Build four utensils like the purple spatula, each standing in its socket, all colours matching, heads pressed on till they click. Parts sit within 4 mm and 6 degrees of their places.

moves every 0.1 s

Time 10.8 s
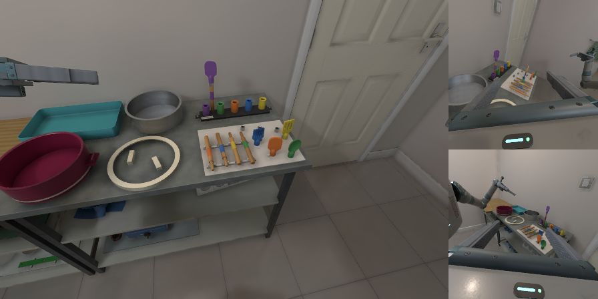C545 R601555315413517546547505588128e648617243 L431553365586528542550459424128e360601287

R500499499 L500499499
R500497499 L500497499
R500491499e500492501 L500491499e500492501
R500483499e500483500 L500482498e500483501
R500474498e501475501 L500473498e500474501
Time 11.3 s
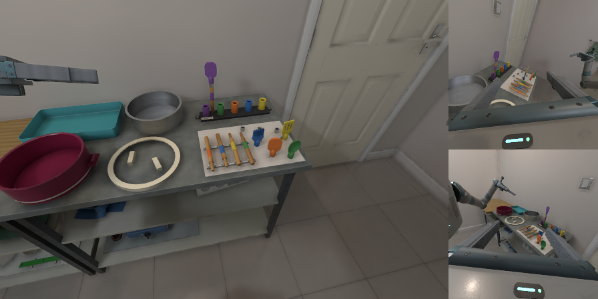C545 R601555315413517546547505588128e649617243 L431553365586528542550459424128e359601287

R500468498e502470502 L500467498e499469502
R500467498e502469502 L500467499e499468502
R500468499e501470501 L500469499e499469501
R500470499e500471501 L500471499e500471501
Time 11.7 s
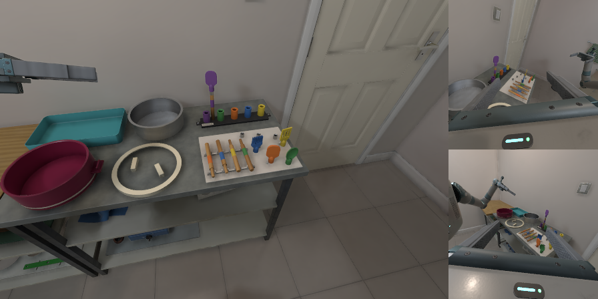C545 R601554315413517546547505588128e649616244 L431551365586528542550459424128e359600288

R500472499e500472500 L500472499e501473500
R500472499e500473500 L500472499e501473501
R500474499e499474500 L500473499e501474500
R500478499e496478499 L500478499e502478499
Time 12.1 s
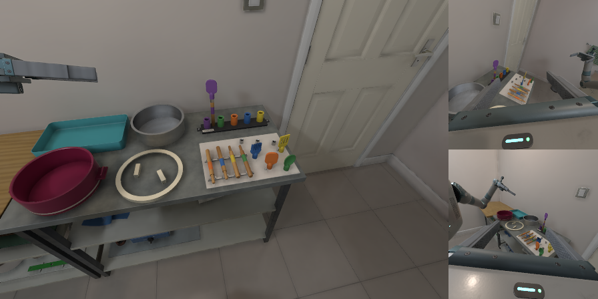C545 R601554315413517546547505588128e649616244 L431552365586528542550459424128e359600288

R500486499e496486499 L500486499e502486498
hold
hold
hold
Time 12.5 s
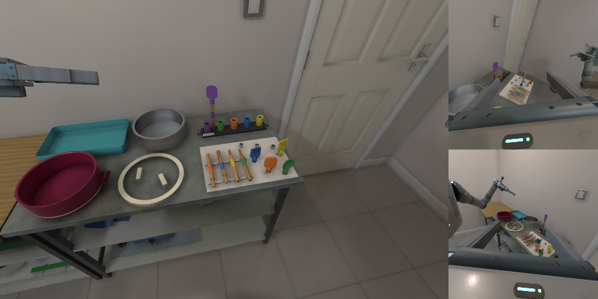C545 R601555315413517546547505588128e648617243 L431553366586528542550459424128e360601287

hold
L500498498 B503500503
B512499515
B525497532
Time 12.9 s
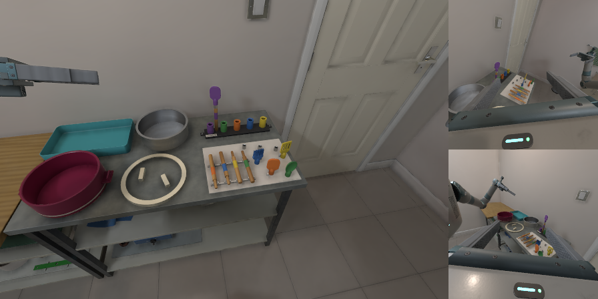C545 R601555315413517546548505588128e648617242 L431553366586528542550459424128e360601290

B538496547
B547496558
B552496564
B552496564
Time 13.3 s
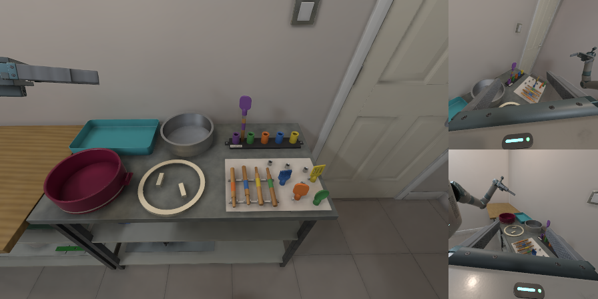C545 R601556315413517546547505588128e647617237 L431553366586528542550459424128e360601287

B548496559
B539496550
B527497536
B514499519
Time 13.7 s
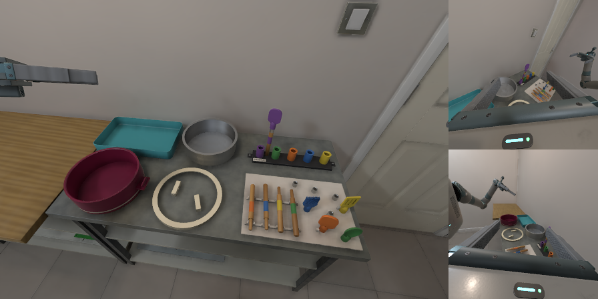C545 R601555314413517546547506588128e648617240 L431553365586528542550459424128e359601285

hold
hold
hold
hold
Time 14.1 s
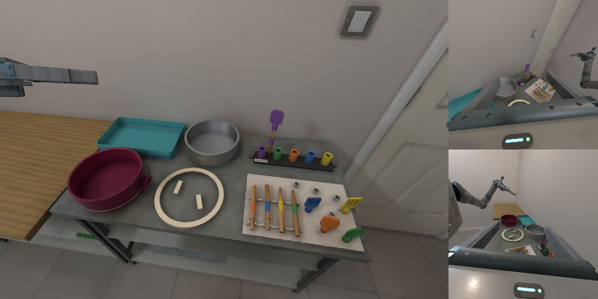C545 R601555314413517546547505588128e649617244 L431553365586528542550459424128e360601288

hold
hold
hold
hold
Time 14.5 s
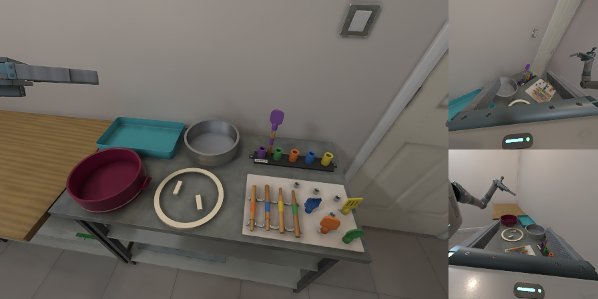C545 R601555315413517546547505588128e648617243 L431553365586528542550459424128e359601287

hold
hold
R499500501500500500460
R494502509499499498460
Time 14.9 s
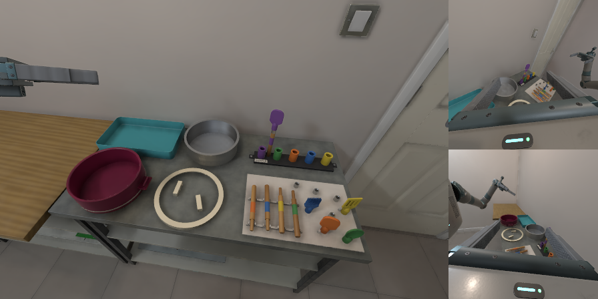C545 R601555315413517546547505588110e648617243 L431553365586528542550459424128e359601287

R487504521498498496460
R477507536496497493460
R469509548494497490460
R463511555493496489478e506470549
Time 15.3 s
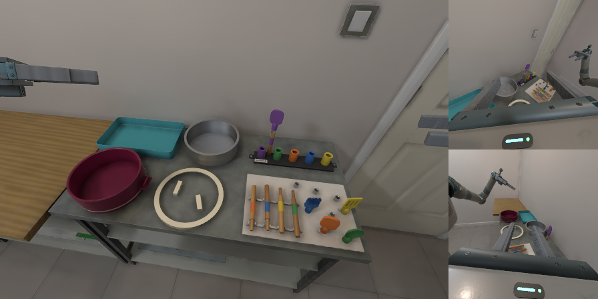C545 R593558327413527541544506589036e651612251 L431553365586528542550459424128e359601287

R459511557493496487500e500469558
R457510556493497487500e492470565
R455509555493497486500
R454510554493497485500
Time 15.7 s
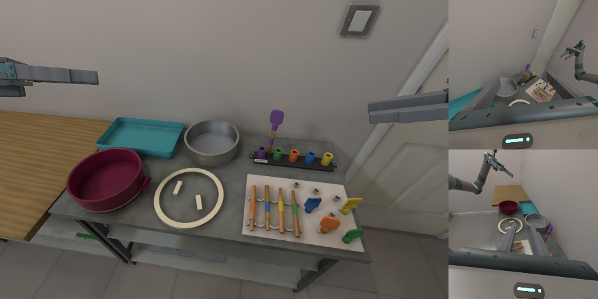C545 R579562346416543534541508591036e649602270 L431553365586528542550459424128e359601287

R453510554493497484500
R453512553492498483500
R454513553492499482500
R457516554492499480500
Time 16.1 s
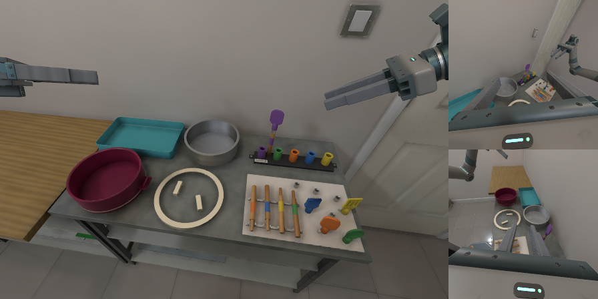C545 R564566363425560526539509592036e640591293 L431553365586528542550459424128e359601286

R460518556493499478500
R467521558493499477500e457452556
R475525560494500476500e457450550
R487532560494501476500
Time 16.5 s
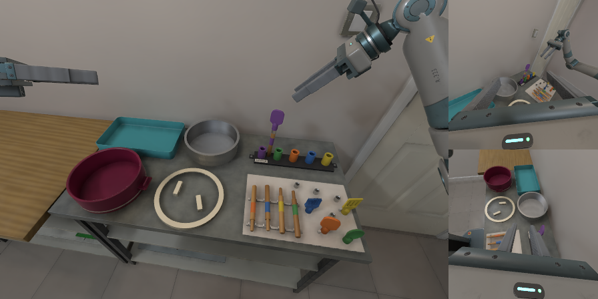C545 R554572380440577520539507592036e627576311 L431553365586528542550459424128e360601286

R497539559495502476500
R505546554496502478500
R509549546497502481500
R508544533499502487500
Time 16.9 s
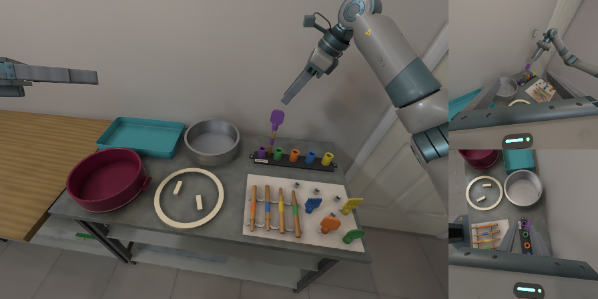C545 R554586398461591515541503591036e614567322 L431553365586528542550459424128e360601286

R505535520500501492500
R502524509
R500514503
R499507500
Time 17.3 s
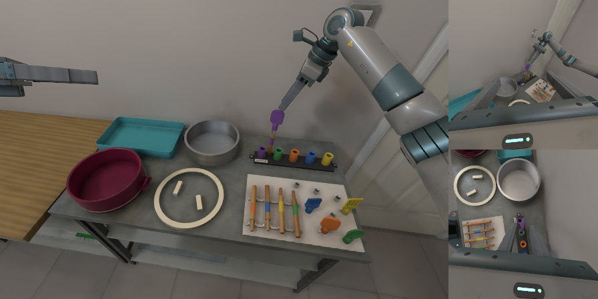C545 R554596404467593515542500591036e610568323 L431553365586528542550459424128e360601286

hold
hold
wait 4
R502498498
hold
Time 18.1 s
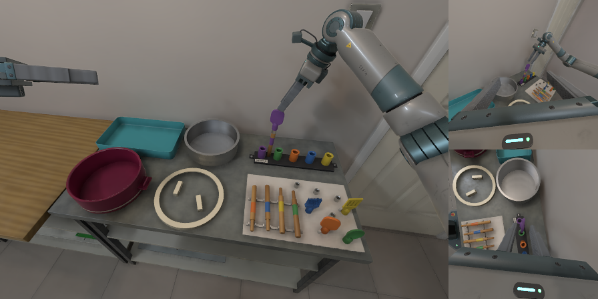C545 R554597404467593515542500591036e610569323 L431553365586528542550459424128e360601286

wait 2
R501499498
hold
R501499498
R500504499
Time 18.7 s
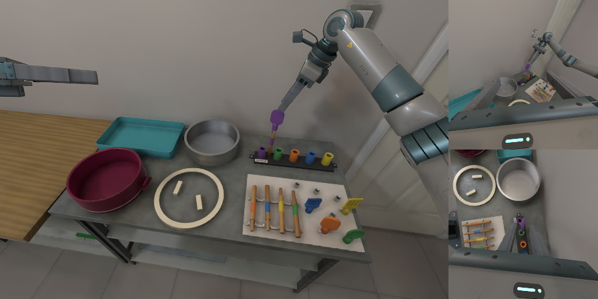C545 R554597404467593515542500591036e610569323 L431553365586528542550459424128e360601286

R497513500
R495525501500500499500
R493535502
R493536502
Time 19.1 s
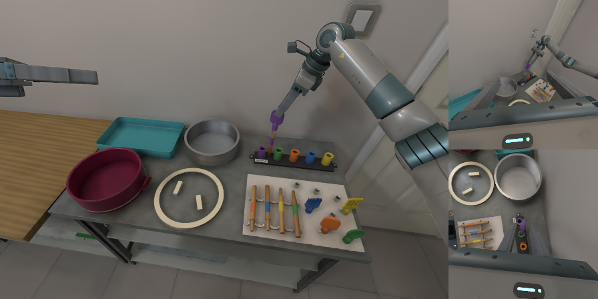C545 R553604404468594515542500591036e609572323 L431553365586528542550459424128e360601286

R494531501
R496522501
R499513500
R500507499
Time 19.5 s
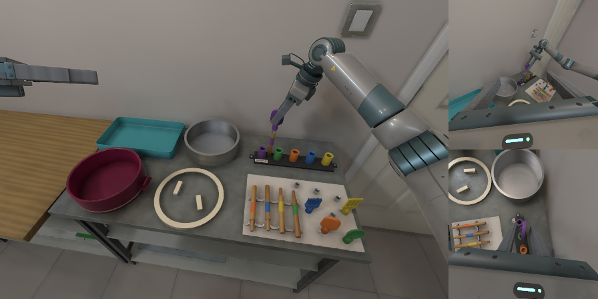C545 R551613405468594515542500591036e608576322 L431553365586528542550459424128e360601286

hold
hold
hold
R501499499500500500464
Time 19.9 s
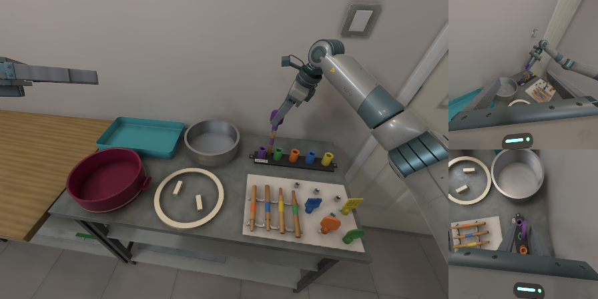C545 R551613405468594515542500591035e608577322 L431553365586528542550459424128e360601286

hold
hold
hold
R500493499
R500482498
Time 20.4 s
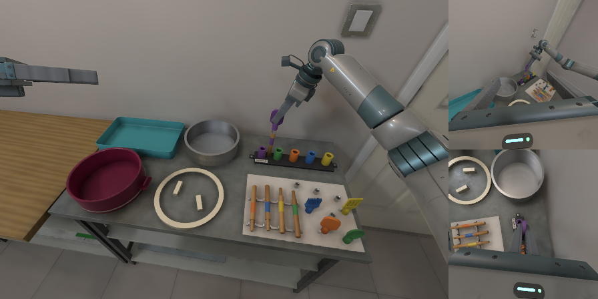C545 R551613405468594515542500591007e608577322 L431553365586528542550459424128e360601286

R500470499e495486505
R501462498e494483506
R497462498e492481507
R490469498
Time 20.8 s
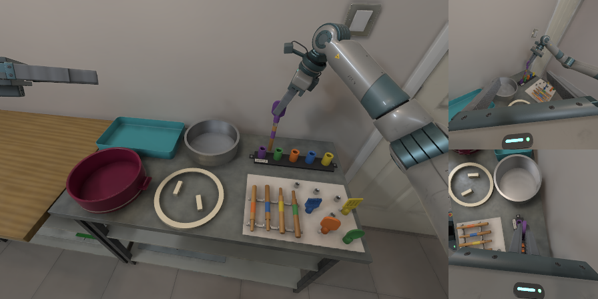C545 R551603405468594515542500591007e607572324 L431553365586528542550459424128e360601286

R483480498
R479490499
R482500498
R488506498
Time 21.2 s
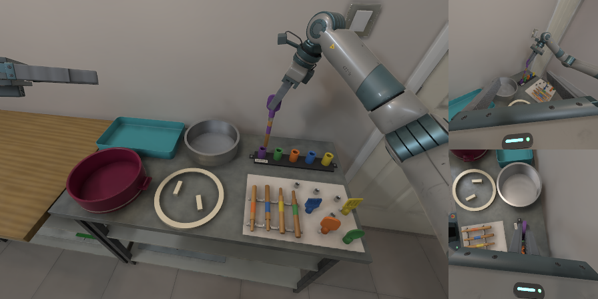C545 R546598405468594515542500591007e604569326 L431553365586528542550459424128e360601286

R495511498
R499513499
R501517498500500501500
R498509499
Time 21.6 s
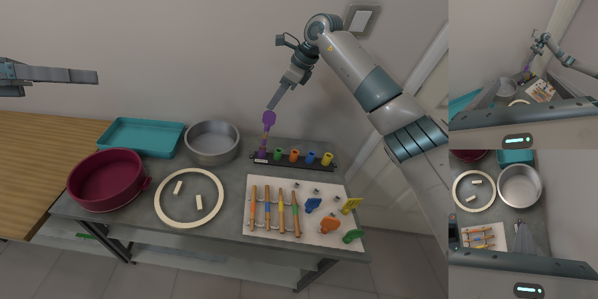C545 R543600405468594515542500591000e603570326 L431553365586528542550459424128e360601287

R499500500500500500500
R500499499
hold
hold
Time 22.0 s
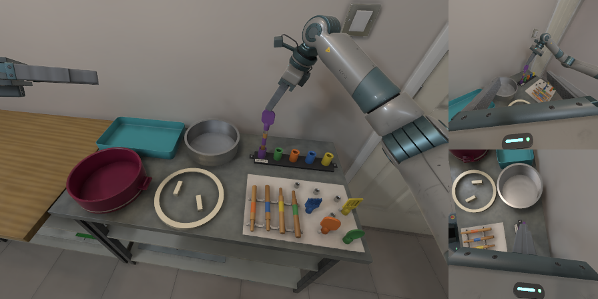C545 R543600405468594515542500591000e603570326 L431553365586528542550459424128e360601286

R502492499
R501484498500500500538
R502477493499503499500
R503474484498506499500
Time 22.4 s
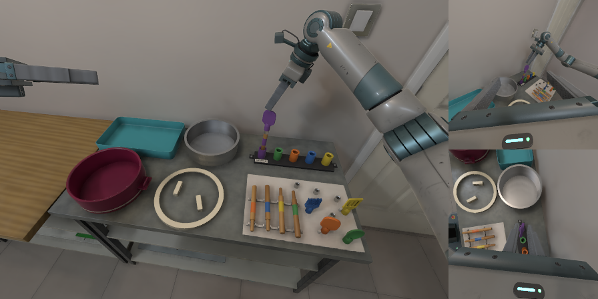C545 R543597405468594515543500590036e603568326 L431553365586528542550459424128e360601286

R506475468496512498500e520484494
R509480453494517497500e533480488
R513490441493521496500e543478482
R514499434492523496500e542483480
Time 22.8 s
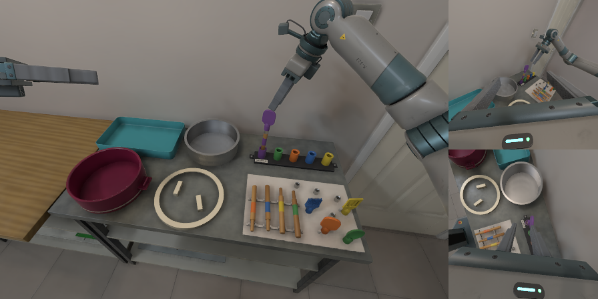C545 R545590392474595515557502582038e613562323 L431553365586528542550459424128e360601286

R515508432491523496500e542487477
R516514432491523496500e537489478
R517520434490523496500e535496477
R518525435490523496500
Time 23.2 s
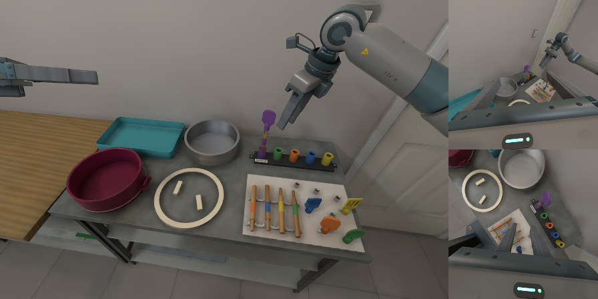C545 R550594371482598513577506564038e626559315 L431553365586528542550459424128e360601286

R519530438490523496500
R519536442491523496500e527504478
R520542447491524496500e525507478
R520546451491524496500e522512479
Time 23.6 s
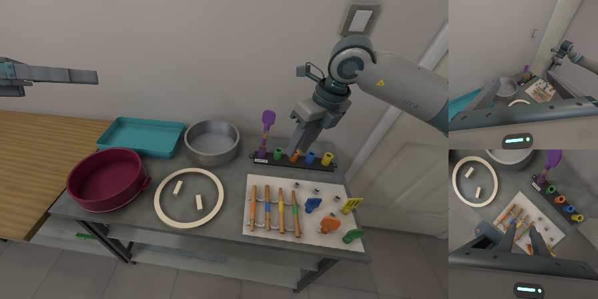C545 R555603355489599508590507544038e635560308 L431553365586528542550459424128e360601286

R519551457491523496500e516522482
R517556463491523496500e512527484
R515559470491523496500
R513561476491523496500
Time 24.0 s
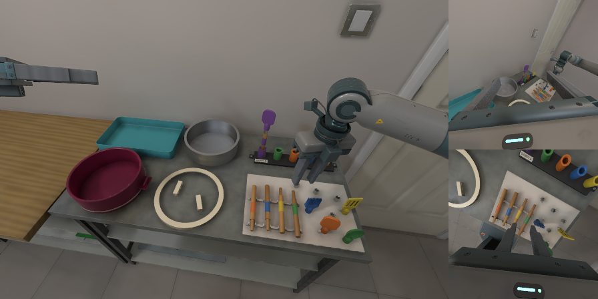C545 R562623341495600499599505514038e640568302 L431553365586528542550459424128e360601287

R511562481492522496500
R509560486493521496500
R506550490495516496500
R503538493496511497500
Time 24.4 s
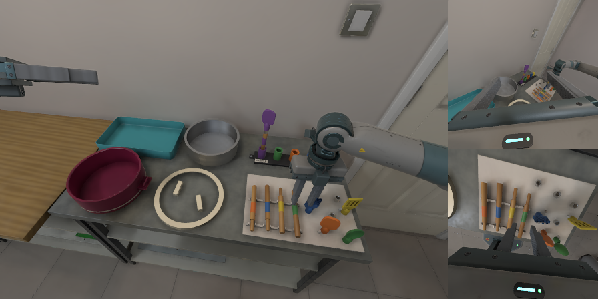C545 R565642336498600491600501490038e640579299 L431553365586528542550459424128e360601287

R502524496
R501514498
hold
hold
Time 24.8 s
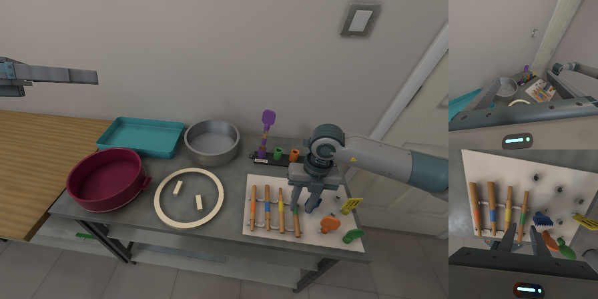C545 R565649335499599489599499485038e639582299 L431553365586528542550459424128e360601286

hold
hold
R499511498501500501500
R498521497
R498527497
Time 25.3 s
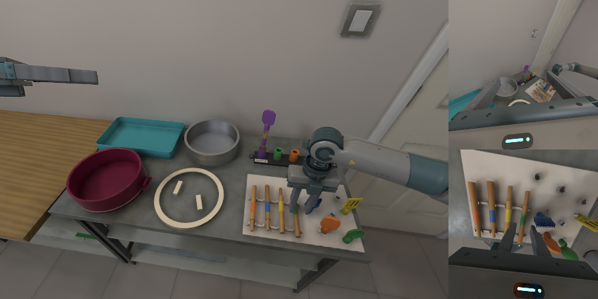C545 R565651335499599490599500486038e639584298 L431553365586528542550459424128e360601287

R499525498
R499518498
R500512498
hold
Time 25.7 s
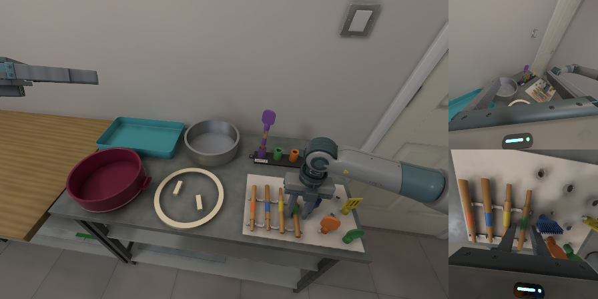C545 R564659334498599490599500486038e638588297 L431553365586528542550459424128e360601286

hold
hold
R501500499500500500462
hold
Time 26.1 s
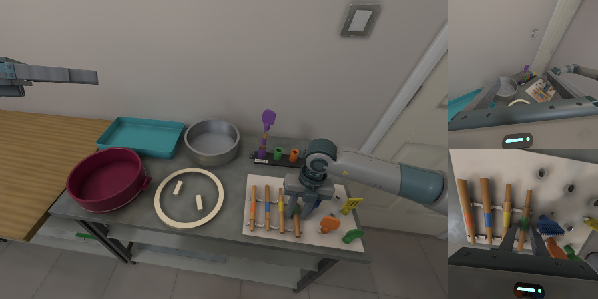C545 R564660334498600490599500486020e638588297 L431553365586528542550459424128e360601287

hold
hold
R500498499
R500489499502499501500
R500477500504498502500
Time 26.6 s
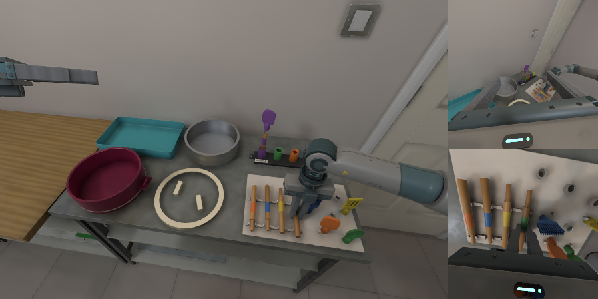C545 R564659334498600490599500486015e638588297 L431553365586528542550459424128e360601286

R499467502509495504500
R498462505514492506500e519481488
R498460507518490508500e522480483
R497460510520489509500
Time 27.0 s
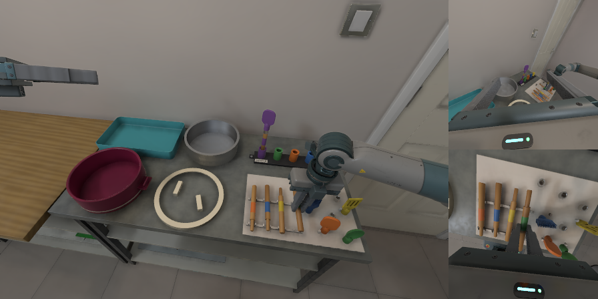C545 R563648336493600504600507494015e643583294 L431553365586528542550459424128e360601286

R496461514521488509500
R495462519521488509500
R495465524521488509500
R496468530521488509500
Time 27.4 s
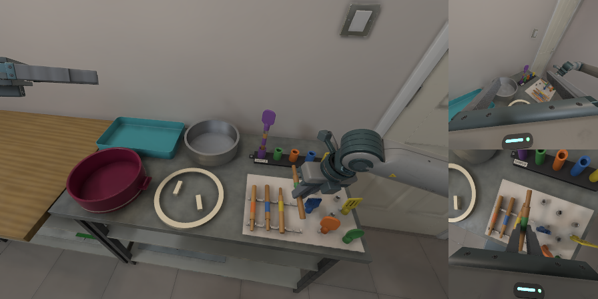C545 R562635342481595525598517510015e650578287 L431553365586528542550459424128e360601287

R497473534521488510500
R497478537522488510500
R498482540522488509500
R498484541522488509500e510504481
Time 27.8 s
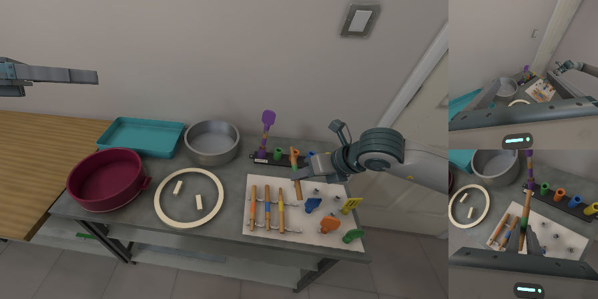C545 R560628354467584543593522528015e654579280 L431553365586528542550459424128e360601287

R499487542522489509500
R499489542522489509500
R499491541522488510500
R499492541522488510500
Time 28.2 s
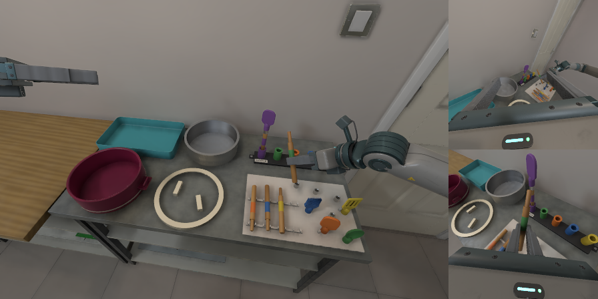C545 R559624368452568555586523546015e656581275 L431553365586528542550459424128e360601287

R500494541522488510500
R500495540521489509500e497507502
R501497535519490508500e496503506
R501497530517492507500e495501509
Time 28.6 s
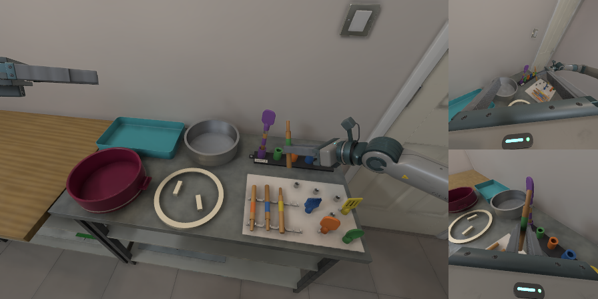C545 R559623381438549561576519562015e656583275 L431553365586528542550459424128e359601287

R502498526515493506500e493508508
R502499525514494505500e488523506
R501500524514494505500e481541503
R501500523514493505500e475553500
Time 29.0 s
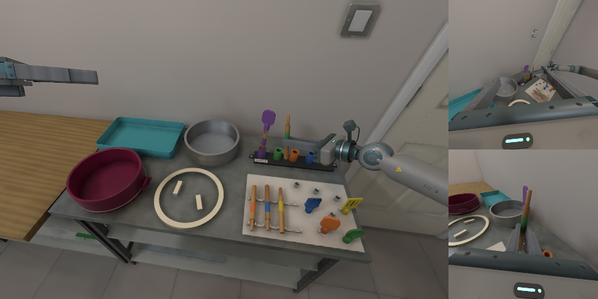C545 R559623388431537562570514570015e653589276 L431553365586528542550459424128e359601287

R501502524514492506500e467561501
R502503527517491507500
R502505526517491508500
R502506522515493507500
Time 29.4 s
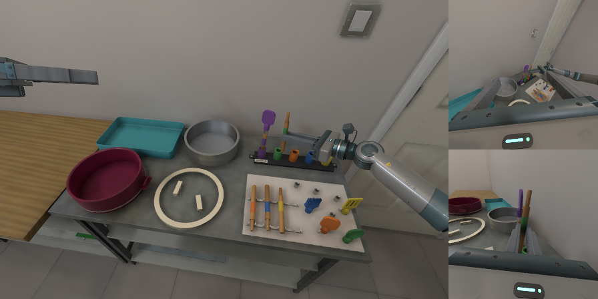C545 R559624398422520559561505579015e640609278 L431553365586528542550459424128e359601287

R502505515511496505500
R501504509507498503500
R501502505
hold
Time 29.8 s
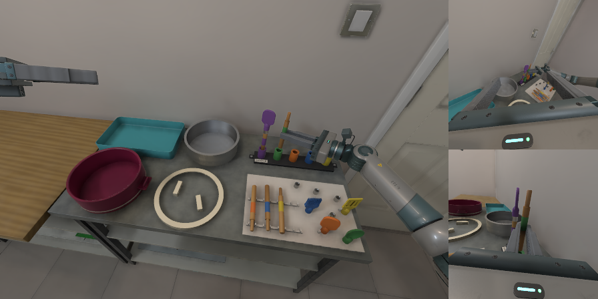C545 R560626403419510558558500581015e632617280 L431553365586528542550459424128e360601286

hold
hold
R500499499
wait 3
R500505499500500499500
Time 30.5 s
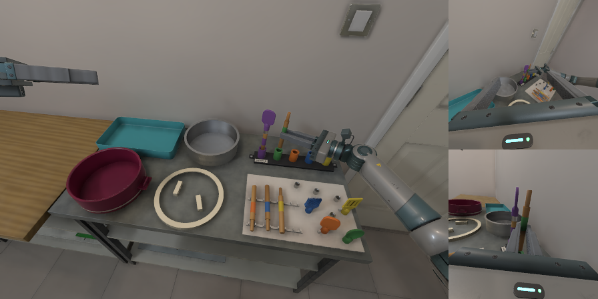C545 R560626403419510558558500581015e631617280 L431553365586528542550459424128e360601286

R500511499
R500515499
R500517499
R500522499
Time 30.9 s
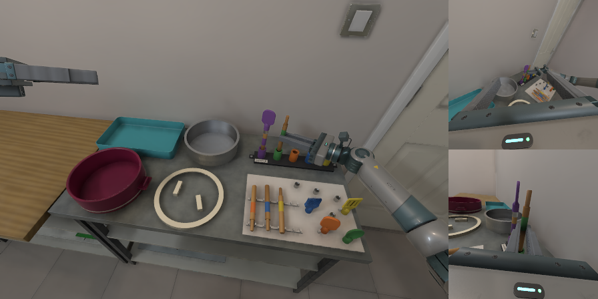C545 R559631403419511558558500582015e630619280 L431553365586528542550459424128e360601286

R500527499
R500530499
R501529499
R501520499
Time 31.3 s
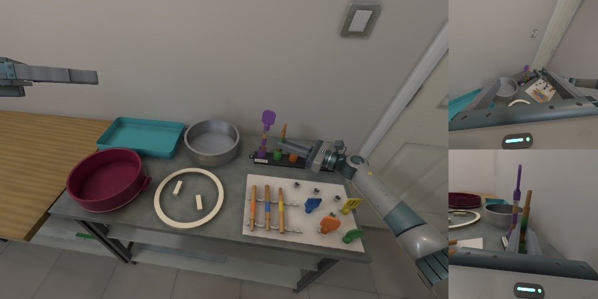C545 R559639403419511558558500582015e626623280 L431553365586528542550459424128e360601287

hold
R500514499
hold
R502503502500500500500
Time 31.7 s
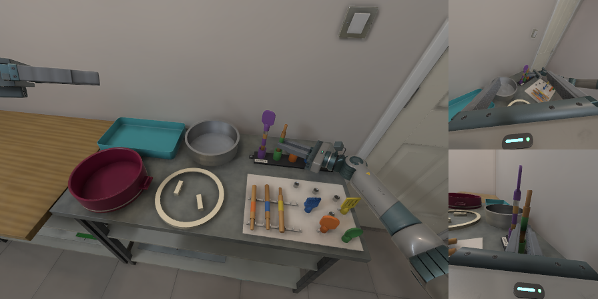C545 R560639405419509557558499582015e625624284 L432554366587528542550459424128e361602289

L503500503
R502503502
hold
hold
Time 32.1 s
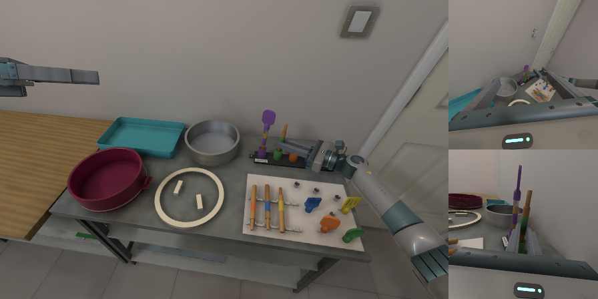C545 R560639404418510556557500582015e625623283 L431553366586528542550459424128e360601288

R501500500498500498507
R501500500496500495500
R501499500495500492500
R501499499495500491500
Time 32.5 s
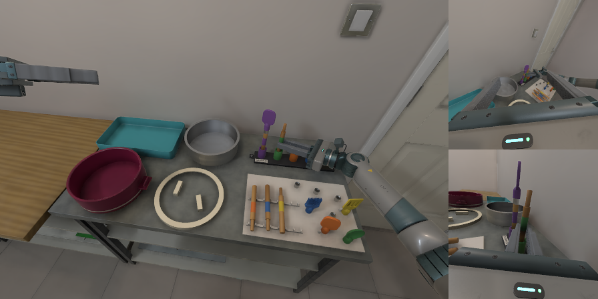C545 R559640403418515555556501583016e627620282 L431553365586528542550459424128e360601286

R502502499497501493507
R502506499
R502509499
R502509499500500500500
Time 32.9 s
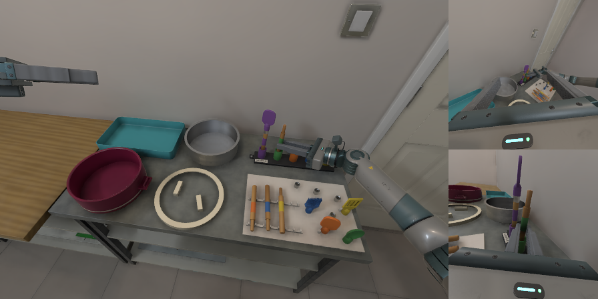C545 R560641403420521555557500582016e630618282 L431553365586528542550459424128e360601287

R502506499
hold
hold
hold
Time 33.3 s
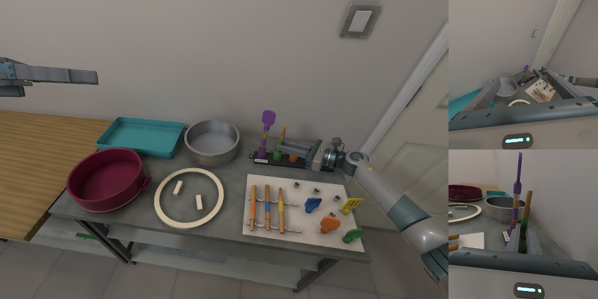C545 R560642403419520555556500583016e629619283 L431553365586528542550459424128e360601287

R502502500500500500522
hold
hold
R505496495500500499500
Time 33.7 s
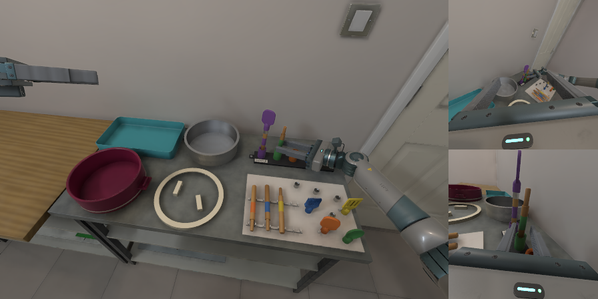C545 R560643404419520555556501583038e628619282 L431553365586528542550459424128e360601286

R512492488501500499500
R517490481502497495500
R515489476505492490500
R510490473507489485500
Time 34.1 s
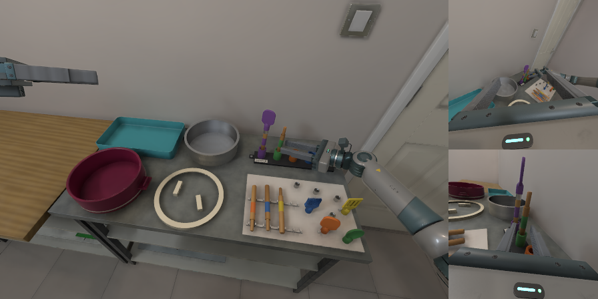C545 R564641400419522554555498583038e633616279 L431553365586528542550459424128e360601286

R503492471508487482500
R497493470508486481500
R494494470508485481500
R491495470508485481500
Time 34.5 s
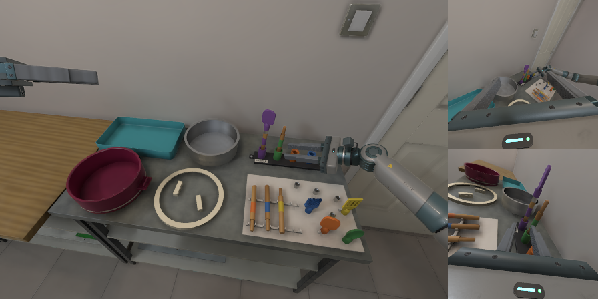C545 R564638390418536544538478590038e640609277 L431553365586528542550459424128e360601286

R490496470508485481500
R488497471508486481500
R488497472508486481500
R487498472508486481500
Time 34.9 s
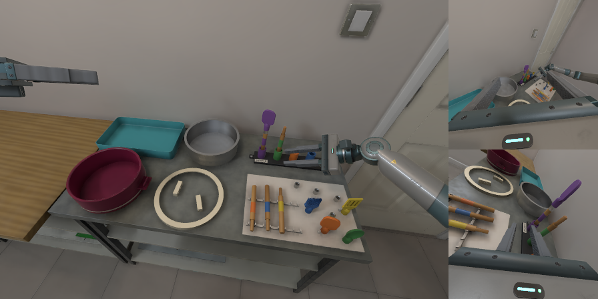C545 R560637381421550535517464591038e645603277 L431553365586528542550459424128e360601286

R487498473508486481500
R486498473508485481500
R486498474508485481500
R485499474508485481500
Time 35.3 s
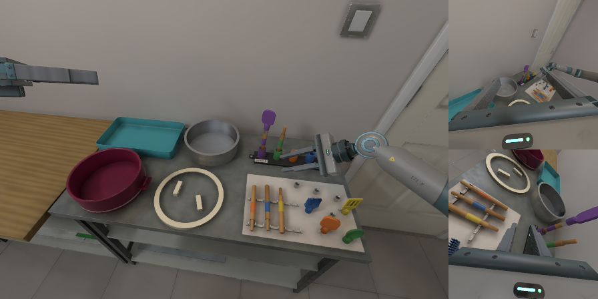C545 R555637372428564528494454588038e647597280 L431553365586528542550459424128e360601286

R486499475509486481500
R485500475509486481500
R485500475508486480500
R485500475508486480500
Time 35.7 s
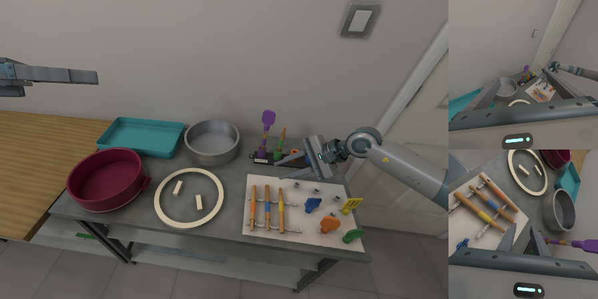C545 R550637364439576524469449581038e647593283 L431553365586528542550459424128e360601287

R485500476508486481500
R485500476508486481500
R486500477508486481500
R485500477508486481500
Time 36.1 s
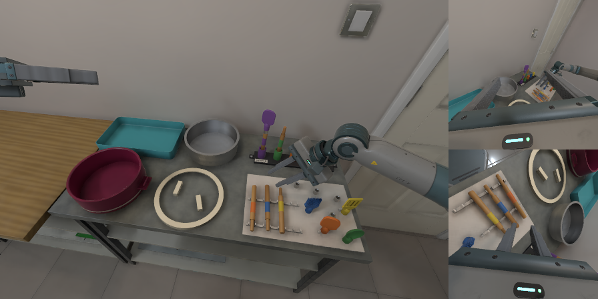C545 R545638357454585524446452569038e644589289 L431553365586528542550459424128e360601286

R485501478508486481500
R485502478508486481500
R485502479508486481500
R485502479508486481500
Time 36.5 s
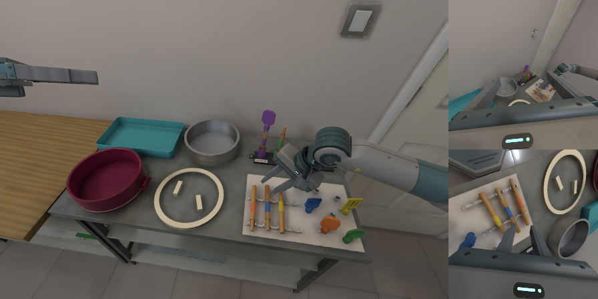C545 R540638350469591526427460555038e638587297 L431553365586528542550459424128e360601286

R484502479508486481500
R485504479508486480500
R484505480509486480500
R485507482509486480500
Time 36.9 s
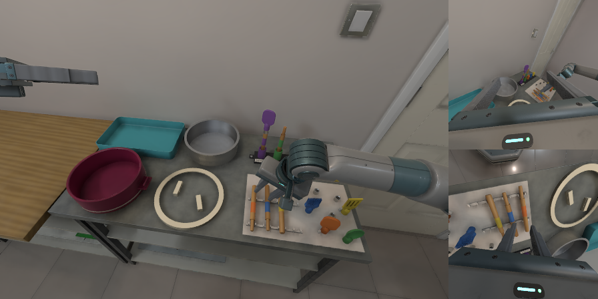C545 R536640344483594530413471541038e628586307 L431553365586528542550459424128e360601286

R485508483508486481500
R487512486508486481500
R489515489508486482500
R492517493507489485500
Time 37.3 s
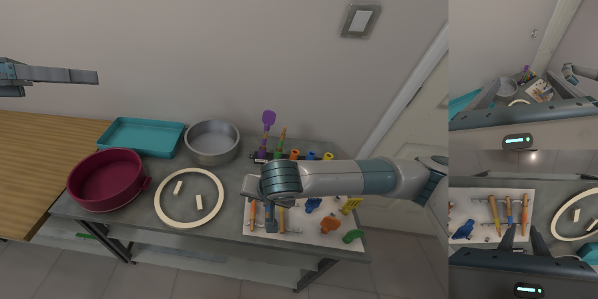C545 R530644339500592539403491522038e615587316 L431553365586528542550459424128e360601286

R495518496505492489500
R498515499
R500511500501498497500
R501507500
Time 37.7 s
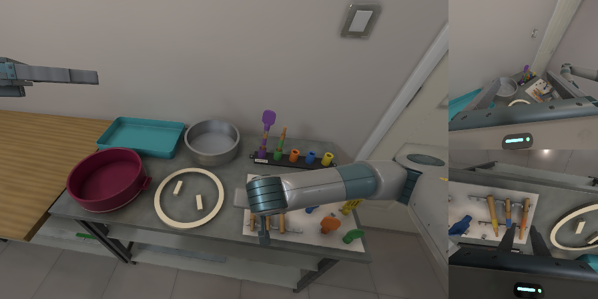C545 R529649338506590543401499515038e609589318 L431553365586528542550459424128e360601286

hold
hold
hold
R501501499
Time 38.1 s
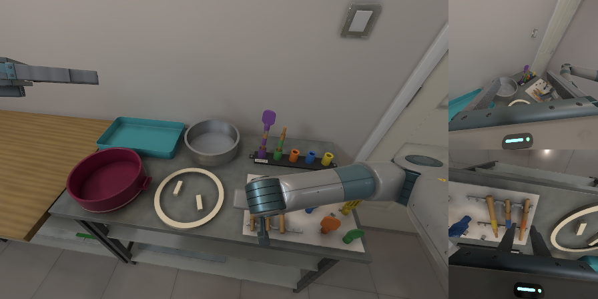C545 R529650338506590543401500515038e609589318 L431553365586528542550459424128e360601286

R501509500
R501519502
R501524503
R501523503500499499500
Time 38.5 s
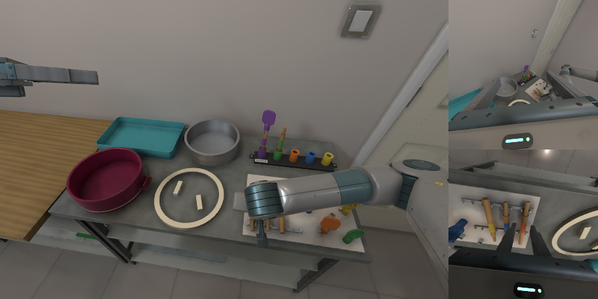C545 R529655339506590543401500515038e609591317 L431553365586528542550459424128e360601286

R501517502
R501510501
R501505500500500500500
hold
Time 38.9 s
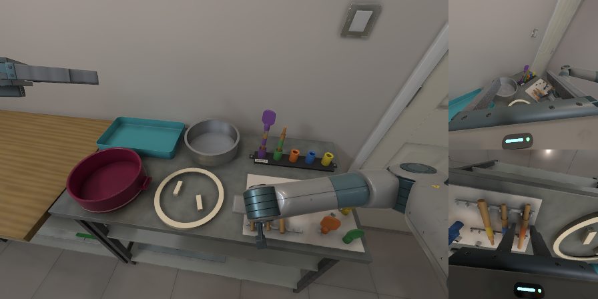C545 R529660340507590543401501514038e609593316 L431553365586528542550459424128e360601286

hold
R501499499500500501462
hold
hold
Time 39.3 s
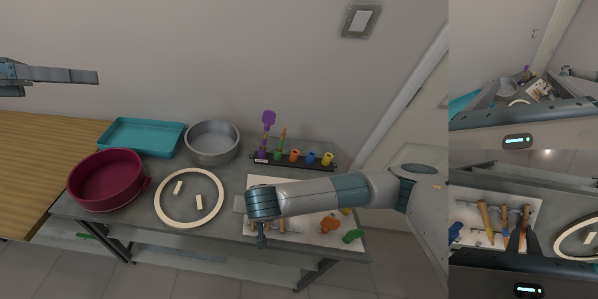C545 R529660340506590543401500514015e610593316 L431553365586528542550459424128e360601286

hold
R500498499
R500489499500501500500
R501479500499502502500
R504472502497506507500
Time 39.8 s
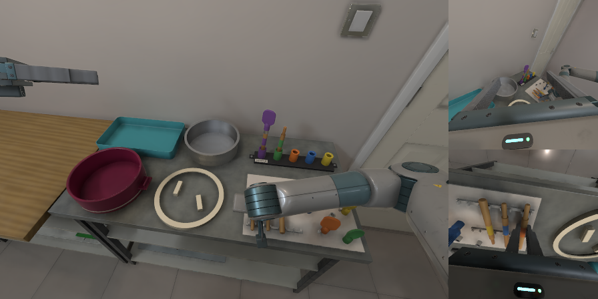C545 R529657340506590542401499515015e610592316 L431553365586528542550459424128e360601286

R507470505494510512500
R510471508493514515500
R512473510492515517500
R514475512492515517500
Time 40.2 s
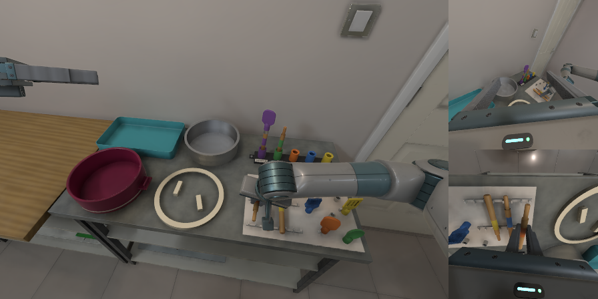C545 R532648342498594535405487529015e618588314 L431553365586528542550459424128e360601286

R515476514492515517500
R517478515491516517500
R518479517491516518500
R518480517492516518500
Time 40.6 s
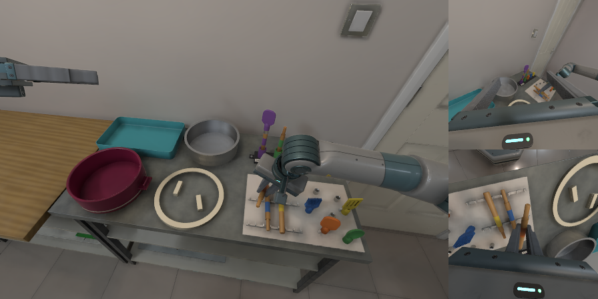C545 R537641348485595527416473547015e629585307 L431553365586528542550459424128e360601286

R518481518492516518500
R519482518492515518500
R519482519492515518500
R520482520492515517500
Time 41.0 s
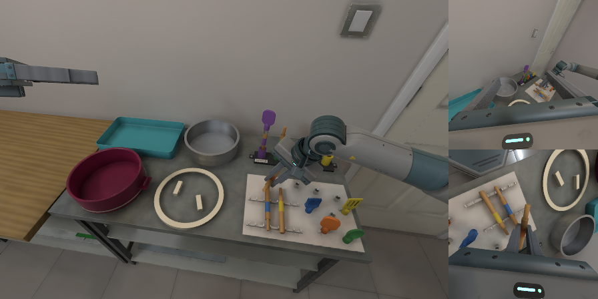C545 R542635354470593522432463563015e637584300 L431553365586528542550459424128e360601286

R520483521492516517500
R520484521492516517500
R520484521492516518500
R520484522492516518500
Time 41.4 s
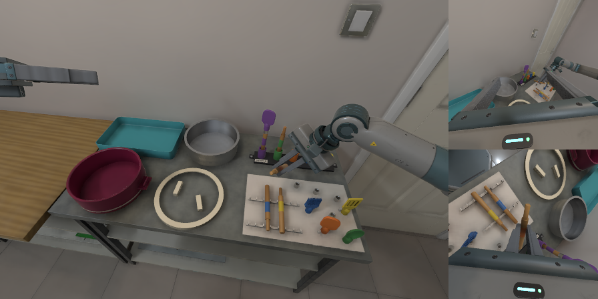C545 R549630361456588519452459578015e643585294 L431553365586528542550459424128e360601286

R520485522492516518500
R520486522492515517500
R521486523492515517500
R521486524492516517500
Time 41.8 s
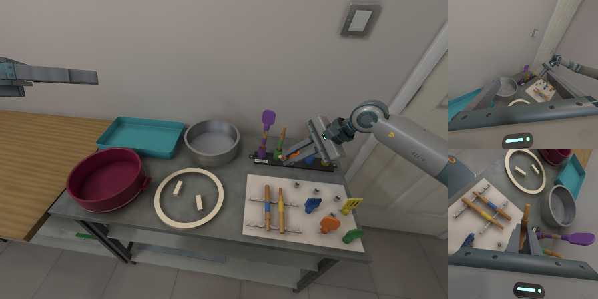C545 R555625368443580520475460588015e646586289 L431553365586528542550459424128e360601286

R521486524492516517500
R521487524492516517500
R521488525491516517500
R521489526492516518500
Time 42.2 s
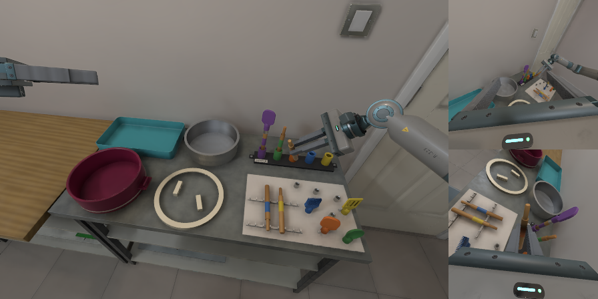C545 R561622376433571523495465594015e647588286 L431553365586528542550459424128e360601286

R520490526492516518500
R520492526492516518500
R520493527492516517500
R520495528492515517500
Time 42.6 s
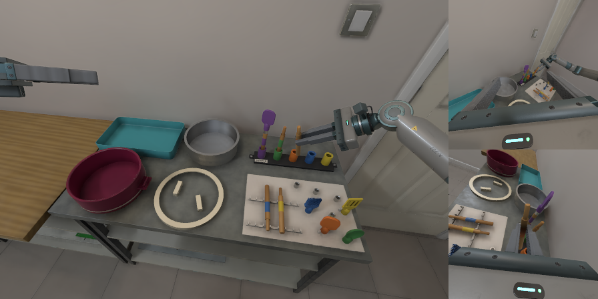C545 R568619386424558530521478595015e646591285 L431553365586528542550459424128e359601286

R520497529492516517500
R518501528492515517500
R515504527492515516500
R511505523494512513500
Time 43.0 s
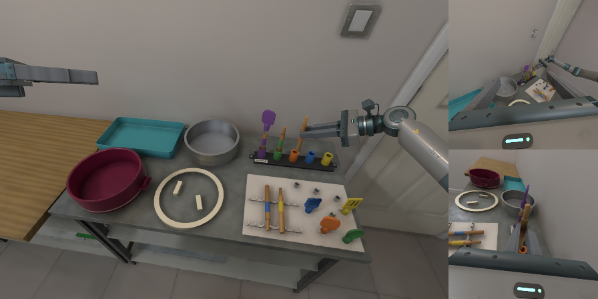C545 R574619395420546538540493591015e644595286 L431553365586528542550459424128e359601286

R508505517496509509500
R505505511498505505500
R503504506
hold
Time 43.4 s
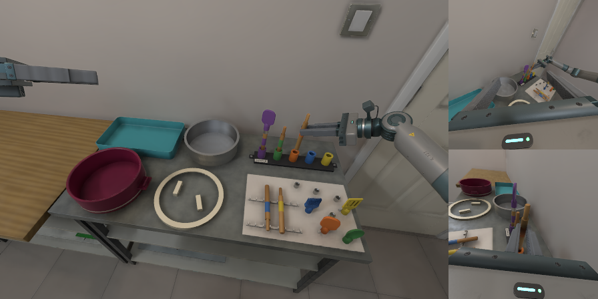C545 R576621400419541543547500588015e642598287 L431553365586528542550459424128e359601286

R501500501
hold
hold
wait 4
R499499499
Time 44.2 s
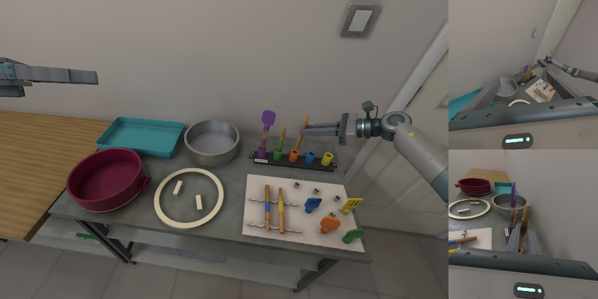C545 R576621401420541543547500588015e641598287 L431553365586528542550459424128e359601286

hold
hold
hold
R500504498
R500510497500500501500
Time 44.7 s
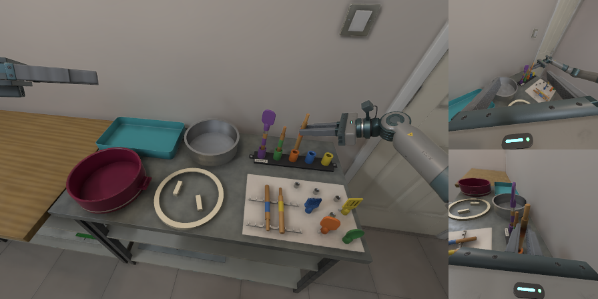C545 R576621401420541543547500588015e641598287 L431553365586528542550459424128e359601286

R500515497
R500517498
R500522498
R501527499
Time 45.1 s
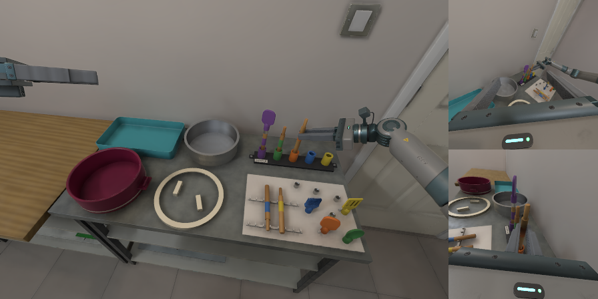C545 R576627400419540543547500588015e640601286 L431553365586528542550459424128e359601286

R501530499
R501528499
R500520498
hold
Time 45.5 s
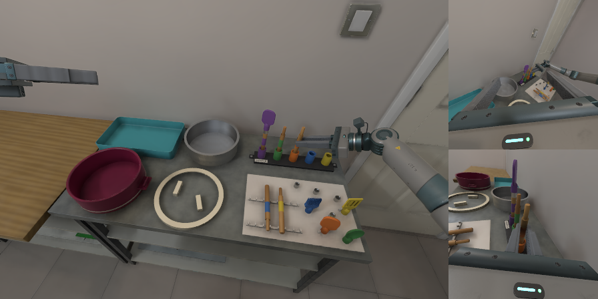C545 R576636400419540543547501588015e637605286 L431553365586528542550459424128e359601286

hold
hold
hold
hold
R501501499499500500522
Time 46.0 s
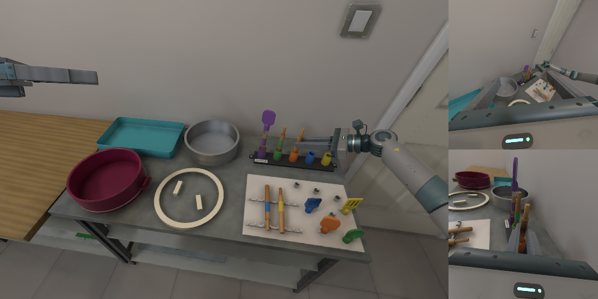C545 R576637400419540543547500588015e637606286 L431553365586528542550459424128e360601287

hold
hold
hold
R505496496501500499500
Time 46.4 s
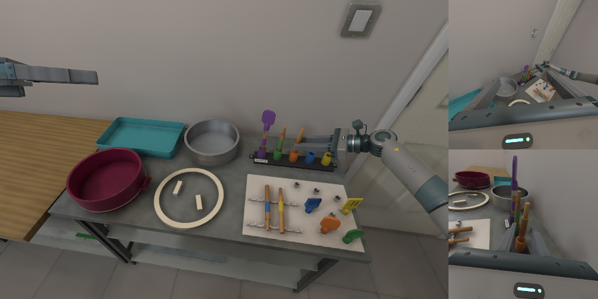C545 R576637400419540543547501588037e637606286 L431553365586528542550459424128e360601286

R513492491501499498500
R519489484502496495500
R521487478504491491500
R518488473507487487500
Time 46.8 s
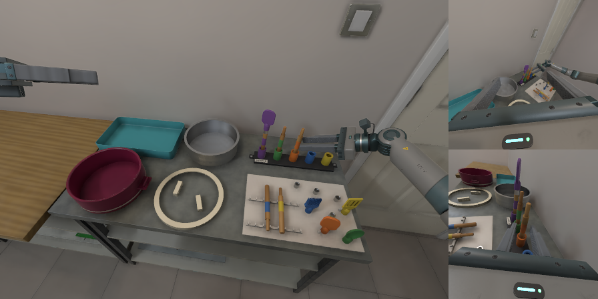C545 R580635397420542542545498589037e641603284 L431553365586528542550459424128e360601286

R513489471508485484500
R507490469508484482500
R501491467508484482500
R495494466508483482500e515480493
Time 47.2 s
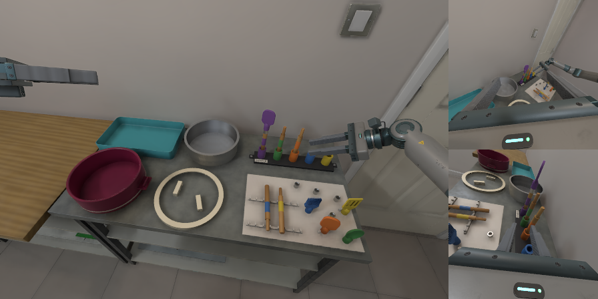C545 R583632387423555532526481595037e646597281 L431553365586528542550459424128e359601286

R491496466508483482500
R487497468508483482500
R485498469508483483500
R483499470508483483500
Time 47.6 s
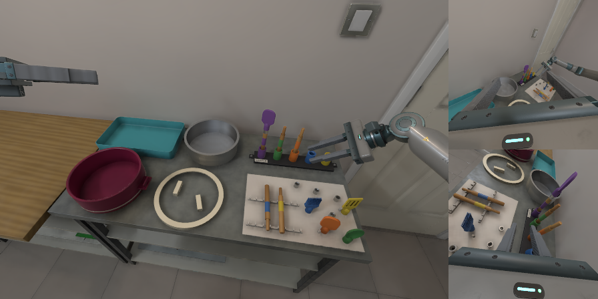C545 R580631377430568524503469595037e650591279 L431553365586528542550459424128e359601287

R483500470508484483500
R482500471509484482500
R481501472509484482500
R480501474508483482500
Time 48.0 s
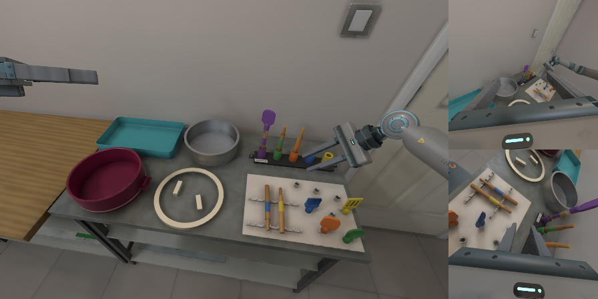C545 R574631368441579520479462590037e652587279 L431553365586528542550459424128e359601287

R480503474508483482500
R479503475508483482500
R479503475508484483500
R479503476508484483500
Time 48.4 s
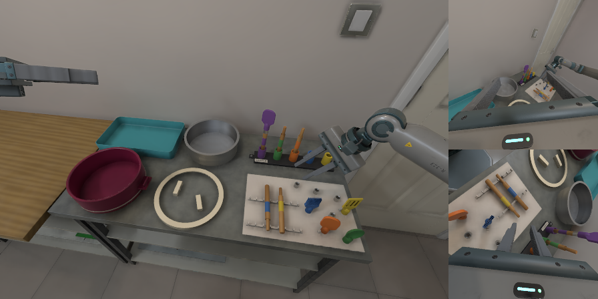C545 R568632360453587518457461581037e651585282 L431553365586528542550459424128e359601287

R479503477508484483500
R479504478508483482500
R478504478508483482500
R479505479508484482500
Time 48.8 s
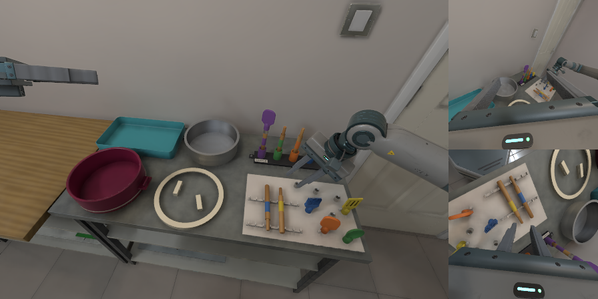C545 R560634352470593519433465566037e647584288 L431553365586528542550459424128e360601287

R478505479509484482500
R478506480509484482500
R478507480508484482500
R478507481508484483500
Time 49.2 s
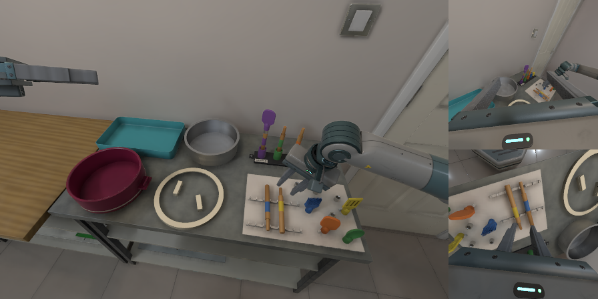C545 R554636347484596524418473551037e640584297 L431553365586528542550459424128e360601287

R479509482508483483500
R479510483508483482500
R479512484509484482500
R480515486509484482500e462501530
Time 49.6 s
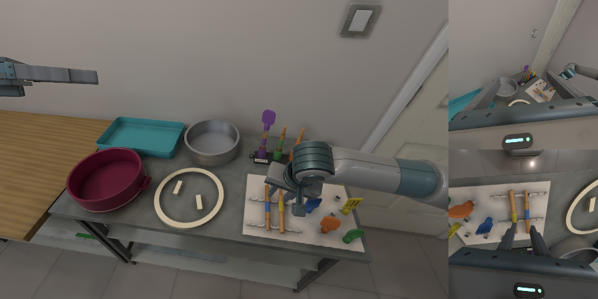C545 R546639341500595532405489530037e629586307 L431553365586528542550459424128e360601287

R483519489508484483500e464496528
R489520493507486485500e470494523
R494519497505490489500e479498515
R498517499503494494500
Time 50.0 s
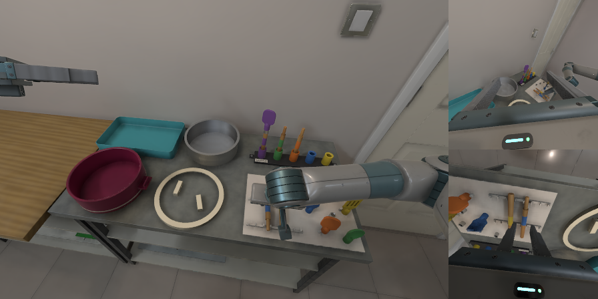C545 R541646338510591541401505515037e619585314 L431553365586528542550459424128e360601287

R500512500
R501508500
hold
hold
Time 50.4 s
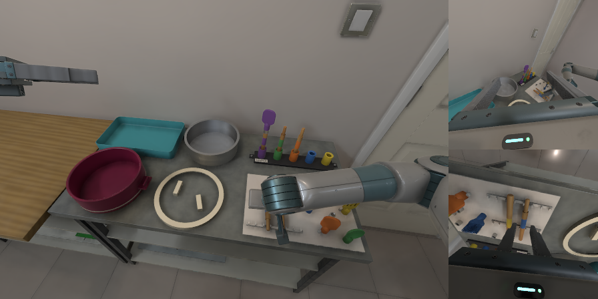C545 R541649339511590542401507512037e618586315 L431553365586528542550459424128e360601287

hold
hold
R502510500500500499500
R503520502
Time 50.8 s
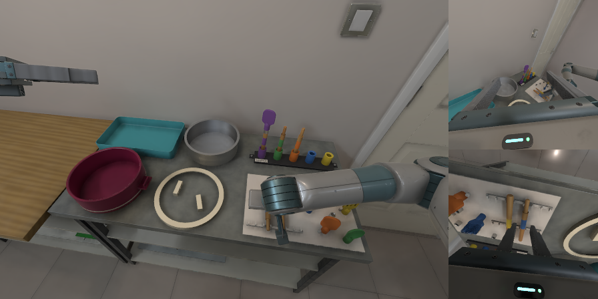C545 R541650339511590542401507512037e618586314 L431553365586528542550459424128e360601287

R503525503
R503523504
R502517503
R502511501
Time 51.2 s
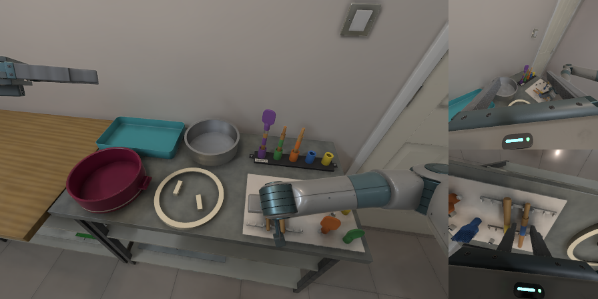C545 R541658340512590542401508512037e618590313 L431553365586528542550459424128e360601287

hold
hold
hold
R501499499500500500462
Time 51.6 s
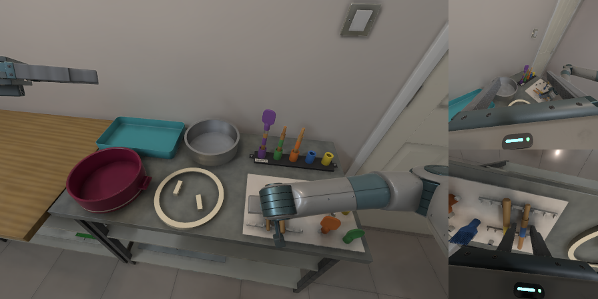C545 R542659340512590542401508512037e618591312 L431553365586528542550459424128e360601287

hold
hold
hold
R501498500
R501489500500501501500
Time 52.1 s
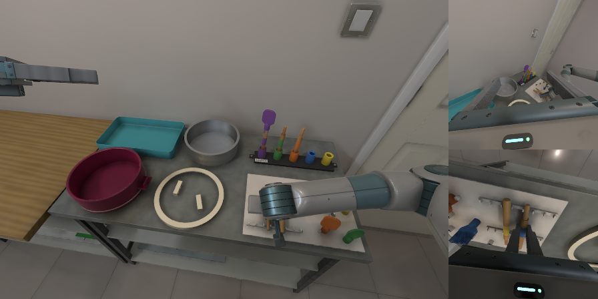C545 R542659340512590542401508512015e618591312 L431553365586528542550459424128e360601287

R502479500500503503500
R504472502497507507500
R507471503495511512500
R510471507493514516500
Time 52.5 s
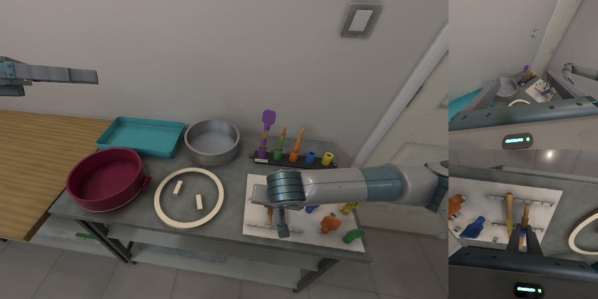C545 R543652341509592539402502518015e622587312 L431553365586528542550459424128e360601287

R513473509492515517500
R515475511492516518500
R517477513492516518500
R518478514492516518500
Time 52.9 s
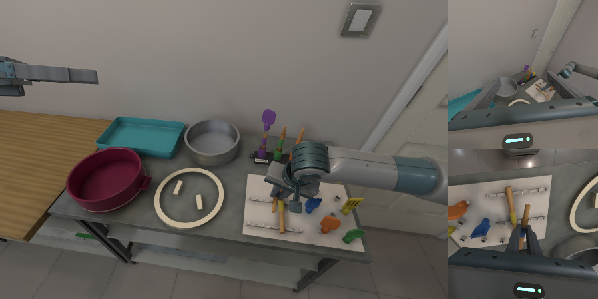C545 R548643345495596529409484538015e632582305 L431553365586528542550459424128e360601287

R519479515492516518500
R519480516492516518500
R520481517492516518500
R520482517492516518500
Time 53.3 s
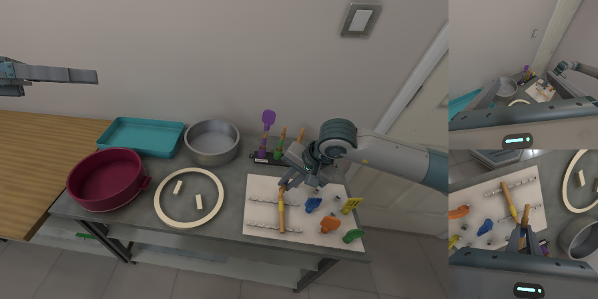C545 R554637351480596521422471556015e641580297 L431553365586528542550459424128e360601287

R520482518492517518500
R521483518492517518500
R521483519492517518500
R521484519493516518500
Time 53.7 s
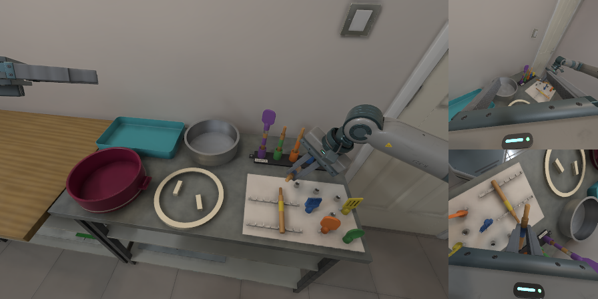C545 R560631357464592518441463572015e647579290 L431553365586528542550459424128e360601287

R521484519493516518500
R521484520493516518500
R522485521492516518500
R522486521492516517500
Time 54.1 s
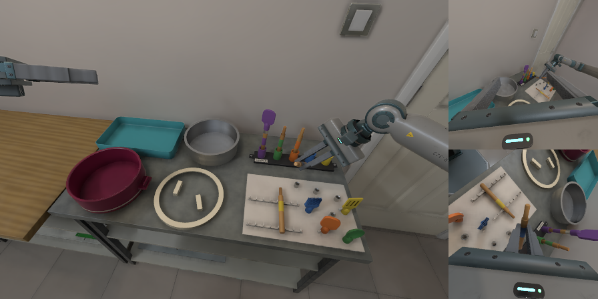C545 R567627364449585517463461584015e651580285 L431553365586528542550459424128e359601287

R522486522492516517500
R521486522492516517500
R521487522492517518500
R522487523492517518500
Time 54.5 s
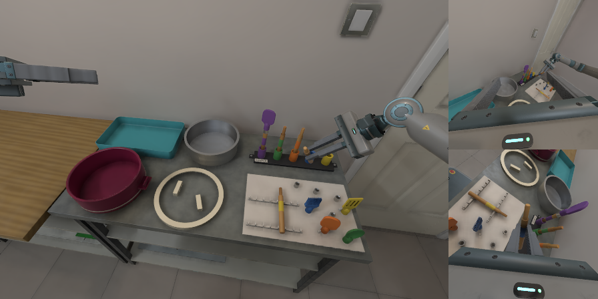C545 R573623371439576519484464592015e652581282 L431553365586528542550459424128e359601287

R523488524492517518500
R523489524492516518500
R523490525493516518500
R522491525492516517500
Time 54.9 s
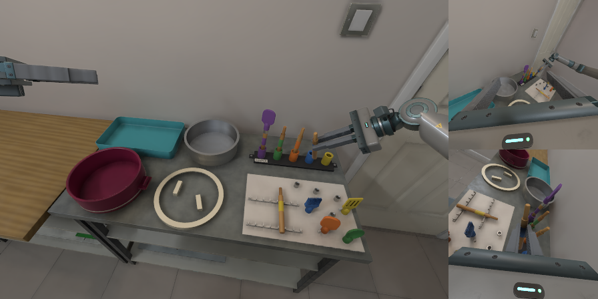C545 R581619380427563526511474596015e652584280 L431553365586528542550459424128e359601287

R522493526492517517500
R521494528492517517500
R520497528492517518500
R519500528493516517500
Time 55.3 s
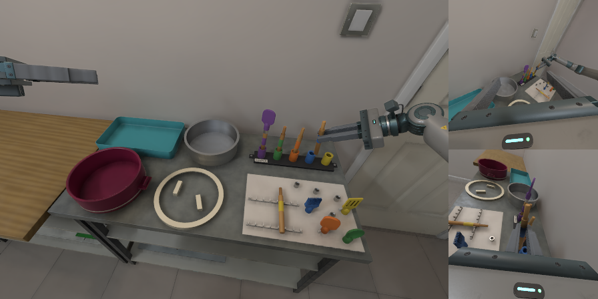C545 R588618389421551534533487594015e651587281 L431553365586528542550459424128e359601287

R517503527493515516500
R513505522494513513500
R508506517496509510500
R505505511498506506500
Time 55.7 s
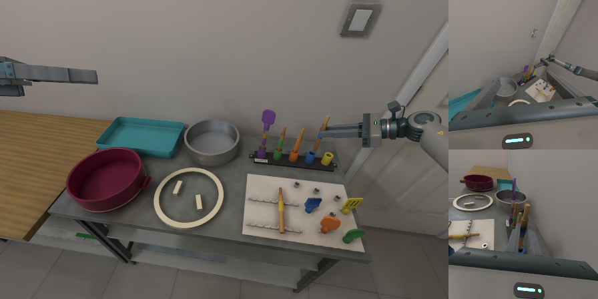C545 R592620397420542542546499589015e648591282 L431553365586528542550459424128e359601286

R503504507
hold
hold
hold
hold
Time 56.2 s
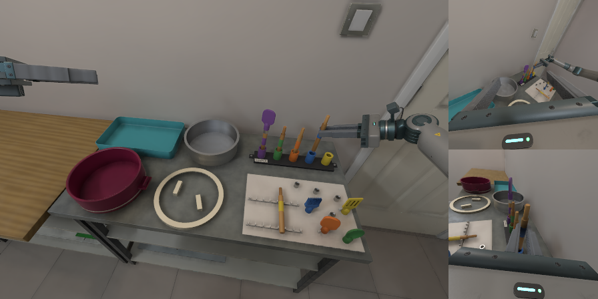C545 R592620398420541543548500588015e647593283 L431553365586528542550459424128e359601286

R500505499
R500510499
R500515498
R500517499
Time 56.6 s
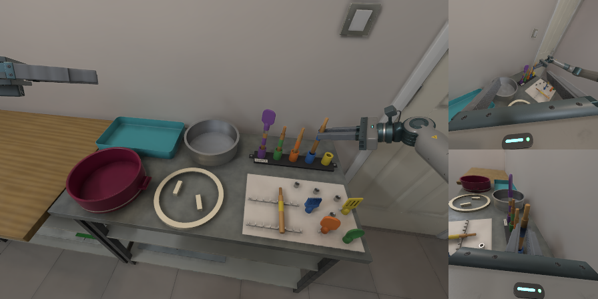C545 R592624398420541543547500588015e646594283 L431553365586528542550459424128e359601286

R500522499
R500527499
R500530498
R500528499
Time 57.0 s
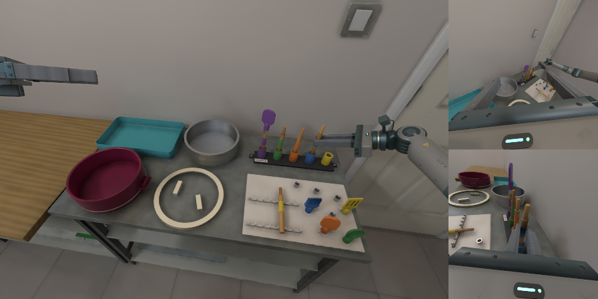C545 R592633398419541543547500588015e644598284 L431553365586528542550459424128e359601286

R500520498
hold
hold
hold
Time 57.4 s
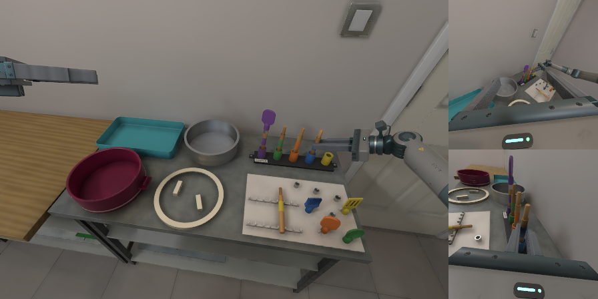C545 R592636398420540544548500588015e643600284 L431553365586528542550459424128e359601287

hold
hold
R500501499499500500522
hold
R500499499500500500500
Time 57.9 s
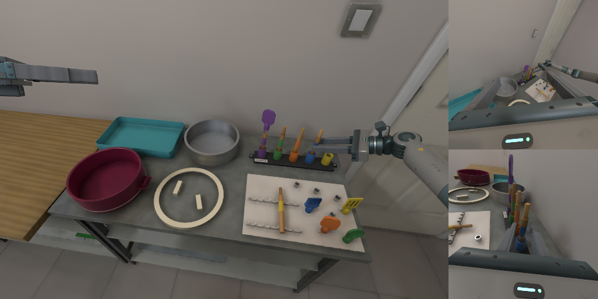C545 R592637398420541543548500588037e642600284 L431553365586528542550459424128e359601287

hold
R505496496 L500499498
R513492491499501499500
R517489485495503498500
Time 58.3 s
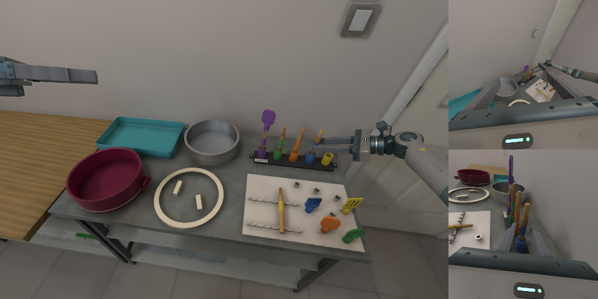C545 R594636397420541543548500588037e643599283 L431553365586528542550459424128e359601286

R517488479490507495500
R509489474485510493500e529470477
R499491472482511491500
R490494471481512491500
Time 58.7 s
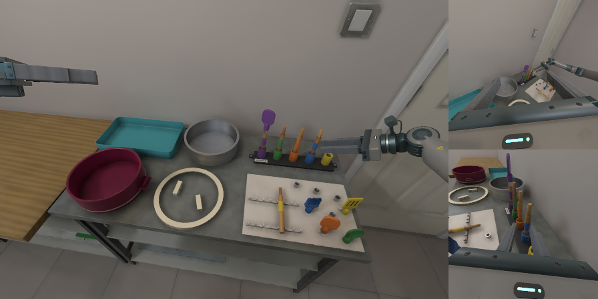C545 R597633390427553544556509582037e652591275 L431553365586528542550459424128e359601287

R484497472481512491500
R481499473480513490500
R479499474480513490500
R478500474480513490500
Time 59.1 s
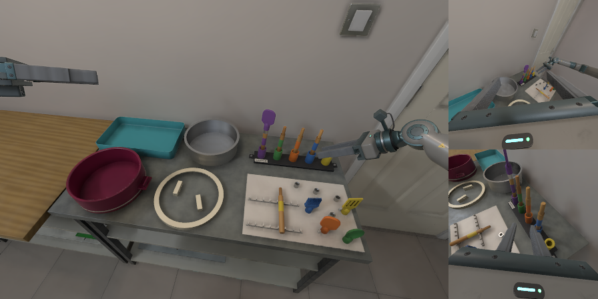C545 R592632383438567541567518572037e657581273 L431553365586528542550459424128e359601287

R477500474480513491500
R477501475480513491500
R477502475480512491500
R476502475480512490500
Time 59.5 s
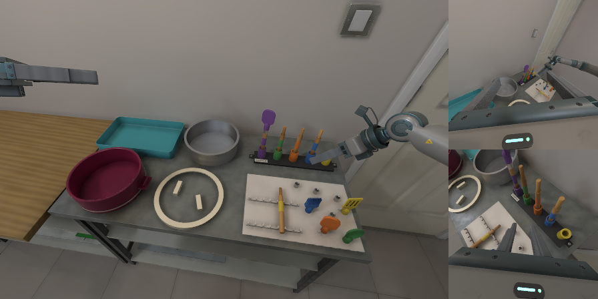C545 R584633374453583531580525555037e656575278 L431553365586528542550459424128e359601287

R476502475480512490500
R475502476480513490500
R476504476480513490500
R475504475480513490500
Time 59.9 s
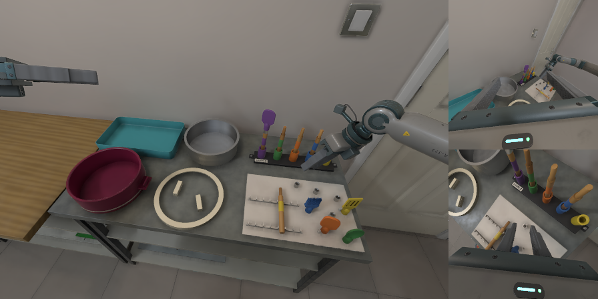C545 R576634366466593516589526537037e651572288 L431553365586528542550459424128e359601287

R475504475480513490500
R475505475480512490500
R475506475480512490500
R475507475480512490500
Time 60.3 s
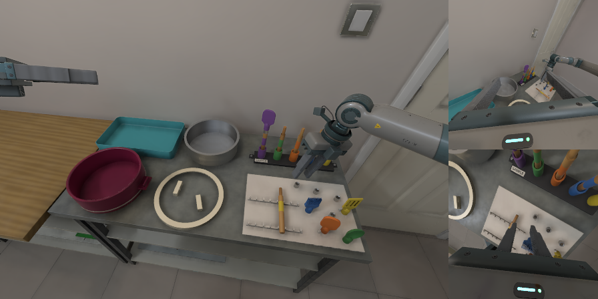C545 R567636358478598499596522518037e643570299 L431553365586528542550459424128e360601286

R475508475481513490500
R476509476481513490500
R477512476480512490500
R479514477480512491500
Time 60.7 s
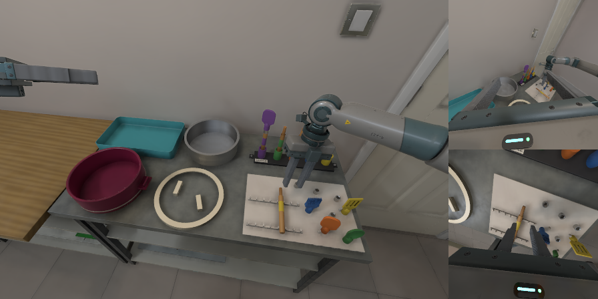C545 R560639351487597482599514502037e632571309 L431553365586528542550459424128e360601286

R482518478481512491500
R487519481484510492500
R492519485489507494500
R495515490493504496500
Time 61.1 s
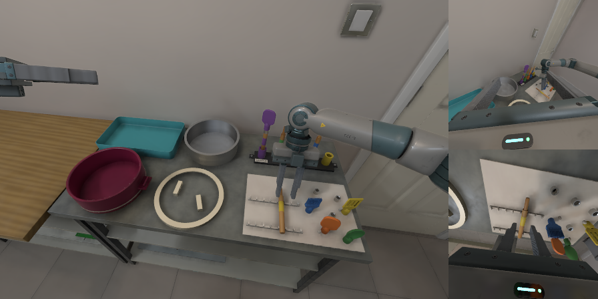C545 R554645345493593463599503487037e624575314 L431553365586528542550459424128e360601286

R498512494
R499508496
R501504498500501500500
R501501499
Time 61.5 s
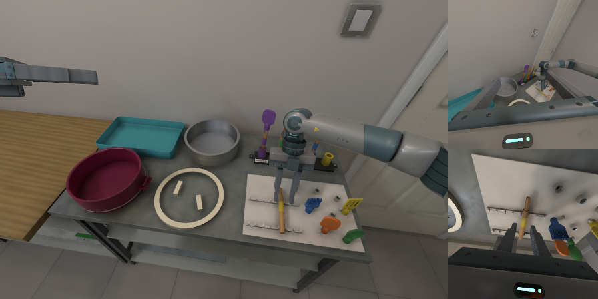C545 R553649343494591459599499485037e622577315 L431553365586528542550459424128e360601286

hold
hold
R501509497
R501519495501499501500
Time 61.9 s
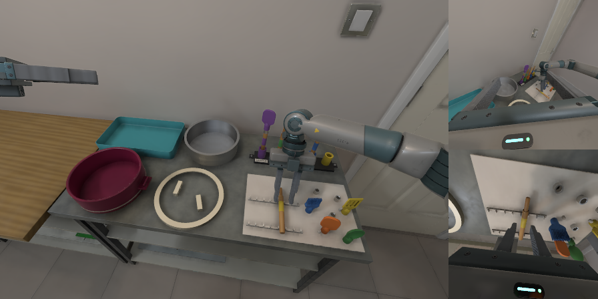C545 R553651343494591460599500484037e622578315 L431553365586528542550459424128e360601286

R501525494
R500523494
R500517495e498507499
R500511497
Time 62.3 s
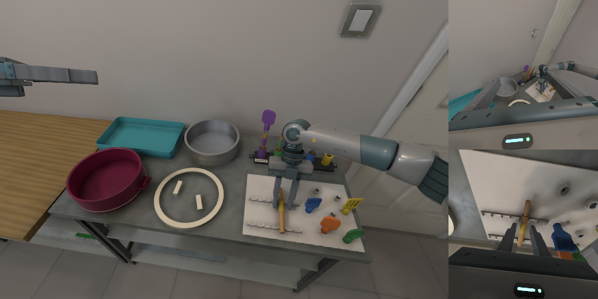C545 R553657341494591460599500485037e622582313 L431553365586528542550459424128e360601286

hold
hold
hold
R501499498500500500462
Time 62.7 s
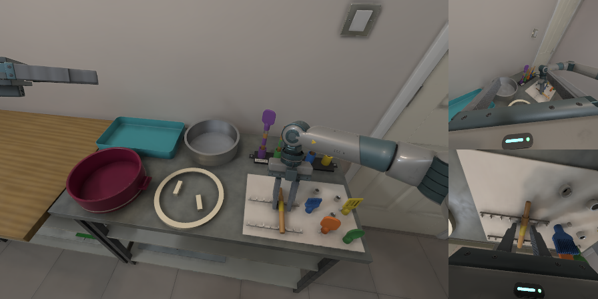C545 R553659341494592460599500485037e622582313 L431553365586528542550459424128e360601286

hold
hold
hold
R501498499
R501489500501500500500
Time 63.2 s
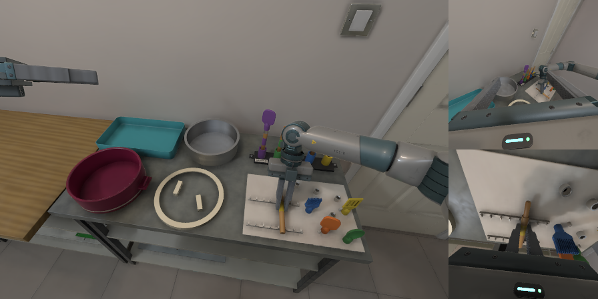C545 R553659341494591460599500485015e622582313 L431553365586528542550459424128e360601286

R502478501503499501500
R503467503508495504500
R505461505513492507500
R507459508516489509500
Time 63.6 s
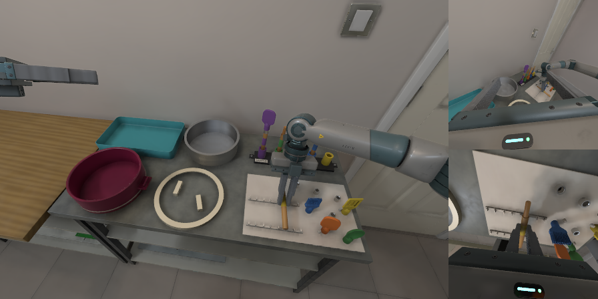C545 R554650342492594467599504489015e626577312 L431553365586528542550459424128e360601286

R510458510518488509500
R513459512519488509500
R516461514519488510500
R520463517519488510500
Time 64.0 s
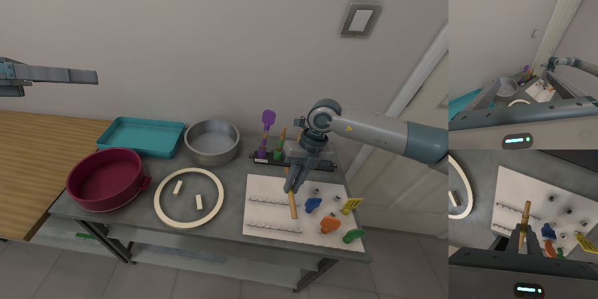C545 R558637346485598486599516505015e636570305 L431553365586528542550459424128e360601286

R523466519519487510500
R527469521519487510500
R529472522520487510500
R530475523520488510500
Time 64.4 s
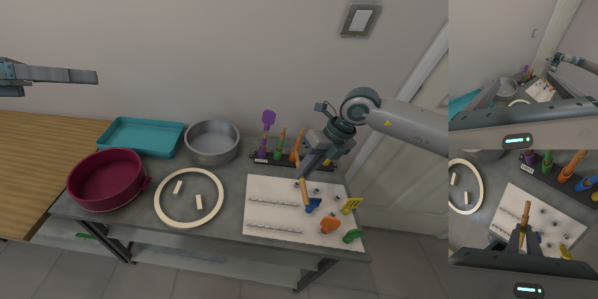C545 R564628352476597502595523521015e647567295 L431553365586528542550459424128e360601286

R531478525520488509500
R533481526520488509500
R534484526519488509500
R534486526520488510500e519502467
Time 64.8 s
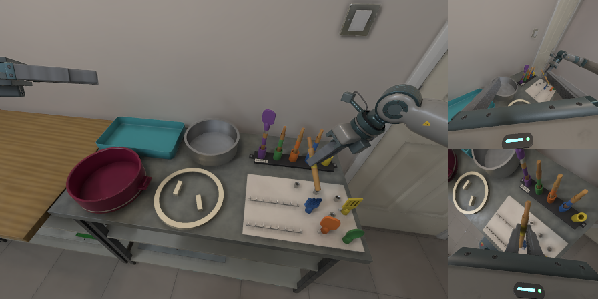C545 R576620362463591520587526542015e655567283 L431553365586528542550459424128e360601287

R534487527520488510500e516506469
R535490527520488510500e513509472
R535491528520488509500e509511478
R535494528520488509500
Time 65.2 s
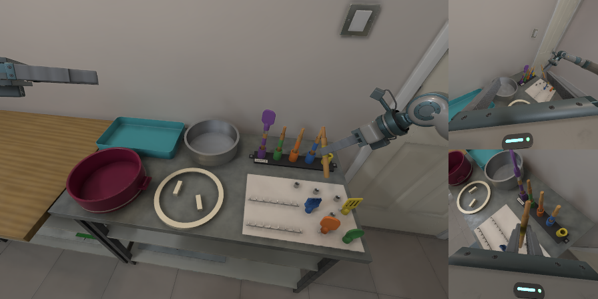C545 R586617371449580532577525559015e660569273 L431553365586528542550459424128e359601287

R534496528520488509500
R533498528521488510500
R532500529521488510500
R531503529521488509500
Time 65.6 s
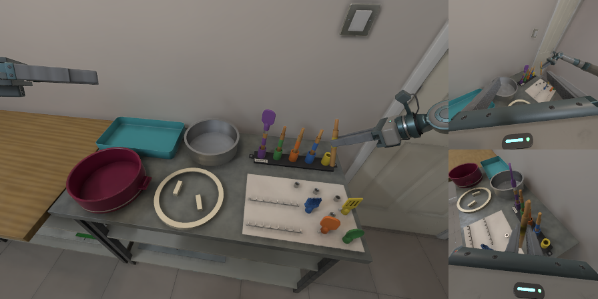C545 R596616379438567540567519572015e660575270 L431553365586528542550459424128e359601287

R529505530520488509500
R526509529520488509500
R521511528519489509500
R515512523515491507500
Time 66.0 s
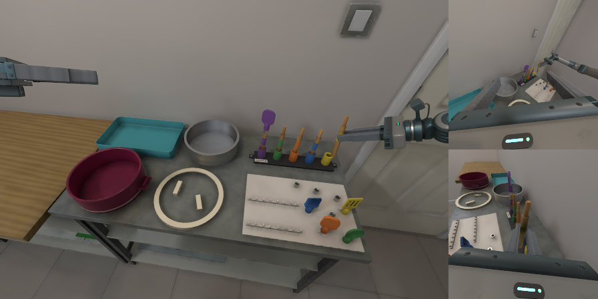C545 R606619390424548543552507585015e654585276 L431553365586528542550459424128e359601287

R510510517511494504500
R505507511507497502500
R502504506
R500502503
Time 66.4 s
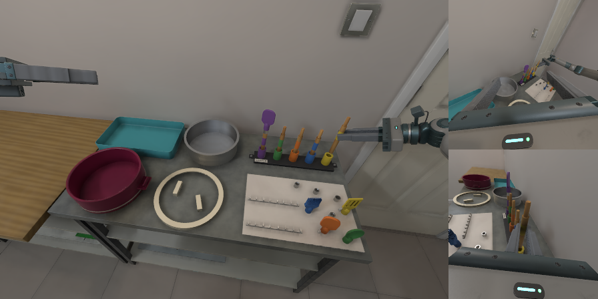C545 R609622395420541543548500588015e649590281 L431553365586528542550459424128e359601286

hold
hold
hold
hold
R501504498
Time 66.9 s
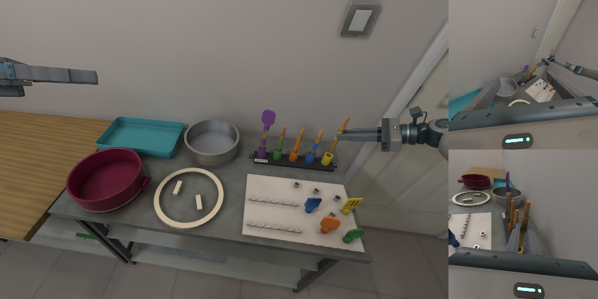C545 R609623396420541544548500588015e649590282 L431553365586528542550459424128e359601286

R501510498
R501515498
R500517499
R500522498
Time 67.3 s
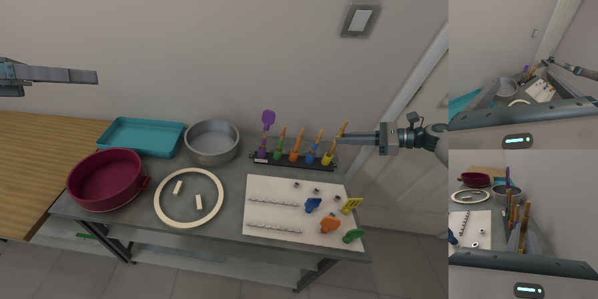C545 R609627396420541544548500588016e648592282 L431553365586528542550459424128e359601286

R500526498
R500530499
R500528499
R500520499
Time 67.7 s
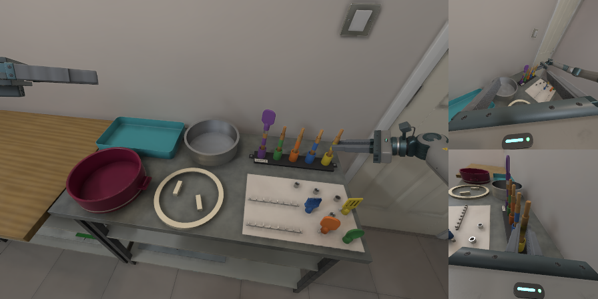C545 R609637396420541544548500588015e645596283 L431553365586528542550459424128e359601286

R500510499
hold
hold
hold
R500501499499500500522
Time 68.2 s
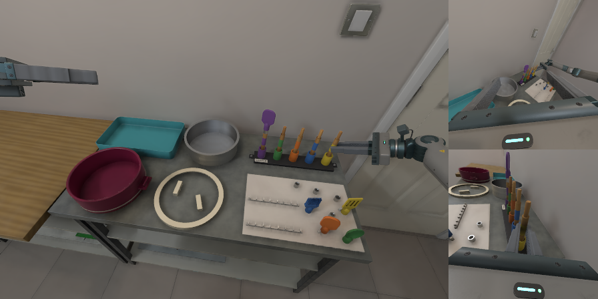C545 R609638396420540544548500588015e644597284 L431553365586528542550459424128e359601287

hold
hold
hold
R502497497500500499495
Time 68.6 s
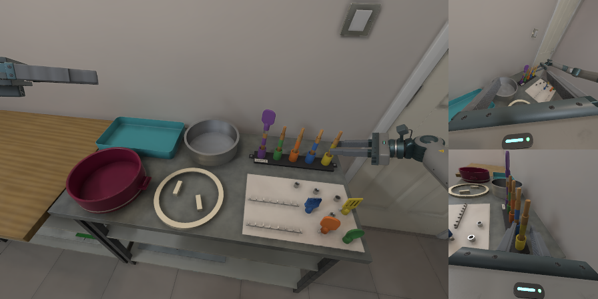C545 R609639396420541543548501588037e644597284 L431553365586528542550459424128e359601286

R509494493
R518489488499501498500
R524483478495506495500
R522479470491510492500
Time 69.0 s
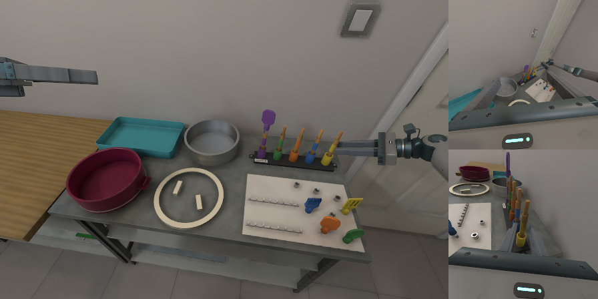C545 R612637393421543544548501588032e648594280 L431553365586528542550459424128e359601286

R506481465488514489500
R486485464487515488500
R467491467486515488500
R457496471486515489500
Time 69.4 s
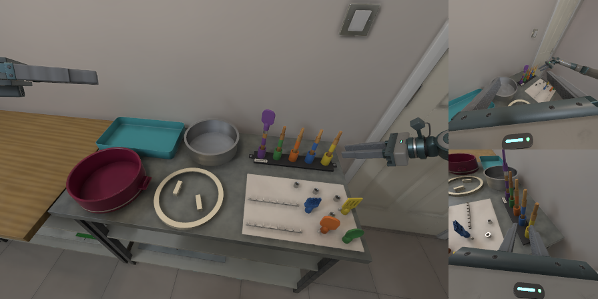C545 R612631382436560548563505577032e660584265 L431553365586528542550459424128e359601287

R451501475486515489500
R448506477486516488500
R448509479486516488500
R449511481486516488500
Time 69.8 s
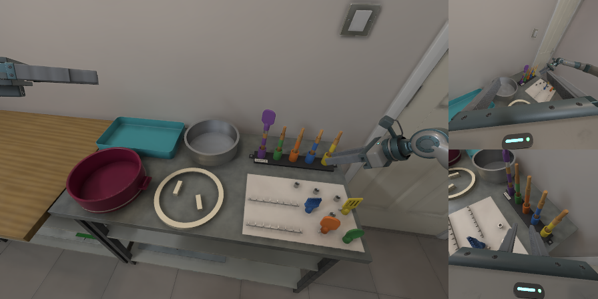C545 R596633374454575547577507564032e662577265 L431553365586528542550459424128e359601287

R451515483486516488500
R452519485486517487500e474505550
R457526487486517487500
R463531488487516488500
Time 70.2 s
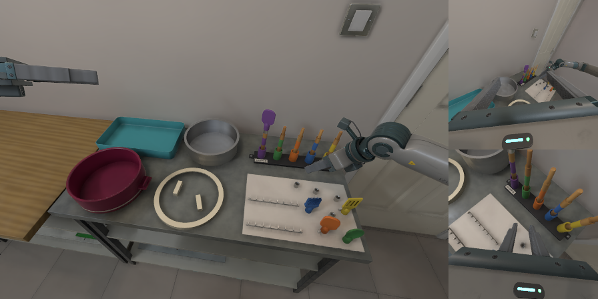C545 R581638370471586541586505550032e655578279 L431553365586528542550459424128e359601287

R475531490490512490500
R485527493493508493500
R494520496
R498513497498502499500
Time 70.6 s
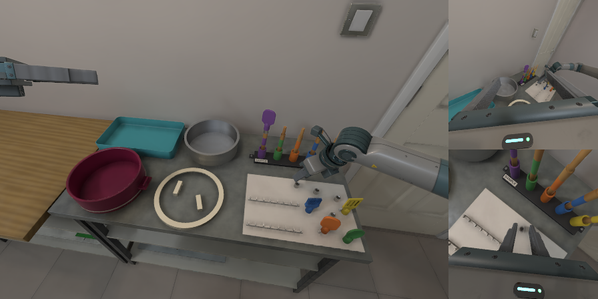C545 R573649367486593534593500538032e647583289 L431553365586528542550459424128e360601286

R500507498
hold
hold
hold
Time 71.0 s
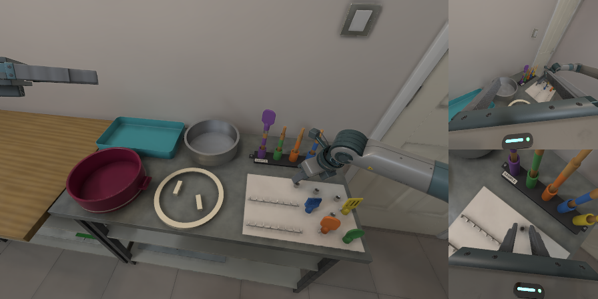C545 R573651367487593533593500537032e647584289 L431553365586528542550459424128e360601286

R500509499
R500518499
R499523498
R500521498
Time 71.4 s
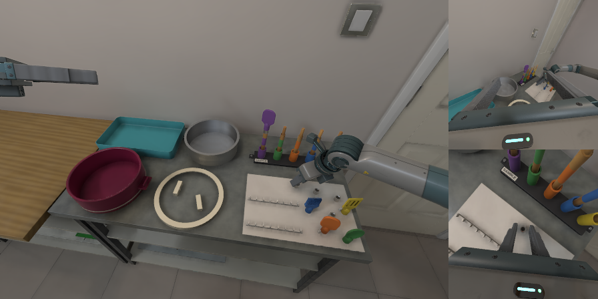C545 R573656367487593533593500537032e646586289 L431553365586528542550459424128e360601286

R500514499
R501509499
hold
hold
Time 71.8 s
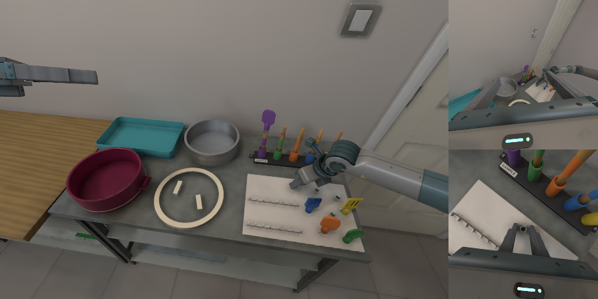C545 R573660367487593533593500537032e646588288 L431553365586528542550459424128e360601287

R500500499
R500499499500500500467
hold
hold
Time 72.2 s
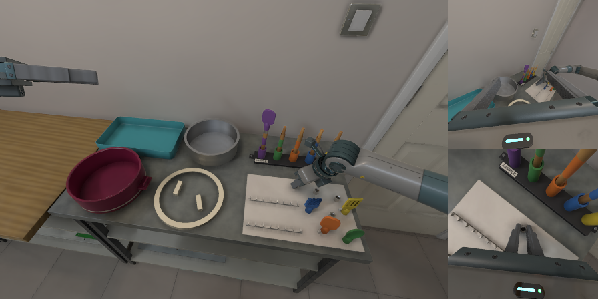C545 R573660367487593533593500537017e645588288 L431553365586528542550459424128e360601286

hold
R501498499
R501489499
R500477500
R499461504e501480509
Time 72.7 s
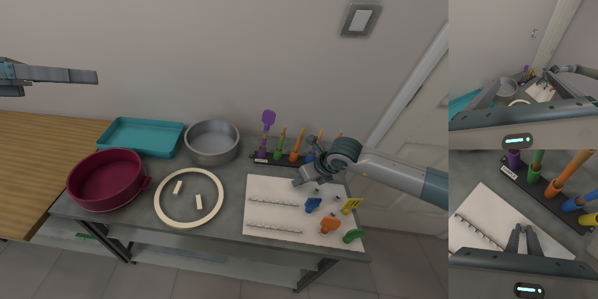C545 R572656367487593533593500537017e646587288 L431553365586528542550459424128e359601286

R497448509e499472515
R495441516
R493439522
R492441528
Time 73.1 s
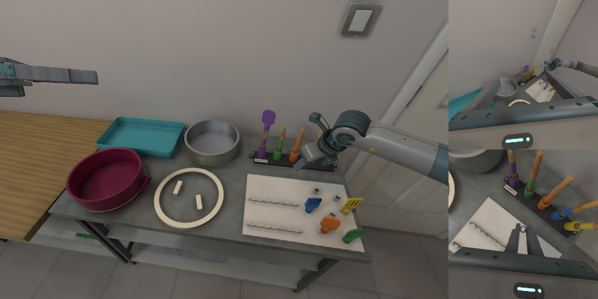C545 R571637373487593533593500537017e645578294 L431553365586528542550459424128e360601287

R490442533
R489445536
R487448539
R487454541
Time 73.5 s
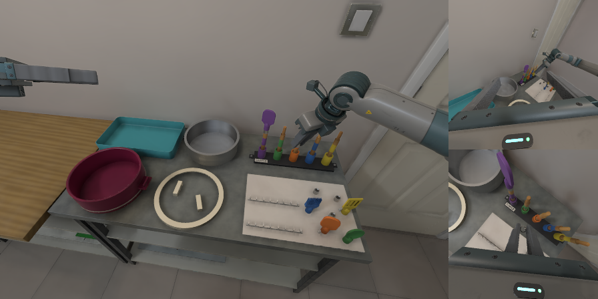C545 R567620385487594533593500537017e639569303 L431553365586528542550459424128e360601286

R487462542
R488474535
R491485527
R494494517
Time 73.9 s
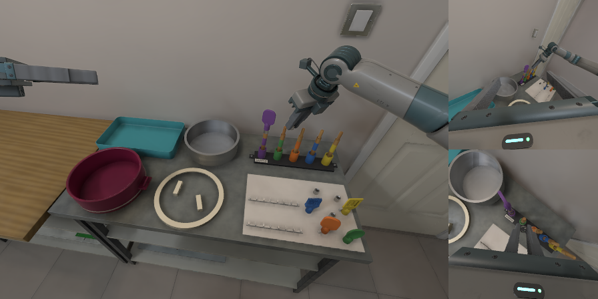C545 R563612396487594533593500537017e630564312 L431553365586528542550459424128e360601286

R498498510
R499499504
hold
hold
hold
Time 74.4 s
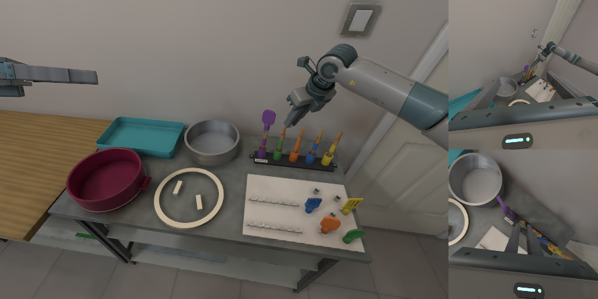C545 R562612398487593533593500537017e628564313 L431553365586528542550459424128e360601286

R498502506
R495505513
R495508514
R496510510
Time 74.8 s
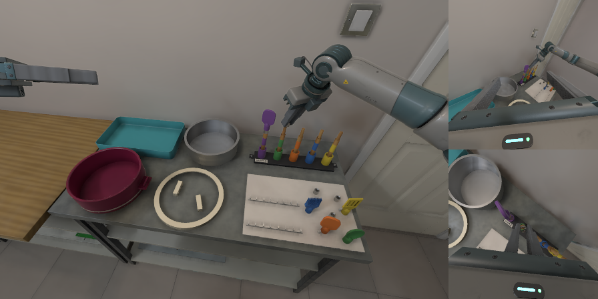C545 R561614402487594533593500537017e625564315 L431553365586528542550459424128e360601286

R499513504
R501516500
R502521499
R501525499
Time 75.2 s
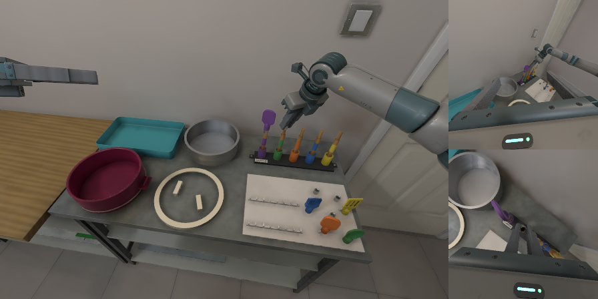C545 R561618403486593534593500537017e624567316 L431553365586528542550459424128e360601287

R501530499
R501531499
R501524499
hold
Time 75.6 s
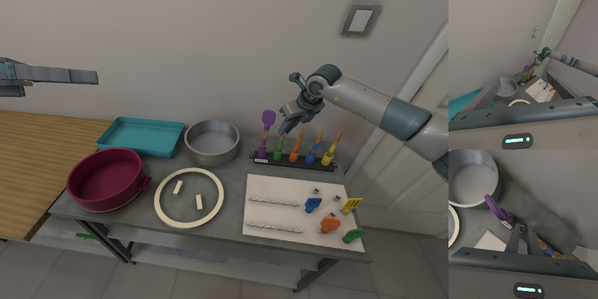C545 R561625403486593534593500537017e624571315 L431553365586528542550459424128e360601287

hold
hold
R502510498
hold
R502507498
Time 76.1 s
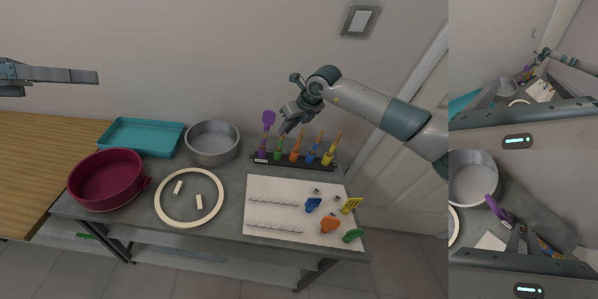C545 R561625404486593534593500537017e625571315 L431553365586528542550459424128e360601287

R501503498
R501501498499500499516
hold
hold
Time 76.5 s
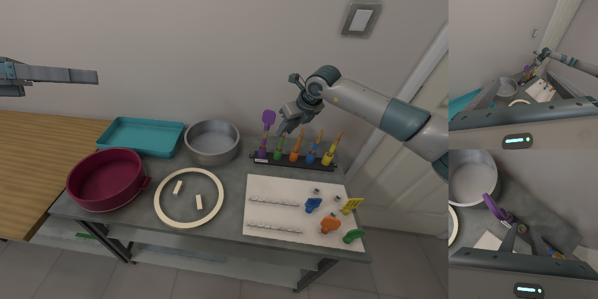C545 R561626403487593533593500537033e624571314 L431553365586528542550459424128e360601286

hold
R502491496
R504483494500501501500
R511481484500502501500
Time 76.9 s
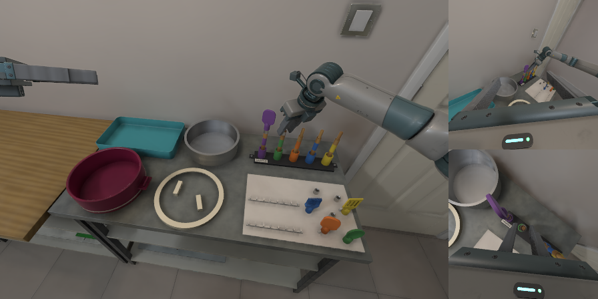C545 R561623402487593533593500537033e625570315 L431553365586528542550459424128e360601286

R522487468500503500500
R531499453500504500500e539499469
R537510445500505500500
R538519442499506500500
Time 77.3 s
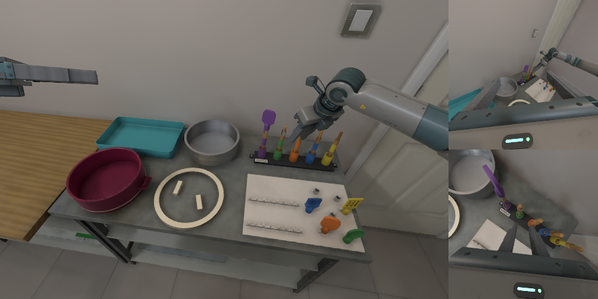C545 R571622388489593535595499532033e636569306 L431553365586528542550459424128e360601286

R537526442499506500500
R536531444499506500500
R535535447499506500500
R532540451499506500500
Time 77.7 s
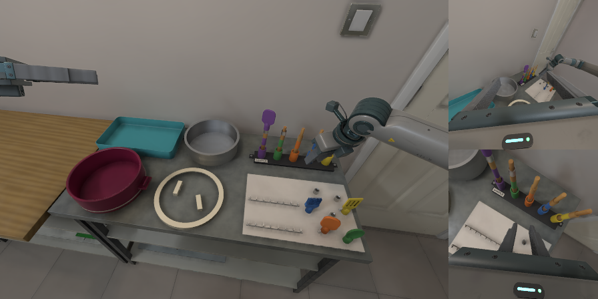C545 R582633370491593535597500525033e649573290 L431553365586528542550459424128e360601286

R527546458499505500500
R521546468499504500500
R513539479499503500500
R507529489500502500500
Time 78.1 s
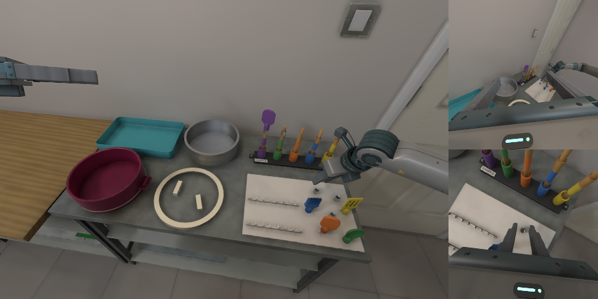C545 R589647361493594534598500521033e655579279 L431553365586528542550459424128e359601287

R503518495
R501510497
hold
hold
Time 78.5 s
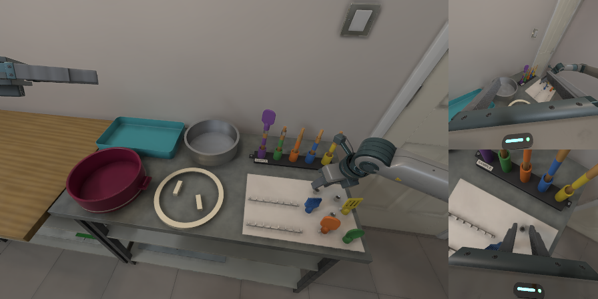C545 R589651360493594535598500520033e655581277 L431553365586528542550459424128e359601287

hold
R500509499e498501502
R500518498
R500522498
R500521498
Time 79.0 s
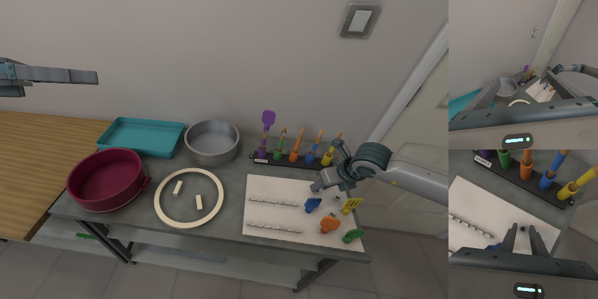C545 R589656360493594535598500520033e655583277 L431553365586528542550459424128e360601287

R501515499
R500509499
R500504499
hold
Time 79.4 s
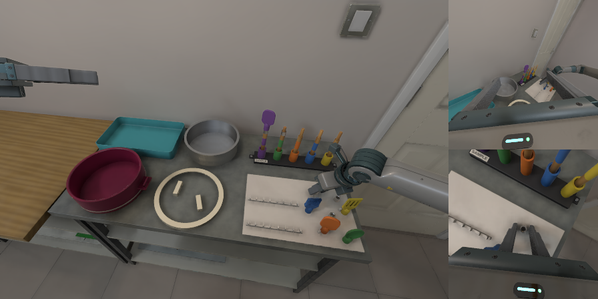C545 R589660360493594535598500520033e654585277 L431553365586528542550459424128e360601286

hold
R501500499500500500467
hold
hold
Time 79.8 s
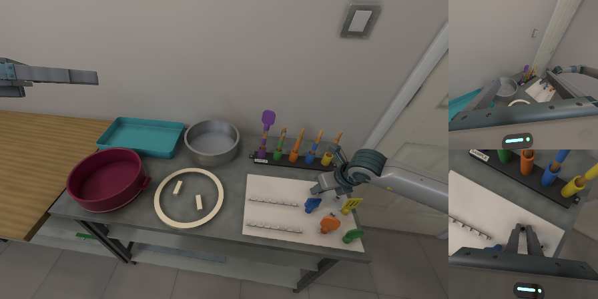C545 R589660360493594535598500520017e654585277 L431553365586528542550459424128e360601287

hold
R500498499
R500488500
R500476502
R500460510
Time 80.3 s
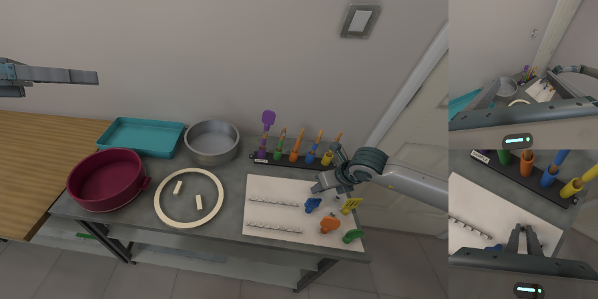C545 R589657360493594535598500520017e654584277 L431553365586528542550459424128e360601286

R499450519
R498444530
R497444537e488475531
R495444541e485474534
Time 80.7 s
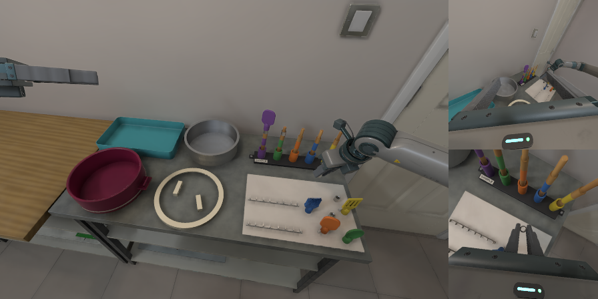C545 R589643367493594535598500520017e653577284 L431553365586528542550459424128e360601287

R493444541e482474535
R489444540e479475536
R486444538
R482449536
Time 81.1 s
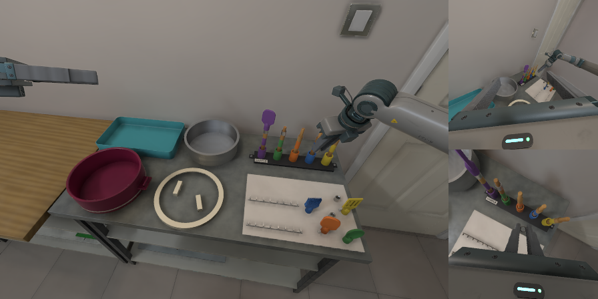C545 R586625380493594534598500520017e646568295 L431553365586528542550459424128e359601286

R479456534
R481471530
R486486525
R492496517
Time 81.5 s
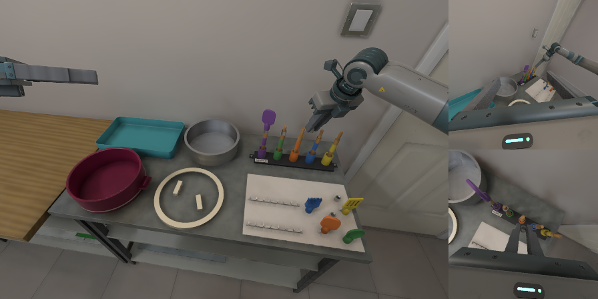C545 R579611392493594534598500520017e638563305 L431553365586528542550459424128e360601286

R497500511
hold
hold
hold
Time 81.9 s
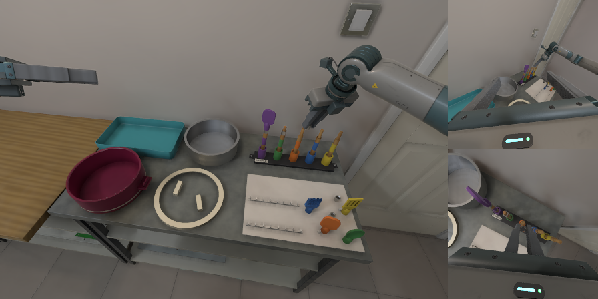C545 R578612395493594535598500520017e636563307 L431553365586528542550459424128e360601286

R500499499
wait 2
R499501506
R497504513
R497508514
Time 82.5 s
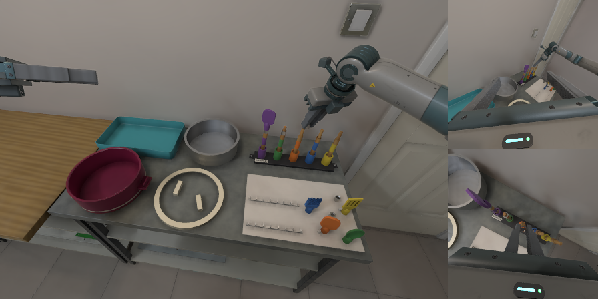C545 R578612397493594534598500520017e635563308 L431553365586528542550459424128e359601286

R498511510
R500514504
R501516500
R501521499
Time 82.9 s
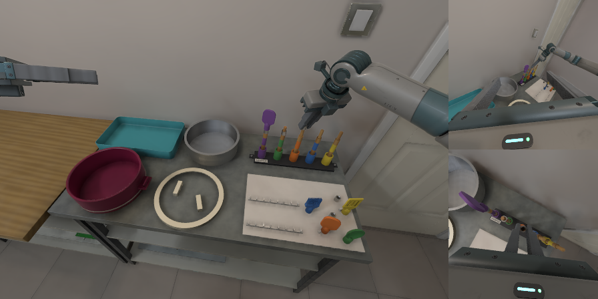C545 R577617400493594534598500520017e633565309 L431553365586528542550459424128e360601286

R501525499
R501529499
R501528499
R501521499
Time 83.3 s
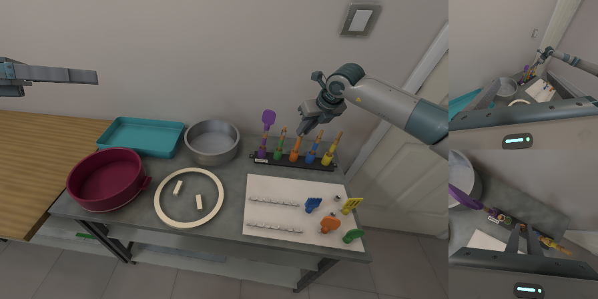C545 R577624400493593535598500520017e633569309 L431553365586528542550459424128e360601287

R501512498
hold
hold
hold
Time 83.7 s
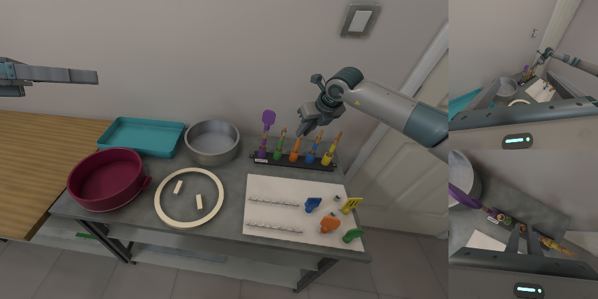C545 R577625401493593536598500520017e633570309 L431553365586528542550459424128e360601287

hold
R501505498
R501501498499500500516
R501500498
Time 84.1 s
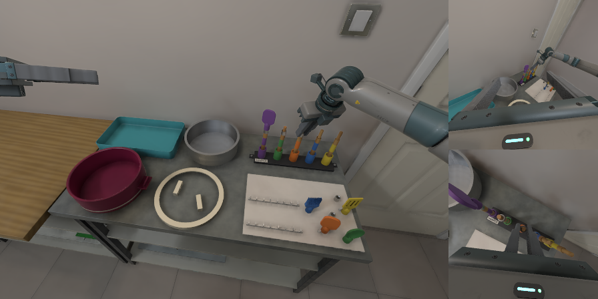C545 R577625401493593536598500520017e633570309 L431553365586528542550459424128e360601287

hold
hold
R501495497
R503488495
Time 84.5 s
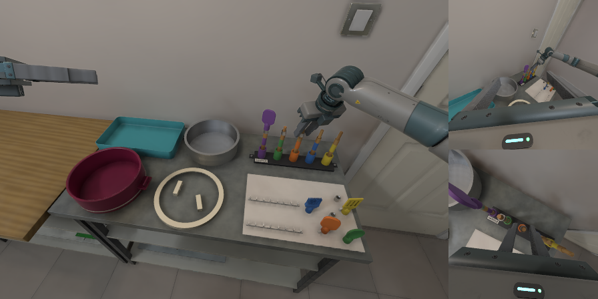C545 R577625400493593535598500520033e633570308 L431553365586528542550459424128e359601286

R507481489499501500500
R516484473498503500500
R526493456498504500500
R534505443498505500500
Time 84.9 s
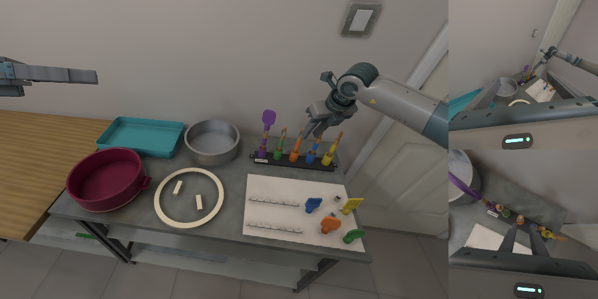C545 R583621391494594534599500517033e638568304 L431553365587528542550459424128e360601286

R537514438497505500500e540502455
R537522437497506500500
R536527438496506500500
R535533440496506500500
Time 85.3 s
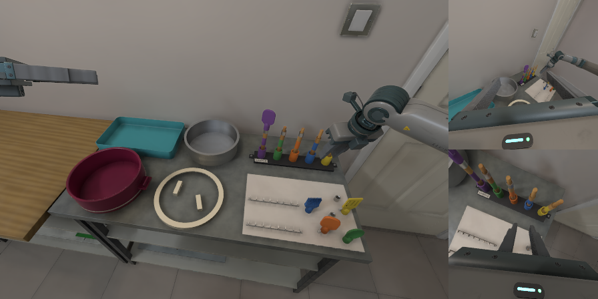C545 R594628371497595531599500511033e651569288 L431553365586528542550459424128e359601286

R533537443497505500500
R530543448497505500500
R525547456497505500500
R518544469
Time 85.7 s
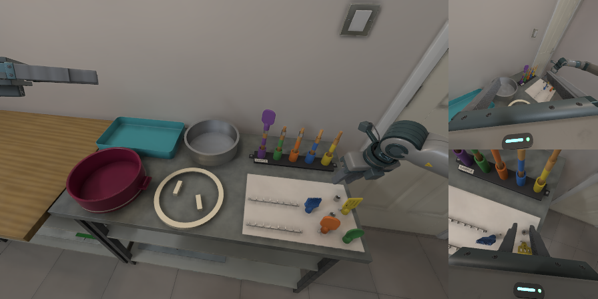C545 R604642356498596529600500505033e659573273 L431553365586528542550459424128e359601287

R511536481498503500500
R505524490
R502515495
R501507498
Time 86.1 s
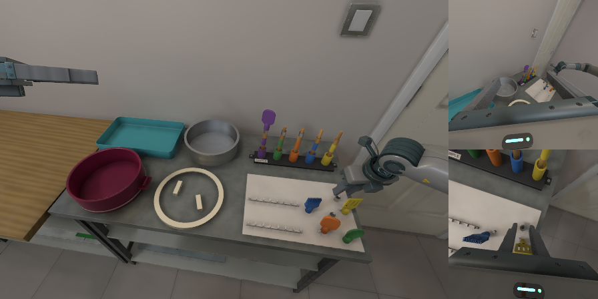C545 R606651352499596527600500503033e661577268 L431553365586528542550459424128e359601287

hold
hold
hold
R500509499
R500518499
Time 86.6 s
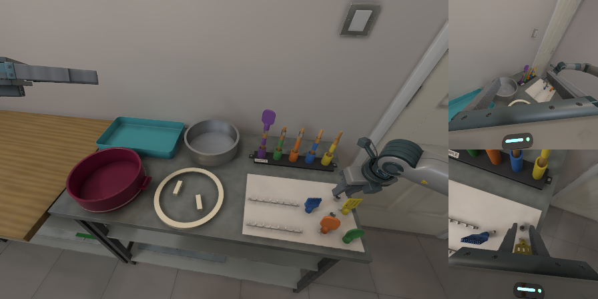C545 R606652352499596527600500503033e661577269 L431553365586528542550459424128e359601287

R500523498
R500521498
R500515499501500500500
R500509499e499502501
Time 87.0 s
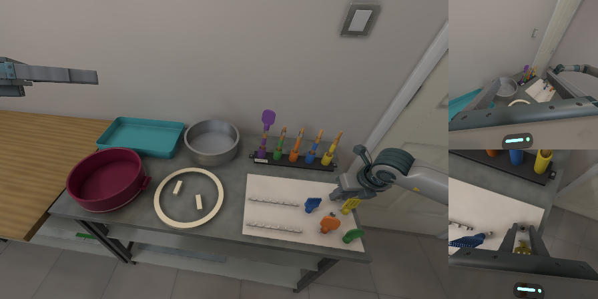C545 R606659352499596528600500503033e660580268 L431553365586528542550459424128e359601287

hold
hold
R500500499
R500500499500500500467
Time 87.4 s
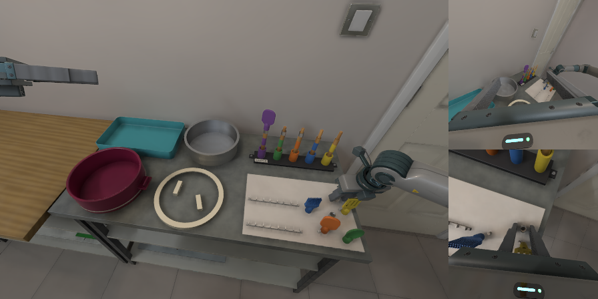C545 R606660352499596528600500503030e660580268 L431553365586528542550459424128e359601287

hold
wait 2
R500497499
R500488500
R500475503
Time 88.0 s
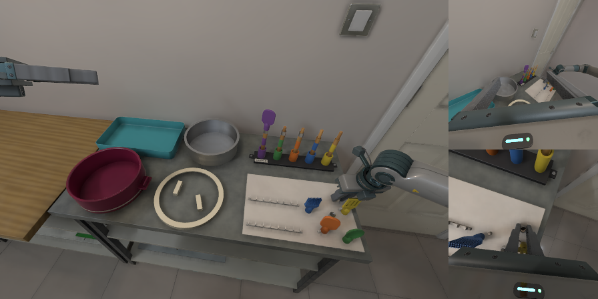C545 R606660352499596528600500503017e660580268 L431553365586528542550459424128e359601287

R499460512
R498449523
R495444533
R494443541
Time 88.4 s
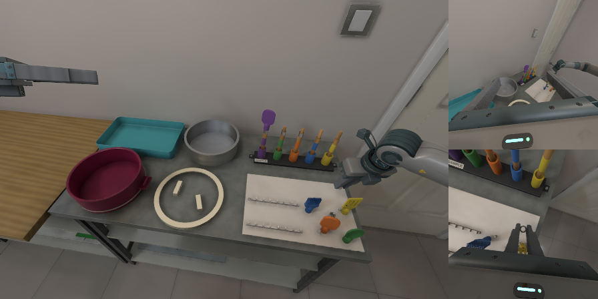C545 R605645358499596528600500503017e659575273 L431553365586528542550459424128e359601287

R492445544e482479541
R489446546e479478543
R486446545e477477543
R483446543
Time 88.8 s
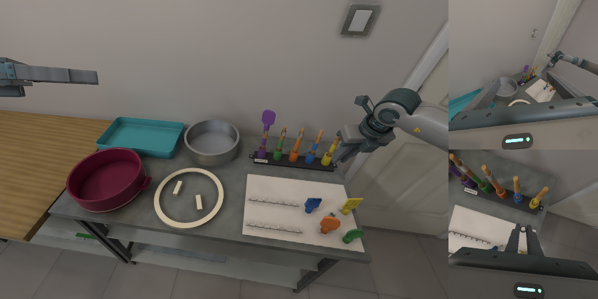C545 R602627373499596527600500503017e653568286 L431553365586528542550459424128e359601286

R480449542
R479456541
R483470536
R489485530
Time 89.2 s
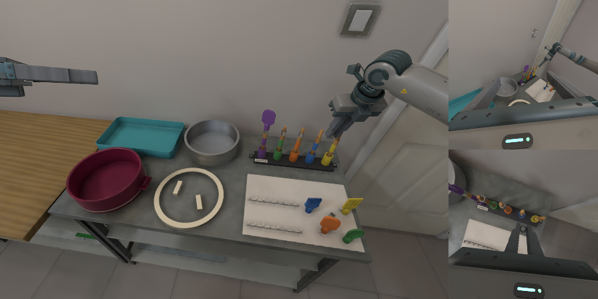C545 R595613387499596527600500503017e644562299 L431553365586528542550459424128e360601286

R495495520
R498499512
hold
hold
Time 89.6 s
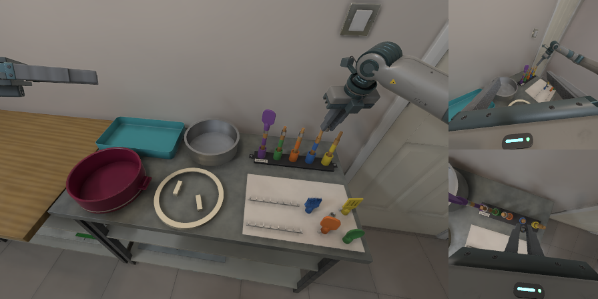C545 R594612392499596528600500503017e640561303 L431553365586528542550459424128e359601286

hold
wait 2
R501502508
R501505515
R501509516
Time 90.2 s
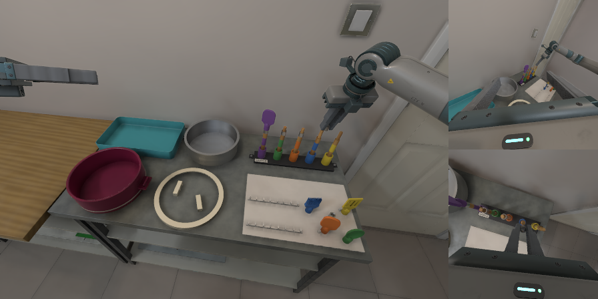C545 R594612395499596527600500503017e639561305 L431553365586528542550459424128e359601286

R501511511
R501513505
R501515501
R501520499
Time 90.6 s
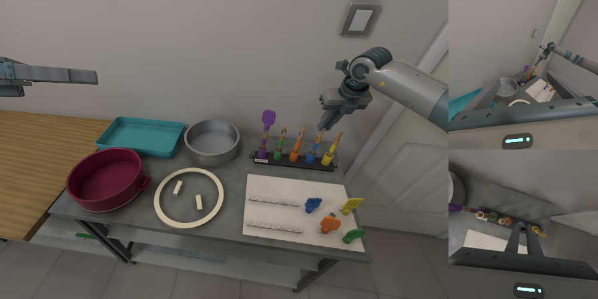C545 R594617398499596528600500503017e637563306 L431553365586528542550459424128e360601286

R501525499
R501530498
R501530499
R501523499
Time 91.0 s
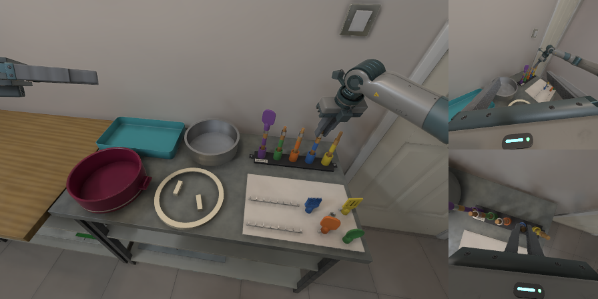C545 R594624398499596528600500503017e637567306 L431553365586528542550459424128e360601287

hold
hold
R501511498
hold
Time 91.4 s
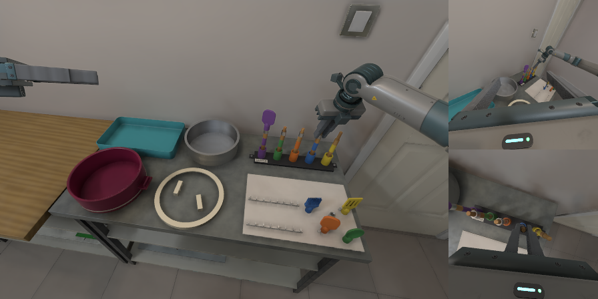C545 R594625399499596529600500503017e637568306 L431553365586528542550459424128e360601287

hold
R501506498
R501502498498500500516
R501501498
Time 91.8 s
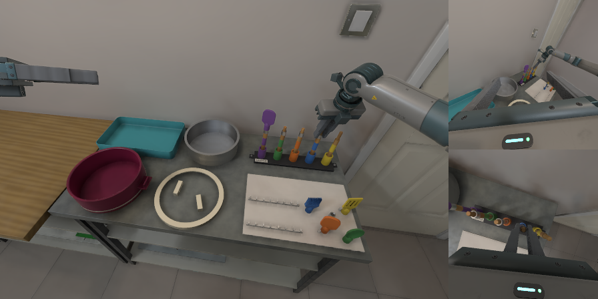C545 R594626398499596528600500503032e637568306 L431553365586528542550459424128e360601287

hold
R501496498
R500494497
R501488495
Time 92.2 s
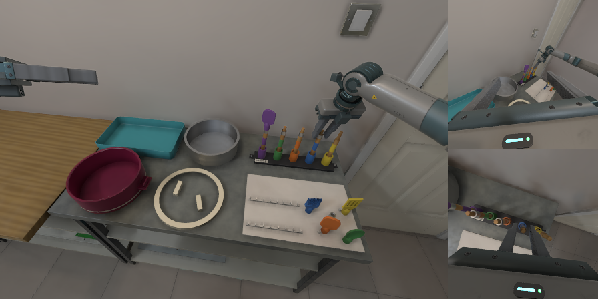C545 R594625398499596527600500503033e637568305 L431553365586528542550459424128e360601286

R500480489501502500500
R500475472501505500500
R499475453501509500500
R499480438501511500500
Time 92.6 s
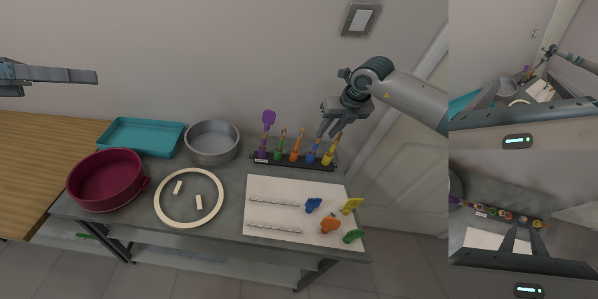C545 R593618388501596528600500496033e641565301 L431553365586528542550459424128e360601286

R499485431501512500500e529493468
R500491428501512500500
R500496427500513500500
R501502426500513500500
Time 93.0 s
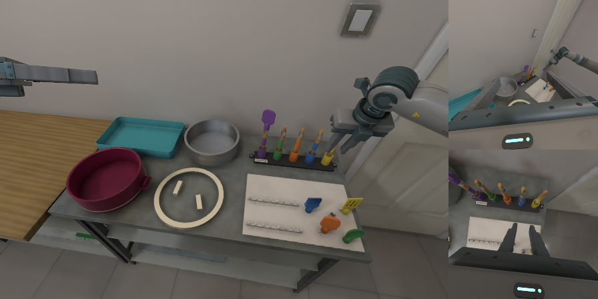C545 R593615366506595530598500483033e651564290 L431553365586528542550459424128e359601287

R501508427500513500500
R502520431500513500500
R503531437500513500500
R504546449500513500500
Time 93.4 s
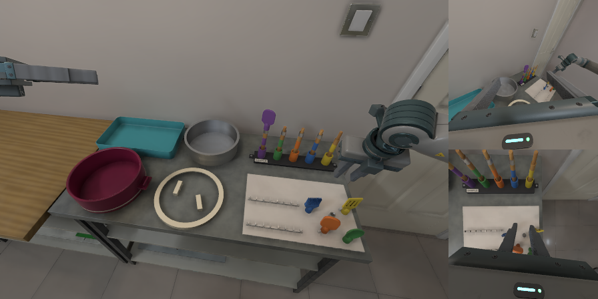C545 R594620347510595530595500470033e657567280 L431553365586528542550459424128e359601287

R505556461500512500500e506525479
R504563475500512500500
R503563484501511500500
R502553491501509500500
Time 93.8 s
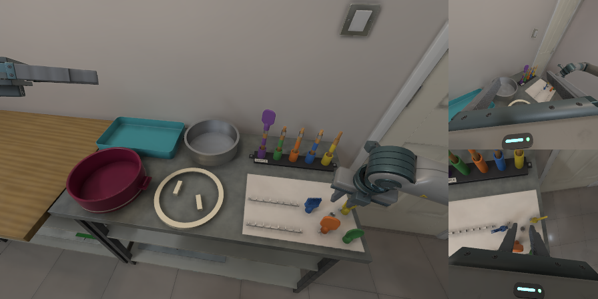C545 R595642337514595529590500456033e658576274 L431553365586528542550459424128e359601287

R501539495
R501524497500503500500
R500514498
hold
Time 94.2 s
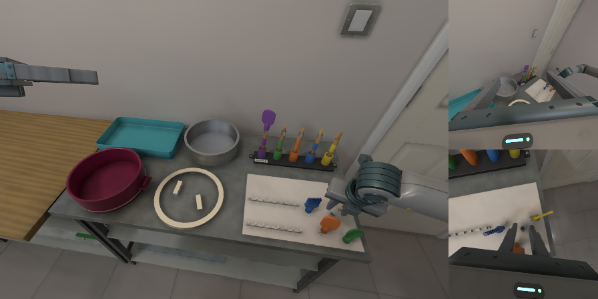C545 R595650336515595528588500453033e657582273 L431553365586528542550459424128e359601287

R501503499
hold
hold
hold
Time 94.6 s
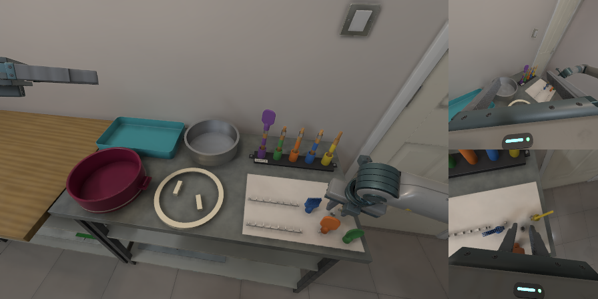C545 R595651336515595528588500453033e657582273 L431553365586528542550459424128e359601287

hold
R500499499
hold
hold
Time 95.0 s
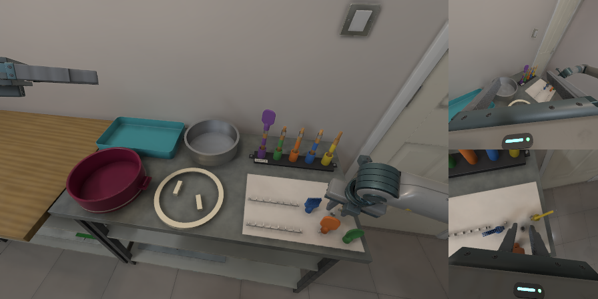C545 R595651336515595528588500453033e657582273 L431553365586528542550459424128e360601287

hold
hold
R500509499
R500518498
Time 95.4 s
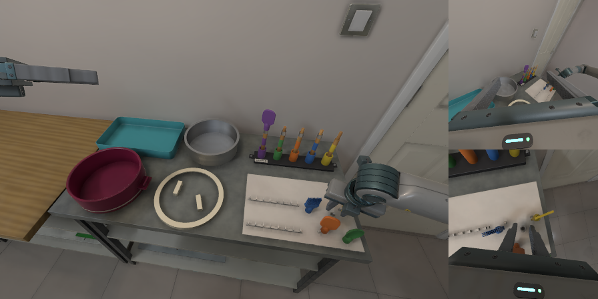C545 R595652336515595528588500452033e657582273 L431553365586528542550459424128e360601287

R500522498501500500500
R500520498
R500515499e499504500
R501510499e499501501
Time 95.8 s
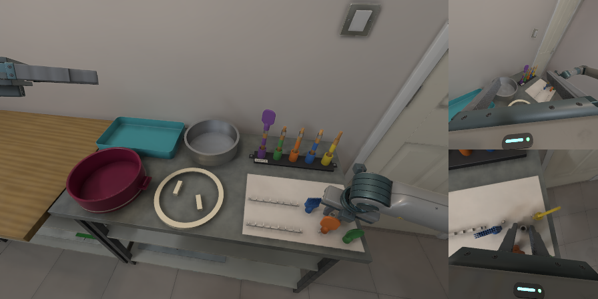C545 R595659336516594529588500452033e657585272 L431553365586528542550459424128e359601287

Re499500501
hold
R500500499
R500500499500500500467
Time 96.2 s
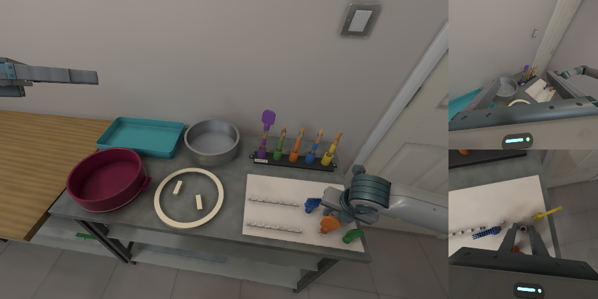C545 R595660336515594529588500452033e657586272 L431553365586528542550459424128e360601287

hold
R500499499
hold
R500497499
R500487499
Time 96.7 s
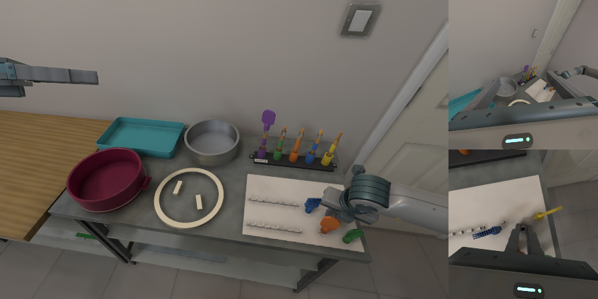C545 R595660336516594529588500452017e656586272 L431553365586528542550459424128e360601287

R500473498
R498454495
R495440492
R493431495e502469514
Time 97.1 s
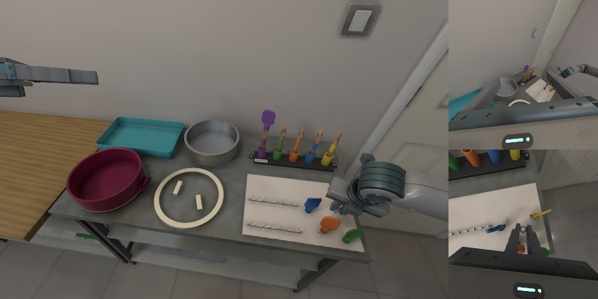C545 R594645334515594529588500453017e658581273 L431553365586528542550459424128e359601287

R493428501
R495430515
R498435529
R503444543
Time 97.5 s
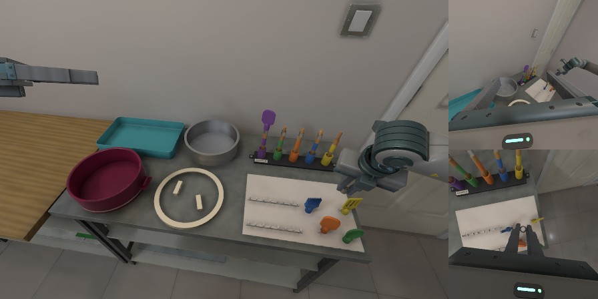C545 R593623340516594529588500452017e657570279 L431553365586528542550459424128e360601287

R507453553
R512464561e486480527
R516473565
R520482568
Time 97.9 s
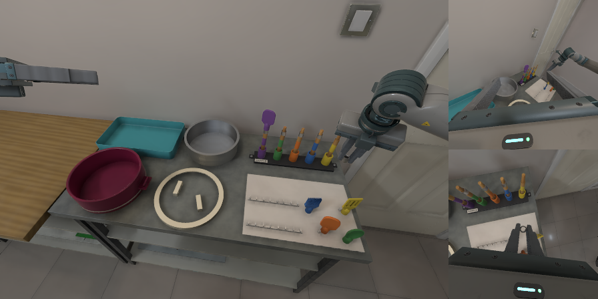C545 R596611360515595528588500452017e652564288 L431553365586528542550459424128e360601286

R522489569501500500500
R525497568
R526502565
R524506553
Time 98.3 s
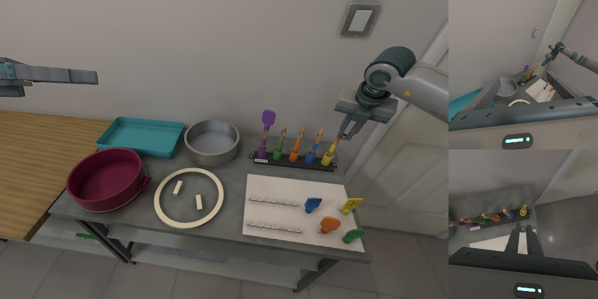C545 R604610382515595527588500452017e646562296 L431553365586528542550459424128e360601286

R519506539
R514505524
R508503514
hold
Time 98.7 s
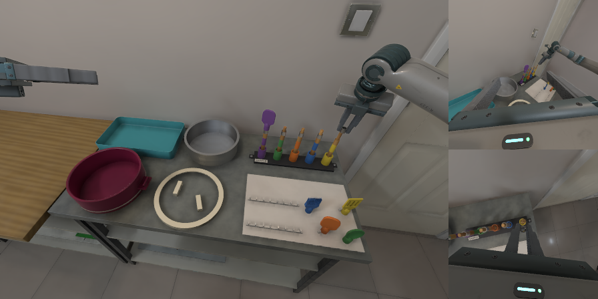C545 R608611391515595528588500452017e643562300 L431553365586528542550459424128e359601286

hold
R502500500
hold
hold
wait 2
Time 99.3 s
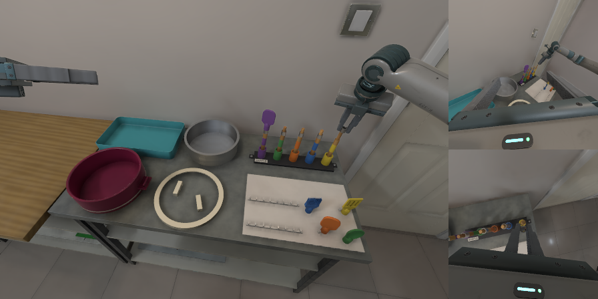C545 R608612391516595528588500452017e642562300 L431553365586528542550459424128e360601286

R505502505
R509505512
R509508513
R506510509
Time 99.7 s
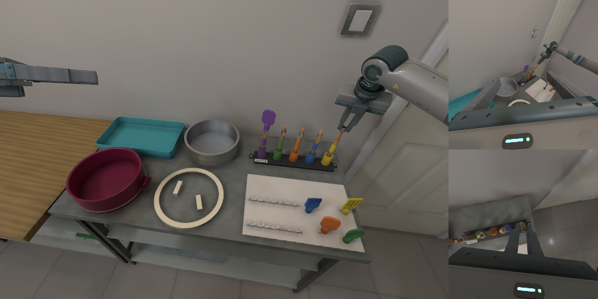C545 R610613394515595528588500452017e641563302 L431553365586528542550459424128e360601286

R503513504
R502515500
R501520499
R501525499
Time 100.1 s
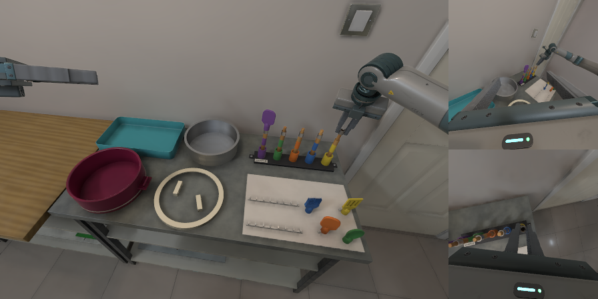C545 R611618396516594529588500452017e641565302 L431553365586528542550459424128e360601286

R501530498
R501531499
R501523499
hold
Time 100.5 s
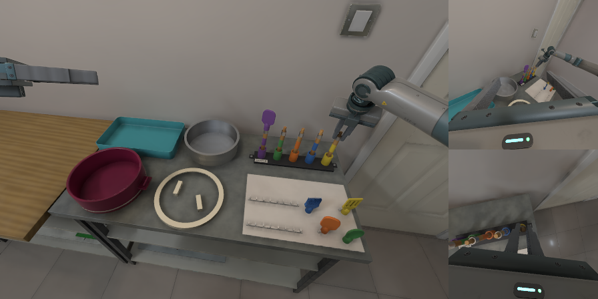C545 R611625396516594529588500452017e641569302 L431553365586528542550459424128e360601287

hold
hold
hold
hold
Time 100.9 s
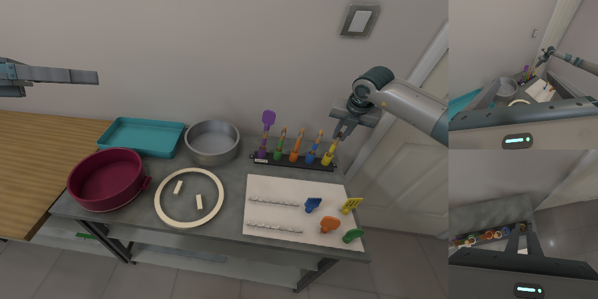C545 R611625396516594529588500452017e641569302 L431553365586528542550459424128e360601287

R501505498
R501501498499500501516
hold
hold
hold
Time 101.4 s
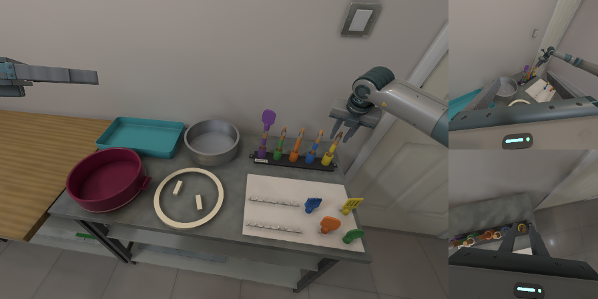C545 R611626395515595529588500452033e641569301 L431553365586528542550459424128e359601286

R500494497
R500488497500498500500
R500480495500495500500
R499474489500489500503e509484494
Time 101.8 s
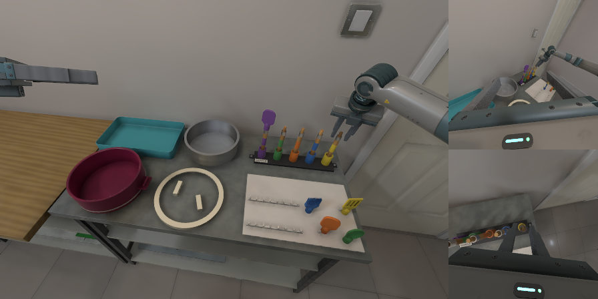C545 R611623395515595529589500454033e642568301 L431553365586528542550459424128e360601286

R498473481500482500500
R498476473499478500500
R497482466499475500500
R497488463499475500500
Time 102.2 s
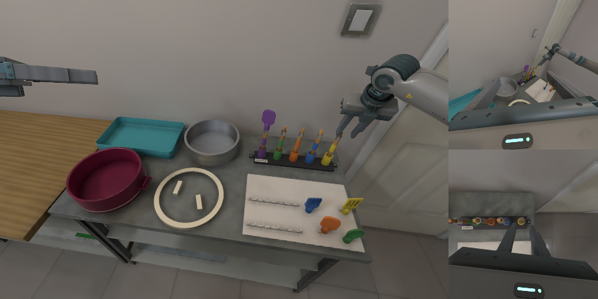C545 R610615388509595531597499475036e648563294 L431553365586528542550459424128e359601286

R497493461499474500500
R496496460499474500500
R496498460499474500500
R496500459499474500500
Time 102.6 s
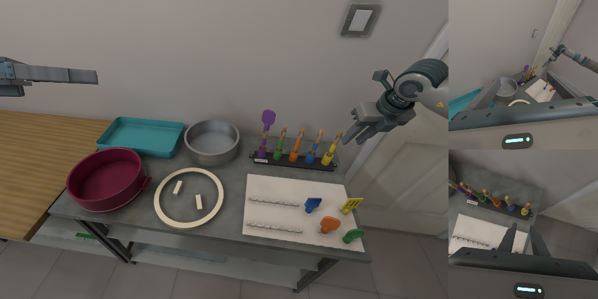C545 R608613375500595532600499504036e655562284 L431553365586528542550459424128e359601286

R496501459499474500500
R496502459499474500500
R496503459499475501500
R496505459499475501500
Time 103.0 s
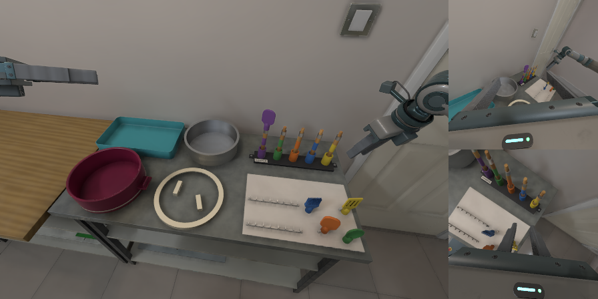C545 R607614362491595530594498533036e661562273 L431553365586528542550459424128e359601287

R496506458499474500500
R496507459499474500500
R496507459499474500500
R496509459499474500500
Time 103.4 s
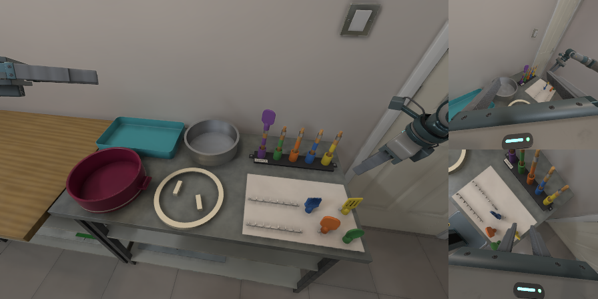C545 R606616349484595525581498559036e665563263 L431553365586528542550459424128e359601287

R496509459499474500500
R495510460499474500500
R496512460499475500500e507497475
R496513460499475500500e506496477
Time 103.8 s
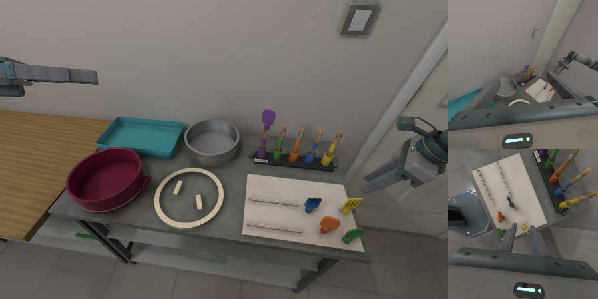C545 R604620336477596519560498580036e668562254 L431553365586528542550459424128e359601287

R495515461499474500500
R495517462499474500500
R495519463499474500500
R495522467499475500500
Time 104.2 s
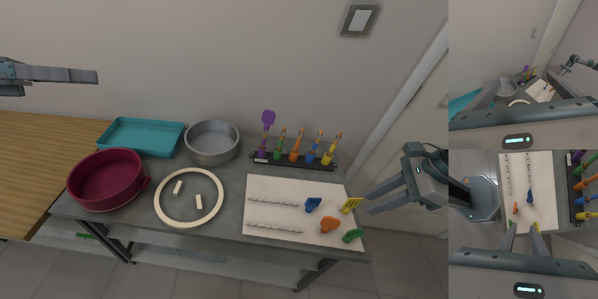C545 R603625324473596511535499594036e670562247 L431553365586528542550459424128e359601287

R495524472499476500500
R496523479499481500500
R496520486499486500500
R497514492500492500500
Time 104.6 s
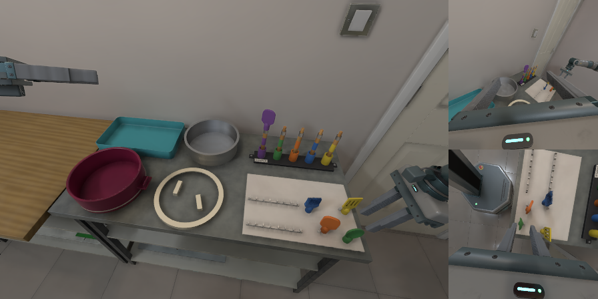C545 R601633317472596504512500599036e670564245 L431553365586528542550459424128e359601287

R498509496500496500500
R499505498
hold
hold
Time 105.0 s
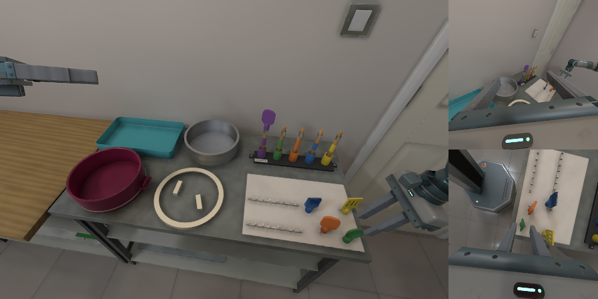C545 R601636316472596502508500600036e670564245 L431553365586528542550459424128e359601287

hold
hold
R498509499
R497520498
R495532498
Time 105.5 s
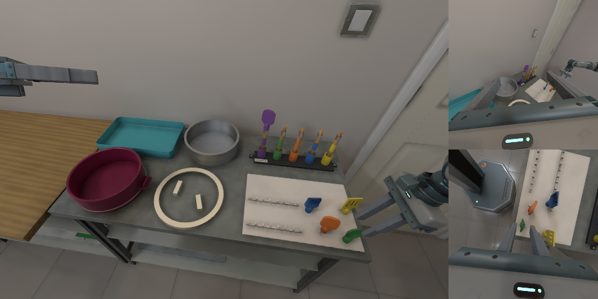C545 R600638316472596502508500600036e669566246 L431553365586528542550459424128e359601287

R494538499
R494534499
R495527499
R497517499
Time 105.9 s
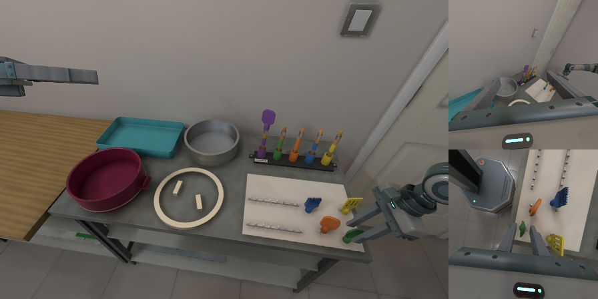C545 R599650316472596502508500600036e668570247 L431553365586528542550459424128e359601287

R498510499
hold
hold
hold
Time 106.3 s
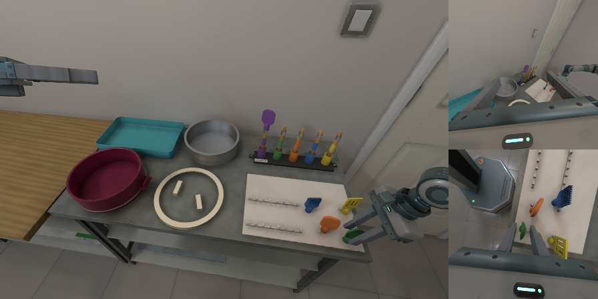C545 R598652316472596502509500600036e668571248 L431553365586528542550459424128e359601287

R500500499500500500464
hold
hold
hold
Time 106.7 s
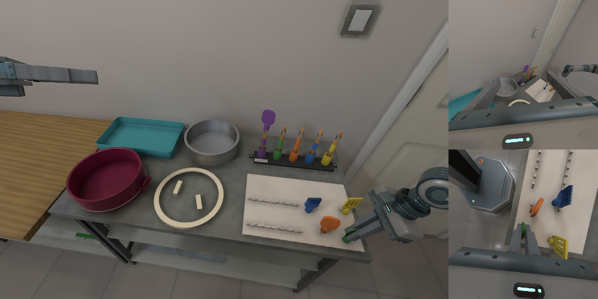C545 R598652316472596502509500600010e668571248 L431553365586528542550459424128e359601287

R500498499
R500488499
R499475500
R498458505e501484506
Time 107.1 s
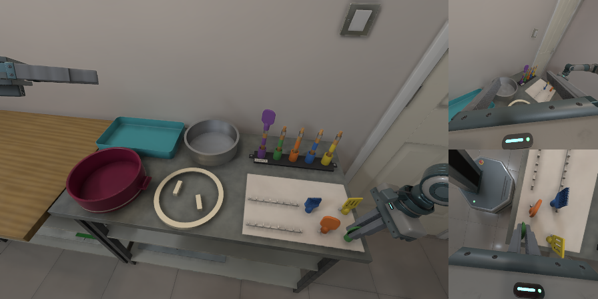C545 R598648316472596503509500600010e668570248 L431553365586528542550459424128e359601287

R495446511e500484512
R491440521500501501500e496485524
R488440530
R484445539
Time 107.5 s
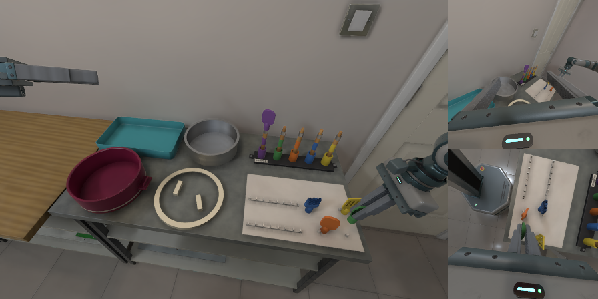C545 R595629324471596503509500600010e668565253 L431553365586528542550459424128e359601287

R482450545500501500500
R480456550
R478460554
R477465556500501500500
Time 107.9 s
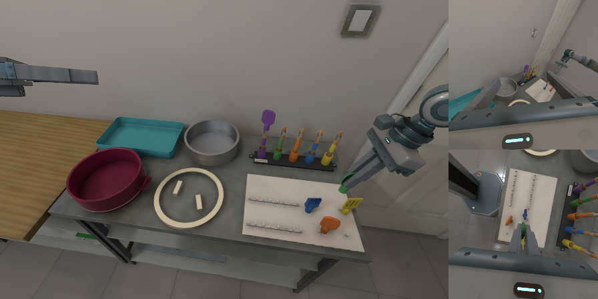C545 R589615340471596502510501599010e662563270 L431553365586528542550459424128e359601287

R476469558500502500500
R475474560e467490557
R475477561e463488557
R474481562501501499500
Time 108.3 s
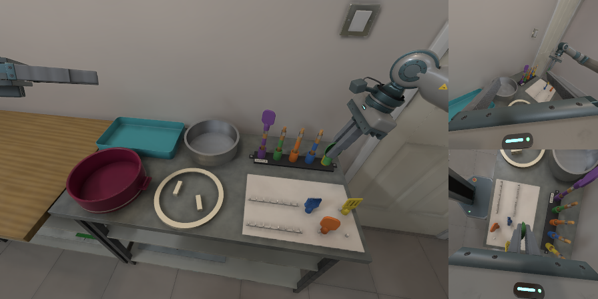C545 R581607360471596502512501599010e652561289 L431553365586528542550459424128e359601286

R474484562502502499500
R474488563
R474492563
R474497562501501500500
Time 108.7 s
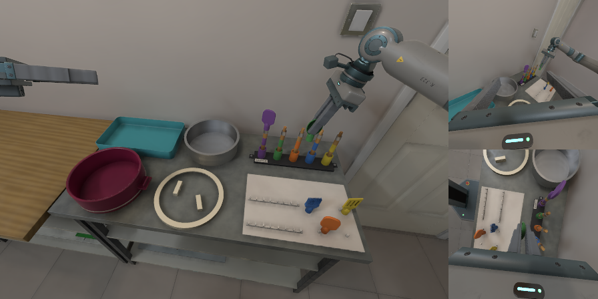C545 R572603381472596503513501599010e638557306 L431553365586528542550459424128e359601286

R475501558501502500500
R480503547
R486503535
R492503521
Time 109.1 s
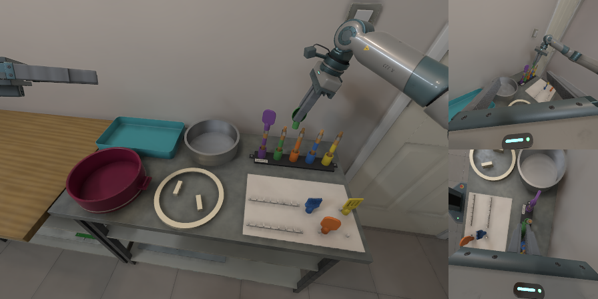C545 R565604396472596503514501599010e623556317 L431553365586528542550459424128e360601286

R496502512
hold
hold
hold
hold
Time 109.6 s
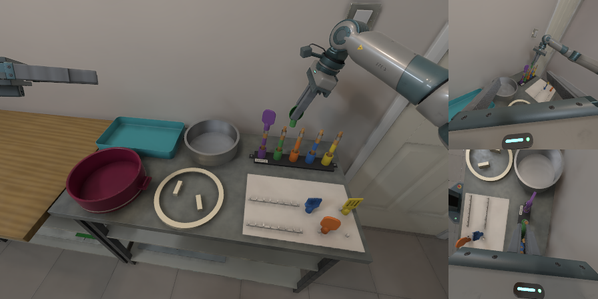C545 R564604398472596504515500599010e620555319 L431553365586528542550459424128e360601286

hold
hold
hold
R502500498
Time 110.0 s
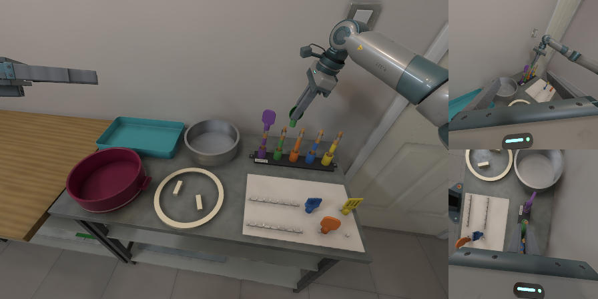C545 R564604398472596504515500599010e620556319 L431553365586528542550459424128e360601286

hold
hold
hold
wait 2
R494501504
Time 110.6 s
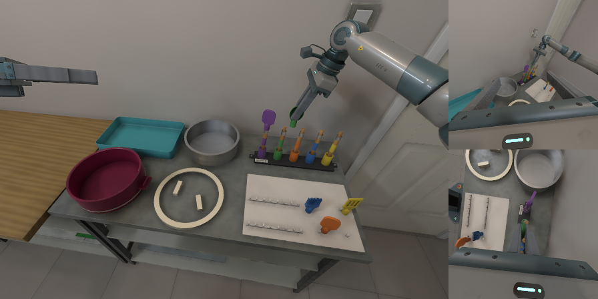C545 R564604398472596504515500599010e620556319 L431553365586528542550459424128e360601286

R488503509
R486506510
R488508508
R494510504
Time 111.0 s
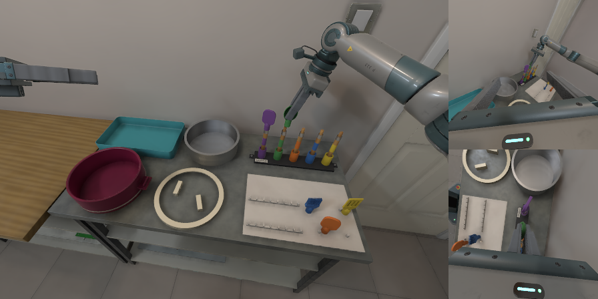C545 R560607401472596504515500599010e615556322 L431553365586528542550459424128e360601286

R498512501
R500515500
R500518499
R500520499
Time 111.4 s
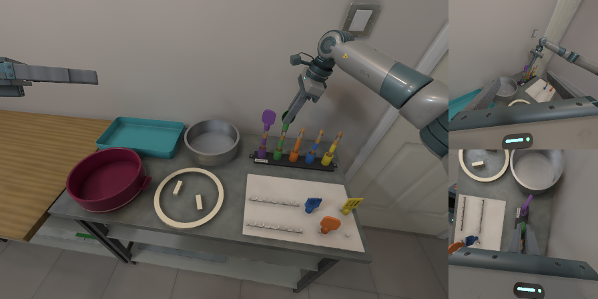C545 R560612402472596504515500599010e615559322 L431553365586528542550459424128e360601286

R500523499
R501524498
R502526498
R502527498
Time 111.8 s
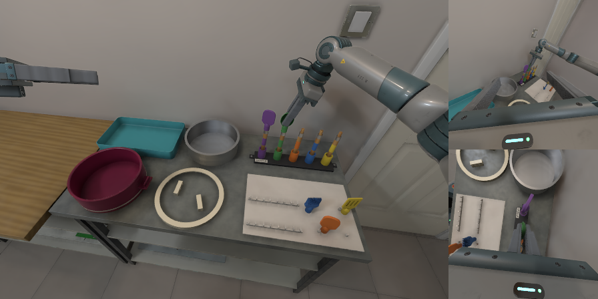C545 R560614403471596506515499599010e615561324 L431553365586528542550459424128e360601288

R502526499
R502519500
R502510499
R502500499
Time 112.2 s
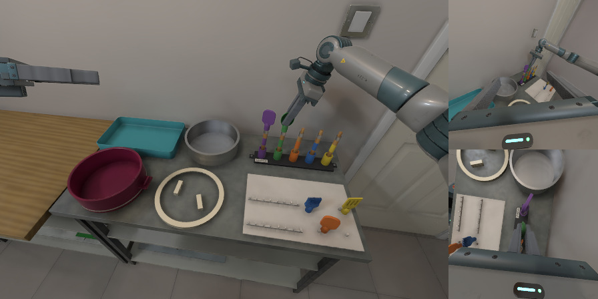C545 R560613403471596505515500599010e615560323 L431553366586528542550459424128e360601288

R501492498
R501490497
hold
hold
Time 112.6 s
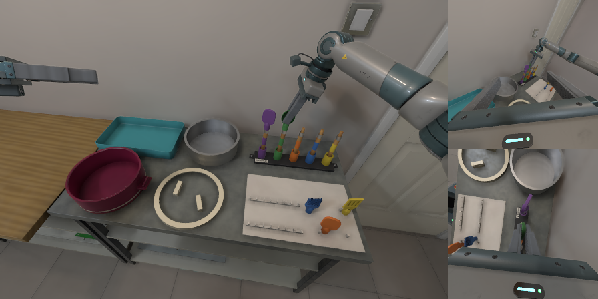C545 R560611402472596504515500599010e615559322 L431553365586528542550459424128e360601286

hold
hold
hold
R501504499
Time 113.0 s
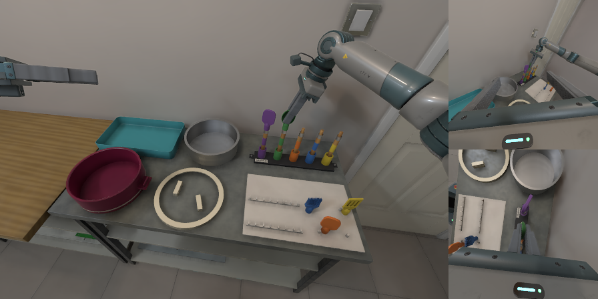C545 R560611402472596504515500599010e615559322 L431553365586528542550459424128e360601286

R501507499
R501507498
R501505499500500500526
hold
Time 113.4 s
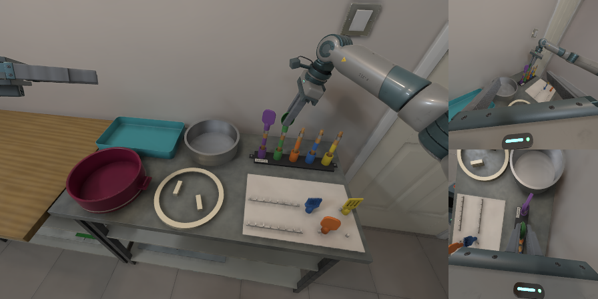C545 R560613402472596504515500599015e615560322 L431553365586528542550459424128e360601286

hold
hold
R501497498
R503487498
R506473497
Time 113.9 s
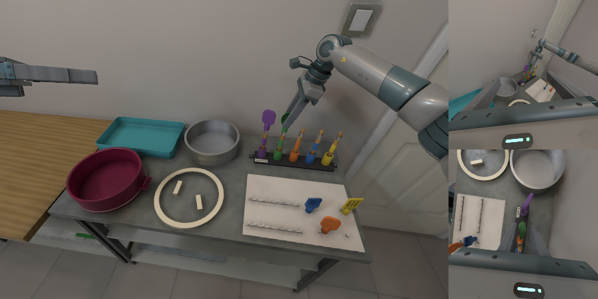C545 R560613402472596504515500599036e615559322 L431553365586528542550459424128e360601286

R510455496500501500500
R515442492500502500500
R522440482500503500500
R529448471500504500500
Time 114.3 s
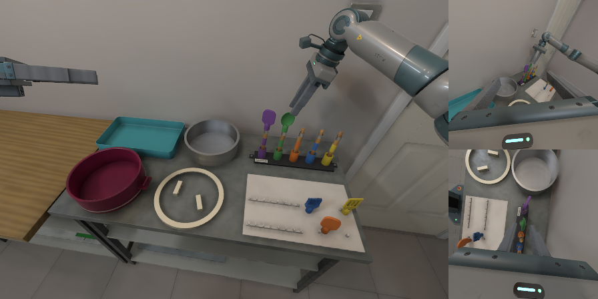C545 R563599401472596504516500599036e618551321 L431553365586528542550459424128e360601286

R533471457500505500500
R533494446500506501500
R529516439500506500500
R525528436499505501500
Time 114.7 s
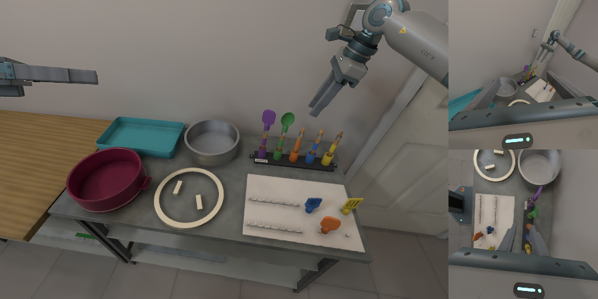C545 R574591385472596507523499597036e634551309 L431553365586528542550459424128e360601286

R521534436499505501500
R518538436499505501500
R516539436499505500500e540519449
R514540436499505500500
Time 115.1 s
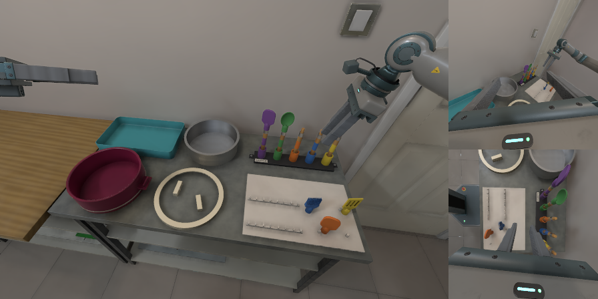C545 R580603365473596509529499596036e649558293 L431553365587528542550459424128e360601286

R513541437499505500500
R511542437499505501500
R510542437499505501500
R509542438499505501500
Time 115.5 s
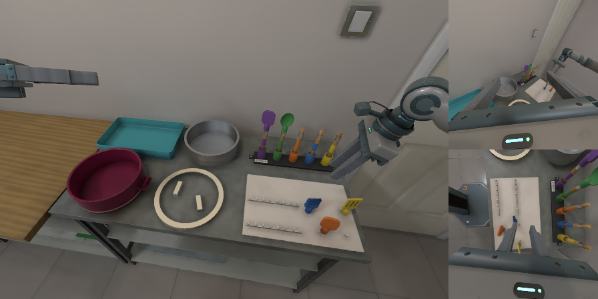C545 R584617345473596511534499594036e660564276 L431554365586528542550459424128e360602286

R507542440499505500500
R506541444499505500500
R503535455499504500500
R502528468
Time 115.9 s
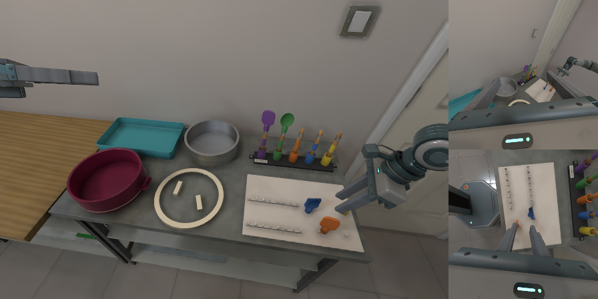C545 R586631327474596512540500592036e665568260 L431554365586528542550459424128e360602287

R500519482500502500500
R500512491
R499506496
R500503498
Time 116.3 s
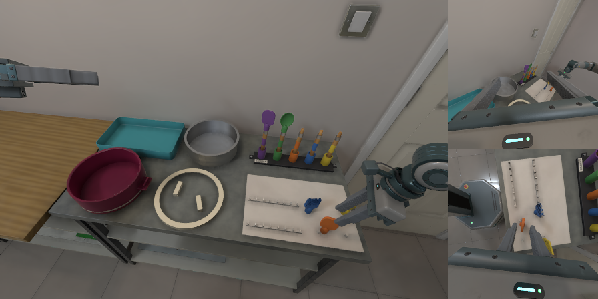C545 R586636323474596512541500591036e666570257 L431554365586528542550459424128e360602287

hold
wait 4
R500499500
R499499500
hold
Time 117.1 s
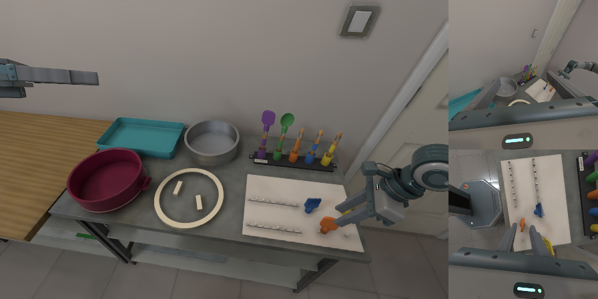C545 R586637323474596512541500591036e666570257 L431554365586528542550459424128e360602287

hold
hold
R499509499
R497519500500499501500
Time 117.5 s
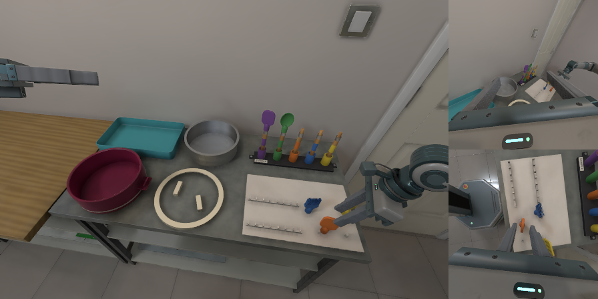C545 R586638323474596512541500591036e666570257 L431554365586528542550459424128e360602287

R495532501e496513506
R493537501e495515508
R494534501
R495526500
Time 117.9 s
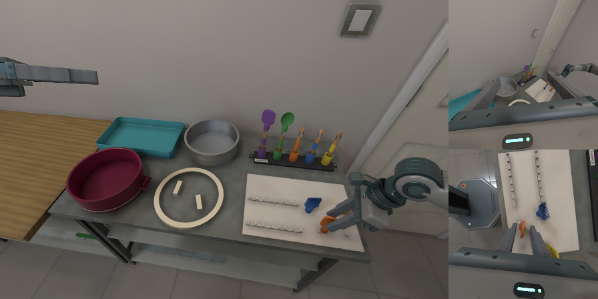C545 R584648324473596511540500591036e665574259 L431553365586528542550459424128e359601287

R497517499
R499510499
R500505500
R500502500
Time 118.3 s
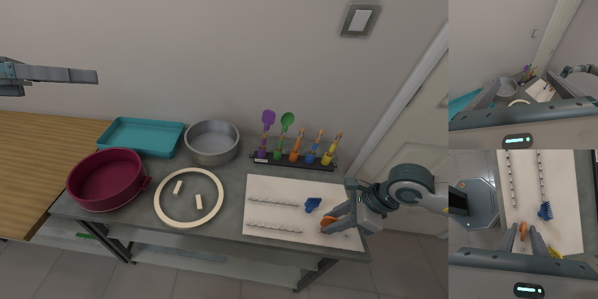C545 R584652324473596512540500591036e664576259 L431553365586528542550459424128e359601287

hold
R500499499500500500464
R500499499
hold
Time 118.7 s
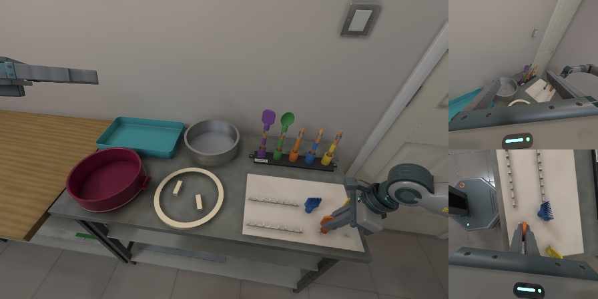C545 R583652324473596511540500591007e664576259 L431553365586528542550459424128e359601287

hold
R500497499
R500487499
R500474501
R501458510500498500500
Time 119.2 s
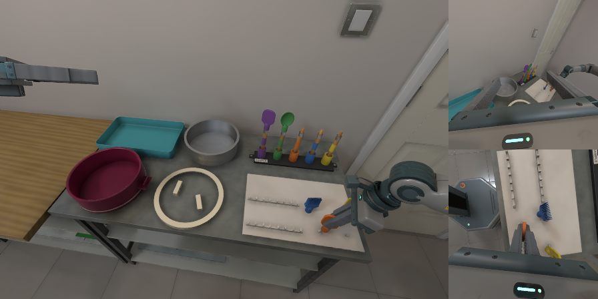C545 R583650324473596512540500591007e664575259 L431553365586528542550459424128e359601287

R502447521500496500500
R502444533500494500500
R503446543500494500500e490480535
R503450551500493500500
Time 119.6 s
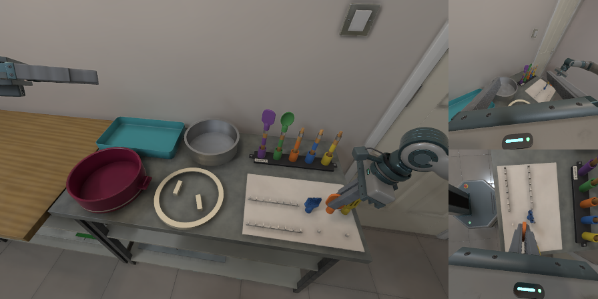C545 R584632333473596510536500593007e663569267 L431553365586528542550459424128e359601287

R503454556500493500500
R502457558500493500500
R502460560501494500500
R501464562501494500500
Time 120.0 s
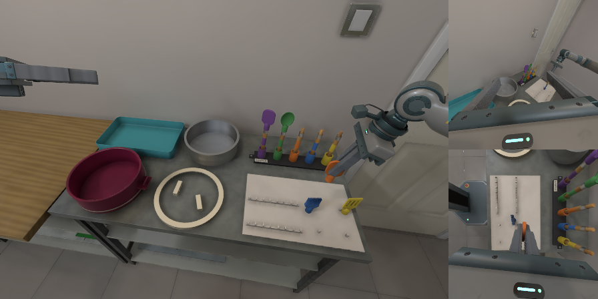C545 R585618352472596507528501596007e657564281 L431553365586528542550459424128e359601287

R500467564501494499500
R498470565501494499500
R497473566501494499500
R494478566501494499500
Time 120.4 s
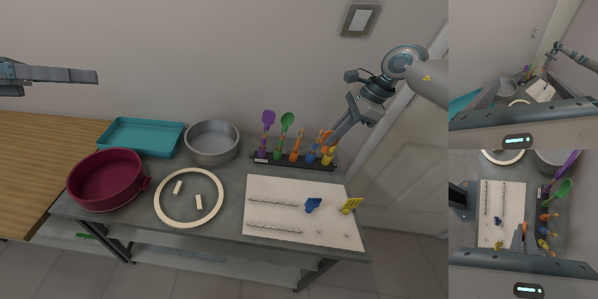C545 R585608374471596505521501598007e646560297 L431553365586528542550459424128e359601286

R492484564501494499500
R491491552502495499500
R492496539
R495499524
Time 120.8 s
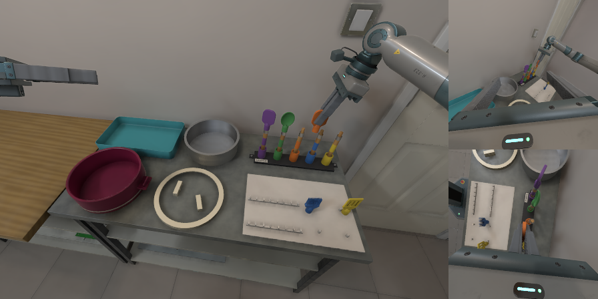C545 R582604392471596503515501599007e632556311 L431553365586528542550459424128e360601286

R498500514501499500500
R500501506
hold
hold
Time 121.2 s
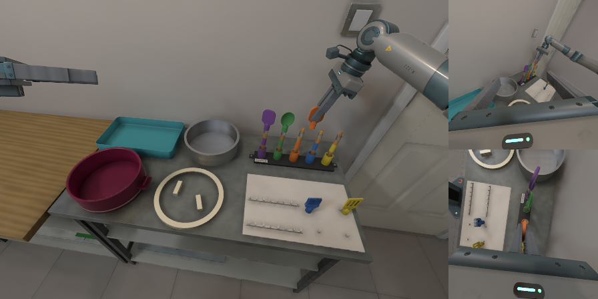C545 R581604396471596504514500599007e628556314 L431553365586528542550459424128e359601286

hold
hold
hold
hold
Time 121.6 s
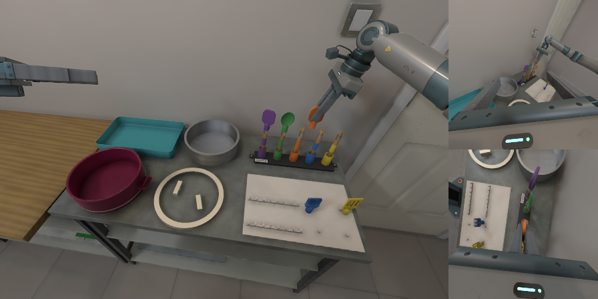C545 R581604396471596504514500599007e628556314 L431553365586528542550459424128e360601286

R501499498
hold
hold
R494501503
R487503508
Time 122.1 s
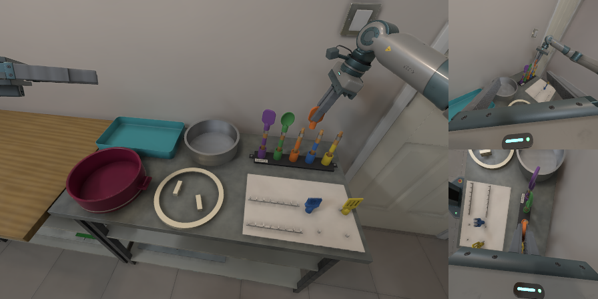C545 R581604396471596504514500599007e628556314 L431553365586528542550459424128e359601286

R485506510
R487508508
R493510504
R498512501
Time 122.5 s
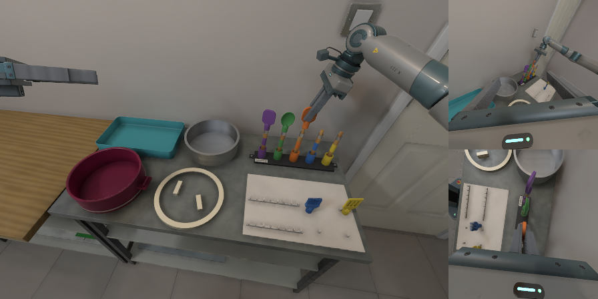C545 R576607399471596504514500599007e624557317 L431553365586528542550459424128e360601286

R500515499
R501518499
R500521499
R501524498
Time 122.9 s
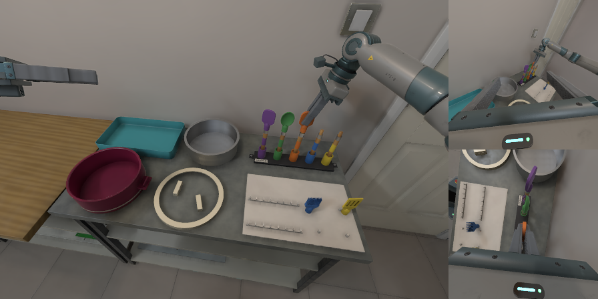C545 R576612400471596504514500599007e624560317 L431553365586528542550459424128e360601286

R501525498
R502526498
R501528498
R501527499
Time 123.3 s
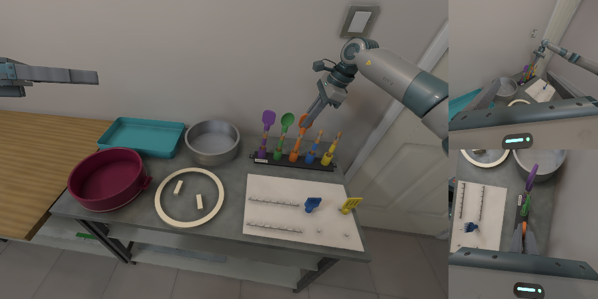C545 R576614401471596505514499599007e624561319 L431553366586528542550459424128e360601288

R501519499
R501510499
R501501498
R501492498
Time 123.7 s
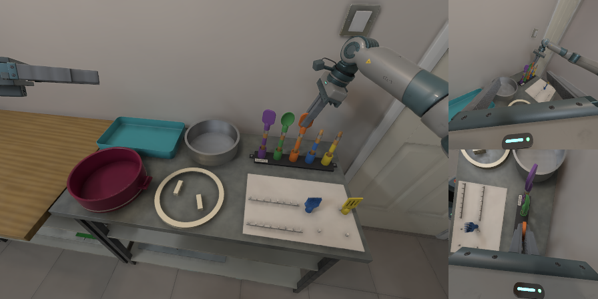C545 R576613401471596504514500599007e623560318 L431553366586528542550459424128e360601287

R501491497
hold
R500492497
hold
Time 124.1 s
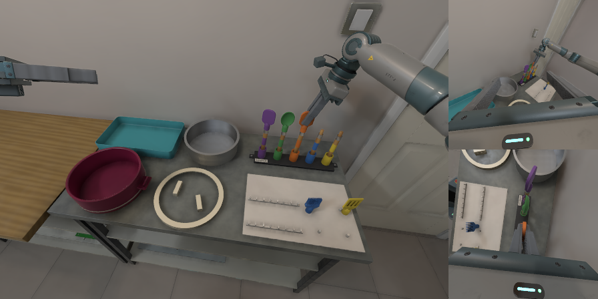C545 R576611399471596504514500599007e624559317 L431553365586528542550459424128e359601286

hold
hold
R501503499
R501507498
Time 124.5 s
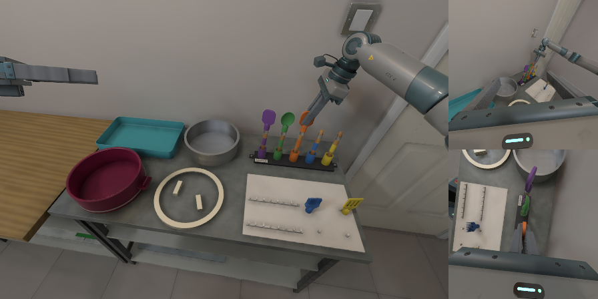C545 R576611399471596504514500599007e623559317 L431553365586528542550459424128e359601286

R501507498
R501505498500500500529
hold
hold
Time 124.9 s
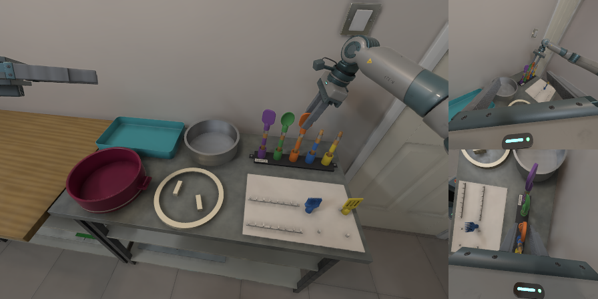C545 R576613399471596504514500599036e624560317 L431553365586528542550459424128e359601286

hold
R501498499
R503488498
R505475498
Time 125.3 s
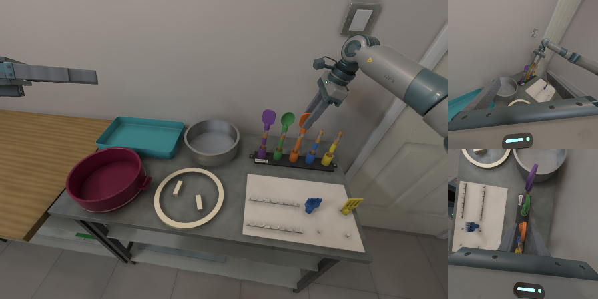C545 R576612399472596504514500599036e624560317 L431553365586528542550459424128e360601286

R508458497
R511446495
R515441488
R517446479500499501500
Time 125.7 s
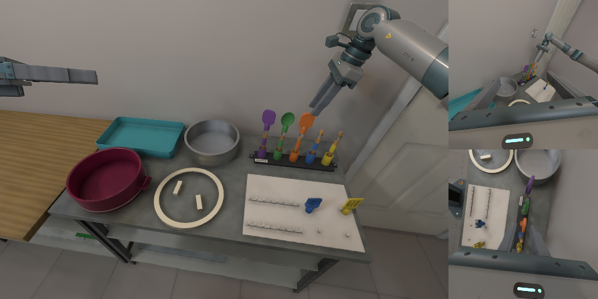C545 R580595397471596504514500599036e625552316 L431553365586528542550459424128e360601286

R516473465
R513503453500498501500e539507469
R508528446
R503539444
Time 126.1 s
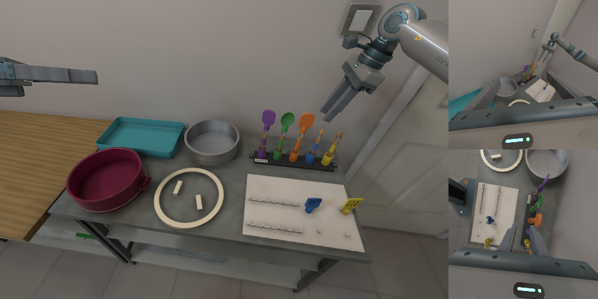C545 R583596384471596504513499599036e636552307 L431553365586528542550459424128e359601286

R500544444500499501500
R497546444500498501500
R496546445
R495546445499498501500
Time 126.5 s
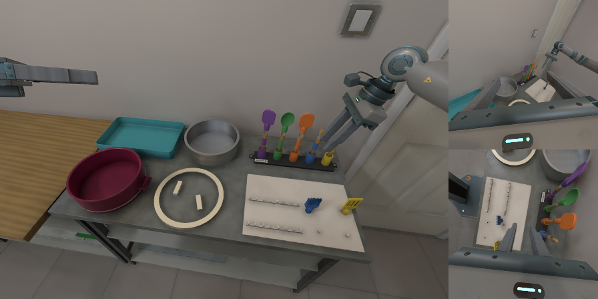C545 R583611366471596504511499599036e648561295 L431553365586528542550459424128e360601286

R495546445
R495546446499498501500
R494545448
R494543452
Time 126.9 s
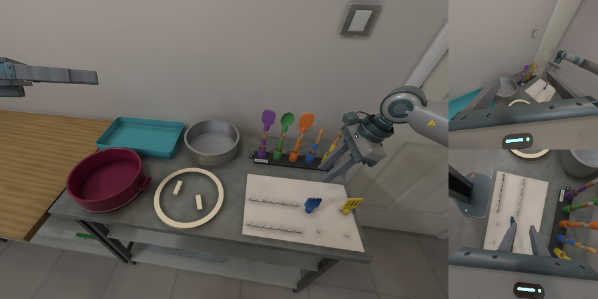C545 R581626349470595503509499600036e655568283 L431553365586528542550459424128e359601286

R494536462500499501500
R495528474
R497518486
R498511493
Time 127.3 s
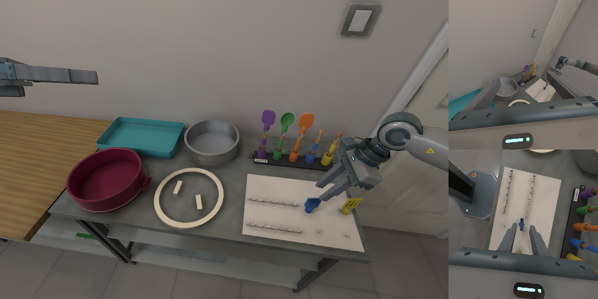C545 R579635341469595503509499600036e658573277 L431553365586528542550459424128e359601287

R499505497
hold
R500500499
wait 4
R500499500
hold
hold
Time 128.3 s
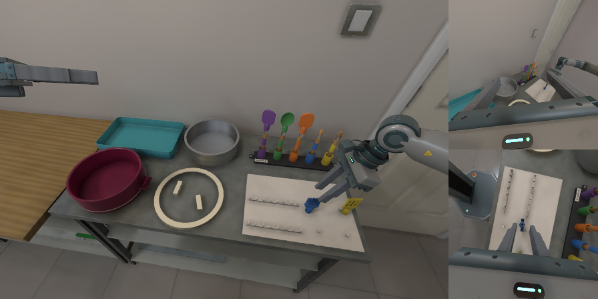C545 R579636341469595503509500600036e658574276 L431553365586528542550459424128e359601287

hold
R498509499500497500500
R495520498499494500500
R493532498499493500500e493514507
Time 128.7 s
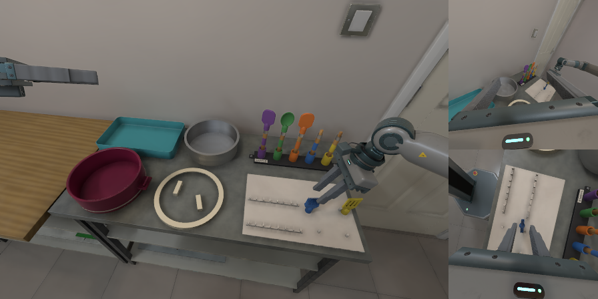C545 R578640341469595501505500600036e657575277 L431553365586528542550459424128e360601287

R492538498e492515507
R494534498500497500500
R495526498
R497517498
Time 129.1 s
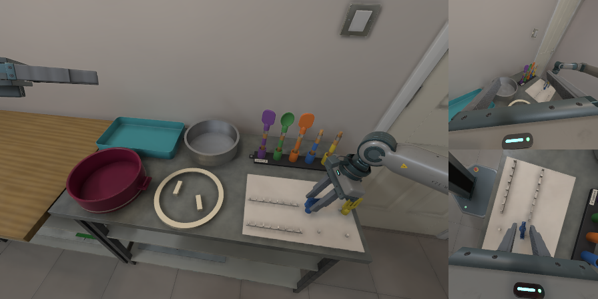C545 R576651341469595500501501600036e655579279 L431553365586528542550459424128e360601286

R498510499
hold
hold
hold
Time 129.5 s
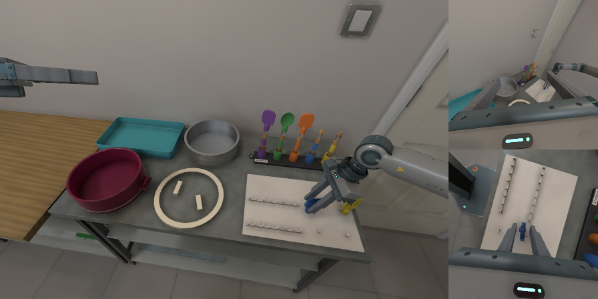C545 R575653341469595500501500600036e654581279 L431553365586528542550459424128e360601286

R500500499500500500464
hold
hold
hold
R500497499
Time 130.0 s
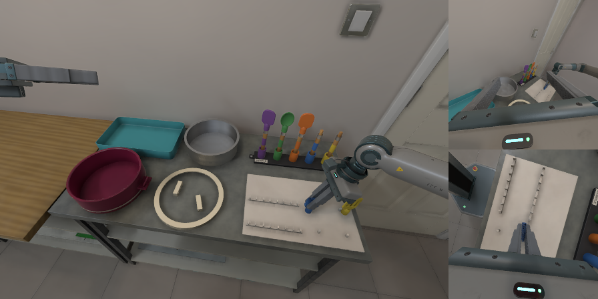C545 R575653341469595500501500600009e654581279 L431553365586528542550459424128e360601286

R501488499
R501475501
R506460511500501500500
R511451522500502501500
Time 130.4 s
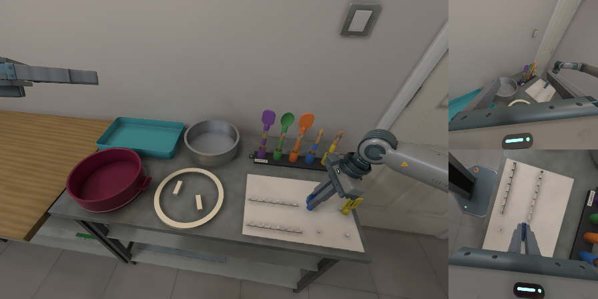C545 R576647342469595500501500600009e655578279 L431553365586528542550459424128e360601286

R517448535500503501500
R521450543500503500500
R524453547500504500500
R526456549501504500500
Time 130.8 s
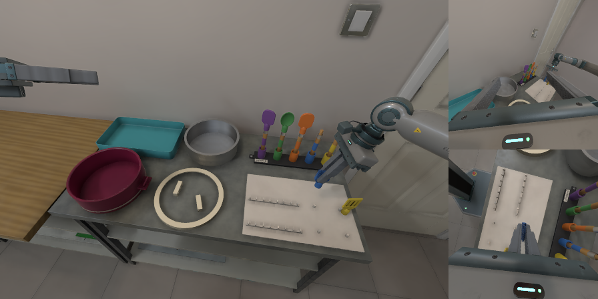C545 R582630355469595501505501600009e653571285 L431553365586528542550459424128e360601286

R527457550501504500500
R528458550501504499500
R529457550501504499500
R529458549501504499500
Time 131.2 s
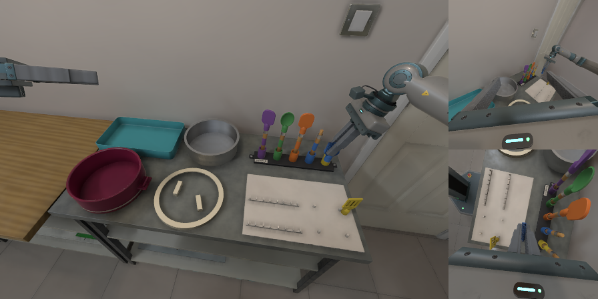C545 R591617371469595502509501600009e648565293 L431553365586528542550459424128e359601286

R525461550501504500500
R520466549501504499500
R510477542
R502487532501502499500
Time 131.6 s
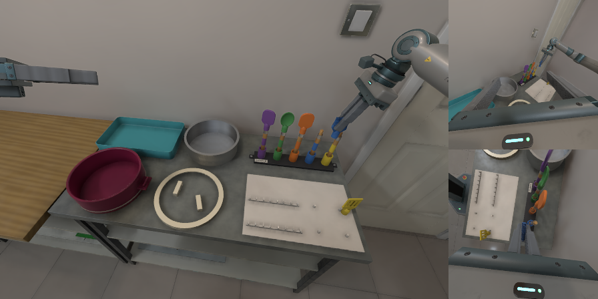C545 R598605387469595504513501599009e640558304 L431553365586528542550459424128e359601286

R498496521
R498499512
R499500506
hold
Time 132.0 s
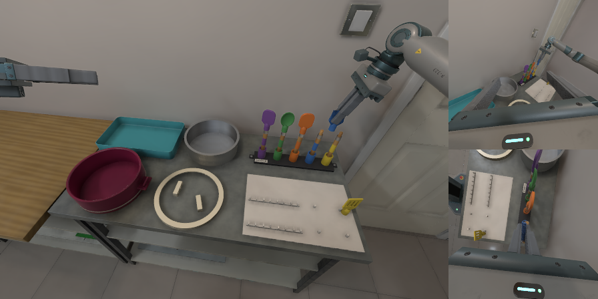C545 R597604393469595504514500599009e635557308 L431553365586528542550459424128e360601286

hold
hold
hold
R493501504
R487504509
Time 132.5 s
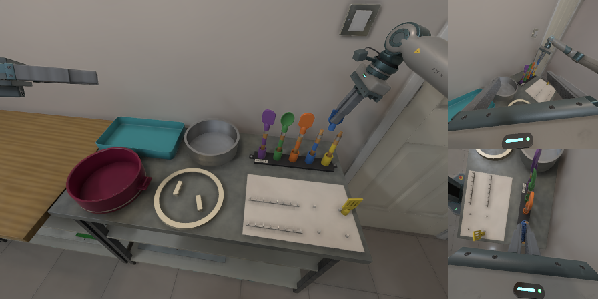C545 R597605394469595505514500599009e635557308 L431553365586528542550459424128e360601286

R485507510
R488509508
R493511504
R497512501
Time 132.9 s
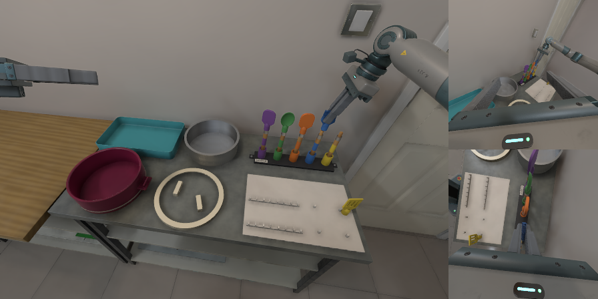C545 R592608397469595504514500599009e631558311 L431553365586528542550459424128e360601286

R500515499
R501518499
R501521499
R501523499
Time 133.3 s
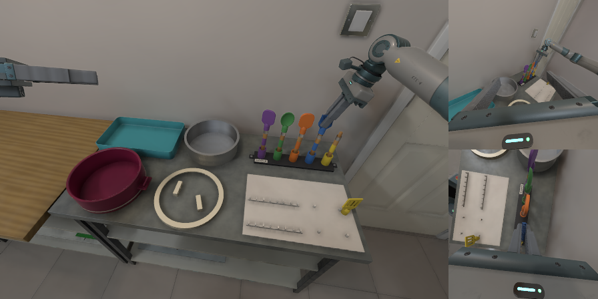C545 R592613398469595505514500599009e631560312 L431553365586528542550459424128e360601286

R501525498
R501527498
R502528498
R502527499
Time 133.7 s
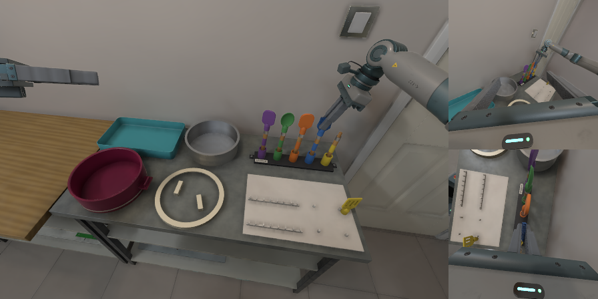C545 R592614399469595506514499599009e631562313 L431553365586528542550459424128e360602288

R502519499
R503510499
R502500499
R502492498
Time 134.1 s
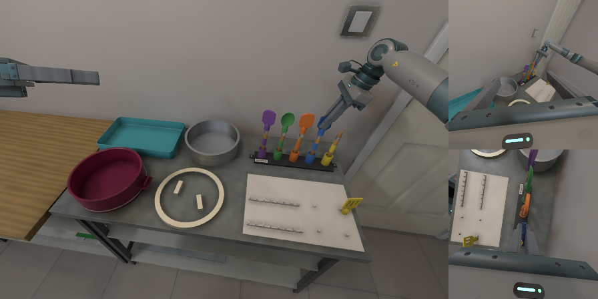C545 R592614398468595505514500599009e631561312 L431554366586528542550459424128e360601287

R501491498
R501491497
hold
hold
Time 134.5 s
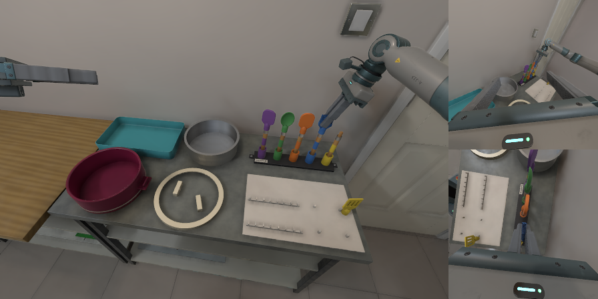C545 R592612397469595504514500599009e631560311 L431553365586528542550459424128e359601286

hold
R501499499
R501500499
R501504499
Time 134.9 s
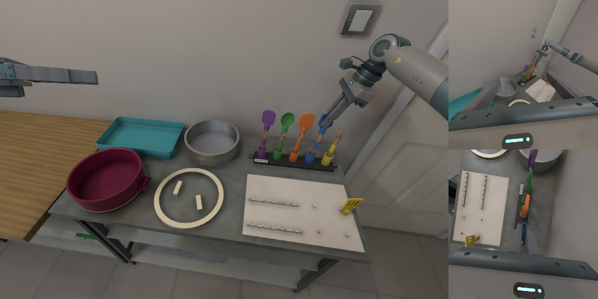C545 R592612397469595505514500599009e631560311 L431553365586528542550459424128e360601286

R501507498e498501502
R501507498e498501502
R501504498500500500527e498500502
hold
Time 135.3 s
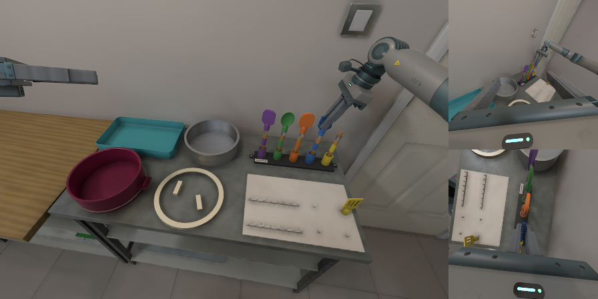C545 R592614397469595505514500599027e631560311 L431553365586528542550459424128e359601286

hold
R500500499
R501496499
R503485499
R506470498
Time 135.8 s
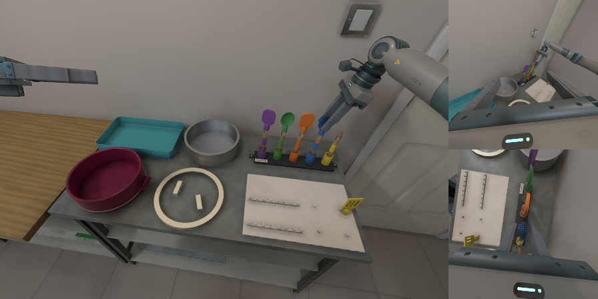C545 R592612397469595504514500599036e631559311 L431553365586528542550459424128e359601286

R511452496500499500500
R518446490500498500500
R527455477500497500500
R532476462500496500500
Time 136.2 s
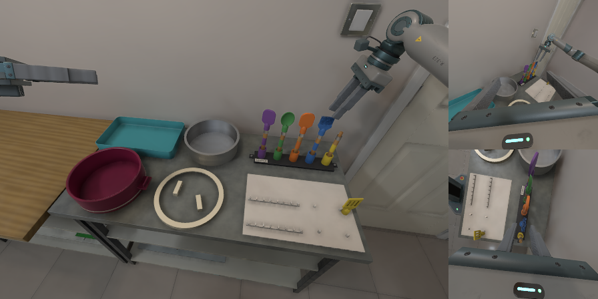C545 R596599396469595504513500599036e633552310 L431553365586528542550459424128e360601286

R532502449500495500500
R528521442500495501500
R521533439500495501500
R515538438499495501500
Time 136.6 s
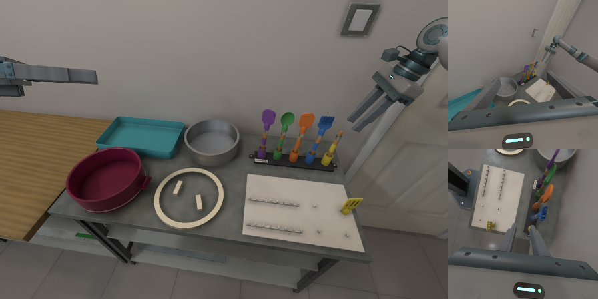C545 R606601378469595503507499600036e648556295 L431553365586528542550459424128e359601286

R511541438499495501500
R509543438499495500500
R507544439499495500500
R504545441500495501500
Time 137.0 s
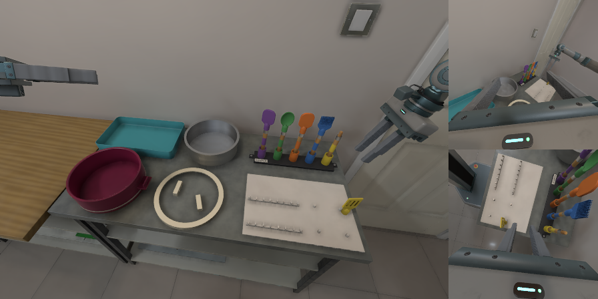C545 R610615359469595501502500600036e659563278 L431553365586528542550459424128e359601287

R502547445500495501500e519513455
R500547452499495501500
R498540464
R497531476
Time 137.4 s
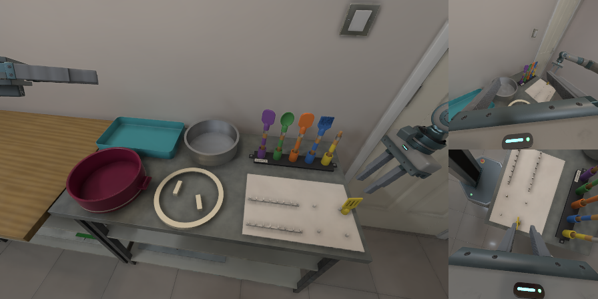C545 R610630343468595499497500600036e664567265 L431553365586528542550459424128e359601287

R497520487500499500500
R498512494500499500500
hold
hold
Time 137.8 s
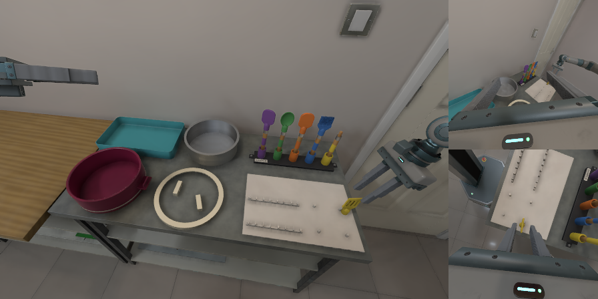C545 R610636340468595499496500600036e665569262 L431553365586528542550459424128e359601287

hold
hold
R498509498
R496520497500501500500
R493532496
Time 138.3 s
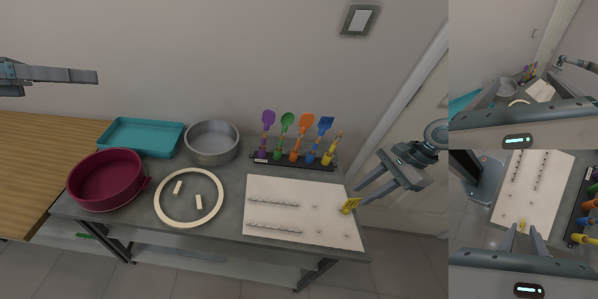C545 R609638340468595498496500600036e664570262 L431553365586528542550459424128e359601287

R492538497500502500500
R493534498
R495527499
R497517499
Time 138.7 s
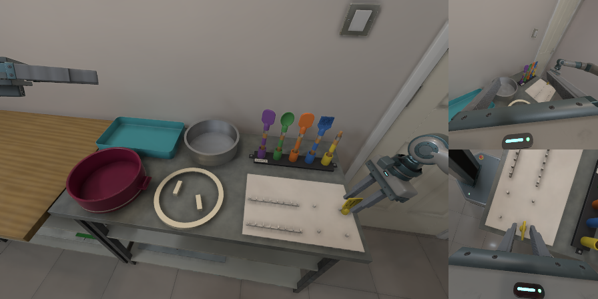C545 R607650339468595499497500600036e663574263 L431553365586528542550459424128e359601287

R498510499
hold
hold
R500500499
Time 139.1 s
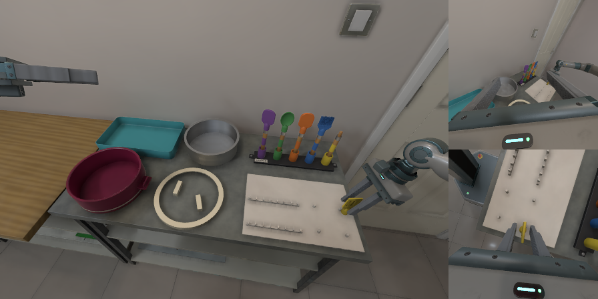C545 R606652339468595499497500600036e663576263 L431553365586528542550459424128e359601287

R500500499500500500464
hold
hold
hold
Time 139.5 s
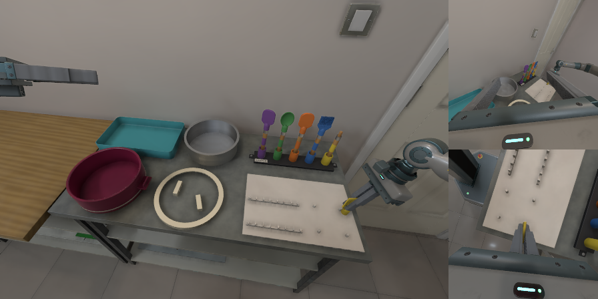C545 R606653339468595499497500600005e663576263 L431553365586528542550459424128e359601287

R500497499
R500488499
R500476501
R503462510501501500500
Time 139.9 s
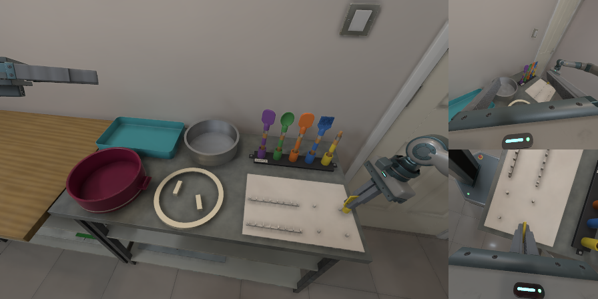C545 R606648339468595499497500600005e663575263 L431553365586528542550459424128e359601287

R506452520500503500500e498483514
R509448533500504500500e494482524
R511450542500504500500
R513453548500505500500
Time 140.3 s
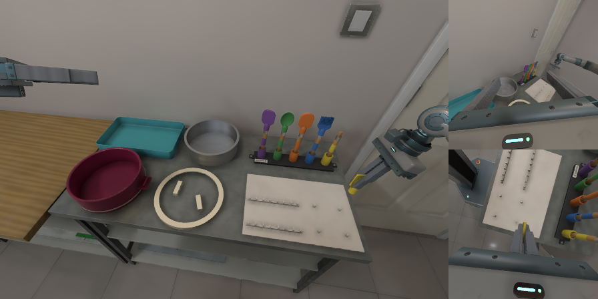C545 R609635348468595500501500600005e662569269 L431553365586528542550459424128e359601287

R514455550500505500500
R514455551501505500500
R513455551501505500500
R513455551501505500500
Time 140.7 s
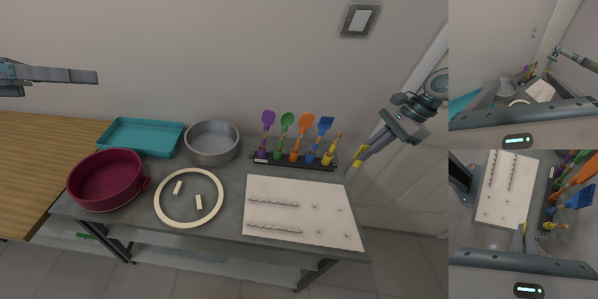C545 R613620365468595502506501600005e656565281 L431553365586528542550459424128e359601286

R511456551501505499500
R506460551501505499500
R500467549501505499500
R495478540
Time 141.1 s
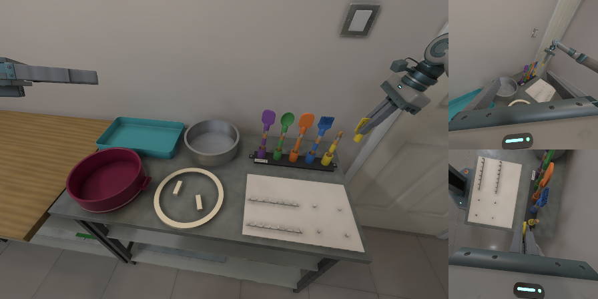C545 R616607382468595504512500599005e647558296 L431553365586528542550459424128e359601286

R493489530500503499500
R494496519
R496499511
hold
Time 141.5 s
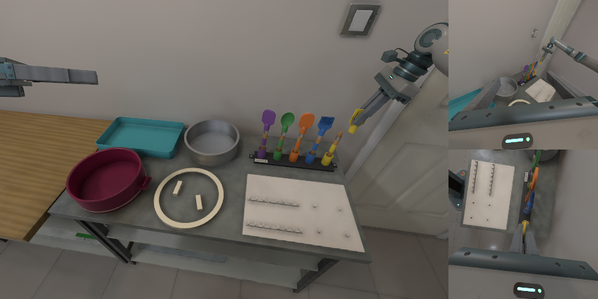C545 R614604391469595504515501599005e640556303 L431553365586528542550459424128e359601286

R499500501501500500500
hold
hold
hold
R494501504
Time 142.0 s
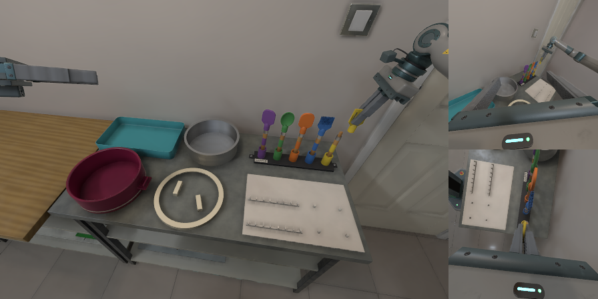C545 R613605391469595505515500599005e640556304 L431553365586528542550459424128e359601286

R488503509
R485507510
R488509508
R493511504
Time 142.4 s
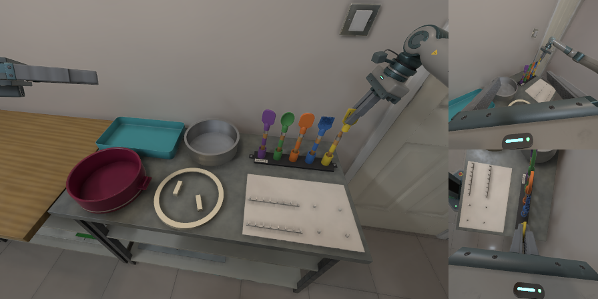C545 R610607394469595504514500599005e637556307 L431553365586528542550459424128e360601286

R497512501
R500516499
R500519499
R501521499
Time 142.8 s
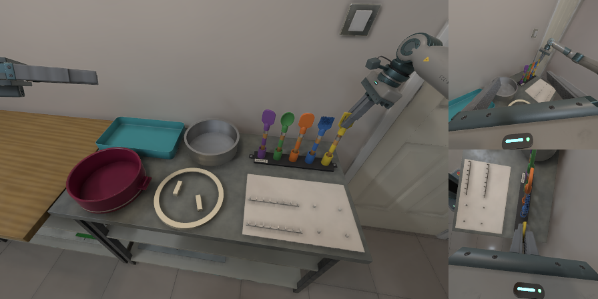C545 R609611395468595505514500599005e636559307 L431553365586528542550459424128e359601286

R500522499
R501524498
R501526498
R501528499
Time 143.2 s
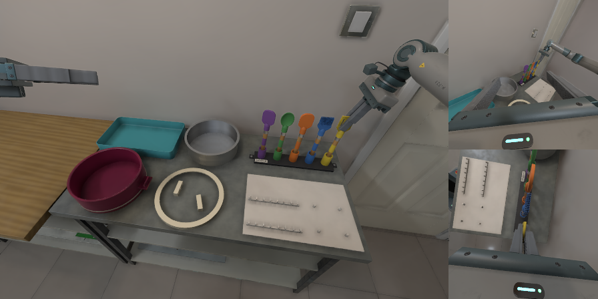C545 R609614396469595506514499599005e637561308 L431553365586528542550459424128e360601288

R501527499
R501519499
R501510499
R501500499
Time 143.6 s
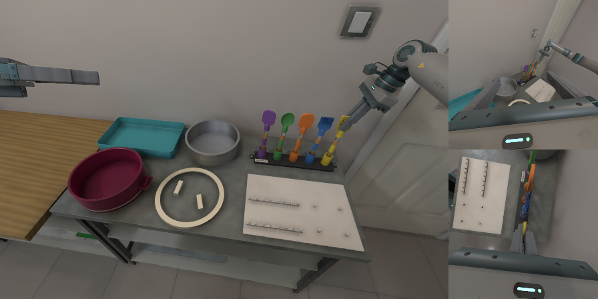C545 R609614396468595505514499599005e636561309 L432554366586528542550459424128e361601288

R501492498
R501491498
R500490497
hold
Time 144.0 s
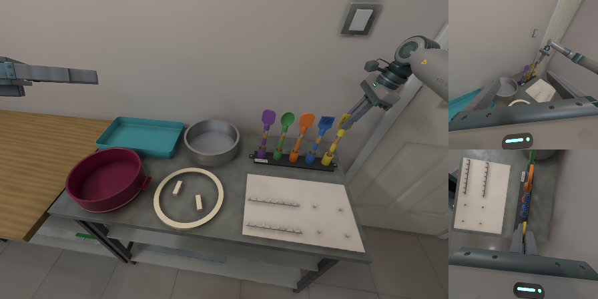C545 R609612395468595504515500599005e636559307 L431553365586528542550459424128e359601286

hold
hold
hold
R500504499
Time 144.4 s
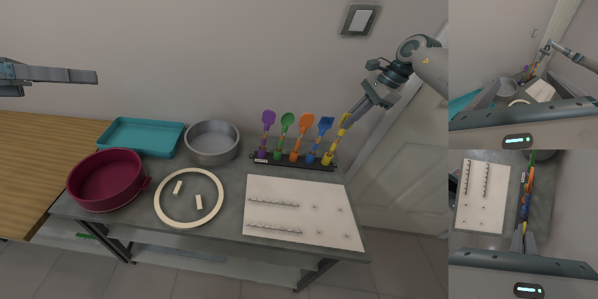C545 R609611395469595505515500599005e636559307 L431553365586528542550459424128e359601286

R500507499
R500508499
R501505499500500500531
hold
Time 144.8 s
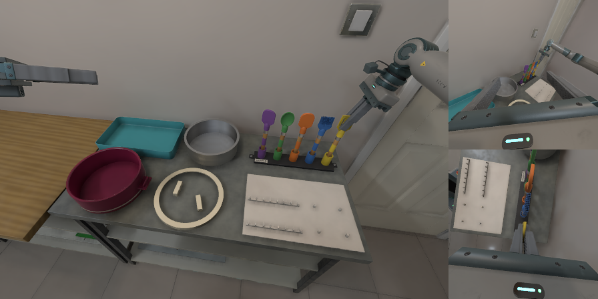C545 R608613395469595505514500599005e636560307 L431553365586528542550459424128e359601286

hold
hold
hold
hold
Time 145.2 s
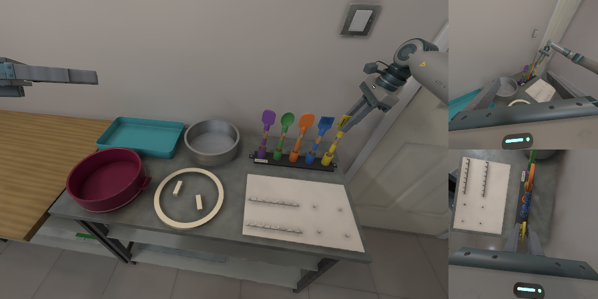C545 R609614395469595504514500599034e636560307 L431553365586528542550459424128e360601286

hold
hold
R500497498
R502487498
R505474498
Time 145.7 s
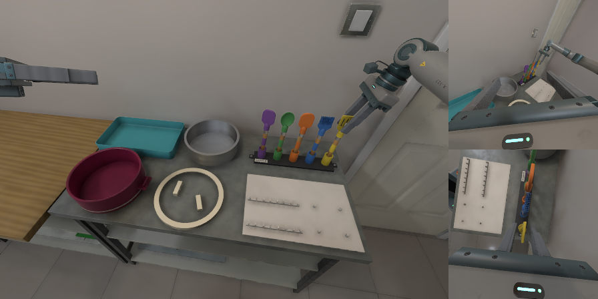C545 R609613395469595504514500599036e636560307 L431553365586528542550459424128e359601286

R511456499
R517444498
R528445492
R537455483
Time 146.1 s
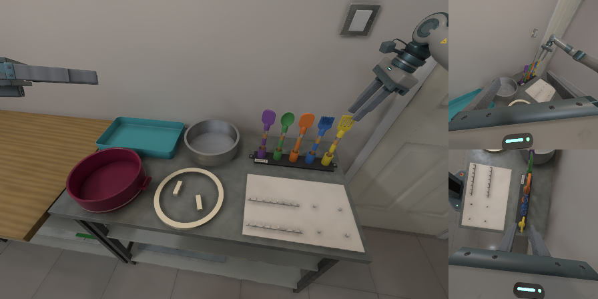C545 R614598394469595505514500599036e636551307 L431553365586528542550459424128e360601286

R534472464
R524487446
R512497433e549508443
R503500431
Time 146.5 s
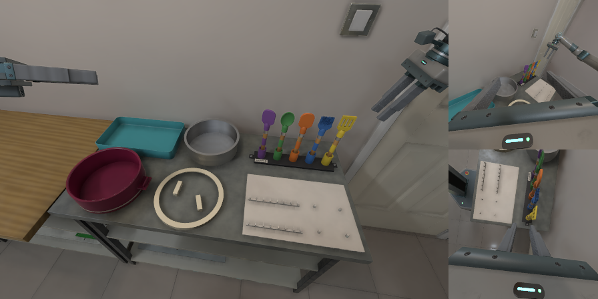C545 R623591380469595505515499599036e648550294 L431553365586528542550459424128e359601286

R497500441
R495500455
R495501472
R497501483
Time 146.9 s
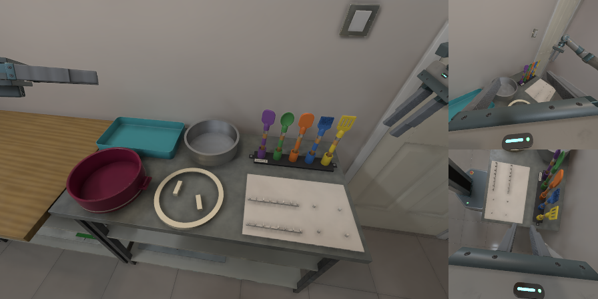C545 R622591365469595505515499599036e658552281 L431553365586528542550459424128e359601287

R498500491
hold
hold
hold
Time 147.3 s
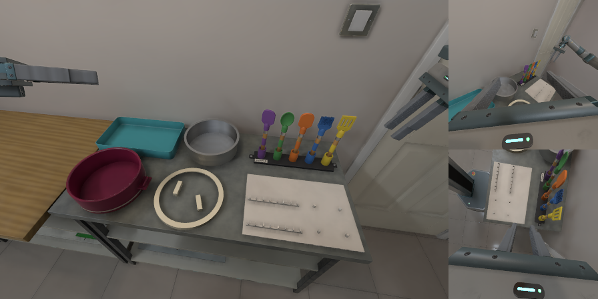C545 R621592363469595505515500599036e658552279 L431553365586528542550459424128e359601286

hold
hold
hold
hold
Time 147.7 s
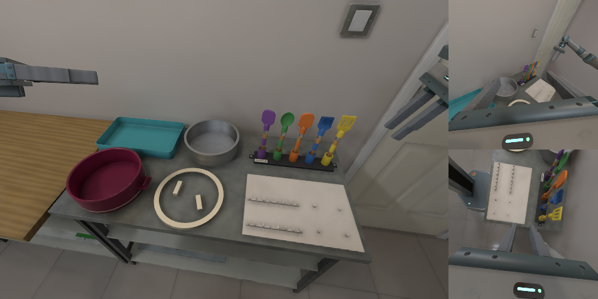C545 R621592363469595505515500599036e658552279 L431553365586528542550459424128e359601286

hold
hold
hold
hold
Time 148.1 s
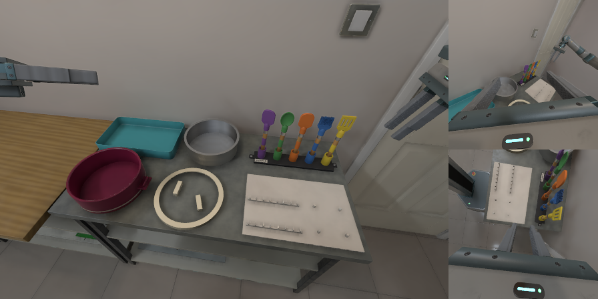C545 R621592363469595504515500599036e658552279 L431553365586528542550459424128e359601286

done
